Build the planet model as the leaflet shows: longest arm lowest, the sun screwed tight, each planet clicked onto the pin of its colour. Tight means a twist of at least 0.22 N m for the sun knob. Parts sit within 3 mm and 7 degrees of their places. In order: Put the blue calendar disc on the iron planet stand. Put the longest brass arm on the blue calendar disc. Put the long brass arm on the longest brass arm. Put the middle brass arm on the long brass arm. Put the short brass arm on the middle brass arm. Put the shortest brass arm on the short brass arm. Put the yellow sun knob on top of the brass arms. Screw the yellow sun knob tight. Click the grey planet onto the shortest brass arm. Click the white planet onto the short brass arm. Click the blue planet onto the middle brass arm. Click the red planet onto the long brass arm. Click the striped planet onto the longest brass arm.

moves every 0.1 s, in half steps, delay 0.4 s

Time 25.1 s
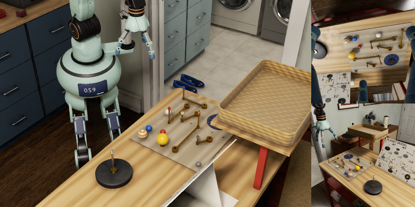C536 R479691613500600500597500525142t500418647i571541647m429541647e423616678

hold
B503498503
B510493512
B520486523
B531480533
B539475542
B544472548
B547470552
B548469553
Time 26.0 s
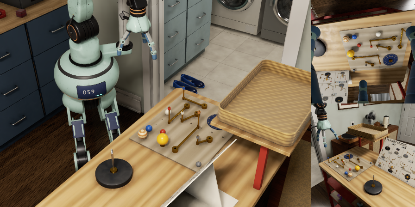C536 R480691610500600499596501529142t500418647i571541647m429541647e422616674

B547470552
B543472548
B537476541
B528482531
B519488521
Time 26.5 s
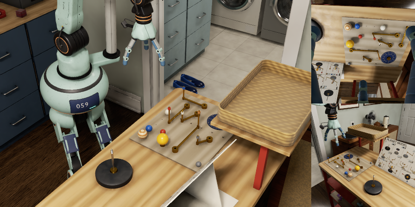C536 R487691595500600500588500547142t500418647i571541647m429541647e418616648

B509494511
hold
hold
hold
hold
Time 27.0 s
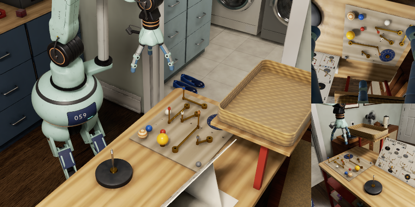C536 R493691585500600500582500558142t500418647i571541647m429541647e418616628

hold
hold
hold
R506478502t500508500i493496500m507496500
R518464503500502500500t500512500i490494500m510494500
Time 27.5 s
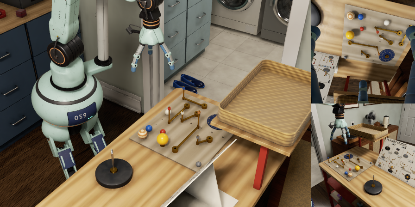C536 R493691586500600500582500558142t500418647i571541647m429541647e418616628

R544504509500506500500t500511500i490495500m510495500
R572558512500508500500t500509499i491495499m509495499
R586586514500510500500t500506500i491495500m509495500
R588594515500510500500t500505500i491494500m509494500
R586594516500510498500t500505500i490494500m510494500
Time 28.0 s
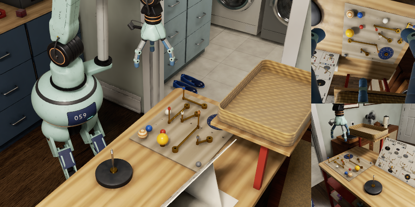C536 R496687587500600500582500557129t500428647i563536647m437536647e419617627

R586596516500510498500t500507500i490494500m510494500
R586596516500510498500t500508500i490494500m510494500
R588596515500510498500t500508500i490494500m510494500
R586594516500510498500t500508500i490494500m510494500
R586596516500510498500t500508500i490494500m510494500
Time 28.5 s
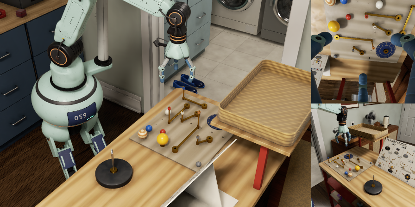C536 R519710591499600500587501549101t500438647i549528647m451528647e439625621

R588596515500510496500t500509500i489494500m511494500
R588596515500510496500t500511500i489494500m511494500
R582592516500510498500t500512500i489494500m511494500
R574584512500508498500t500512500i495497500m505497500
R558564510500506496500t500512500i496498500m504498500
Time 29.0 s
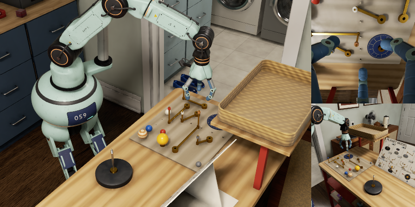C536 R543736595499600500591501540070t500450647i535520647m465520647e463642618

R540544507498504498500t500509500
R520522503t500507497i488493495m512493495
R506508500500502498500t500505500i499499500m501499500
Rt500509498i490494496m510494496
Rt500517494i482490490m518490490
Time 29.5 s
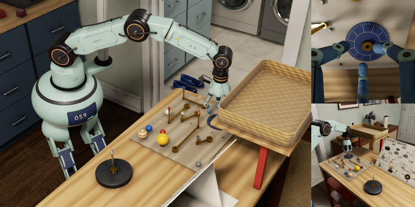C536 R562757598499600500594501534042t500468647i524514647m476514647e481668618

R502504500t500500501i504502501m496502501
R506524500i510506504m490506504
R508544498
R506548498t500496501
R504538498
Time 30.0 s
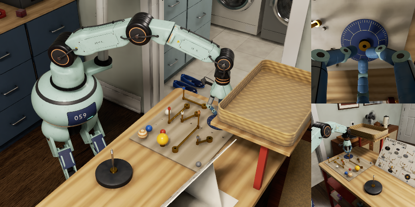C536 R564759598500600500595500532007t500484643i508505640m492505640e483672618

R502522500
R500506500
hold
Rt500505500i496498500m504498500
hold
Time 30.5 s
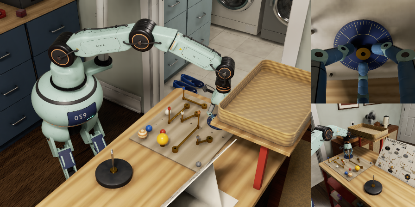C536 R565769598500600500595500532034t500475646i522513646m478513646e486678618

Rt500505500i496498500m504498500
Rt500505500i496497500m504497500
Rt500505500i496497500m504497500
Rt500499500i496497500m504497500
Rt500501500i499499500m501500500
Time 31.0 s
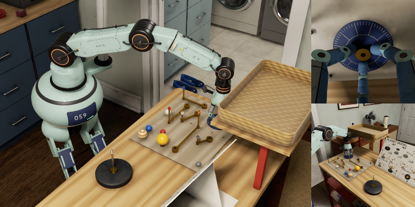C536 R565769598500600500595500533029t500478646i520511647m480511647e486678618

Rt500508497i491495496m508495496
Rt500515493i483491490m516491490
Rt500519490i478487485m522488486
Rt500517491i479487486
Rt500514493i482489489m518491490
Rt500511495i486490492m515493493
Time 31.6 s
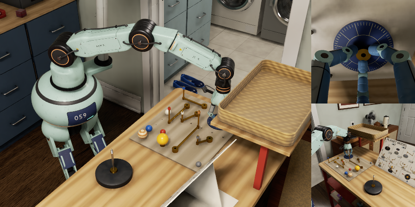C536 R565769598500600500595500533021t500482647i516509647m484509647e486678618

hold
hold
R500474500m515493492
R500446500
R498416498
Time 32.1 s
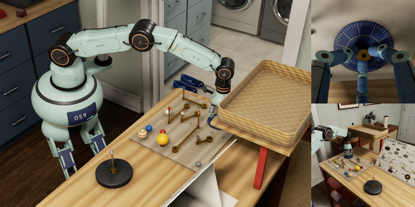C536 R565769598500600500595500533019t500483646i515510646m484508646e486678618

R488398492t500512494i484490491m516493491
R463400475t500514493i482488489m518492489
R437416456t500516492i480487487m520491488
R414440440i479487487m521490488
R402464431
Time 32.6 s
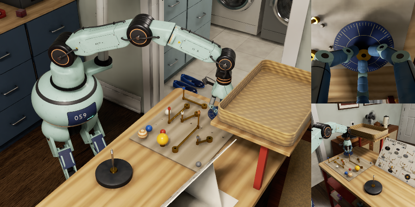C536 R565756597500600500595500533019t500483646i516509646m485508646e484673618

R398478427
R400482427
R398482427500502502500
R398484429
R398484429
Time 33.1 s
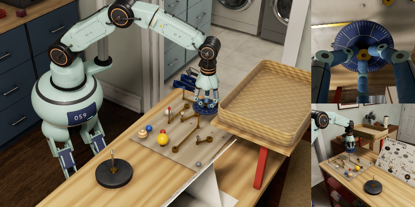C536 R544739583501600500595499532018t500483646i516509646m485508646e469651613

R398484429
R400484427
R400484427
R400484429
R400484429500502500500
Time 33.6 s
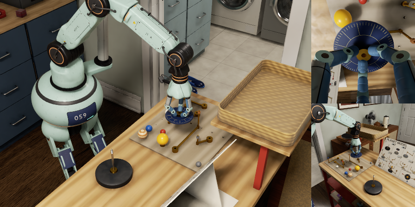C536 R516734564501600500595499532018t500483646i516509646m485508646e451637607

R406486433i479486486m520492488
R414492438
R443510458
R471526479498500502500
R490522492
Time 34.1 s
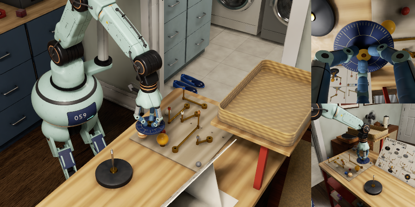C536 R488730544501600501595499531018t500483646i516509646m485508646e436631603

hold
hold
hold
R482500489
R463500475
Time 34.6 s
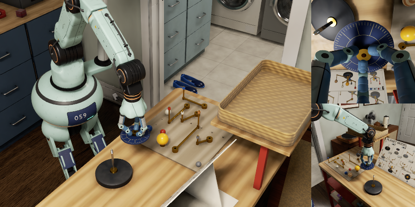C536 R477734536501600500595499531018t500483646i516509646m486508646e432631599

R445500462
R433500454
R433502456
R441508462
R459518473
R480524485
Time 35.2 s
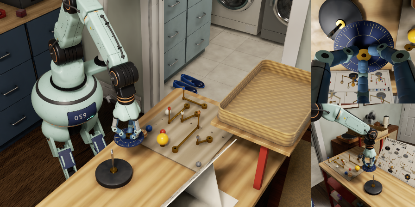C536 R471734533501600500595499531018t500483646i516509646m486508646e429631597

R492516494
hold
R500500500
hold
hold
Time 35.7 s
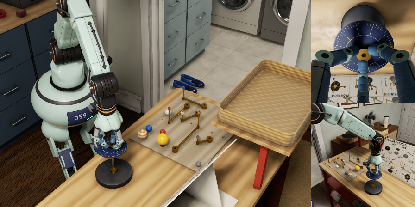C536 R456737523501600500595499531018t500483646i516509646m486508646e426633593

R500504500
R500508502
R500512502
R500510500t500517491i478487486m519491489
R500506498
hold
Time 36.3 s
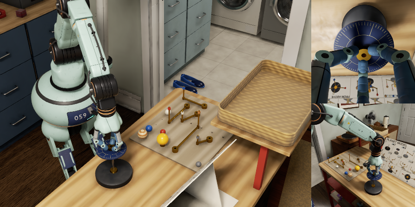C536 R456738522500600500595500531018t500483646i516509646m486508646e426633592

hold
R500524498
R500546498
R500564498t500516492i478488487m519489488
R500562498
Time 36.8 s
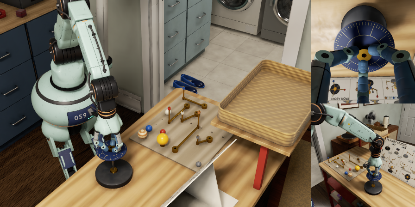C536 R456740523500600500595500531018t500484646i516509646m486508645e426634592

R500562498
R500560498
R500548498
R500532500i479486486m520490488
R500520500
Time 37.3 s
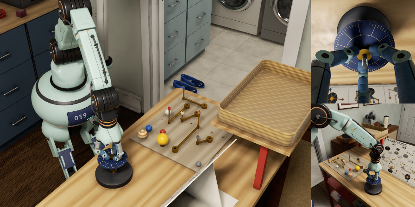C536 R456752523500600500595500531018t500484646i517510646m486508645e428638587

R500512498t500512495i484489491m515493492
R500506498t500504499i494496498m505497498
Rt500499500i501501500m499500500
Rt500497499i502502500m497501500
Rt500495499i504503499m496502499
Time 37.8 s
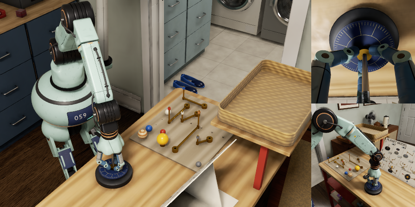C536 R456763523500600500595500531018t500484646i516510646m486507645e430643582

Rt500492500i505503500m493504500
Rt500494501m494504501
Ri502501500
hold
Rt500499500i500499500
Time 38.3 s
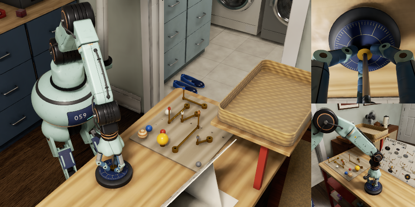C536 R456764523500600500595500531023t500481646i519511647m484508646e431643582

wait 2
R500478500
R500450500
R498424500
R502408502i499500500m501500500
R520408509500496500500t500504499i495497498m505498498
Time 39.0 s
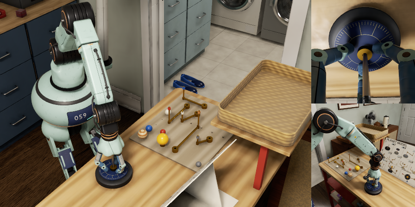C536 R456764523500600500595500531036t500474646i523513646m478512646e431643582

R543426523502490500500t500501500i499500500m501500500
R571472536502486502500m499501501
R591514547500484502500t500498501
R600534551500484500500
R600532551500484498500
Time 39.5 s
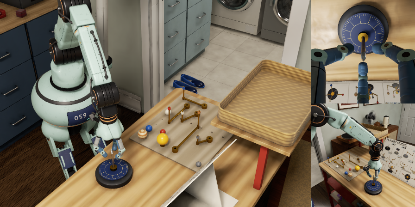C536 R457744523501600499595500532034t500475646i522512646m479512646e427635591

R600534553502482498500
R600534553500482498500
R600534553500482500500
R598534551500482500500
R591536547500484498500
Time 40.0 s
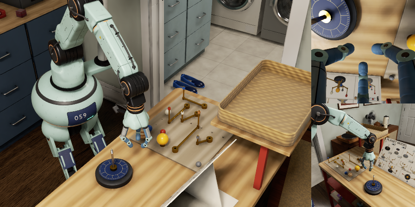C536 R481745535500600500589500545035t500474647i521513646m478513647e437636594

R579536542500486498500
R551536527500492498500
R522536511500496498500
R506522504
hold
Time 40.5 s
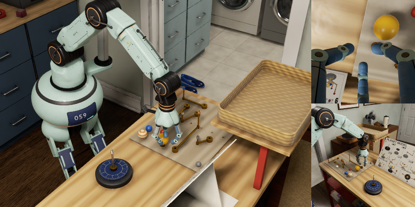C536 R508755549499600500580501560035t500474647i521513646m478513647e452645596

R500500500
hold
R500504500
R498520500
R498536502
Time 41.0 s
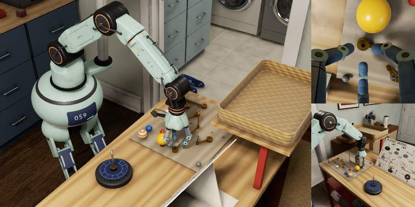C536 R515762553500600500578500563035t500474647i521513646m478513647e458650596

R498538502
R498530500
R498516500
hold
hold
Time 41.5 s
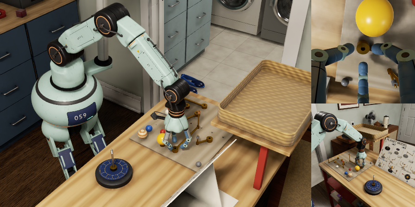C536 R515766553500600500578500563035t500474647i521513646m478513647e459652595

Rt500505500i496498500m505497500
hold
Rt500506500i496498500m505497500
Rt500505500i496497500m505497500
Rt500505500i496497500m505497500
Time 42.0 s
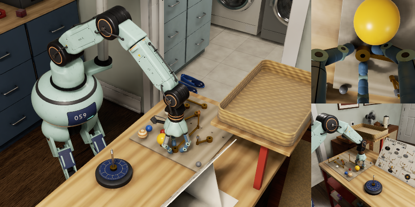C536 R515770553500600500578500563035t500474647i521513646m478513647e460654595

Rt500500499i496497500m505497499
Rt500506497i494497497m507496496
Rt500514493i485491491m516490490
Rt500522489i476486484m524486483
Rt500522488i475486483m526485482
Ri476485483
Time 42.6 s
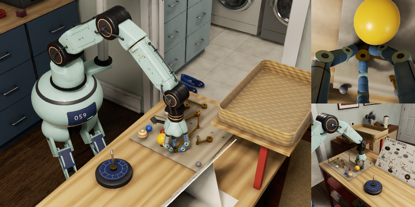C536 R515770553500600500578500563022t500480647i517510647m484509648e460654595

Rt500521489
hold
Ri477484484m525484482
hold
R500496500
R500474500
R494448496
R476428489502504500500
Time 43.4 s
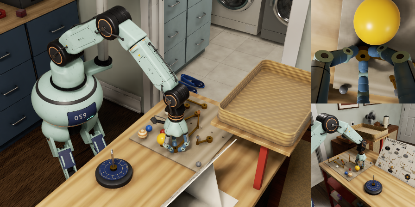C536 R515770553500600500578500563018t500483646i514510646m486509646e460654595

R459422479502510500500
R457440477502530500500
R461462479502550498500
R463476481502556498500t500520489i476484483m523483483
R463478481502558498500
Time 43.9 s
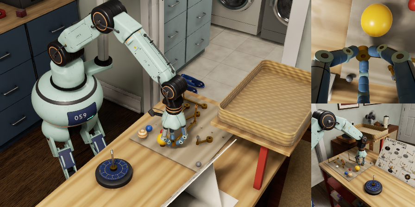C536 R511758552500600500579500561018t500483646i515510646m487509646e456648596

R461480479502560498500
R461482479502560498500
R461482481502558498500
R461484481502558498500
R461482479502558498500
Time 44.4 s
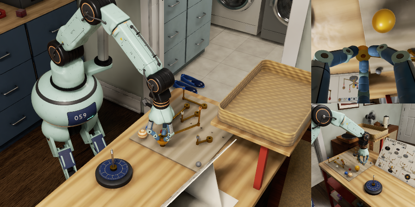C536 R501749546502600500598498518018t500483646i515509646m487510646e447640597

R459482479500558498500m522482483
R461482479500558496500
R461482481500558496500
R461482481498558498500
R461482481498558498500
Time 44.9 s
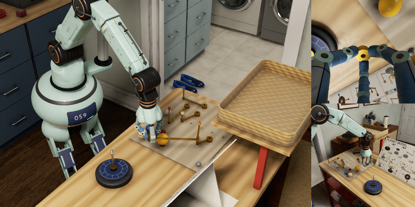C536 R490744541504600500593496463018t500483646i515509646m487510646e440636597

R461482481498560498500
R463482479498558498500
R461484479498558498500
R461482481498558498500
R461482481498558500500
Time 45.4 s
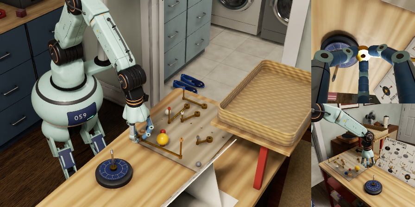C536 R479739535505600496558493419018t500483646i515509646m486509646e433632598

R461482481496558500500
R463482479496560500500
R463482481496558500500t500520490i476484482m522481483
R461486481496558500500
R461490481498556500500
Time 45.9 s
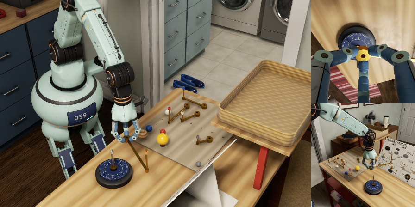C536 R468735530503600492506492401018t500483646i515509646m486509646e428629600

R469506483498544500500
R480520489498528500500
R490516496498514500500
R498504498
hold
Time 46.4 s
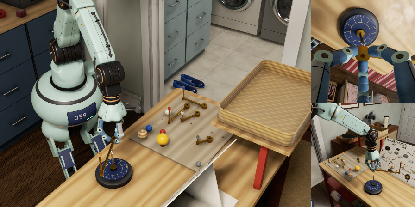C536 R458731525498599489454489412018t500482646i515509646m486508646e425628600

R500500500
R500502500
R500514500
R498526498
R498528498
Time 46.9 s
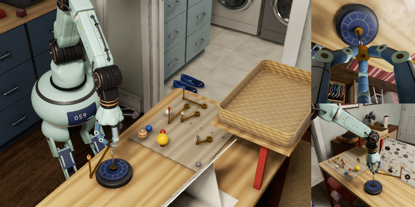C536 R456734523497599489446489417018t500482646i515509646m486508646e425629598

R500524500
R500520502
R500522500
R500538498
R500550500
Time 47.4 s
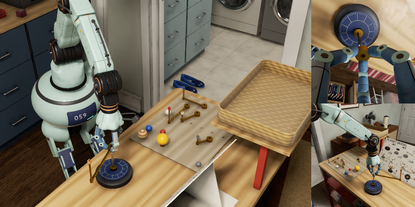C536 R456739523497599489446489417018t500482646i515509646m486508646e426630596

R500560500i478484484
R500564500
R500552500
R500538500
R498522500
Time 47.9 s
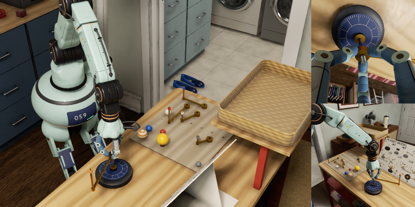C536 R456748523497599489446489416018t500482646i514509645m486508646e428633593

R498514500t500516492i483487488m518486488
Rt500506498i494495497m506495497
R500502500t500499500i501501500m499500500
Rt500497500i502502500m497501500
Rt500495500i503502500m496502500
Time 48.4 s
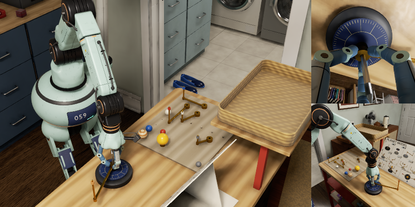C536 R456761523497599489446489416018t500482646i515509645m486508646e431639587

Rt500493500i506503500m492504500
Rt500495500i506503500m494504500
Rt500498500i504502500
Rm499501500
hold
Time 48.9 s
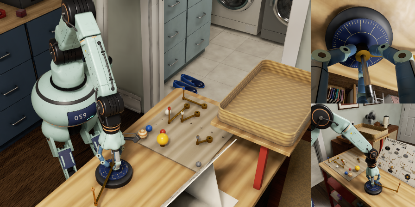C536 R456761523497599488446489417027t500477647i518511646m482510646e431639587

hold
R500474500t500501500i499500501
R504448506
R521436531500498500500
R542436559502492500500
R558454578502476500500
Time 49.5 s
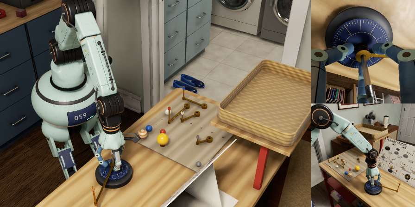C536 R456761523497599488446488417036t500474647i523513646m478513647e431639587

R569478592504458500500
R575492600506450500500
R575496600506450500500
R575496602504448500500
R575496602504448500500
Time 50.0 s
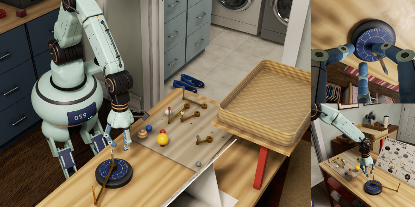C536 R466746537498599488458489410035t500475647i522513647m478513647e429630599

R575498602506450502500
R575498602506448502500
R575498602506448500500
R575498602506448500500
R577498602504448502500
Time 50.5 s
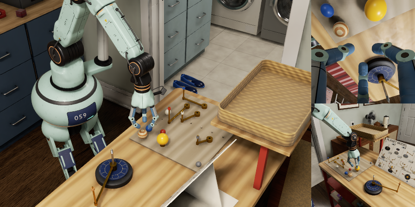C536 R487745565502600492505492400035t500475647i522513647m478513647e433626610

R577498602504448502500
R577498602504448502500
R575502600504450502500
R573514600504450502500
R569530594502450502500
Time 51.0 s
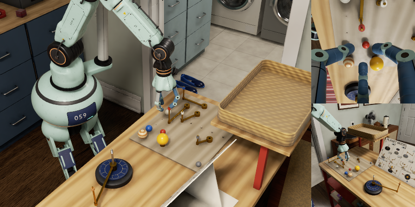C536 R508744593503600496551495414035t500475647i522513647m478513647e441627618

R558554576502458502500
R542572555502470502500
R523570529502482500500
R508554512
R502528502
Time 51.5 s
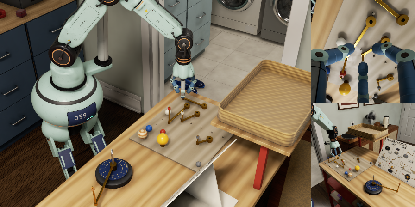C536 R526747617501600499583499444035t500475647i522513647m478513647e455633626

hold
hold
hold
R498520502
R498538504
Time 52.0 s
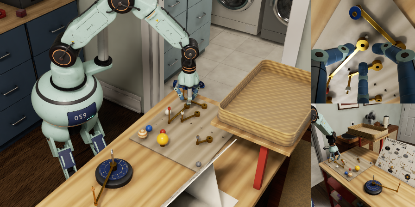C536 R532762625500600500590500457035t500475647i522513647m478513647e466642628

R500540504
R500530504
R498516502
hold
hold
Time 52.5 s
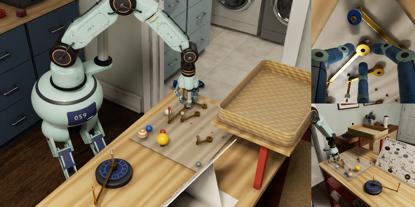C536 R532767625500600500590500457035t500475647i522513647m478513647e468644628

Rt500505500i495497500m504498500
hold
Rt500506500i495496500m504498500
Rt500506500i495496499m504497500
Rt500505500i495497499m504497500
Rt500501500i499499500m504497500
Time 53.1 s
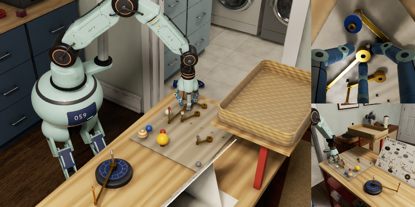C536 R531770626500600500590500457033t500476647i521513647m478513647e470646628

Rt500508496i490494495m509495495
Rt500515492i481489488m518490489
Rt500519490i477487485m522488486
Rt500517491m521489487
R500500500t500517491i478487486
Ri478486485m521489487
Rt500517491i477486485m522489487
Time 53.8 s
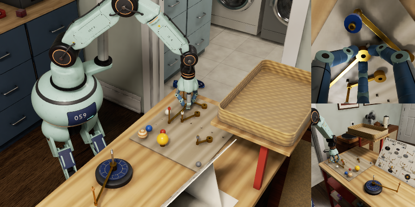C536 R531770626500600500590500457020t500483647i515509647m483509646e470646628

R500496500500502500500t500518490m522489486
R498474498500508500500i476485484m523488486
R494452492500518500500t500519490m523488485
R479448471500536500500i475485483m524488485
R462456447498550502500
R454466433498558502500
R452474431500558502500
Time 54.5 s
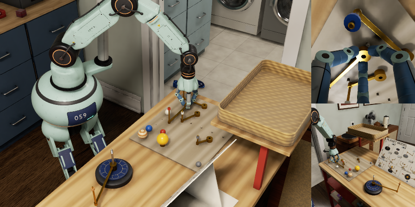C536 R531768625500600500589500454019t500484646i515509646m484509646e469645628

R450476429500560502500
R448478429498558504500
R448478429498558504500
R450478429500558502500
R450478429500558502500
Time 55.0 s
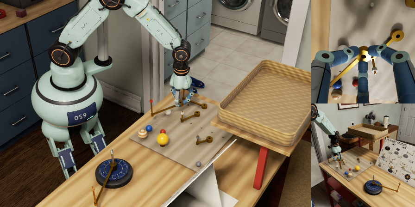C536 R521757612500600500560500420018t500484646i515509646m484509646e458636623

R450478429500558504500
R450478429500558504500
R450478429500558504500
R450478431500558504500
R450478429500558502500
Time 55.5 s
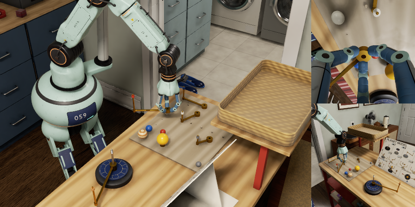C536 R507751592498600501507501400018t500484646i515509646m484509646e447631616

R450476429500558502500
R448476429500558502500
R450478431500558502500
R450478429500558504500i476484484m525489485
R450478429502558504500
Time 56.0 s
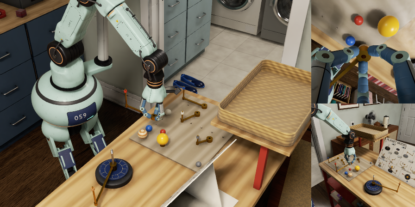C536 R493745573498600503453502412018t500484646i515509646m484509646e439628611

R448478429502558502500
R450478429500558500500
R448478429500558502500
R448480431502558502500
R450480429502558500500
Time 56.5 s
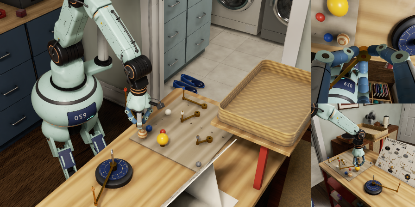C536 R479738554499600506413502451018t500484646i515508646m485510646e432628605

R450480429500558500500
R452484433500554502500i474486483m523487485
R465504451502540500500
R479522473500524500500
R490518486
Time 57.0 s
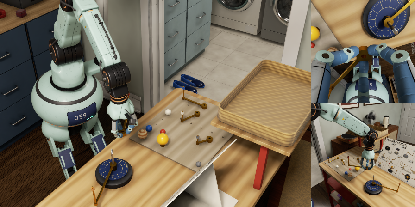C536 R465733535502600507400502505018t500484646i516508646m485510646e427630598

R496506496500502500500
hold
hold
R500514500
R502528500
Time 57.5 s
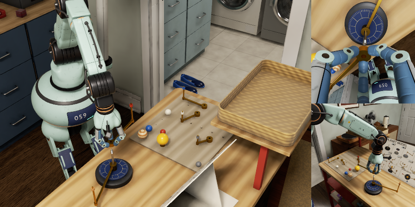C536 R456734523504600506407502536018t500484646i515508646m485509646e425633592

R502528500
R500522500
R500520500
R500522500
R500530500
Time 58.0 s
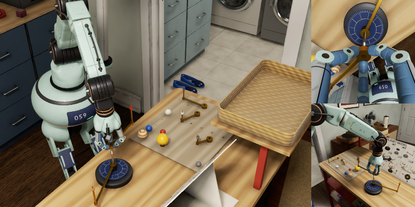C536 R456737523504600507407502536018t500484646i515508646m485509646e425634590

R500538502
R500548500
R500552500
R500542500
R500530500
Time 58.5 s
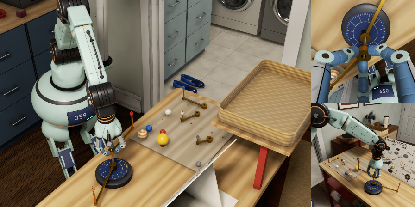C536 R456744523504600507407502536018t500484646i515508646m485509646e426636588

R500518500
R500510500t501514493i480489489m518491490
Rt500505498i493496497m507497497
Rt500499500i501500500m499500500
R500502500t500497500i503501500m497501500
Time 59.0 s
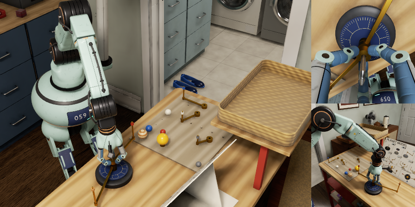C536 R456756523504600507407502536018t500484646i515508646m485509646e428641583

Rt500495500i504502500m496502500
Rt500492500i506504500m494504500
hold
Rm498501500
Rt500499500i501501500
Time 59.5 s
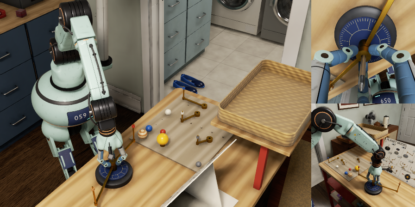C536 R456757523504600507407502536023t500482646i517509647m482510646e429642583

hold
hold
R500476500
R500448500t500501500i498499499
R498420502500498500500i499500500
R502400504500494500500
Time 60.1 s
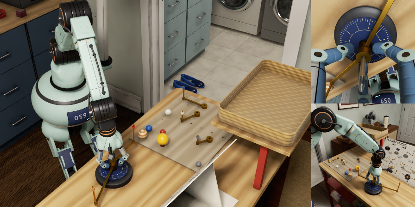C536 R456757523504600507407502536036t500474646i523513647m478513646e429642583

R521398521500480502500
R541412543498466502500
R562448566498460500500
R576484582500460500500
R580510586500460502500
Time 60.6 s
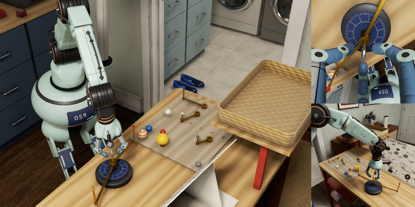C536 R456741524504600506406502534035t500475646i522513647m478513646e426635589

R581522588500458500500
R581528588500458500500
R581528588500460500500
R581528588500460498500
R581530588498460498500
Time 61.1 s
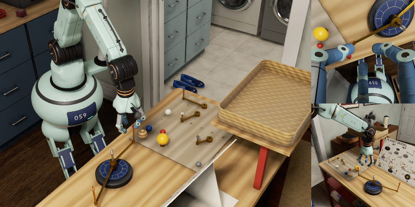C536 R473730542501600505400501499035t500475646i522513647m478513646e429628602

R581528588498460498500
R581528588500458498500
R581528588500460498500
R581528588500460498500
R581528588500460498500
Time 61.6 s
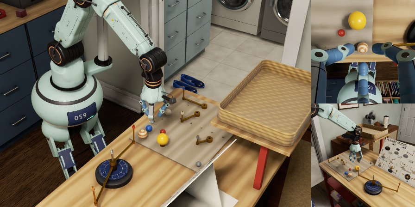C536 R496738566498600504408500461035t500475646i522513647m478513646e439629609

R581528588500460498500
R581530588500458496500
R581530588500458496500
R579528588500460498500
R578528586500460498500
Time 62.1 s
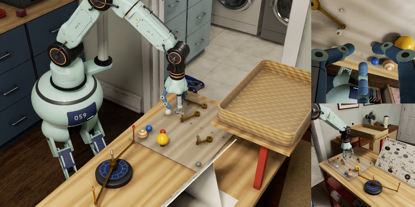C536 R518745590498600502430500428035t500475646i522513647m478513646e452635615

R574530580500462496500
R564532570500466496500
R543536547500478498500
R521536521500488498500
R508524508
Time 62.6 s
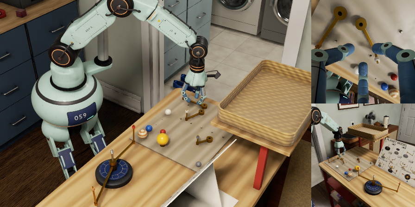C536 R540753614498600500463499407035t500475646i522513647m478513646e468645624

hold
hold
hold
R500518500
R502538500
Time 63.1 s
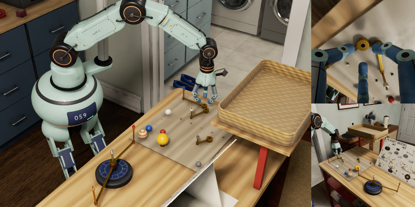C536 R551762625500600499482499402035t500475646i522513647m478513646e477655630

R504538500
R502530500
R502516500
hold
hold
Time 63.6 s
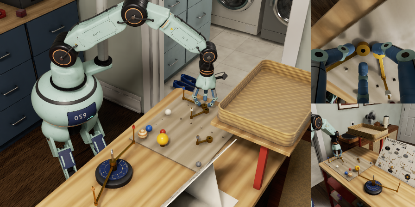C536 R551767625500600500481500402035t500475646i522513647m478513646e478657629

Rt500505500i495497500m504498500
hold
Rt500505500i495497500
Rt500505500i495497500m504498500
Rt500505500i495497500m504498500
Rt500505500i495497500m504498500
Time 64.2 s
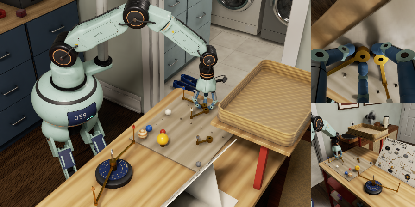C536 R552770625500600500481500402031t500477647i520512647m479512646e479659629

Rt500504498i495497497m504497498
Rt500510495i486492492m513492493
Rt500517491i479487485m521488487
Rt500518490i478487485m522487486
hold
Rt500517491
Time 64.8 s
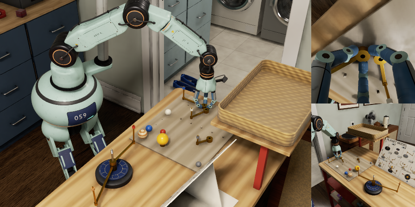C536 R552770625500600500481500402021t500482647i515509648m483510647e479659629

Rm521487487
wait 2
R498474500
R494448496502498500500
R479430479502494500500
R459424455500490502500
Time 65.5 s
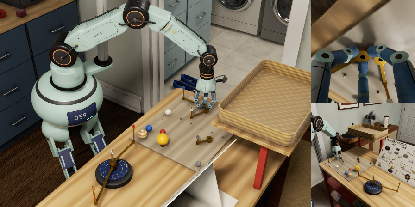C536 R552770625500600500481500402019t500483646i514509646m484510646e479659629

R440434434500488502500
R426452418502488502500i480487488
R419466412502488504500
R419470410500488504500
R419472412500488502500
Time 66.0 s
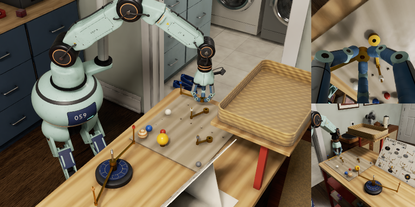C536 R548758621500600500485500401018t500483646i513509646m483509646e472649627

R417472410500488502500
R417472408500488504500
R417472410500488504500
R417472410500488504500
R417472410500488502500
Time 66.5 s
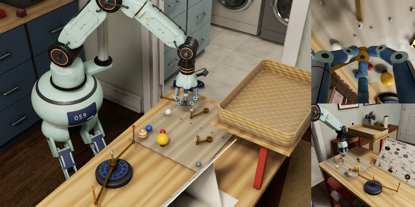C536 R525746597499600501497501400019t500483646i514509646m484509646e456636618

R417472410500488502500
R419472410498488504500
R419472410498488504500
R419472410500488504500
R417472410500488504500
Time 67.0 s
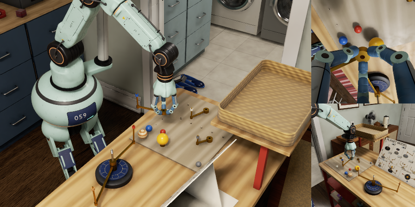C536 R504739575498600502508502400019t500483646i514509646m484509646e441629611

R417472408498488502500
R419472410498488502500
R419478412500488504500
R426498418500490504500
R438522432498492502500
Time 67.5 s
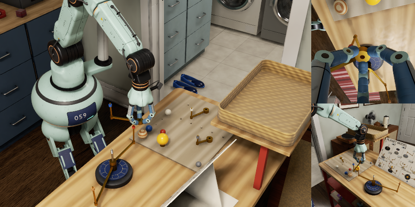C536 R479730548496600502520503402019t500483646i514509646m484509646e432627605

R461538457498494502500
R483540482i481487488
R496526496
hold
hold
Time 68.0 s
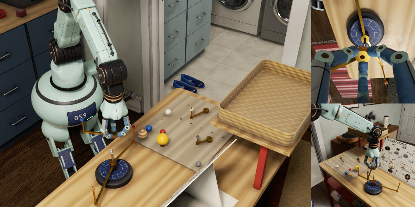C536 R458728526495600501530503405019t500483646i514509646m484509646e426630596

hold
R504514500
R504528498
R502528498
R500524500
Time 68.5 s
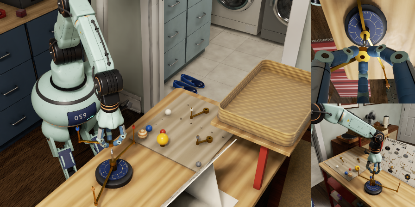C536 R456734524495600501531503405019t500483646i514508646m484509646e427632593

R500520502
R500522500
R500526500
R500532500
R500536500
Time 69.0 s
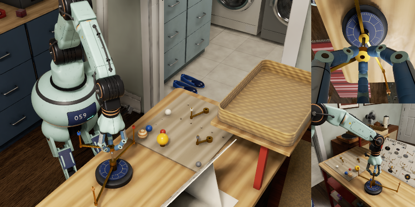C536 R456740523494600501531503405019t500483646i514508646m484509646e428634591

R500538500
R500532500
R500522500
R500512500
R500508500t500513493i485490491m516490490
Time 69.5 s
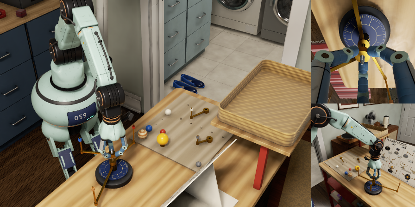C536 R456747524495600501531503405019t500483646i514508646m484509646e429637588

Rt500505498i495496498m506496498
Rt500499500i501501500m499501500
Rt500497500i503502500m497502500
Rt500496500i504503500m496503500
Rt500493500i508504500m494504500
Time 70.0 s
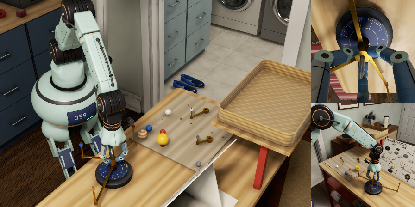C536 R457753523495600501531502405019t500483646i514508646m484509646e430639586

Ri506503500m496503500
Rm498501500
Rt500499500
hold
hold
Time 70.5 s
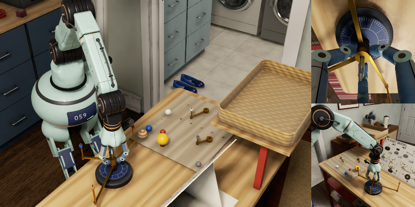C536 R456754524494600501531502405029t500477647i518511646m479512646e431640586

R500476500
R500450500t500501500
R500424502500504500500t500504499i495497499m504498499
R506406508500510500500t500501500i500500501m499500500
R529414531500518500500m500500501
R556436556500526498500i502501501
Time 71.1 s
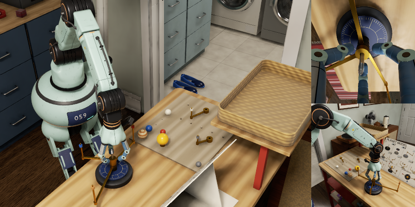C536 R457750523494600501531502405036t500474647i522513646m477513646e430639587

R572472574500530498500t500499500
R578500582502532500500
R580518584502532498500
R582522584500532498500
R580522584500530498500
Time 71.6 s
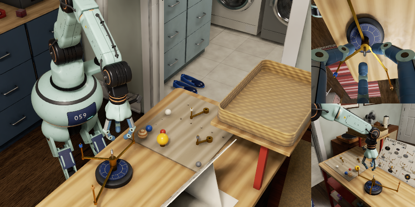C536 R463731530495600500519501402035t500475646i522513647m477513647e428630598

R578524584500530498500
R580524584500532498500
R580524586500532498500
R580524584500530496500
R580524584502530496500
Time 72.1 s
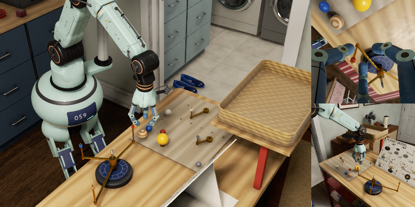C536 R487735555497600501486501401035t500475646i522513647m477513647e435629606

R582522584500532498500
R580522584500532498500
R580524586500532498500
R580524586500532498500
R580526584500530498500
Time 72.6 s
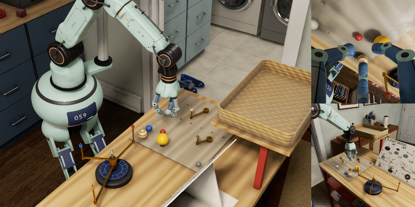C536 R510741578498600501457500410035t500475646i522513647m477513647e445632611

R578530582500530496500
R566546568500528498500
R552558553500524498500
R531558531500514498500
R510546512
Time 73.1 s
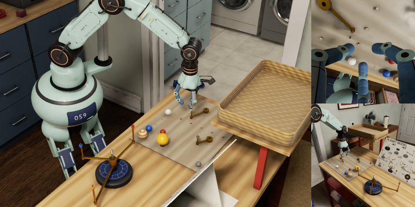C536 R532748601499600501433500426035t500475646i522513647m478513647e460639618

R502524502
hold
hold
R510494506
R524488513
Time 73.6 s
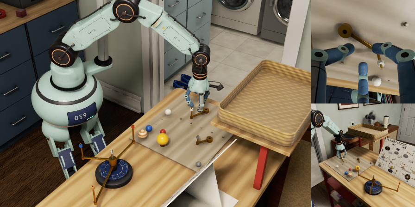C536 R542761611500600500423500437035t500475646i522513647m478513647e471650623

R535492519
R539500521
R534508517
R526512513
hold
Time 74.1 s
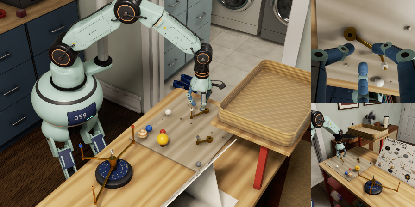C536 R546760613500600500423500436035t500475646i522513647m478513647e472651623

R504502502
hold
hold
R500520500
R500538500
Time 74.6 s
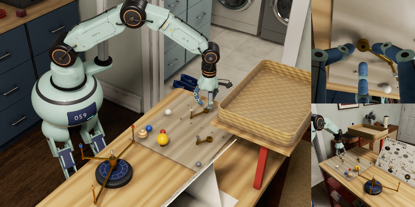C536 R552762616500600500423500436035t500475646i522513647m478513647e477657626

R500540498
R500530498
R498516500
hold
hold
Rt500505500i495497499m505497499
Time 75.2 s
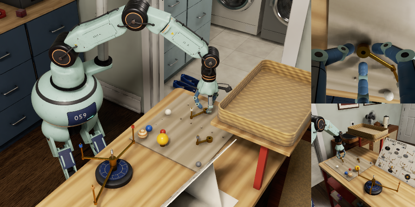C536 R552768616500600500423500436035t500475646i522513647m478513647e479660625

hold
Ri495497500m505497500
Rt500505500i496498500m504498500
Rt500505500i496498500m504498500
Rt500499500i495497500m504497500
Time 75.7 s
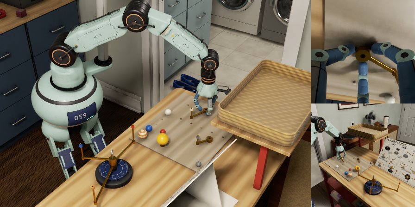C536 R552770616500600500423500436031t500477646i520512647m479512647e480661625

Rt500503499i495497498m505497498
Rt500510495i488493493m512493493
Rt500517492i482490488m519490488
Rt500517492i480489488m520489488
Ri480489488m519490489
Rt500515493
Ri481488488
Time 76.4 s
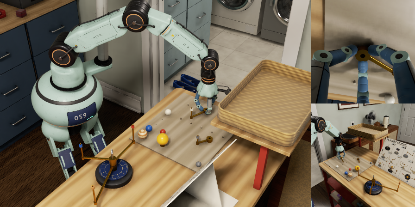C536 R552770616500600500423500436021t500481647i515509647m484509647e480661625

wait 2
R498474498500496500500
R492450490498490500500
R465442465498476500500
R438448440500462502500
R422452422500454502500
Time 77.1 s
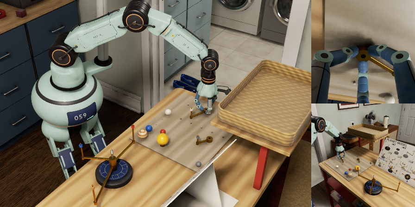C536 R552770616500600500423500436019t500483646i515509646m485508646e480661625

R414460414500452502500
R414464414500452502500
R414464414498452502500
R411464412498450502500
R411466412498450502500
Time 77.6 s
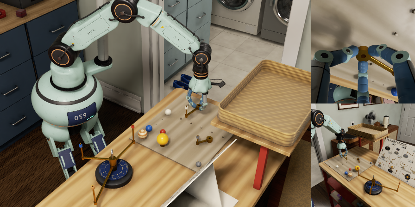C536 R540756605500600500443500418019t500483646i515509646m485508646e468647620

R411464412498452502500
R411464412498452502500
R411464412498452502500
R411464412498452502500
R411464410498452500500
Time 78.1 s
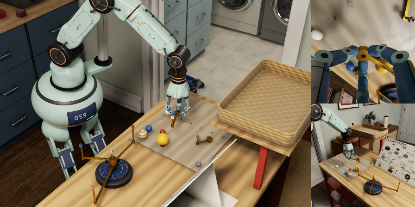C536 R516747581500600499486499401019t500483646i515509646m485508646e451635612

R411466412498452500500
R411464412498452502500m519491489
R411464412498450502500
R411464412498450502500
R413468412498452500500
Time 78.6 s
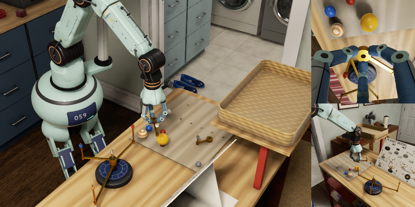C536 R491737557501600498531498405019t500483646i515509646m485508646e436628608

R420488418498456500500
R430512430498460502500
R455532453498476502500
R481542481498492500500
R496528494
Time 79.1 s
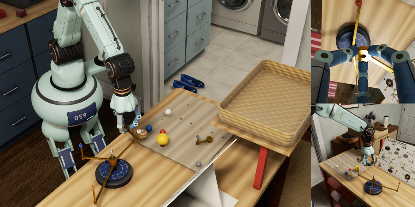C536 R469728536502600498567497426019t500483646i515509646m485509646e426627602

R500508500
hold
hold
R498514498
R498528498
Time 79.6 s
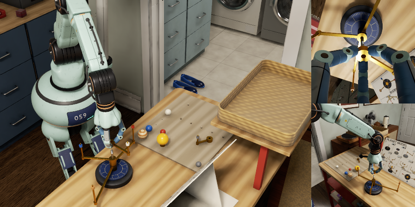C536 R456734524503600499583497444019t500483646i515509646m485509646e424631595

R498530500
R500524500
R500520500
R500522500
R500530500
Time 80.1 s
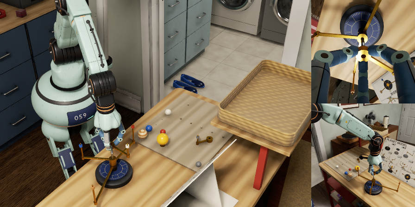C536 R456737523503600498583497444019t500483646i515509646m485509646e425632594

R500534500i480487487m519491489
R500532500
R500526500
R500516500
R500508500t500511494i485490491m514493492
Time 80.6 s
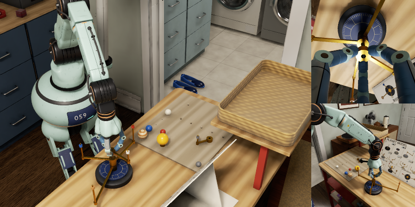C536 R456744523503600498583497444019t500483646i515509646m485509646e426634591

R500504500t500504499i495497498m505498498
Rt500499500i501501500m499501500
Rt500497500i502502500m497502500
Rt500495500i504502500m496502500
Rt500493500i506503500m494503500
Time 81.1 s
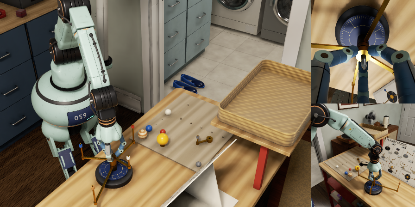C536 R456750523503600498583497444019t500482646i515508646m485509646e427636589

Ri505503500
Rt500497500i503502500
hold
hold
R502476502t500501500i498499499
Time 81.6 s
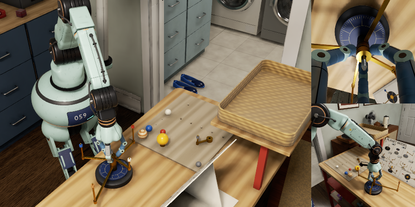C536 R456750523503600498583496444027t500478646i519511647m482511646e427636589

R512456506i499500500
R545464521500500502500
R579484538
R599502547502502502500
R607512551
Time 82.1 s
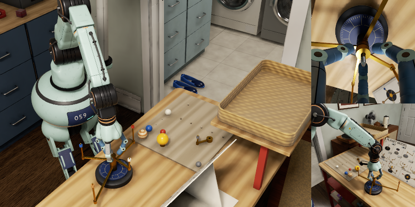C536 R456747523503600498583496444035t500474646i522513646m478513646e427635590

R608518553
R608518553
R608518553
R606518553502502500500
R607516551
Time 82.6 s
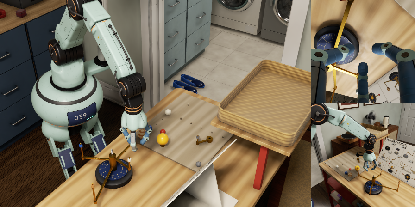C536 R480745535501600498582498443035t500475646i522513647m478513646e435635594

R607516551
R608518553
R608518553
R607518551
R607518551502502500500
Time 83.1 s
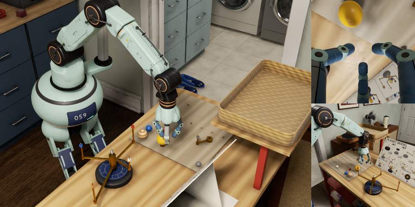C536 R510750549500600499582499442035t500475646i522513647m478513646e450643597

R599520549
R587524544
R557530528
R528534513
R510522504
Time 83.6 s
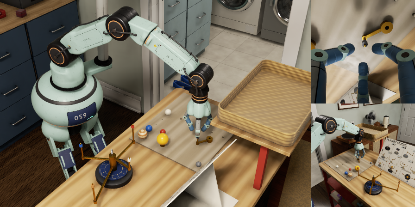C536 R540755563499600500581500442035t500475646i522513647m478513646e468658601

hold
hold
hold
R500518498
R500538498
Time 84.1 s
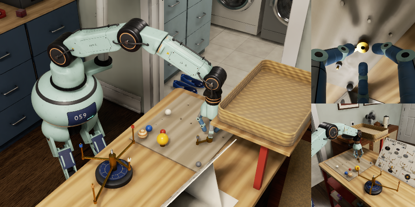C536 R551762568500600500581500442035t500475646i522513647m478513646e477671604

R500540498
R500530498
R500516498
hold
hold
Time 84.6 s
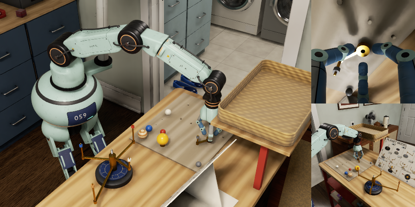C536 R551767568500600500581500442035t500475646i522513647m478513646e477672603

Rt500504500i496497500m503498500
hold
Rt500504500i496497500m503498500
Rt500504500i495497500m504498500
Rt500504500i495498500
Rt500504500i498499499m504498500
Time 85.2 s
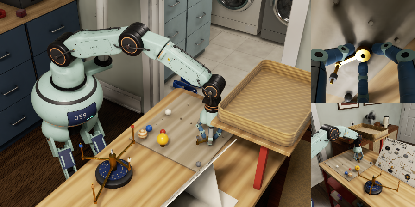C536 R550770568500600500581500442035t500475646i522513647m478513646e478675603

Rt500499500i500500499m504498500
Rt500505498i492495496m506497497
Rt500509495i486492493m511493494
Rt500511495i485492493m512493493
hold
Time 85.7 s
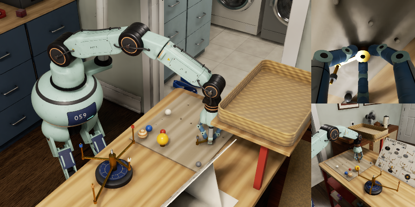C536 R550770568500600500581500442022t500481647i516509647m482510647e478675603

hold
R498474500500504500500
R490450496500512500500
R461442481500524500500
R427446464500538502500t500510495m514493492
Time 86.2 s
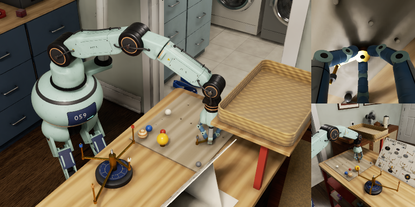C536 R551770568500600500581500442019t500482646i515508646m484509646e478675603

R405450453500546502500t500512495i485492492m515492492
R397458451500548502500t500513494i483491491m517491491
R395462449500548502500t500514493i482490490m518490490
R393464449502548502500
R393464449502548502500
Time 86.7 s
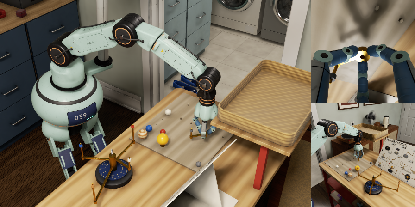C536 R545760565500600500572500431019t500482646i514508646m483509646e471663602

R392462447500548502500
R392462447500548502500
R395462449500548502500
R395464449500548502500
R393464449502548502500
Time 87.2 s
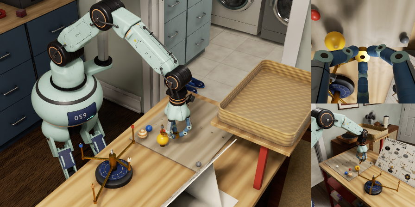C536 R513748550500600500530500405019t500483646i514508646m484509646e453645598

R392462447502548502500
R395464449500546502500
R401468453500544502500
R411474457500540502500
R439498470500526502500
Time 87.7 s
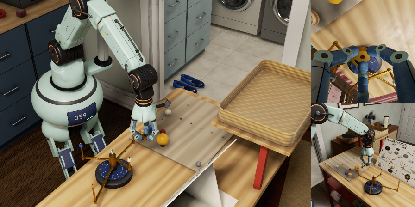C536 R483738536500600501484501401019t500483646i514508646m484509646e436635596

R466520483500514502500
R486518492
hold
R500500500500500502500
hold
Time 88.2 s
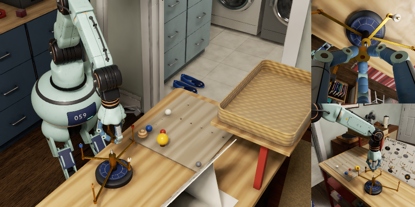C536 R458731525500600501449502414019t500483646i514508646m484509646e426631595

Ri483491491m519490489
R502502500
R502516498
R502528498
R502528498
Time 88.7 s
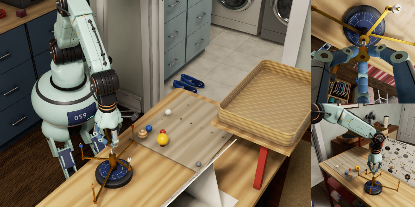C536 R456734524499600502446501416019t500483646i514508646m484509646e426632593

R500524500
R500520500
R500520500
R500526500
R500528500
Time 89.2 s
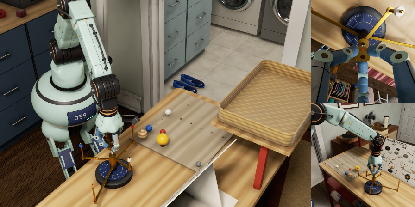C536 R456739523499600502446501416019t500483646i514508646m484509646e427634591

R500520500
R500510500t500510495i487493493m514492492
Rt500504499i496497498m505497498
Rt500499500i501501500m499501500
Rt500497500i503502500m498502500
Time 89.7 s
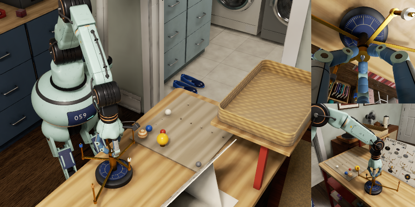C536 R456745523499600502446501416019t500483646i514508646m484509646e428636589

Rt500495500i504503500m496503500
Rt500493500i508505500m495503500
Rt500495500i506503500
Rt500497500m498501500
hold
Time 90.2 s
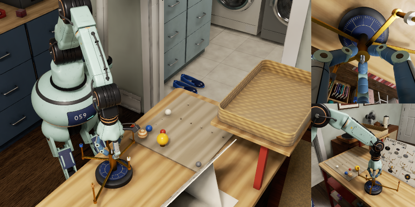C536 R456747523499600502446501416023t500481646i516509646m482510646e428636589

hold
R500476500500490500500t500493500i506504500m494503500
R502448502500478500500t500490500i509505500m491505500
R506428506500464500500
R512424512500450500500
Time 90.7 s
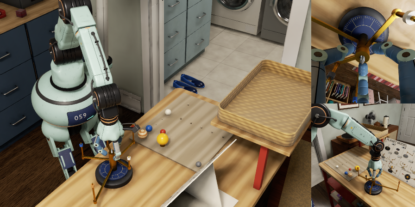C536 R456747523499600502446501416036t500474646i523513646m477513646e428637589

R527428521500442500500
R541442535500440500500
R553468544500442500500
R561492550500442500500
R562514552502442498500
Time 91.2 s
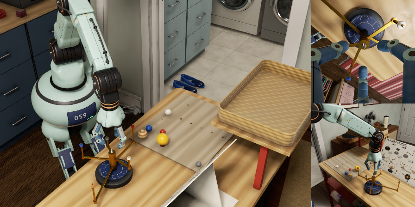C536 R459731525499600501476501403055t500464646i531518646m469518646e426632594

R562528552502442498500
R559534548500442500500
R557540548500442500500
R557542548500442498500
R555542548502442498500
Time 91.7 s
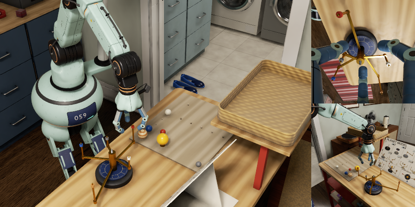C536 R474727538499600500532501405056t500464646i531518646m469518646e429628602

R555542548502442498500
R557542548500442498500
R555544546500442498500
R549546543500444498500
R535548529500458498500
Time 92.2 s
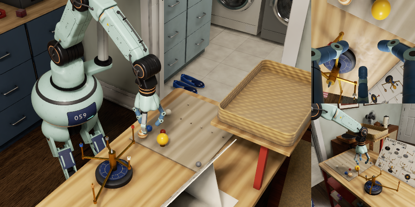C536 R488737550499600500573501432056t500464646i531518646m469518646e437631603

R518542515500476500500
R506526506502490500500
hold
hold
hold
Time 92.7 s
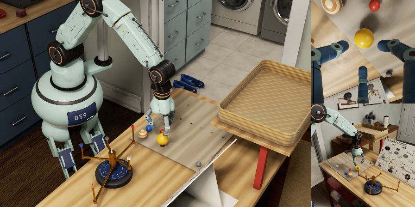C536 R502751561500600500598500479056t500464646i531518646m469518646e446636604

R498516502
R498532502
R498542500
R498546502
R498538502
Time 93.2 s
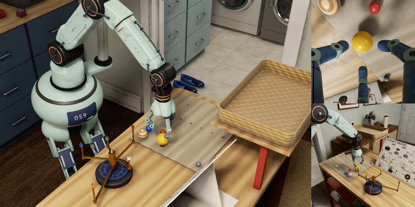C536 R503753562500600500598500481056t500464646i531518646m469518646e448637603

R498524502
R498512500
hold
hold
Rt500504500i496498500m504498500
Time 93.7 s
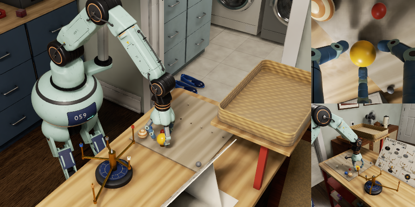C536 R502763562500600501598500481056t500464646i531518646m469518646e451642600

hold
Rt500504500i496498500
Rt500504500i496498500m504498500
Rt500504500i496498500m504498500
Rt500504500i496498500
Rt500501500i500501500m499501500
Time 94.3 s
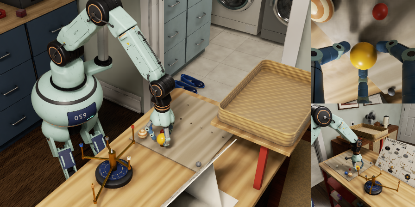C536 R502764562500600500598500481049t500468646i528516646m471516646e452642600

Rt500504499i494497498m506497498
Rt500509497i488493495m513493495
Rt500513495i483490492m518490492
Ri484490493m517490493
Rm516491494
hold
Ri484491494m515491494
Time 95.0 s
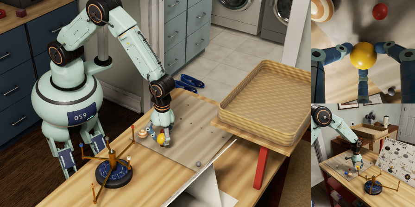C536 R502764562500600500598500481042t500472646i525515646m474515646e452642600

hold
R500496500
R500476500500492500500
R498452498500482500500
R492436492500466500500
R484428484500450500500
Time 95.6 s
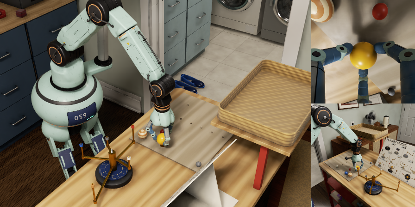C536 R502764562500600500598500481041t500472646i525514646m475515646e452642600

R473430477500444500500
R463436469500444500500
R457446463500444500500
R453454459500444500500
R449460455498444500500
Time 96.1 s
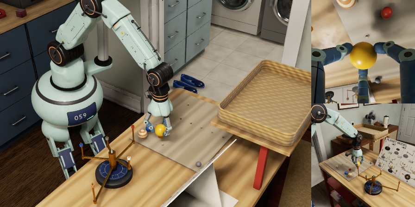C536 R499749560500600500599500512041t500472646i525514646m475515646e446636603

R445466454498442502500
R445470452500442502500
R445472452500442502500
R443472452500444500500
R443472452500444500500
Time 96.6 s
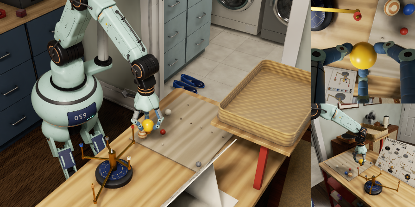C536 R486736549501600500579499561041t500472646i525514646m475514646e436630604

R445474452498444500500
R443474450498442500500
R443474452498442502500
R445480454500446502500
R459502465500460500500
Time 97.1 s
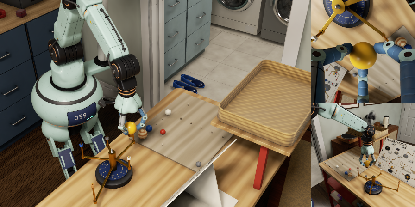C536 R471728536501600501536499593041t500472646i525514646m475514646e429628602

R475520477500476500500
R490516490498490502500
hold
R500500502500500500500
hold
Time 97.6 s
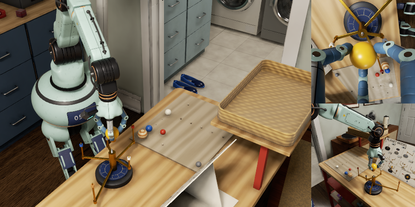C536 R457725524501600501491499600041t500472646i525514646m475514646e424629598

hold
R500514498
R498526498
R498528498
R498522500
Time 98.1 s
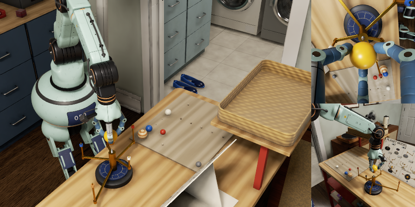C536 R456726524500600500488500599041t500472646i525514646m475514646e424630596

R500520500
R500516500
R500514500
R500514500
R500512500
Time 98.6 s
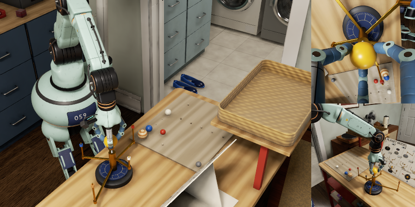C536 R456733523500600500488500599041t500472646i525514646m475514646e425631595

R500508500
hold
hold
R500500500500508500500
R500502500500546500500
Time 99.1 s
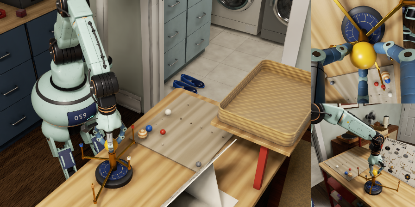C536 R456737523500600500488500599041t500473646i525514646m475515646e426632593

R500502500500586500500
R500502500500604500500
R500502500500608500500
R500502500500608500500m514490494
R500502498500608500500
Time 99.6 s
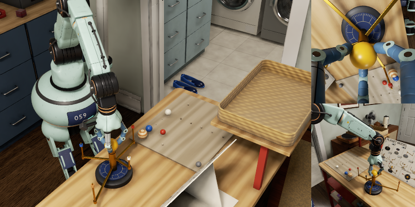C536 R456737523500600500503500600041t500473646i525514646m475515646e426632593

R500502498500608500500
R498502498500608500500
R498502498500610500500
R500500498500608500500
R500502498500608500500
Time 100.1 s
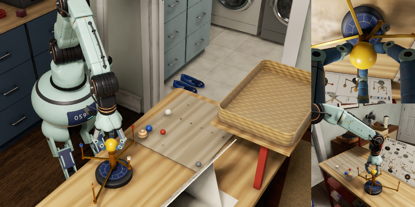C536 R456737523500600500591500542041t500473646i525514646m475515646e426632593

R498502498500608500500
R498502498500608500500
R498500498500608500500
R498500498500610500500
R498502500500610500500
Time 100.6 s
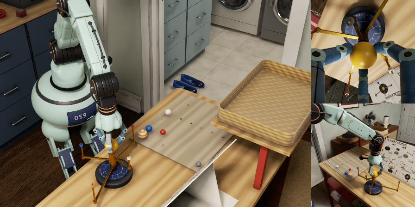C536 R456737523500600500582500443041t500472646i525514646m475515646e426632593

R498502500500608500500
R498502500500608500500
R498502500500608500500
R498500500500608500500
R498502500500608500500
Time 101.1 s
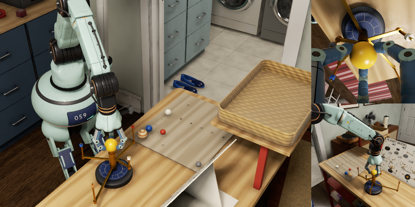C536 R456737523500600500494500400041t500472646i525514646m475515646e426632593

R498502500500608500500i484492493m513489494
R498502500500608500500
R500502500502608500500
R500502500502608500500
R500502500500608500500
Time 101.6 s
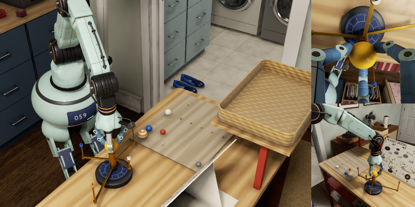C536 R456737523500600500411500454041t500472646i525513646m475514646e426632593

R500502500500610502500
R500500500500602502500
R500500500500562500500
R500500500500520500500
R500500500500504500500
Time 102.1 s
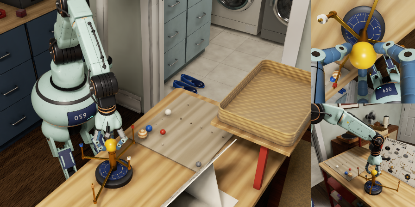C536 R456737523500600500415500552041t500472646i524514646m475513646e426632593

hold
Rt500510497i489494496m511493496
Rt500503499i496498499m504498499
Rt500499500i501501500m499500500
Rt500497500i503502500m497501500
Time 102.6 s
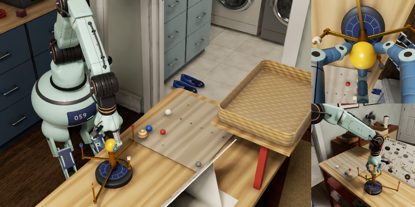C536 R456737523500600500441500580041t500472646i524514646m474513646e426632593

Rt500495500i504502500m496502500
hold
Ri503502500
Rt500498500m499502500
Ri502501500
hold
Rm499501500
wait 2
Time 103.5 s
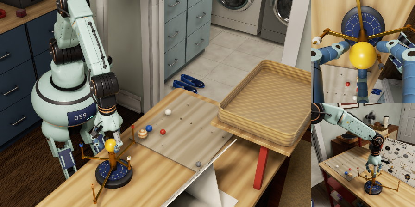C536 R456737523500600500441500580053t500465646i530517646m470517646e426632593

R500496500500450500500t500498500i502501500m499501500
R500492500500400500500m499501500
R500490500500384500500
R500492500500382500500
R500496500500380500500
R500500500500382500500
R500500500500382500500
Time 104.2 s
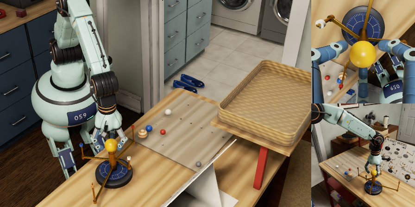C536 R456736523500600500416500554057t500463646i532518646m468518646e425632593

R500500500500382500500
R500500500500384500500
R500500500500382500500
R500500500500382500500
R500500500500380500500
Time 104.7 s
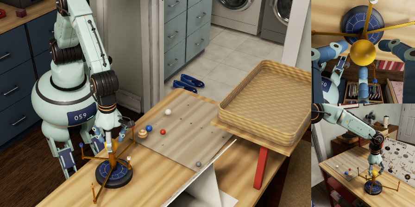C536 R456735523500600500421500438058t500463646i532518646m468519646e425632594

R500500500500384500500
R500500500500384500500
R500500500500382500500
R500500500500384500500
R500500500500382500500
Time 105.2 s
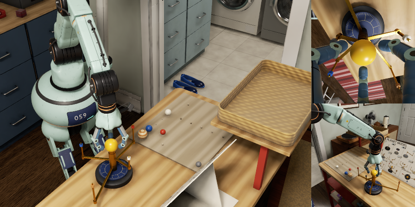C536 R456735523500600500511500401058t500463646i532518646m468519646e425632594

R500500500500380500500
R500500500500382500500
R500500500500382500500
R500500500498382500500
R500502500498382500500
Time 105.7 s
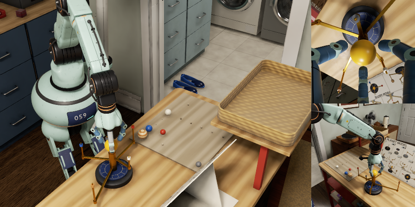C536 R456735523501600500597500477058t500463646i532518646m468519646e425632594

R500504500500384500500
R500506500500382500500t500504500i496498500m504498500
R500508500498384500500
R500510500498392500500t500504500m504498500
R500506500500430500500t500504500i496498500m504497500
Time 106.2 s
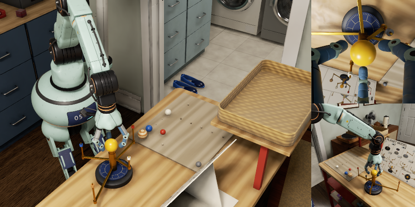C536 R456735523500600500563500578058t500463646i532518646m468519646e425632594

Rt500504500i496498500m504497500
Rt500504500m504497500
Rt500504500i496498500m499500500
Rt500501500i498499500m503498499
Rt500506498i492495497m510495496
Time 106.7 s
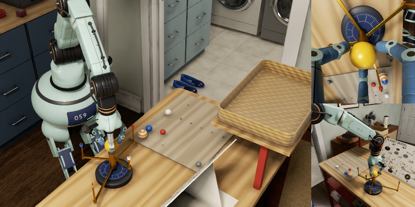C536 R456737523500600500482500598047t500468646i528516646m473516646e426632593

R500500500500508500500t500511496i486492494m516491493
R500500500500550500500t500513495i484491493m517490493
R500500500500594500500
R498500500500614500500
R498500500500616500500t500511496
R500500500500618500500
R500500500502618500500
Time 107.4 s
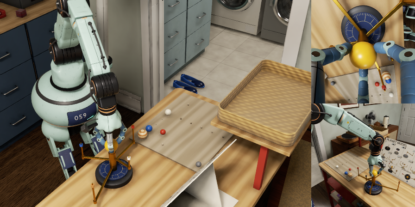C536 R456737523500600500498500600041t500472646i525514646m476515646e426632593

R500500500502620500500
R498500500500618500500
R498500500500616500500
R500500500502618500500
R500500500502618500500m514489494
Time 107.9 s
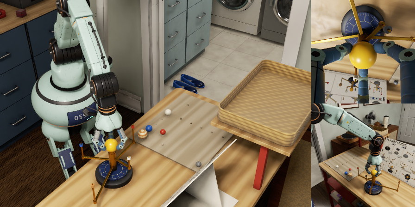C536 R456737523500600500588500547041t500472646i525514646m476515646e426632593

R500500500500618500500
R500500500500618500500
R498500500500618500500
R498500500500618500500
R500500500500618500500
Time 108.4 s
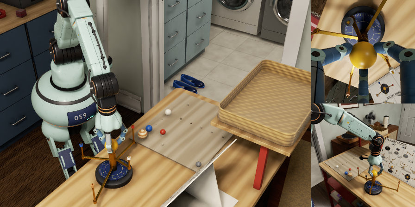C536 R456737523500600500581500441041t500472646i525514646m476515646e426632593

R500500500500618500500
R500500500500620500500i484493494
R500500500500618500500
R498500500500618500500
R498500500500616500500
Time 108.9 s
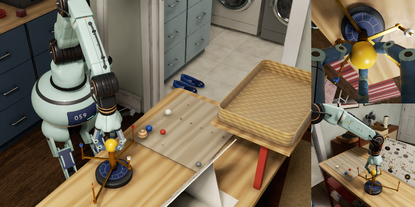C536 R456737523500600500482500402041t500472646i525514646m476514646e426632593

R500500500500620500500
R500500500500618500500
R500502500500616500500t500509497i489495496m511492496
R500502500500616500500t500503499i496498499m504497499
R500500500500610500500t500499500i501500500m499500500
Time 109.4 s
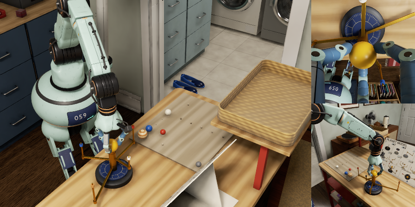C536 R456737523500600500403500474041t500471646i524514646m475514646e426633593

R500500500500570500500t500497500i503501500m498502500
Rt500495500i504502500m496502500
hold
Rt500498500
R500500500500492500500t500497500i503502500m497502500
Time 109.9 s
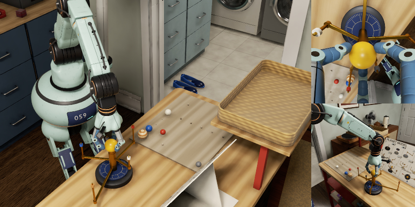C536 R456737523500600500433500574043t500470646i525514646m474514647e426633593

R500496500500450500500i503502500m497502500
R500492500500406500500
R500490500500386500500
R500492500500384500500i501501500
R500496500500382500500
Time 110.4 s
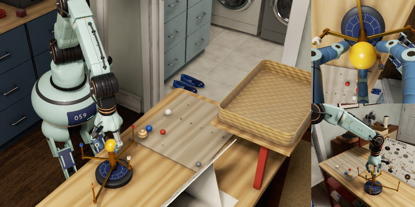C536 R456737523500600500439500579052t500465646i529516646m470517647e426633593

R500498500500382498500
R500500500500382498500
R500500500500380500500
R500500500500384500500
R500500500500384500500
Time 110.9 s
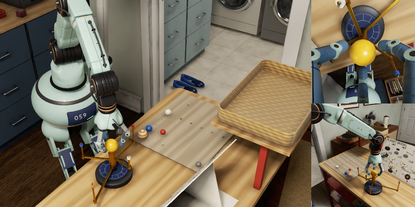C536 R456735523500600500401500490058t500463646i532518646m468518647e425632593

R500500500500382500500
R500500500500382500500
R500500500500382500500
R500500500500382500500
R500500500500384500500
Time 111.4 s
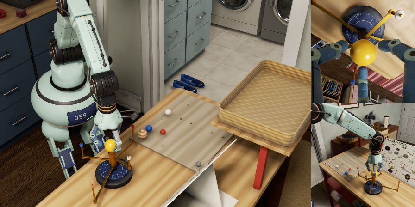C536 R456735523500600500466500406058t500463646i532519646m468518647e425632594

R500500500500384500500
R500500500500382500500
R500502500500384500500
R500502500500384500500
R500500500500382500500
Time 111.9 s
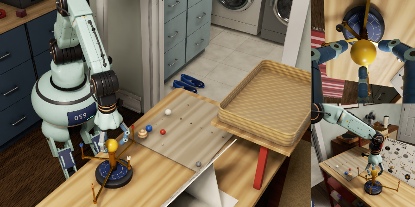C536 R456735523500600500570500429058t500463646i532519646m468518647e425632594

R500498500500382500500
R500500500500382500500
R500504500500382500500
R500506500500384500500t500504500i496498500m504498500
R500508500498382500500
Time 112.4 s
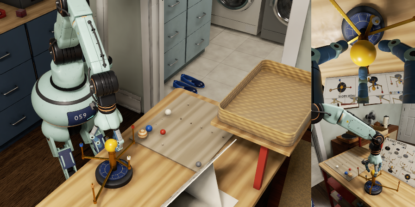C536 R456735523500600500595500532058t500463646i532519646m468518647e425632594

R500510500498388500500t500504500i496498500m504498500
R500506500500432500500t500504500i496498500m504498500
R500502500500478500500t500504500i496498500m504498500
Rt500504500i496498500m504498500
Rt500504500i497498500m501500500
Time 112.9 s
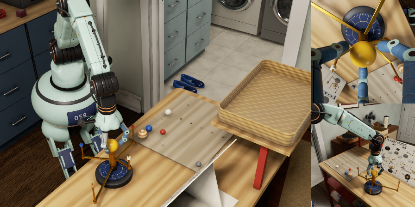C536 R456737523500600500513500599052t500466646i530517646m470517647e426632593

Rt500501500m504498499
Rt500506498i492495497m510494496
R500500500500508500500t500511496i486491494m516490493
R500500500500550500500t500513495i484491493m517490493
R500500500500594500500
R500500498500612500500
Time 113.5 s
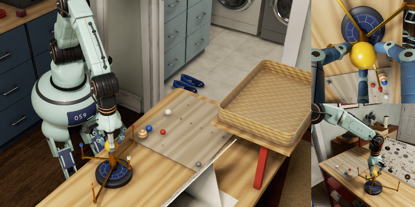C536 R456737523500600500482500598044t500470647i526515647m473516647e426632593

R500500498500616500500
R498500500500618500500
R498500500500618500500
R500500500500618500500
R500500500500618500500
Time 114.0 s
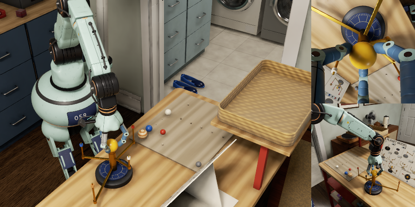C536 R456737523500600500529500596041t500472646i525514646m475515646e426633593

R498500500500618500500
R498500500500618500500m515489493
R500500500500618500500
R500500500500616500500
R498500500500618500500
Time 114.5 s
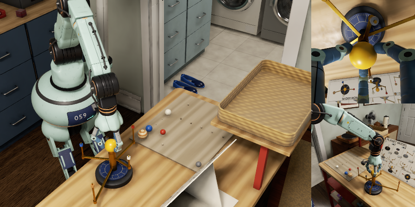C536 R456737523500600500599500515041t500472646i525514646m475515646e426632593

R498500500500618500500
R498500500500618500500
R498500500500618500500
R498500500500618500500
R498500500500618500500
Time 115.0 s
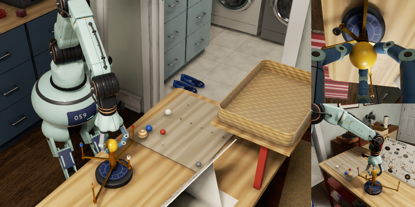C536 R456737523500600500547500412041t500472646i525514646m475515646e426633593

R500500500500618500500
R500500500500618500500
R498500500500618500500
R498500500500618500500
R500500500500618500500
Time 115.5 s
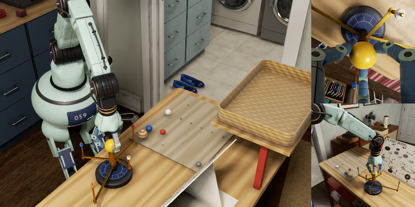C536 R456737523500600500451500413041t500472646i525514646m475515646e426633593

R500500500500618500500t500509497i488495496m511492496
R500500500500618500500t500503499i496498499m504497499
R500500500500610500500t500499500i501500500m499501500
R500500500500566500500t500497500i503501500m498502500
R500502500500524500500t500495500i504502500m496502500
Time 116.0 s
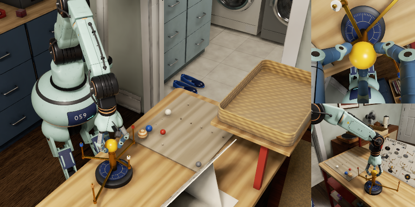C536 R456738523500600500402500518041t500471646i524514646m475514646e426633593

hold
R500500500t500498500i503502500
R500498500500490500500t500497500i504503500m497502500
R500494500500450500500
R500490500500406500500
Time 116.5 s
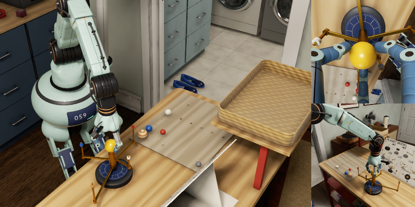C536 R456738523500600500440500580047t500468646i527515646m472516647e426632593

R500490500500386500500
R500494500500382500500
R500496500500382500500
R500498500500382500500
R500500500500384500500
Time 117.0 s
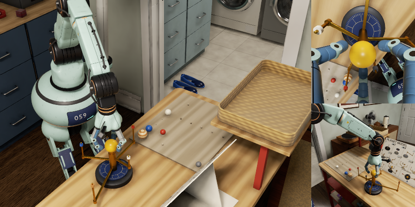C536 R456737523500600500416500554057t500463646i532518646m468518647e425632593

R500500500500382500500
R500500500500382500500
R500500500500382500500
R500500500500384500500
R500500500500384500500
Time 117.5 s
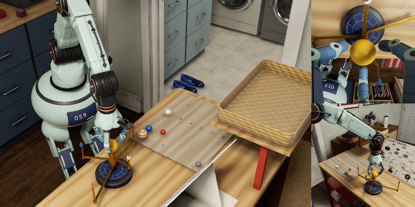C536 R456736523500600500415500447058t500463646i532519646m468519647e425632594

R500500500500384500500
R500500500500382500500
R500500500500382500500
R500500500500384500500
R500500500500382500500
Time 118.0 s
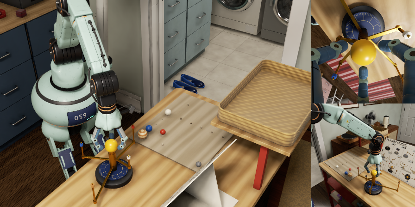C536 R456735523500600500511500401058t500463646i532519646m468519647e425632594

R500500500500384500500
R500500500500382500500
R500500500500382500500
R500500500500382500500
R500500500500382500500
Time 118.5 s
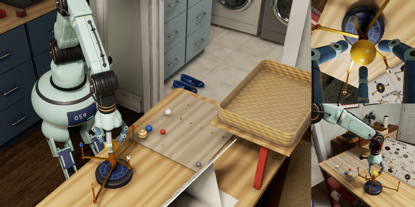C536 R456735523500600500594500467058t500463646i532519646m468519647e425632594

R500502500498382500500
R500506500498384500500t500504500i496498500m504497500
R500508500500382500500
R500510500500390500500t500504500i496498500m504497500
R500506500500434500500t500504500i496498500m505497500
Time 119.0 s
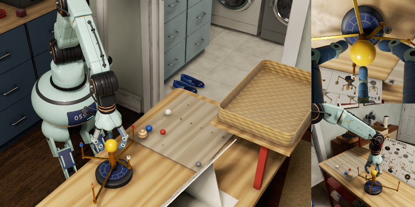C536 R456735523500600500578500562058t500463646i532519646m468519647e425632593

R500502500500476500500t500504500i496498500m505498500
Rt500504500i496498500m505498500
Rt500504500i496498500m500500499
Rt500500501i500499500m502499499
Rt500505499i494496498m509495497
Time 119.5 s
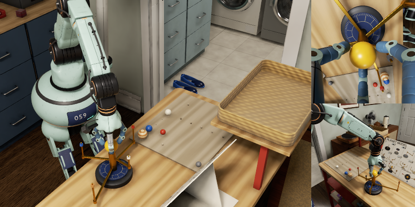C536 R456737523500600500484500599048t500468646i528516646m473515647e426633593

R500500500500508500500t500510496i488493495m516491494
R500500500500550500500t500513495i484490493m519489492
R498500500500594500500i484491493m517490493
R498500500500614500500i484492493
R498500500500618500500
R498500500500620500500
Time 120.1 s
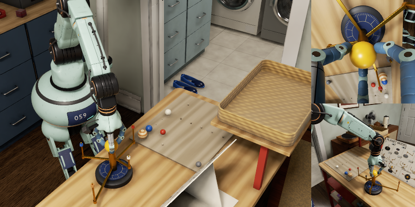C536 R456737523500600500484500599041t500471647i525514646m475514646e426633593

R500500500500618500500
R500500500502618500500
R498500500502618500500
R498500500500620500500
R500500500500618500500
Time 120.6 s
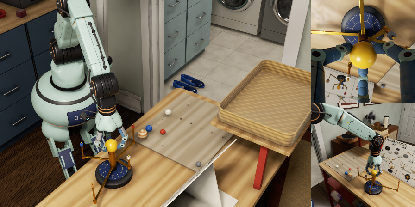C536 R456737523500600500576500565040t500472646i524514646m476514646e426632593

R500500500502618500500
R500500500502616500500
R500500500500616500500
R500500500500618500500m515489493
R500500500500620500500
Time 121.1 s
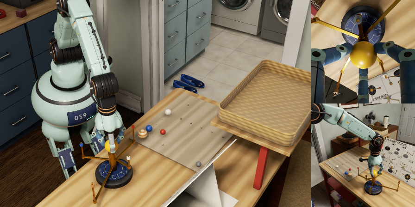C536 R456737523500600500592500460040t500472646i524514646m476514646e426632593

R500500500500618500500
R500500500500616500500
R500500500502618500500
R500500500500618500500
R500500500500618500500
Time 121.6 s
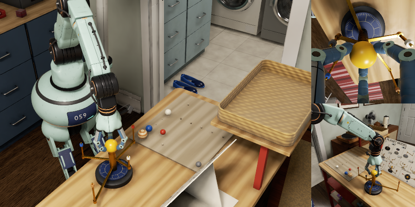C536 R456737523500600500503500400040t500472646i525514646m476514646e426632593

R500500500500618500500t500512495i484493493
R500500500500618500500
R500500500500616500500
R500500500500618500500t500509497i488495496m512492496
R500500500500618500500t500503499i496498499m504497499
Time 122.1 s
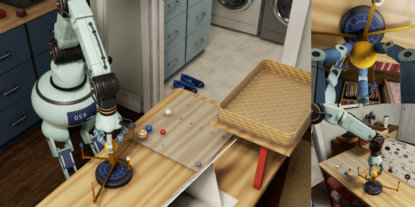C536 R456737523500600500412500453040t500472646i524514646m476514646e426633593

R500500500500610500500t500499500i501500500m499501500
R500502500500568500500t500497500i503501500m497501500
R500502500500524500500t500495500i504503500m496502500
Rt500494500i505504500m494503500
hold
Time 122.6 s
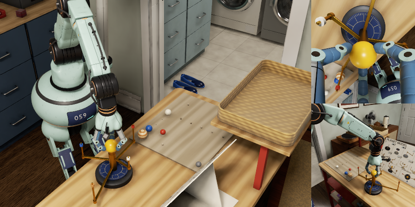C536 R456738523500600500413500550041t500471646i524514646m475514647e426633593

R500498500500492500500t500497500i504502500
R500494500498450500500
R500492498498408500500
R500492500500388500500
R500492500500384500500
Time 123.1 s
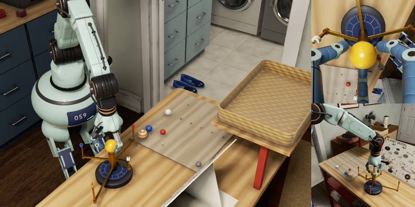C536 R456738523500600500441500581054t500464646i530517646m469517647e426633593

R500494500500384500500
R498498500500384500500
R500500500500386500500
R500500500500384500500
R500500500500386500500
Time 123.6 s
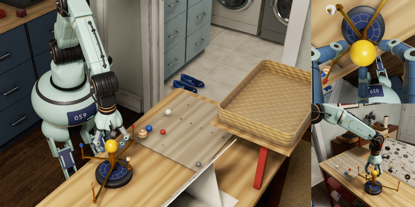C536 R456736523500600500403500525058t500463646i532518646m468518647e425632593

R500500500500384500500
R500500500500384500500
R500502500500386500500
R500502500500384500500
R500500500500384500500
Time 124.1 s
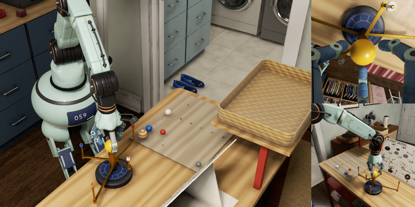C536 R456736523500600500442500418058t500463646i532518646m468518647e425632594

R500500500500386500500
R500500500500386500500
R500500500500384500500
R500500500500384500500
R500500500500384500500
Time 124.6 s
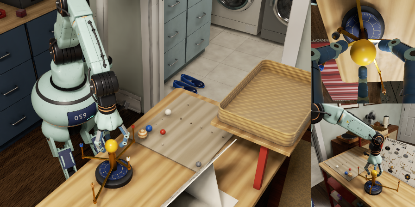C536 R456736523500600500537500407058t500463646i532518646m468518647e425632594

R500500500500386500500
R500500500500386500500
R500500500498384500500
R500502500498386500500
R500506500500386500500t500504500i496498500m505498499
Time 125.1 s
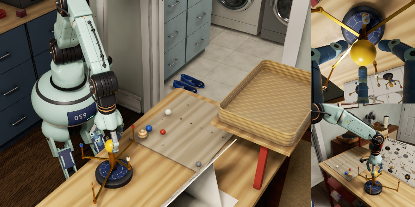C536 R456736523500600500600500502058t500463646i532518646m468518647e425632593

R500510500500384500500
R500510500500392500500t500504500i496498500m505498500
R500506500500434500500t500504500i496498500m504498500
Rt500504500i496498500m503498500
Rt500504500i496498500m504498500
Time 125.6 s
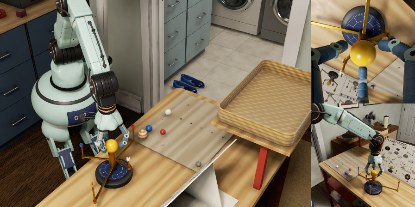C536 R456736523500600500544500590057t500464646i532518646m469518647e426632593

R500500500500500500500t500504500i496498500m499500500
Rt500503499i495497498m505497498
Rt500513495i484491493m517490492
R500500500500508500500t500521491i473485486m528484485
R500500500500546500500t500523489i471483483m530483483
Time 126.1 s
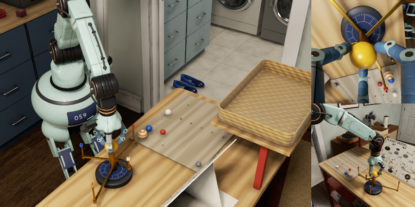C536 R456738523500600500494500600044t500471647i526515647m474515647e426633593

R500500500500588500500i471484484
R500500500500606500500i471485484
R500500500500610500500t500522490
R500500500500610500500m528482484
R500500500500610500500
R500500500500610500500
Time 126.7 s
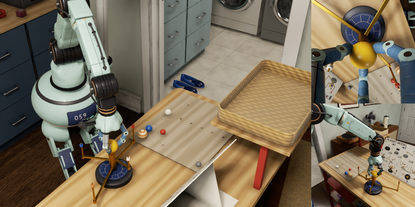C536 R456738523500600500518500598039t500473645i524513646m476514646e426633593

R500500500500608500500
R500500500500612500500
R500500498502612500500
R500500498502610500500
R500500498500608500500
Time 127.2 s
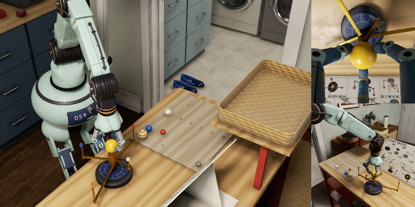C536 R456738523500600500594500535039t500473645i524513646m476514646e426633593

R500500500500608500500i470486484m527482484
R500500500500604500500
R498500498500586500500
R498500498500566500500
R498500498502554500500
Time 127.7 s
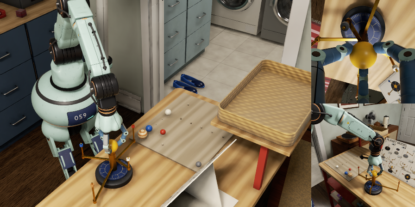C536 R456738523500600500576500436039t500473645i525513646m477514646e426633593

R498500500502552500500
R498500500500552500500i470487483
R498500500500552500500
R498500500500552500500
R498500498500552500500
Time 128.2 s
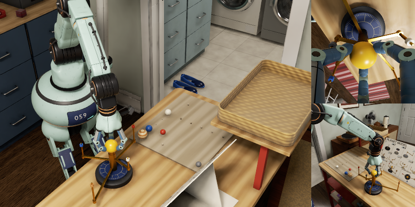C536 R456738523500600500502500400039t500473645i525513646m477514646e426633593

R498500500500552500500
R498500500500554500500
R498500498500554500500i469488483m526481484
R498500498500550500500
R498500500500538500500
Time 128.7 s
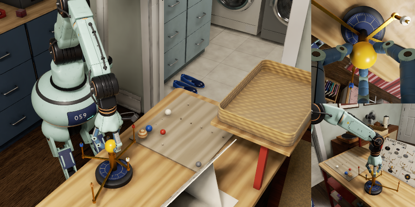C536 R456738523500600500454500411039t500473645i525513646m477514646e426633593

R498500500500526500500
R498500498500520500500i468490483m525480484
R498500498500518500500
R500500500500494500500
R500500500500488500500
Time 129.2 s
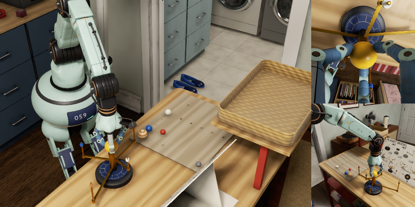C536 R456738523500600500420500440039t500473645i525512646m477515645e426633593

hold
hold
hold
R498500500500508500500
R498500500500514500500i468490483m525479484
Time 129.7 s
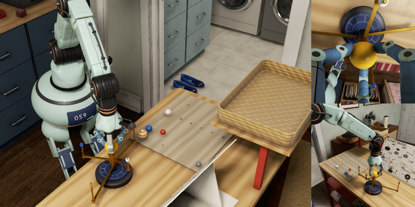C536 R456738523500600500417500444039t500473645i524513646m477514646e426633593

R500500500500518500500
R500500500500518500500
R500500500500518500500
R500500500500518500500
R498500500500514500500
R498500500500510500500
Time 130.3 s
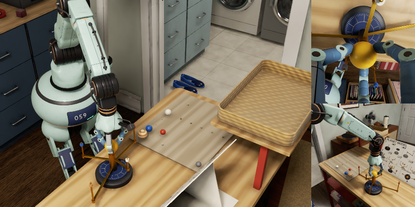C536 R456738523500600500414500449039t500473645i525513646m477515646e426633593

R500500500500508500500
R500500500500508500500i468490484m523477484
R500502500500508500500
R500502500500508500500
R500502500500508500500
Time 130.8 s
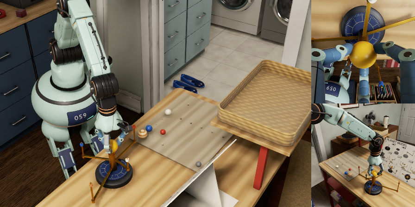C536 R456738523500600500408500461038t500473645i524513645m478515645e426632593

R500502500502508500500
R500502500502508500500
R500502500500508500500i469490484m522476484
R500502500500510500500
hold
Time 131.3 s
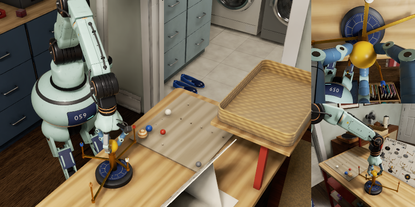C536 R456738523500600499406500465038t500473645i523514645m478515645e426632593

R500502500500508500500
R500502500500510500500
Rm522475484
R500502500502508500500
R500502500500510500500
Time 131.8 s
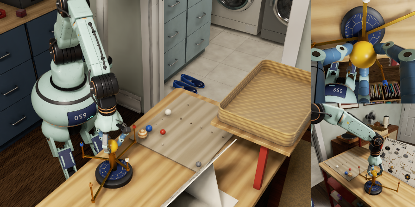C536 R456738523500600500405500470038t500473645i523514645m478515645e426632593

R500500500500498500500
Rm521474484
hold
hold
hold
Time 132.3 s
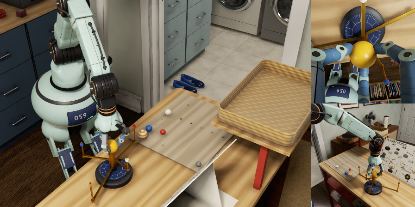C536 R456738523500600500403500474038t500473645i523514645m478515645e426632593

Rt500515494i480492491m517485490
Rt500504499i495498499m504496499
Rt500498500i501501500m499501500
Rt500497500i502502500m497501500
Rt500495500i504503500m494502500
Rt500494500i506503500m493502500
Ri506503501
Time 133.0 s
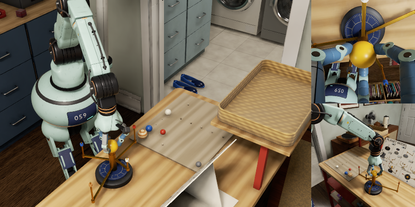C536 R456738523500600499404500471038t500472646i523514645m477514646e426632593

Rt500498501i504501501
hold
hold
Rm500500501
hold
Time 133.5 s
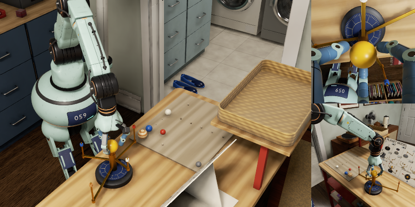C536 R456738524500600500404500472053t500465646i529518646m470518646e426632593

hold
R500476500
R504454500500498500500t500507500i495497500m506497500
R526448503498486500500t500512500i489494500m511494500
R556458506498474500500t500508500i492495500m508495500
R582494508498466500500t500507498i491495497m509494497
R600534509498462500500t500502500i497498500m503498500
R606552511498460500500t500508497i491495496m510494496
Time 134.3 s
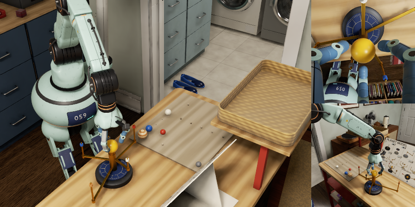C536 R456733523500600500404500472054t500466647i531518647m470518647e425631595

R606552511498458500500t500500501i500500501m500500501
R606552511498458498500t500507497i491495496m509495496
R606552511498460498500t500497501i503502502m496503502
R606552511496460498500t500497501
R606552511496460496500
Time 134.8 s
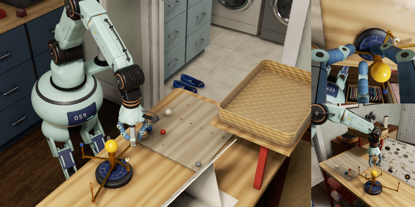C536 R479734525500600498418499443028t500478646i519511646m481511646e435636593

R606554511498458496500m497501501
R604552511498460498500
R596548511498464498500
R586544510498466496500
R566534506498474496500
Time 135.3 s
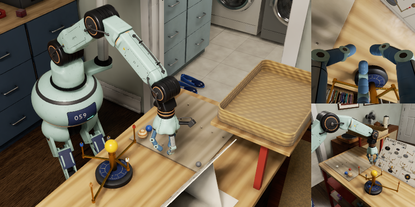C536 R508748528502600496446498416029t500477646i519511646m481511646e452652588

R544524503498482498500
R522512499
R506502500500498498500
hold
R500500500
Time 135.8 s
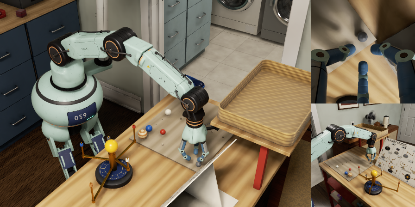C536 R533760531504600496476497403030t500477646i520512646m480511647e467673587

hold
hold
R500520502
R502538504
R502540504
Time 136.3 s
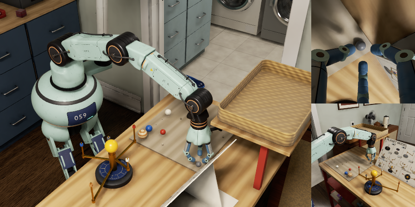C536 R536762531505600496480497402030t500477646i520512646m480511647e468676587

R502532504
R500520502
hold
Rt500505500i496498500m504498500
hold
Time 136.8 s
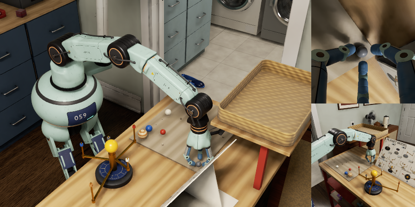C536 R536768531505600496480497402030t500477646i520512646m480511647e469679586

Ri496498500
Rt500505500i496497500m504498500
Ri496497500m504498500
Rt500505500i496497500
Rt500502499i497498498m503498498
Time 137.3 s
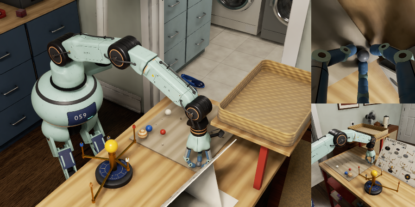C536 R536770532505600496480497402025t500480646i517510646m482510646e469680586

Rt500506497i492495495m508495496
Rt500510495i487492492m513493493
Rt500510495m513493493
hold
Ri487493493
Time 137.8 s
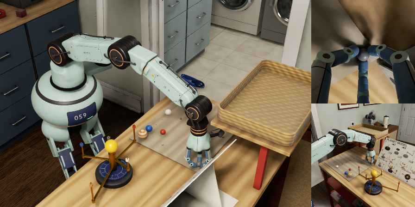C536 R536770532505600496480497402018t500483647i515509647m485509647e469680586

hold
hold
R498478498500498500500
R492452498500496500500
R462438501500492500500
R428436504500488500500
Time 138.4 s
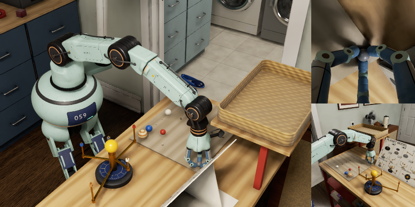C536 R536770532505600496480497402016t500484646i514508646m486508646e469680586

R404438505500486500500
R394446505500484500500
R390448505502484502500
R388448505502484502500
R388448503502484502500
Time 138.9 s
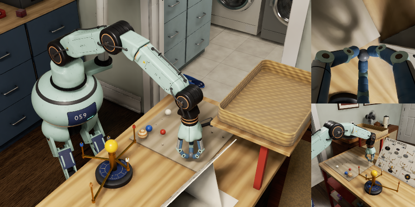C536 R525757532506600496487496401016t500484646i514508646m486508646e463665588

R388448503500484502500
R388450505500484502500
R390450505502484502500
R388448505502484502500
R388448503502484502500
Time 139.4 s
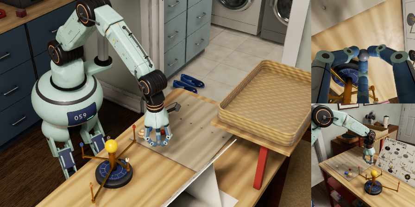C536 R495742534507600497502496400016t500484646i514508646m486508646e443641593

R394452503500484502500
R408464503500486502500
R436490502502490502500
R462514501
R484516498
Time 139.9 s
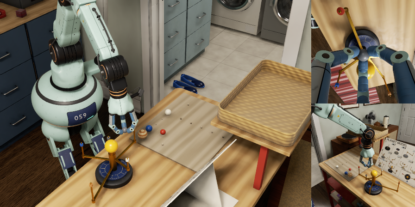C536 R465729536507600498518496402016t500484646i514508646m486508646e425626603

R496506500500500502500
hold
hold
R498510500
R498520500
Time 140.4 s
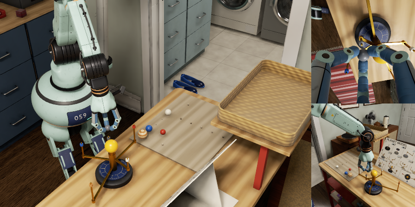C536 R452728536507600499524497403016t500484646i514508646m486508646e419623607

R498520500
R500514502
R500508502
hold
hold
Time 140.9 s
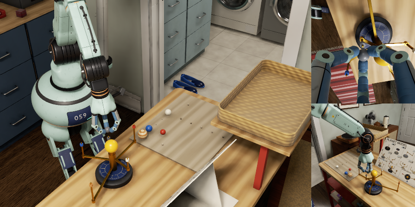C536 R452730537506600499524497403016t500484646i514508646m486508646e419623606

hold
R500506500
R502512500
R502512500
R500510500
R500508500
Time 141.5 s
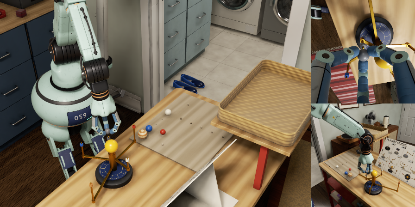C536 R452732537507600499524497403016t500484646i514508646m486508646e420624606

R500508500
R500508500
R500506500
hold
R500502500
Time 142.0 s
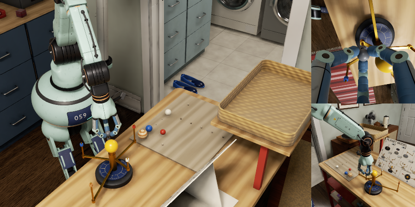C536 R452735537506600499524497403016t500484646i514508646m486508646e420624604

hold
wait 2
R500502500t500507497i490494495m509495495
Rt500502499i497498499m503498499
Rt500499500i501501500m499501500
Rt500497500i503502500m497502500
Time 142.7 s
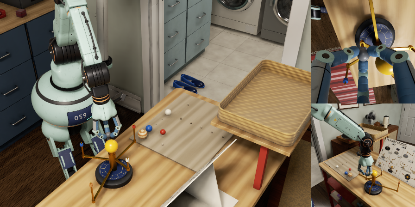C536 R452736537507600499524497403016t500484646i514508646m486508646e420625604

hold
hold
Rt500499500
R500488500500500504500t500498500i501500500
R502478500502500508500t500504500i496498500m503498500
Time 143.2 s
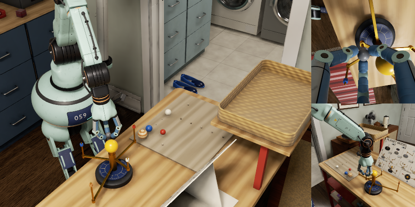C536 R452736537507600499524497403021t500482646i516510646m484509646e421625604

R504476500502500508500
R502482498502500508500i496498500
R500490498t500504500i496497500m503498500
Rt500504500i496497500m503498500
Rt500504500i496497500m503498500
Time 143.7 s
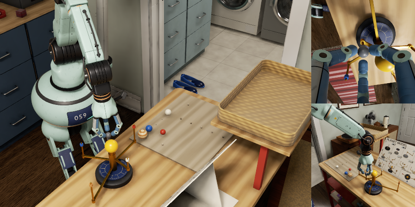C536 R452734537504600499524498403023t500481646i517510646m483510646e421624604

Rt500504500i496497500m503498500
R500504500t500504500i496498500m503498500
R500510500t500504501i495498500m504498501
R500512500t500504501i495498500
R500510500t500505500i498499500m504498500
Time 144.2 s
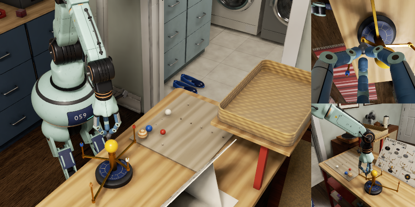C536 R452731537500600500524500403009t500488646i510506647m488507646e421625604

R500510502t500502499m502499499
R500514500t500505497i493496496m507496496
R500514500t500509494i488492492m512493492
Rt500512493i484490489m515491490
hold
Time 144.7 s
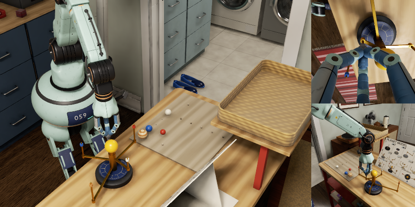C536 R452733537500600500524500403002t500492648i507505648m491505647e421625604

Ri484491490
R500508502i485491490m515492491
R500490504502502502500t500505496i492495494m508496494
R506470512502506502500t500491499i505503498m496503498
R529472537500512500500t500482501i516508500m485508501
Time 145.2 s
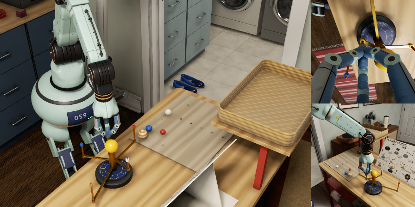C536 R452733537501600500524500403002t500492647i507504647m491505647e422625604

R550488567500518500500t500481502i516509501m485509502
R562510584500520500500t500488501
R567522588500522500500
R569526590502524500500m498501500
R569526592502522500500
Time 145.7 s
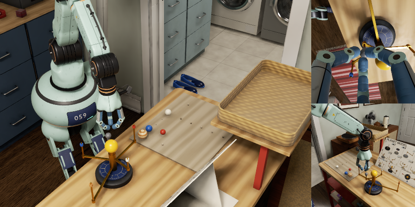C536 R457729542500600500517500401018t500482646i514508646m485509646e421623607

R569528594502522498500
R571528592500524498500
R571528592500524498500
R569528592502522498500
R569526590502522498500
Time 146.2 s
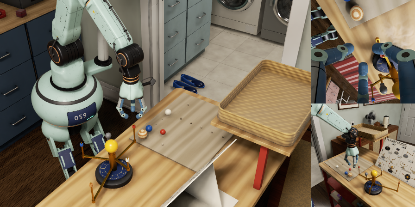C536 R473734564499600500498500400036t500474647i522513647m477513647e425621615

R569528592502524500500
R569530590502524498500
R566536586502522498500
R556550574502520498500
R544560557502518498500
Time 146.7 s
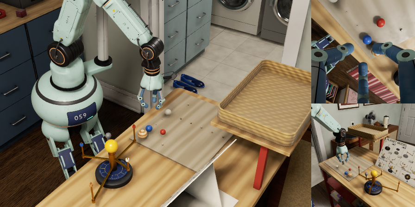C536 R495742592499600500474499403036t500474647i522513647m477513647e434623619

R525558533
R510546512
R502526502
R500508500
R500500500500502500500
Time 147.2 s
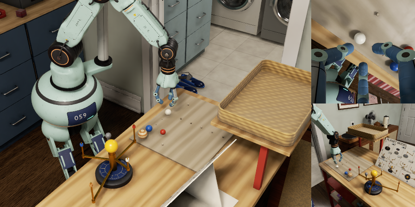C536 R510755612499600500457500410036t500474647i522513647m477513647e449630623

hold
hold
R500522500
R498544502
R498546502
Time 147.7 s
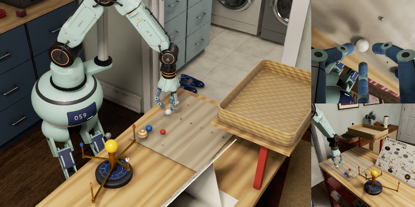C536 R510760612500600501456500410036t500474647i522513647m477513647e453633622

R498536502
R498520502
R498506500
hold
R500500500t500505500i496497500m505497500
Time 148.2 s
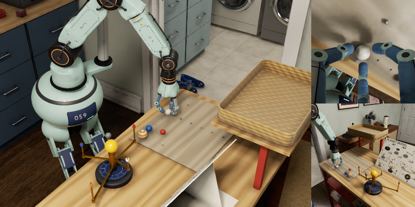C536 R510768613500600501456500410036t500474647i522513647m477513647e457636621

hold
Rt500505500i495497500m505497500
Rt500505500i495497500m505497500
Rt500505500i495498500m505497500
Rt500501499i498499499m502499499
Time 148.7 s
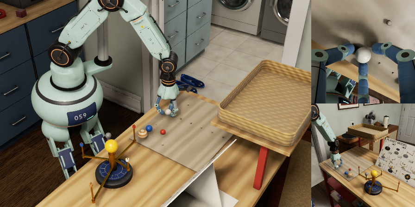C536 R510769613500600501456500410032t500476647i521512647m479512647e459637621

Rt500505497i493496496m508496496
Rt500509495i488493493m513493492
Rt500511495i486492492m515491492
hold
Rm513492493
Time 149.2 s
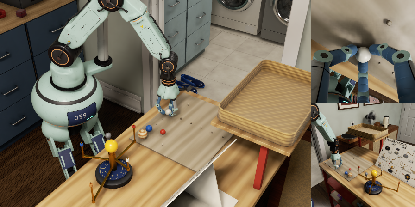C536 R510769613500600501456500410025t500480647i518510647m482510648e458637621

Ri487493494
hold
R500496500
R500476498
R498454490
R485442460
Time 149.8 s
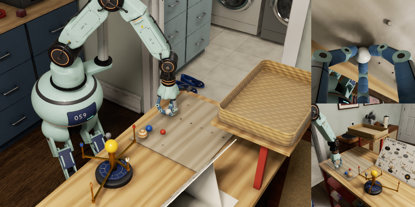C536 R510769613500600501456500410022t500481646i516509646m484509646e459637621

R472440429
R465444405
R463452395
R461454391
R461454393
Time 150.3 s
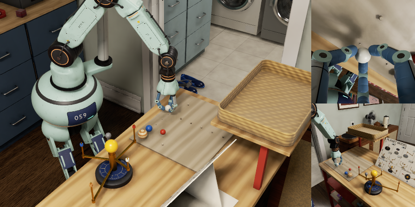C536 R508761609500600500456500410022t500481646i516509646m484509646e453633621

R459456393
R459456391i488492494
R461454391
R461454391
R461454391
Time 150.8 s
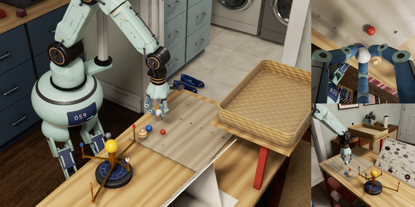C536 R498747581500600501456501410022t500481646i516509646m484509646e440628613

R461456391
R461456391
R461454391
R459454393
R461460395
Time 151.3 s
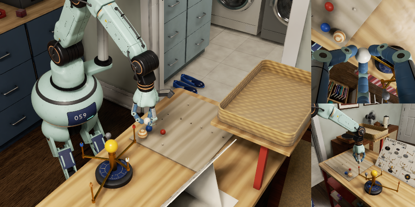C536 R486734552500600501456501410022t500481646i517509646m484509646e434629605

R463482401
R467506411
R480528443
R491538476
R498524496
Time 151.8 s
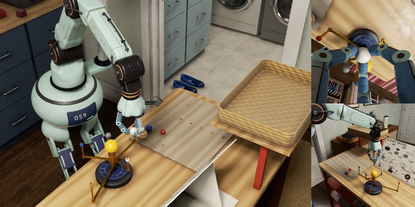C536 R475722522500600501456501410022t500481646i517509646m484509646e432635593

R500508500
hold
hold
R502510500
R504520500
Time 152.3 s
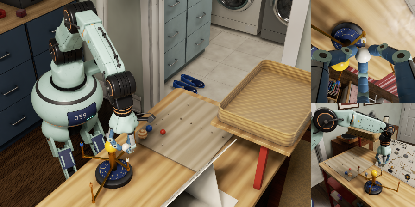C536 R470727509500600501456501410022t500481646i517509646m484509646e433643583

R504520500
R502516500
R500508500
hold
hold
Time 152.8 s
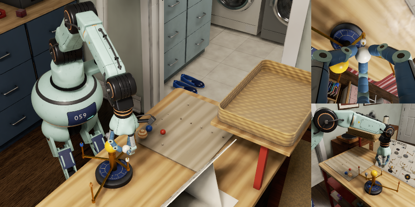C536 R470729509500600501456500410022t500481646i517509646m484509646e433644583

R500508500
R502516500
R502516500
R500510500
R500508500
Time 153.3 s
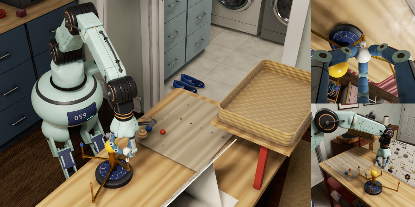C536 R471731509500600501456500410022t500481646i517509646m484509646e433644583

R500508500
R500508500
R500506500
R500504500
hold
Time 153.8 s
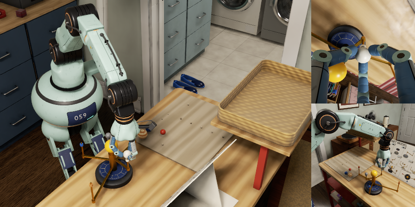C536 R471735509500600501456500410022t500481646i517509646m484509646e434645582

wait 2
R500502500
R500504500t500508496i491494495m510493495
Rt500503499i497498499m503498499
Rt500499500i501501500m499501500
Rt500497500i503502500m497502500
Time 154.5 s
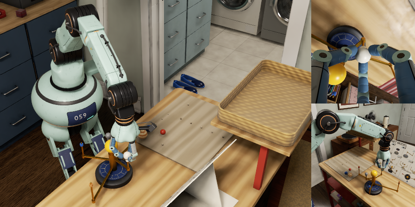C536 R471736509500600501456500410022t500481646i517509646m484509646e434645582

Rt500497500
hold
R500498500m498501500
R500486500i501501500
R502474500t500504500i496498500m504498500
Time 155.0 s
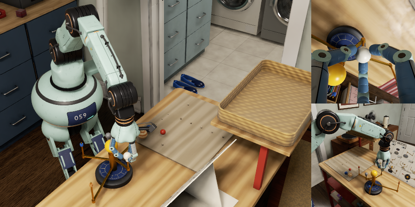C536 R471737509500600501456500410026t500479646i518510646m482511647e434646582

R502472500
R500478500t500504500
R500488500t500504500i496498500m504497500
Rt500504500i496498500m504497500
Rt500504500m504497500
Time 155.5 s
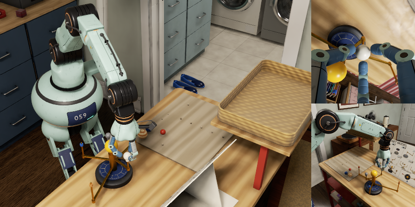C536 R471734509500600501456500410029t500477646i520511646m480512647e434645582

Rt500504500i496498500m505498500
Rt500504500i496498500m505498500
Rt500504500i496498500m505498500
R500504500t500504500i496498500m505497500
R500510500t500504500i496497500m505497500
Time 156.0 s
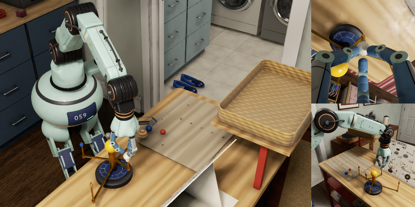C536 R471731509500600501456500410016t500484646i514508646m486508647e434644583

R500512500t500504500i496497500m504497500
R500514500t500505500i496497500m503498500
R502518500t500505500i495498500
R502520500500498500500t500504498i494497497m506497497
Rt500507496i491495495m509495495
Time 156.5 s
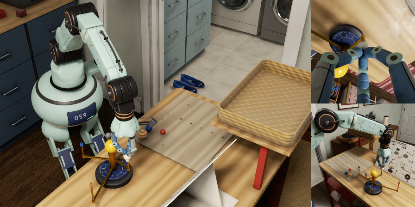C536 R471731509500600500456500410002t500490646i508505647m493504647e434644583

Rt500511494i486492492m514492492
Rt500513493i483491490m517491490
hold
R502516502
R504496504t500504496i492496494m509496494
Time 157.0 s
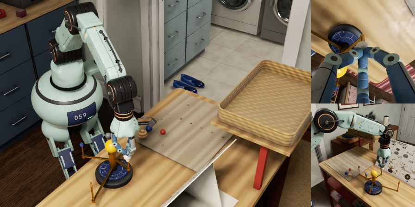C536 R471732509500600499456499410000t500492647i507503647m494503647e434644583

R506476514t500491499i506504498m494504498
R513468548t500482500i516510500m483510500
R519476588t500482501i516510501m483511501
R523492607m487508501
R527504615
R527510615
R527510617
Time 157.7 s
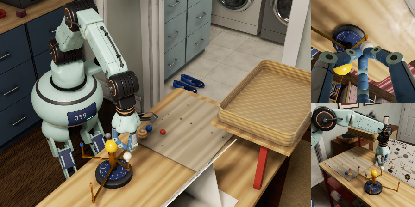C536 R472728513500600500456500410010t500485646i511506645m490505645e433640587

R527512619
R527516619
R527526615
R527540609
R523560599
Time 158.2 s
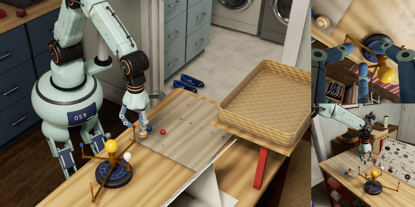C536 R480728544500600499456499410037t500473647i523513647m477513646e431627605

R520576585
R516588564
R509590540
R505572520
R500550508
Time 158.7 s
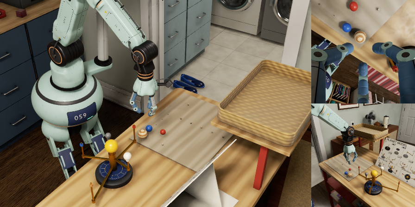C536 R487738575500600499456499410037t500473647i523513647m477513646e431623616

R498526502
R500508500
hold
R500500500
R498504500
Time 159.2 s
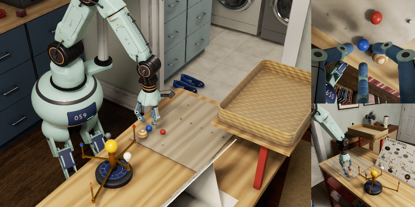C536 R490759585500600500456500410037t500473647i523513647m477513646e442629612

R498522500
R496542500
R496544498
R496534498
R498520500
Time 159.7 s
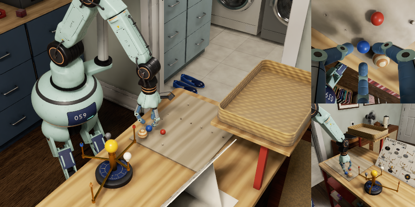C536 R489761585500600500457500410037t500473647i523513647m477513646e442630612

hold
hold
Rt500506500i495497500m504498500
hold
Rt500506500i495497500m504498500
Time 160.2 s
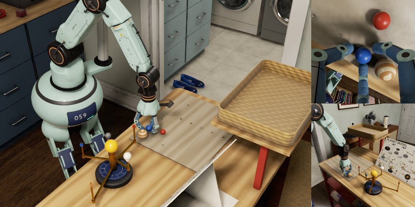C536 R489769585500600500456500410037t500473647i523513647m477513646e447634608

Rt500506500i494497499m504497500
Rt500506500i494497499m504497500
Rt500502499i497498498m502499499
Rt500506497i492495496m508496496
Rt500510495i487492493m513493493
Rt500511495i486491493m514492493
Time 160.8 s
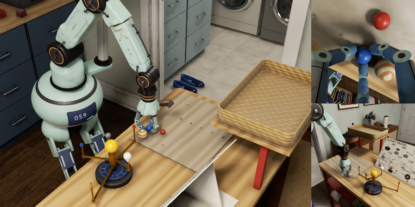C536 R489769585500600500457500410027t500480647i518510647m481511647e447634608

Rt500511495
hold
hold
R498474500
R496446496
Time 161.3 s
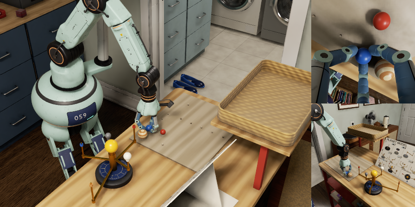C536 R489769585500600500457500410023t500481647i516510647m482511646e447634608

R486422486
R471410471
R451412453
R434426438
R422440428
R416452420
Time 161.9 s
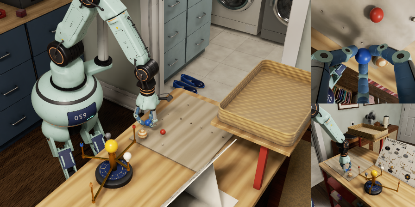C536 R487759584500600500457500410023t500481647i516510647m482511646e440629612

R416460418
R412462416
R412464416
R412464418
R412464416
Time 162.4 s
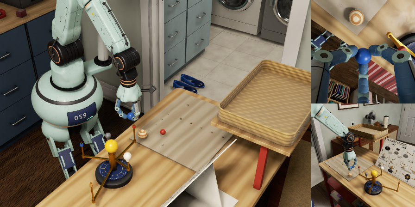C536 R469739567501600500457501410023t500481647i516510647m482511646e424621616

R414464416
R418468422
R424476430
R449500451
R471522471
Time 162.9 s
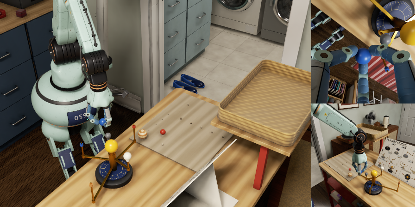C536 R445729545501600500457501410023t500481647i516510647m482511646e416620613

R488520488
hold
R500500500
hold
R502502500
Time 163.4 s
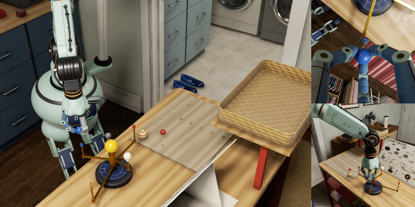C536 R428726530500600501456501410023t500481647i516510647m482511646e414623605

R502512500
R504522500
R504524500
R504518500
R502508500
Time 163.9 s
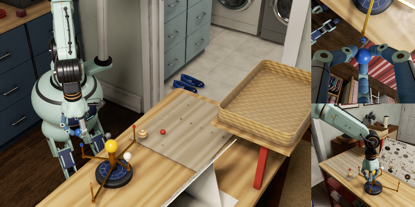C536 R428727529500600500457500410023t500481647i516510647m482511646e414623604

R500502500
hold
hold
R500508502
R500516502
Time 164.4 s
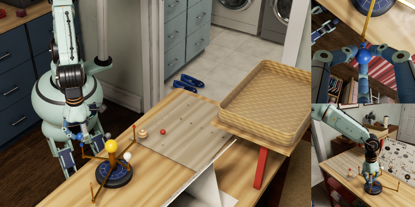C536 R429731529500600500457500410023t500481647i516510647m482511646e414624602

R502516500
R502512500
R500508500
R500506500
R500508500
R500508500
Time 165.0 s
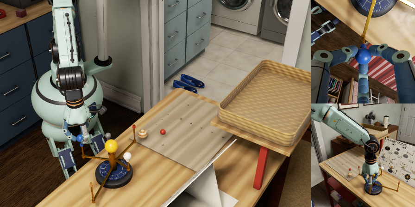C536 R429734529500600500456500410023t500481647i516510647m482511646e415625601

hold
hold
Rt500511495i488491494
hold
hold
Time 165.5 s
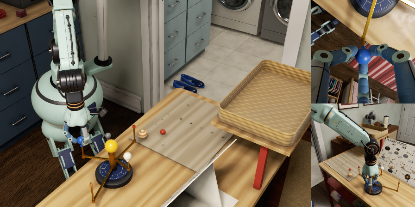C536 R429736529500600500456500410023t500481647i516510647m482511646e415625600

R500502500
Rt500508496i490493495m509494496
R500502500t500503499i497498499m503498499
Rt500499500i501501500m499501500
Rt500497500i503502500m497502500
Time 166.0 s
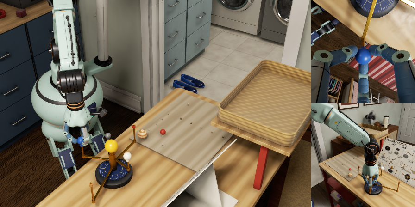C536 R429736529500600500456500410023t500481647i517510647m482511646e415625600

Rt500496500i503502500m497502500
hold
Rt500498500i503501500m499500500
Rt500499500
R500498500t500499500i501500500
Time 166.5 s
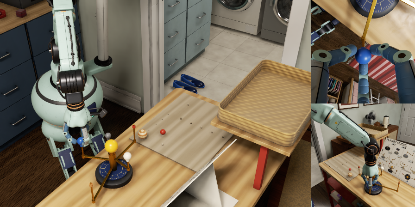C536 R429737529500600500456500410028t500479647i519511647m480512646e415626600

R500486500
R498472500t500505500i495497500m504498500
R498472500
R498478500t500506500i495497500m504498501
R500488498t500506500i495497500m504497500
Rt500505500i495497500m504497500
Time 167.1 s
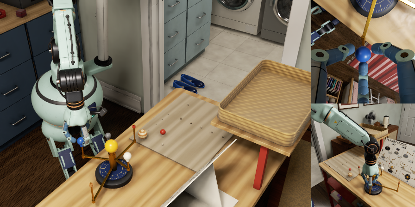C536 R429734529500600500457500410033t500476647i521512647m479513646e415625600

R500500500t500505500i495497500m505497500
Rt500505500i494497500m505497500
Rt500505500i494497500m505497500
Rt500506500i494497500m505497500
R500504500t500506500i494497499m505497500
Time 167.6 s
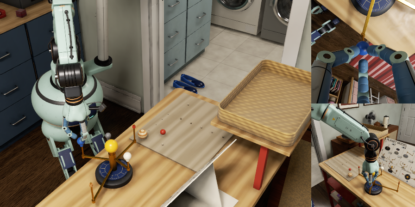C536 R428731529500600500456500410016t500485647i514508647m485509647e414624602

R500510500t500506500i495497499m505497500
R500512500m505497499
R500512500t500505497i495496497m505497497
R500516500t500509495i489493494m510494494
R500518500t500513493i484490490m516491490
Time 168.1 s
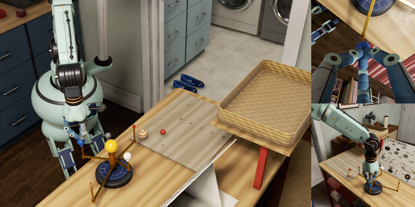C536 R428731529500600500456500410002t500492647i507504648m491505647e414624602

R500518502t500514493i483490490m516491490
hold
Rt500513493
hold
R500514502t500512493i484490489
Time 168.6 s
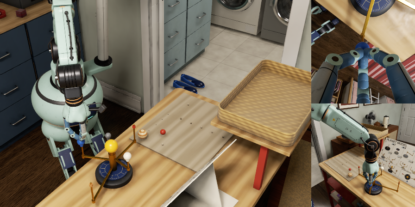C536 R428732529500600499456500410000t500494647i506504647m493504647e414624602

R502494504t500505496i491494494m508495494
R510474508t500491499i505502498m496502498
R541466527t500483500i515507500m487507500
R571478550t500483500i515508500m486508500
R590494561m489507501
R596506565
R598512567t500499500
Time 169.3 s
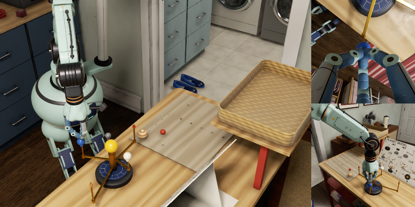C536 R430729530500600500456500410000t500492646i506504647m493504646e414624604

R598512569
R600510569
R600512569
R598516569
R598520567
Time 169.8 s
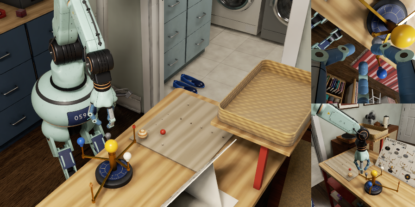C536 R453728546499600500456499410032t500476646i520512647m479512646e419621612

R596528565
R594540563
R584560556
R571578550
R551588537
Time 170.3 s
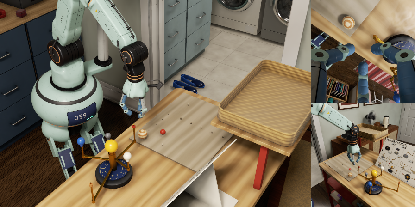C536 R480732564499600500456499410032t500476646i521512647m479512646e427622614

R533590521
R516574510
R504552504
R500528502
hold
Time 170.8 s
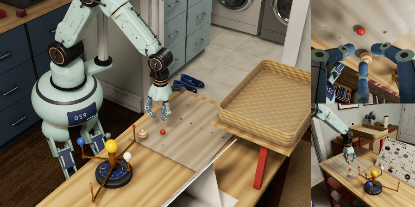C536 R501749579499600500457499410033t500476646i521512647m479512646e444631612

hold
hold
R500522498
R500542496
R500544498
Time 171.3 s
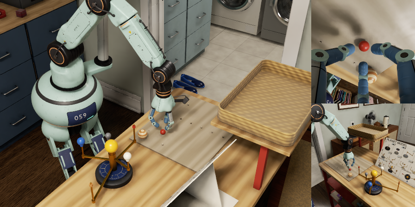C536 R504761580500600500457500410033t500476646i521512647m479512646e450636609

R500534498
R498520500
hold
hold
Rt500505500i496497500m504498500
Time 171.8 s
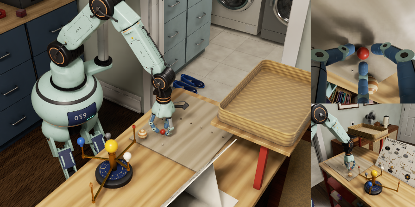C536 R504769580500600500457500410033t500476646i521512647m479512646e454640607

hold
Rt500505500i496498500m504498500
Rt500505500i495498500m504497500
Rt500505500i495498500m504497500
Rt500502500i498499500m501499500
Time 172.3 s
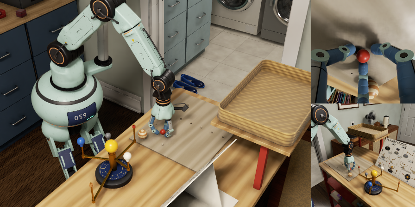C536 R503770580500600500457500410029t500478647i519511647m480512646e455641606

Rt500503498i495497497m505497497
Rt500507496i490494494m510494494
Rt500511494i486492491m514492492
Ri487492493m513493493
hold
hold
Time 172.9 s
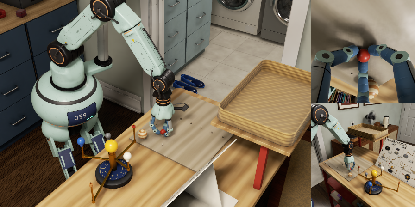C536 R503770580500600500457500410021t500482647i516509647m483510647e455641606

R500474498
R496446494
R477426479
R459416461
R446412446
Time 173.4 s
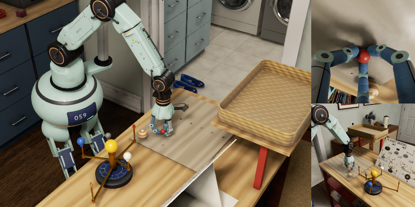C536 R503770580500600500457500410018t500483646i515508646m484509646e455641606

R440412440
R438410438
R436410438
R440418440
R446430446
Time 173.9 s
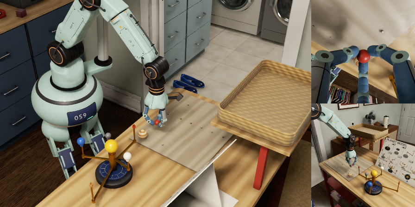C536 R495750572500600500457500410018t500483646i515508646m485509646e442631609

R461462459
R475496475
R490508486
hold
hold
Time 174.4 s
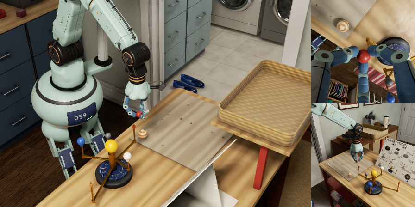C536 R480729557501600500456500410018t500483646i515508646m485509646e427623612

hold
R498512502
R496524504
R498524504
R498518504
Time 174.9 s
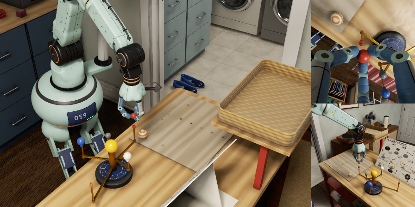C536 R476727552500600500456500410018t500483646i515508646m485509646e427623611

R500510502
hold
R500500500
hold
hold
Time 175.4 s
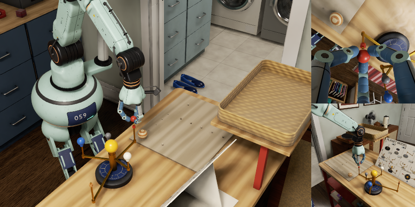C536 R475732553500600500456500410018t500483646i515508646m485509646e427624610

R500506500
R502512500
R502512500
R500510500
R498508500
R500508500
R500508500
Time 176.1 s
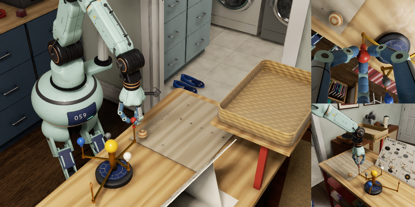C536 R475733553500600500456500410018t500483646i515508646m485509646e428624609

R500506500
R500504500
hold
hold
hold
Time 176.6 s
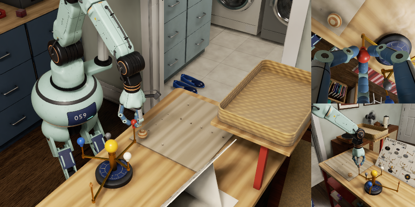C536 R475736553500600500456500410018t500483646i515508646m485509646e429625608

R500502500
Rt500507497i490495495m509494496
R500502500t500502499i497498499m503498499
Rt500499500i501500500m499501500
Rt500497500i503501500m498502500
hold
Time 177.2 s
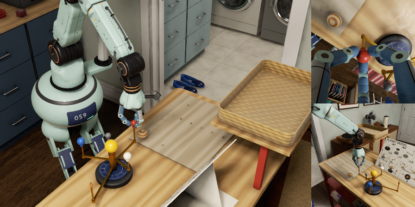C536 R475736553500600500456500410018t500483646i515508646m485509646e429625608

hold
R500498500t500499500i501501500
R500486500t500499500i501501500
R498476500t500504500i496498500m503498500
R498474500i496498500
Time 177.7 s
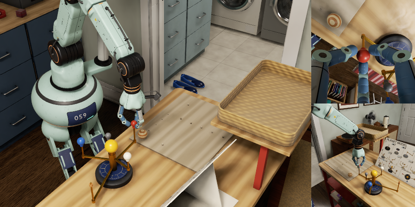C536 R475737553500600500456500410024t500480646i517509646m482511646e429625608

R500480500m503498500
R500488500t500504500i496498500m503498500
Ri496498500m503498500
Rt500504500i496498500m503498500
Rt500504500i496498500m503498500
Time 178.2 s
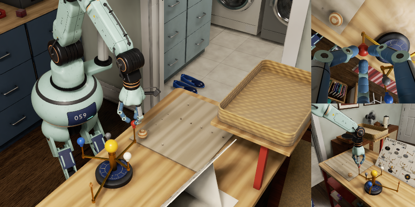C536 R475732553500600500456500410019t500483646i515508646m484510646e428624610

R500506500t500504500i496498500m504498500
R500510500t500504500i496498500m504498500
R500512500t500504500i496497500m504497500
R500510500t500504500i496497500m504497500
R500512500t500504500i496498500m500499500
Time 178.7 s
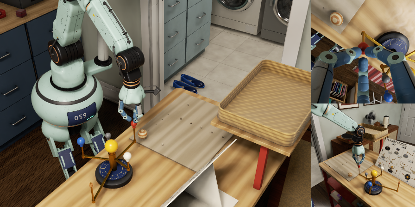C536 R475731553500600500456500410009t500489646i510506647m488507646e427624610

R500514500t500503498i496498497m505497497
Rt500505497i494496495m508496495
R498512502t500506496i493495495m509495495
Rt500507496i492495495m510495494
R500512502t500508496i491494495m511494494
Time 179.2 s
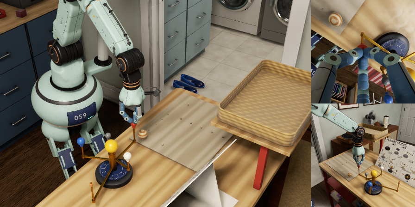C536 R475733553500600500457500410002t500492647i506504647m490506648e428624609

R500508502
R500492504t500501498i498498497m505498496
R502478510t500487500i511506500m492505499
R511500530t500481500i521512501m481511501
R518538554t500478501i521512502m481511502
R522566565m487508501
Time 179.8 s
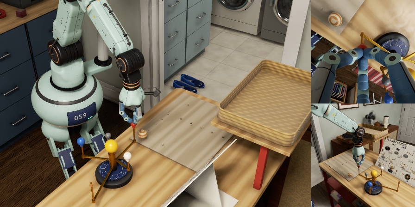C536 R475733553500600500456500410002t500491647i506504646m490505647e428624609

R522578565
R518578558
R513572548
R509556528
R504542514
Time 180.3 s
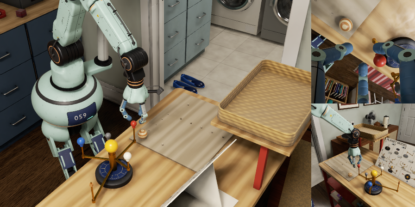C536 R478739563500600500457500410043t500470646i526515646m475515647e429624612

R500522504
hold
R500500500
hold
R500504500
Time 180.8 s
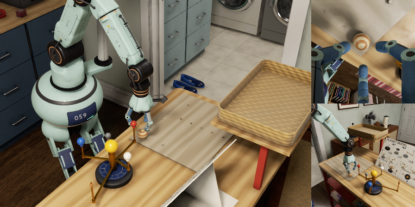C536 R482756574500600500456500410048t500468647i528516647m472516646e437628609

R500526502
R500548502
R500550502
R500540502
R500522502
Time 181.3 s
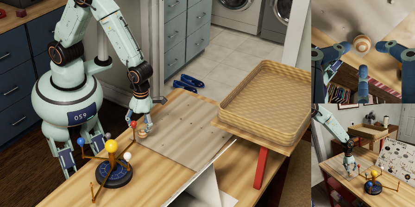C536 R482758574500600500457500410048t500468647i528516647m472516646e438629609

hold
hold
Rt500505500i496498500m504497500
hold
Rt500505500i496498500
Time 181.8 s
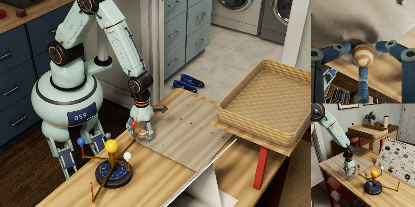C536 R482768574500600500456500410048t500468647i528516647m472516646e443634604

Rt500505500i496498500m504498500
Rt500505500i496498500m504498500
Rt500502500i496498500m504498500
Rt500502499i497498499m503498499
Rt500506497i492495496m508495496
Rt500511496i488493494m513492494
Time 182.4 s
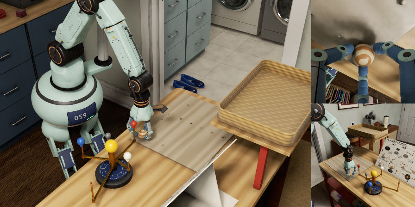C536 R482768574500600500457500410038t500473647i524514647m476514647e443634604

Rt500512496i487492494m514492494
Rt500511496
Rt500507497i492495496m509495496
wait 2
R500474500i491495497
R500444500
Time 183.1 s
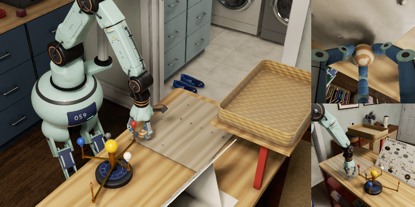C536 R482768574500600500457500410034t500475646i522513646m478513646e443634604

R500414500
R500392498
R498378492t500509497i490494496m510493496
R493380482t500510497i488493495m511492495
R481394453t500511496i487492494m513491494
R468412423m513492494
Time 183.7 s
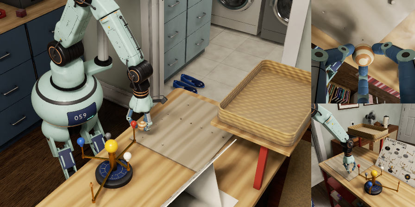C536 R482757574500600500457500410034t500475646i522513646m478513646e437628609

R459442399t500510496i488493494m513493494
R453466385t500504499i495497498m506498498
R453488385t500496504i505503506m495504506
R470500427t500496504m494504506
Rt500498503i504503505m496502505
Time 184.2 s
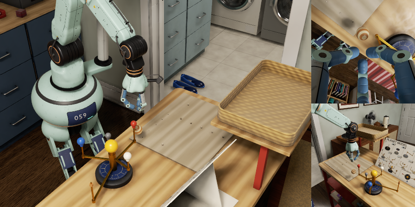C536 R477725562501600500457500410011t500485643i511506641m489506641e424620617

Rt500503501i498499501m501499501
R500500502500500500500i496498500m503498500
Rt500504500i496498500m504498500
Rt500505500i496498500m504498500
R500500500i496498500m504498500
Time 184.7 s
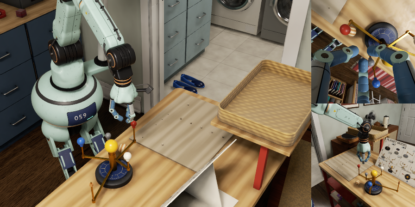C536 R469722543500600501457501410017t500483646i514508646m486508646e424624608

Rt500504500i496497500m504498500
Rt500505500i496497500m504498500
Ri496497500m504498500
Rt500502499i498499499m501499499
Rt500504498i494496497m506496497
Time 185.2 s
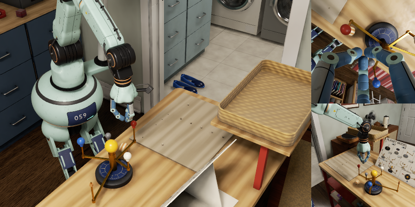C536 R469722543500600501456501410004t500490646i508505647m491505646e424624608

Rt500505498i493496497
Ri494496497
hold
hold
R504502510498486502500t500501498i497498497m503499498
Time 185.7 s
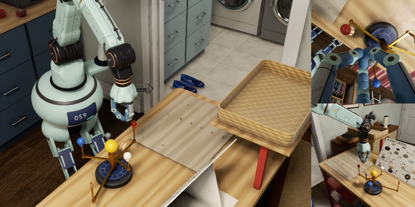C536 R469722543500600501456501410000t500492647i507504647m493504647e424624608

R511506524494462506500t500490500i508505499m492505500
R515508536490446508500t500483500i518511500m482510500
R517508538490442510500t500479500i520512500m480512500
R517506538492444512500t500484500
R517508536494442512500
R515508538494442514500
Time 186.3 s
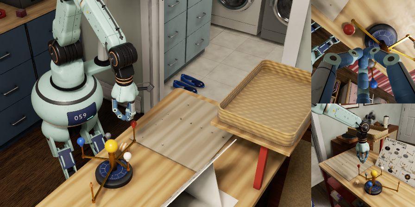C536 R470723546498600499469498405002t500491647i507504647m493504647e425623610

R515510538494444516500
R515512538496444516500
R515512536498444516500
R513514534499444518500
R511518536499444520500
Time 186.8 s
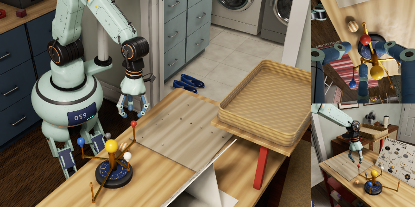C536 R474725554491599489519491402046t500469647i527515647m473516647e425621616

R511522534501446522500
R509526530501446522500
R505530524503446522500
R499534518503448524500
R494538512503448526500
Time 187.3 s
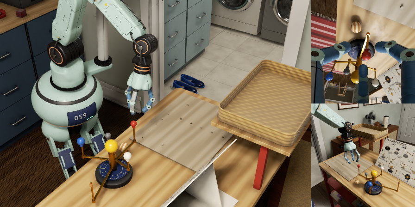C536 R477728564483596479568496427047t500468647i527516647m473516647e428621619

R494538504505448526500
R492538500505448528500
R490538496505448528500
R488538494507448530500
R486536492507450530500
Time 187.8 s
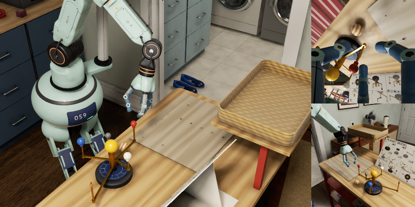C536 R478736571475592470594515470047t500468647i527516647m473516647e435623619

R486536488507452530500
R486536488509452532500
R488534486509452534500
R488534484509454534500
R485534482507466526500
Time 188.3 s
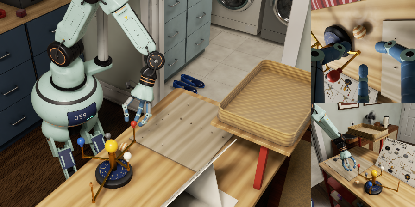C536 R475748569468586460587544524047t500468647i527516647m473516647e443628616

R483534480504484514500
R488524486
R494510494500498500500
hold
hold
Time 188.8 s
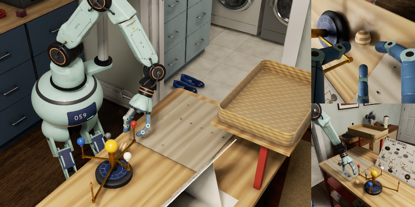C536 R471757565462579452553561559047t500468647i527516647m473516647e451635612

R500500498
R496512492
R488524484
R483532480
R481536479
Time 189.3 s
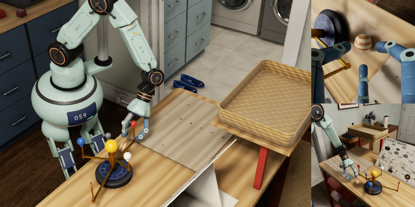C536 R469760563461579452550562561047t500468647i527516647m473516647e452637611

R485530482
R490520488
hold
hold
R500500500
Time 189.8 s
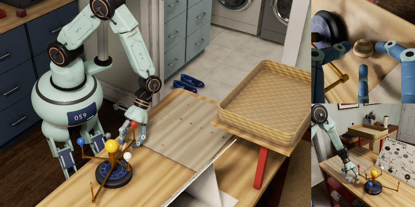C536 R466766560461579452550562561047t500468647i527516647m473516647e454640606

Rt500506500i495497500m504497500
hold
Rt500506500m504497500
Rt500506500i495497500m505497500
Rt500506500i495497500
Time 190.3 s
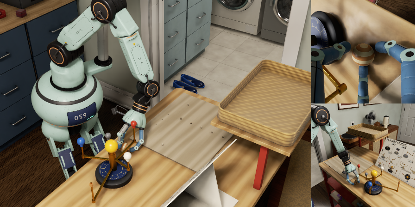C536 R464770557461579452550562560047t500468647i527516647m473516647e455642605

Rt500504500m501500500
Rt500505497i494496497m506497497
Rt500510495i488493494m513493494
Rm513492494
Rm512493495
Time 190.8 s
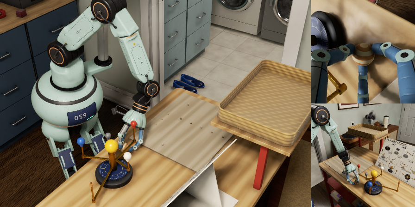C536 R464770557461579452550562560034t500476648i521513647m477513647e455642605

hold
Rm511493495
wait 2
R506482512
R517464524
R529454535
R539450541
R547460539508488504500t500510496i487493494m512493495
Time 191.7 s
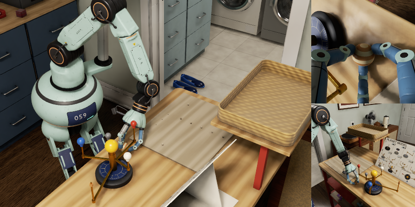C536 R464770557461579452550562560032t500477647i521512647m478513646e455642605

R553474533518476507500t500511495i486492493m514492494
R553486527522470511500t500512495i485491492m514491493
R555492524522466511500m515491493
R555496522522464509500i485491492
R557498522522464509500t500512495
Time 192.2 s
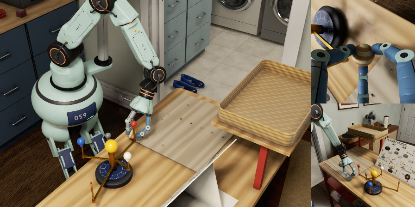C536 R473758567463579452547561564032t500477647i521512647m478512646e453636613

R555498522522464507500t500513495i484491492m516490493
R555498522520464507500
R555498522520462507500
R555500522520462505500
R555500522518462505500
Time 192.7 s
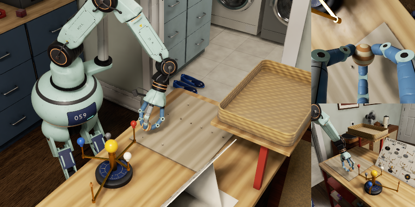C536 R488756574468585459518548586031t500478646i520512646m478512646e455636616

R557502522518462505500
R555508520518462503500
R551518519518460503500
R542530517516462504500
R532540513512466502500
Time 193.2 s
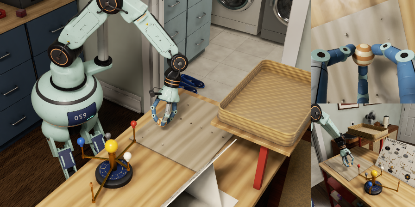C536 R504756580476591465482531593031t500478646i520512646m478512646e459639618

R518538507508480500500
R506530502
R500520500
R498512500
Ri485490492m517491492
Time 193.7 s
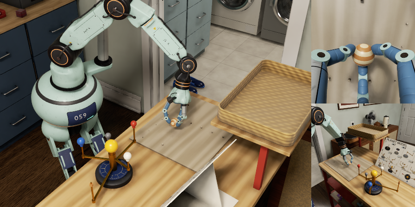C536 R517763585483595472449516585031t500478646i520512646m478512646e465645618

hold
hold
Rt500507498i492495497m508495497
Rt500501500i499500500m500499500
Rt500498500i502501500m498501500
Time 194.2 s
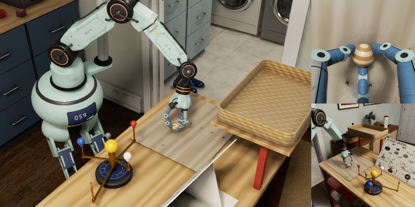C536 R517768585484595473447515584031t500478647i520512646m478512646e467647617

Rt500496500i503502500m496502500
Rt500492500i506504500m493504500
Rt500492499i506504500
Rt500495499i504502500m497502500
hold
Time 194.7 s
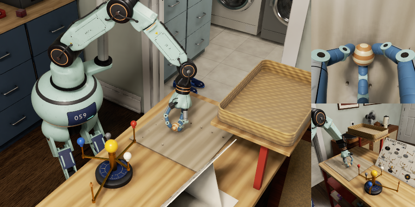C536 R517767585484595473447515584034t500476647i522513647m477513647e467647617

Rm501500500
hold
hold
R500498498508500494500
R498498498516502488500
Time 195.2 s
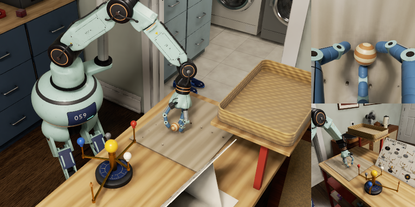C536 R517768585484595473447515584049t500468646i528516647m471516647e467647617

R494498494527504481500
R492498494535504477500
R492496492537504475500
R492498494539504475500
R494500492539506475500
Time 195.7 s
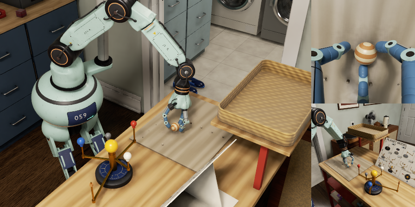C536 R518767585489597479448512585048t500468646i528516647m472516647e465646615

R494502492537506475500
R498500496527504481500
R502500498514502492500
R502500500
R500500500
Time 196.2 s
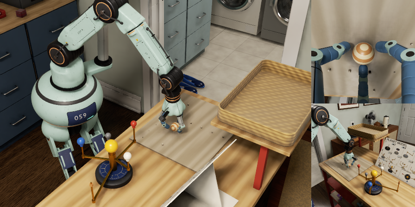C536 R516767585511599513453494588048t500468646i528516647m472516647e457643605

hold
hold
R500498500506514502500t500497500i503502500m497501500
R500496500512530506500
R498494498518546509500i502501500m498501500
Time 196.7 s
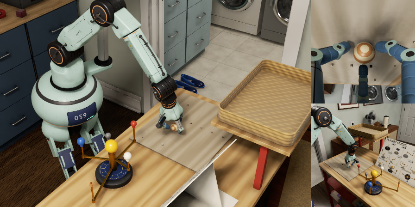C536 R516767584519595525454487588048t500468646i528516647m472516647e455644601

R498494498524558511500
R498494498526562513500
R498494498528562515500
R498496498529562517500
R496498498529562517500
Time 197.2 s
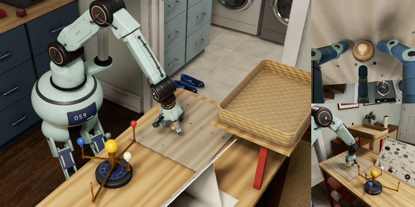C536 R516766584521594528474478594054t500465646i530518647m470517647e454644600

R498500498531560519500
R498502498533558521500
R498504498533558521500
R498506498533558523500
R498506498535558525500
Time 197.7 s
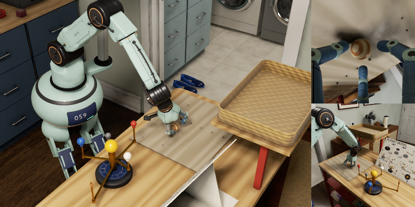C536 R516765584528588538534454582054t500465646i530517647m470517647e453645597

R500508498535556525500t500503501i497499500m502499500
R500510498535554527500t500503500i495497499m505497499
R500512498535552527500t500503500i498499500m502499500
R498510500529542521500t500504499i494496499m506497499
R498506500520528515500t500501500i501500500m499500500
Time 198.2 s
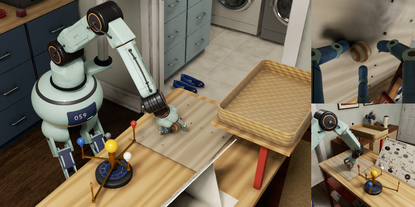C536 R515765584534581547579448533054t500465646i530517647m470517647e452649592

R500504500512516510500
hold
hold
hold
hold
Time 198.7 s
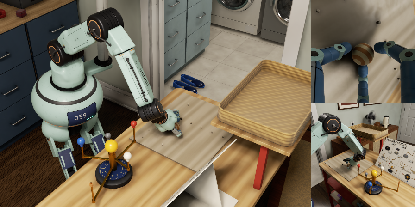C536 R515768584538575554592465483043t500469646i525514646m475515646e453653588

R500500502t500504500i496498500m504498500
hold
Rt500504500
Rt500504500i496498500m504498500
Rt500504500i496498500m504498500
Rt500504500i496498500
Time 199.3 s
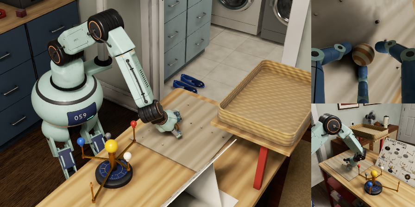C536 R515768584539574555592467480044t500471646i526515646m474515646e453653588

Rt500504500i500501500m501500500
Rt500502499i496498499m503498499
Rt500506497i490494496m510494496
Rt500510496i484490493m515491493
Rt500508497i488493495m512493495
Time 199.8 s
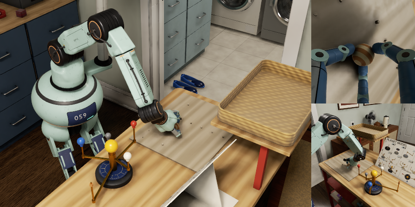C536 R515768584539574555592467480035t500476647i523513647m478513647e453653588

Rm511494495
Ri489495495
hold
hold
R502498500492500504500
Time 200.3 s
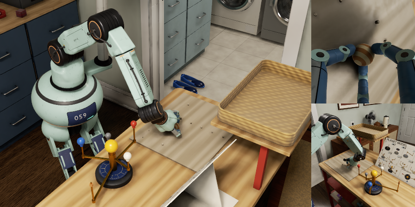C536 R515768584539574555592467480032t500477646i521512646m479512646e453653588

R502494502482500511500
R502492506475500519500
R502490508467500525500
R504490506463500527500t500509497i488494495m512493495
R504492506463500527500t500510496i486493494m514492494
R504494506463500527500t500511495i484492493m515491492
R504496506465500527500
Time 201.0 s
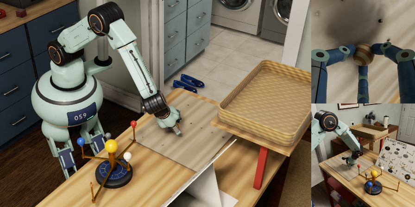C536 R515767584532583546595472484031t500477646i521512646m479512646e453649593

R506498508465500527500i485492493
R506502508463500525500
R504504506463500525500
R504504506463500527500
R504506508463500527500
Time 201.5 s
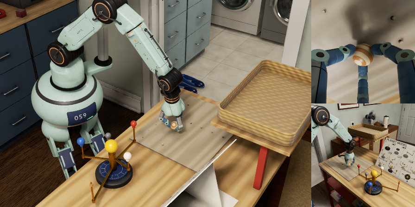C536 R516766585509598515599492490031t500477646i520512646m479512646e456643605

R504510506463500527500
R502508504469500521500
R502506504478500515500
R500502502488500508500t500507497i490495496m510494496
hold
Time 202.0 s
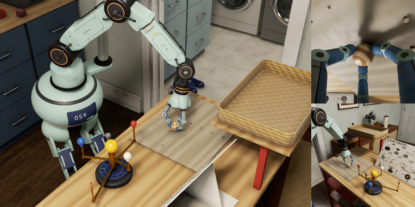C536 R517767586483596477598515489031t500477646i520512646m479512646e465646615

hold
hold
hold
Rt500504499i495498498m506497498
Rt500501500i499500500m501500500
Rt500498500i502501500m498501500
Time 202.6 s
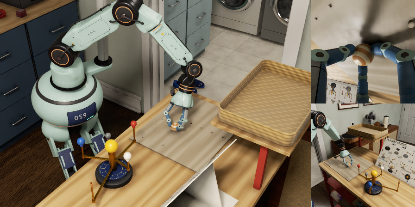C536 R517767586474590465596522486032t500477646i521512646m479512646e471651620

R500502500t500496500i504502500m496502500
hold
Ri502501500m498501500
Rt500498500i501501500m499501500
Rt500498500i501501500
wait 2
Rt500499500m500501500
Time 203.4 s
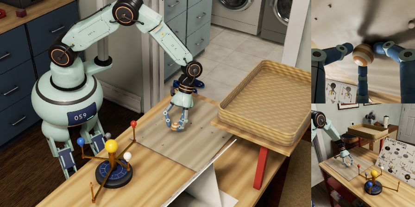C536 R517768586474590465596522486041t500472646i525514646m475514646e471651620

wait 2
R500500498508500496500
R498500498516500490500
R496500496522500483500
R496500496529500479500
R498498494531500477500
R498498494531500477500
R498498496525500481500
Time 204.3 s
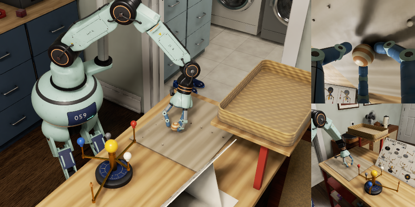C536 R517768586478593470597519487043t500470646i525515646m474515646e470650618

R500498496518500485500t500504500i497498500m504497500
R498500498510500492500
Rt500504500i497498500
Rt500504500i497498500m504498500
Rt500501500i498499500m503499499
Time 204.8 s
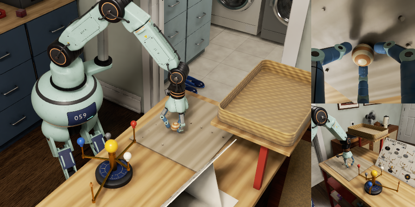C536 R517768585498600497600502490043t500470646i525515646m475515646e461644611

Rt500505498i494496498m507496497
Rt500508497i489494496m511493495
Rt500509496i488493494m512493494
hold
Rm511494495
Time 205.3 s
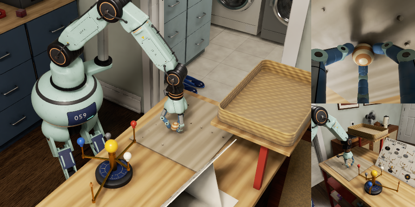C536 R516768585500600499600500490036t500474647i523513647m478513647e460643610

hold
Ri489495496
Rt500506498i492496497m508496497
R500496500
R500476500
R498450496i491496497m508496497
R490422484i495497498m504498498
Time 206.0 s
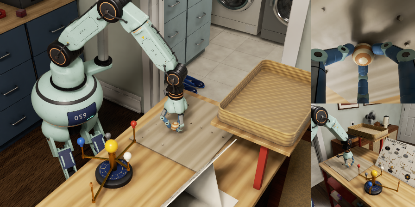C536 R516768585500600499600500490033t500475646i522512646m479512646e460643610

R479402469t500504500i496497499m505497499
R462404447502500502500t500504499i496497498m505497498
R460432443t500499503i502501504m497501504
R477472467t500499503i503502504m497502504
R496496492t500500503i502502504m498501504
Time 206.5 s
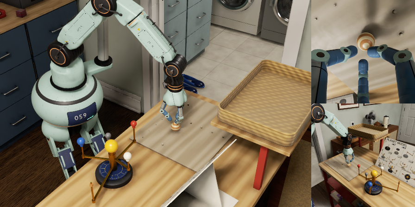C536 R515754583501600499600499490018t500481644i514508643m486508643e455638611

R502500502t500504500i498499501m502499501
Rt500505500i496498500m504498500
Rt500505500i496497500m504497500
Rt500505500i496497500m504498500
Rt500505500i496498500m504498500
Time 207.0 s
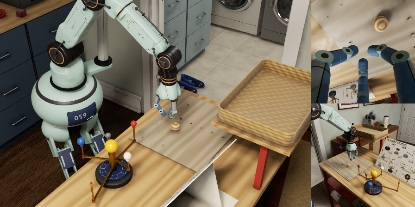C536 R509742574500600500600500490018t500482647i515509647m486508647e446632611

Rt500505500i495498500m504498500
Rt500505500i495498500m504497500
R500502502t500494500i505503500m494503500
R506508510t500483499i516509499m483509499
R511514518t500478499i520511499m480511499
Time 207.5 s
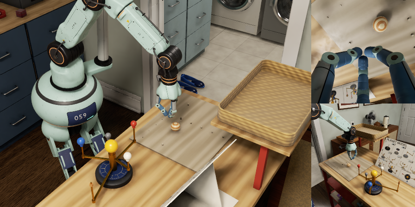C536 R509742574500600500600500490004t500490647i509505647m492505647e446632611

R513518520t500482500i516509500
R515518522
R515518522
R515518522
R515520522
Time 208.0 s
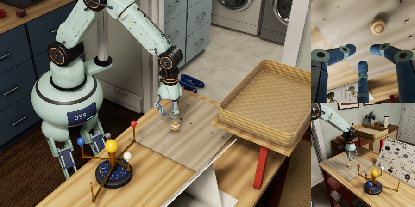C536 R510744576500600500600500490028t500478646i519511646m481511646e447633611

R513524520
R510524516
R508526514
R506528510
R504526506
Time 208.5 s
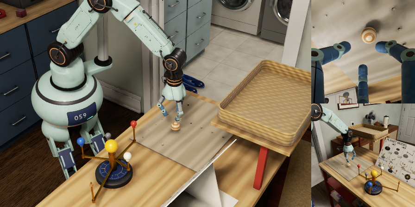C536 R514750583499600500600501490048t500468647i528516647m472516646e451635612

hold
R500504502
hold
hold
R500526498
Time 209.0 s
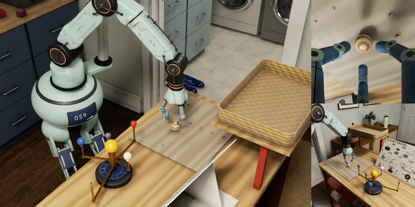C536 R516757586499600500600501490048t500468647i528516647m472516646e455638612

R500550498
R500554500
R500542502
R500522500
R500506500
hold
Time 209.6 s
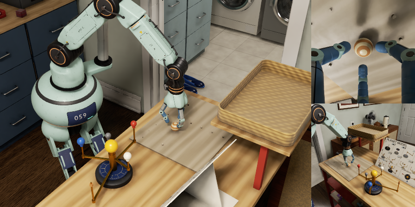C536 R516761586500600500600500490048t500468647i528516647m472516646e458641611

Rt500505500i496497500m504498500
hold
Rt500505500i496498500
Rt500505500i496498500m504498500
Rt500505500i496498500m504498500
Rt500503500i496498500
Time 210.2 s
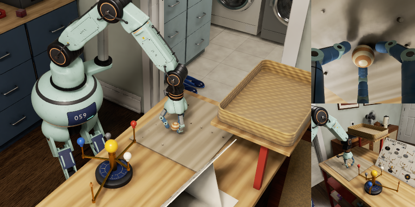C536 R516768586500600500600500490047t500469647i527516647m473515646e460644609

Rt500503499i496498499m503498499
Rt500507497i491495496m509495496
Rt500511495i486492493m514492494
Rt500511495
hold
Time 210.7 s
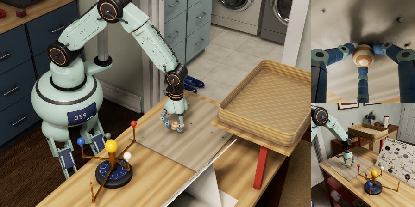C536 R516768586500600500600500490036t500475647i523513647m477513647e460644609

Ri487492494
Rm513493494
hold
hold
R500474498500502500500
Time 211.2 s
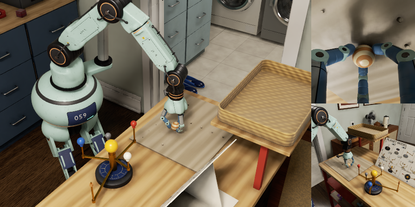C536 R516768586500600500600500490034t500476646i522513646m478513646e460644609

R498444496500504500500
R490418484502508500500
R477404469502512500500
R462406445502514498500
R448418425502516500500
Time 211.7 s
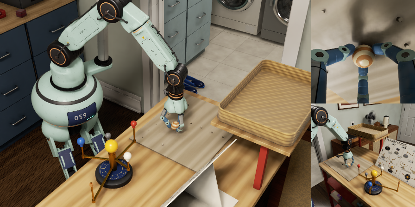C536 R516766586500600500599500490034t500476646i522513646m478513646e459643610

R437438412502516500500
R433456404500516500500
R431468398500516500500
R429476396500514500500
R427480396502516500500
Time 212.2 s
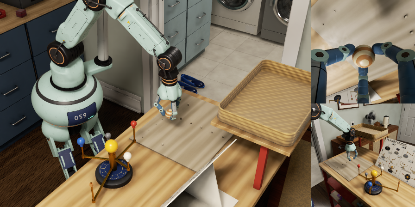C536 R508742574501600502598499478034t500476646i522513646m478513646e445632610

R429482398502516500500
R429480396500516500500
R427480396498516500500
R427482398500516500500
R429482396500516500500
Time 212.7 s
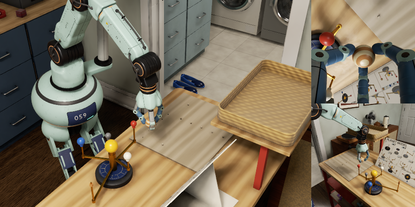C536 R489733547503600503593499464034t500476646i522513646m478513646e436631602

R429482396500514500500
R427482396500514498500
R427482396498516498500
R427482396498516500500
R431484402500514500500
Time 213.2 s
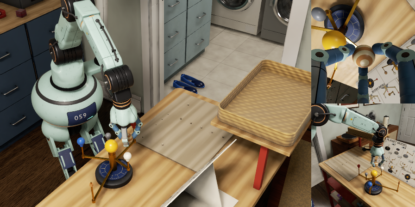C536 R468728518504600504587498450033t500476646i522513646m478513646e430637589

R439492412500514498500
R458510439498510500500
R477526467498506500500
R494520486
hold
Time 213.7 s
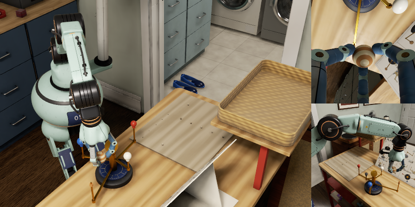C536 R449722490506600504579497439033t500476646i522513646m478513646e423651572

Rt500509497i486492493
hold
R500502502
R500512502
R500522502
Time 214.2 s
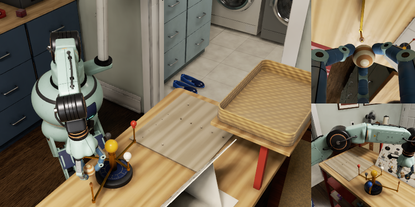C536 R442726481507600503575497434033t500476646i522513646m478513646e420661564

R502522502
R502518502
R500510500
hold
hold
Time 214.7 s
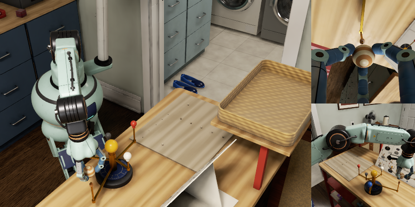C536 R442728482507600503575497434034t500476646i522513646m478512646e420661565

hold
R500510502
R500522502
R500520500
R500514500
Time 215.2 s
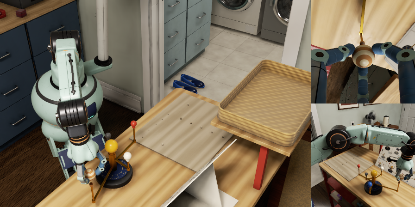C536 R442731482507600503575497435034t500476646i522513646m478512646e421661565

R500508502
R500506500t500510496m513495495
R500506500
R500508500
hold
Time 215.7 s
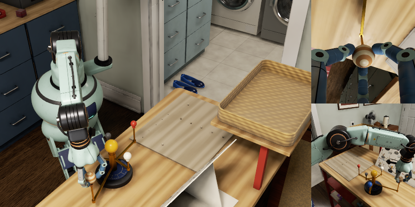C536 R442735482507600503575497435034t500476646i522513646m478512646e421661565

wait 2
R500502500
R500504500t500507497i489494495m509495496
Rt500502499i496498499m503498499
Rt500499500i501500500m499501500
Rt500497500i503501500m498502500
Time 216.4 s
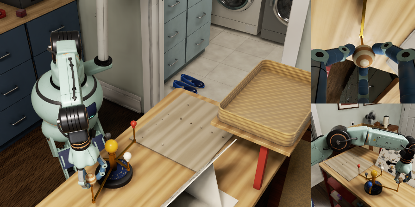C536 R442737482507600503575497435034t500476646i522513646m478513646e421661565

Rt500497500i503502500m498502500
Ri502501500m498501500
Rt500498500m499500500
Rt500498500
R500498500m499500500
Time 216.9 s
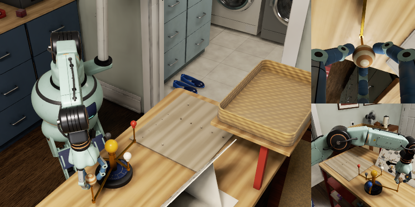C536 R442737482507600503575497435037t500474646i524514647m477514646e421661564

R502482500498500504500
R502468500496500508500t500505500i495497500m504497500
R502466500496500508500t500511500i490494500m509494500
R502472500498500508500t500511500i490494500m509495500
R502486500t500510500i491495500m509495500
Rt500503499i495498498m504498499
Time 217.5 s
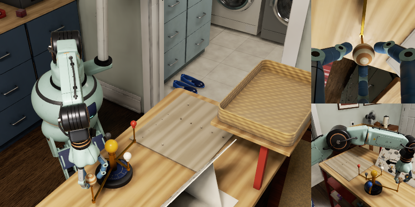C536 R442734482505600502576498434043t500471646i525515646m475515646e421661565

R500500500t500503500i497498500m503498500
Rt500502499i496498498m503498498
R500506500t500506497i492495496m508496496
R500512500t500501500i499499500m501499500
R500514500t500503499i496498498m504498498
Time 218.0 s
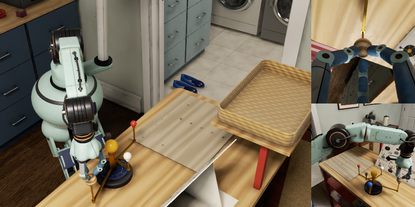C536 R443730482500600500576500435016t500484646i513508646m485508646e423660566

R498516500t500497502i502502502m497502502
R498520500500500500500t500502499i497498499m503499499
R500522500i497499500m502499500
Ri496498499m504498499
R498520500i498499500m503499500
hold
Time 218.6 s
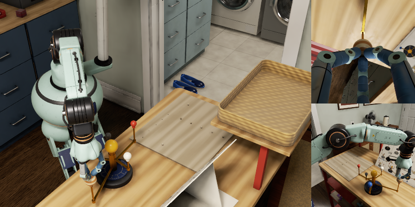C536 R443731482500600500576500435007t500487645i509505644m490506643e423660566

hold
R498498502t500499500i500501501m500501501
R496472510t500488502i512507503m489507503
R491442532t500474502i524514503m477513503
R484422560t500473501i527515502m475515502
R478420581
R475426589i510506500
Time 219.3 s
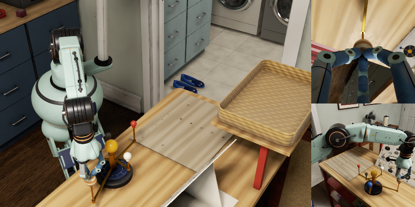C536 R443731482500600500576499435007t500488645i508505644m490506644e422659566

R474432587t500497500m496502500
R478438581
R484452560
R489468542
R495486520
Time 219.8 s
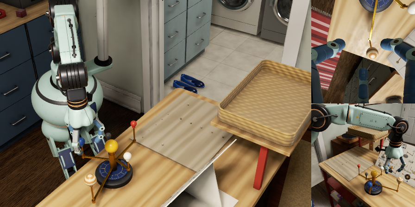C536 R437711501501600499576499435068t500458646i536521647m464521647e419638583

hold
hold
hold
hold
hold
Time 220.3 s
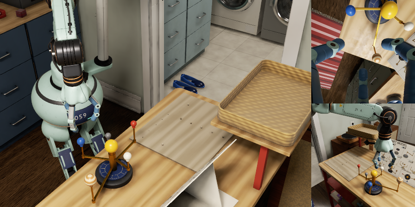C536 R434701514500600500576499435070t500457647i537521647m463522647e415627597

hold
hold
hold
hold
hold
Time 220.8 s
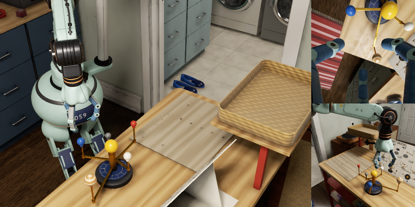C536 R434701513500600500576500435070t500457647i537521647m463522647e415627597

hold
hold
hold
hold
hold
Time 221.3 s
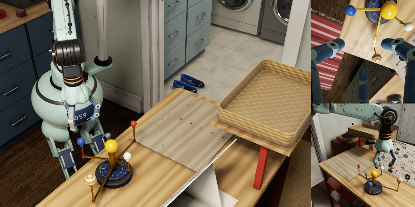C536 R434701513500600500576500435070t500457647i537521647m463522647e415627597

done
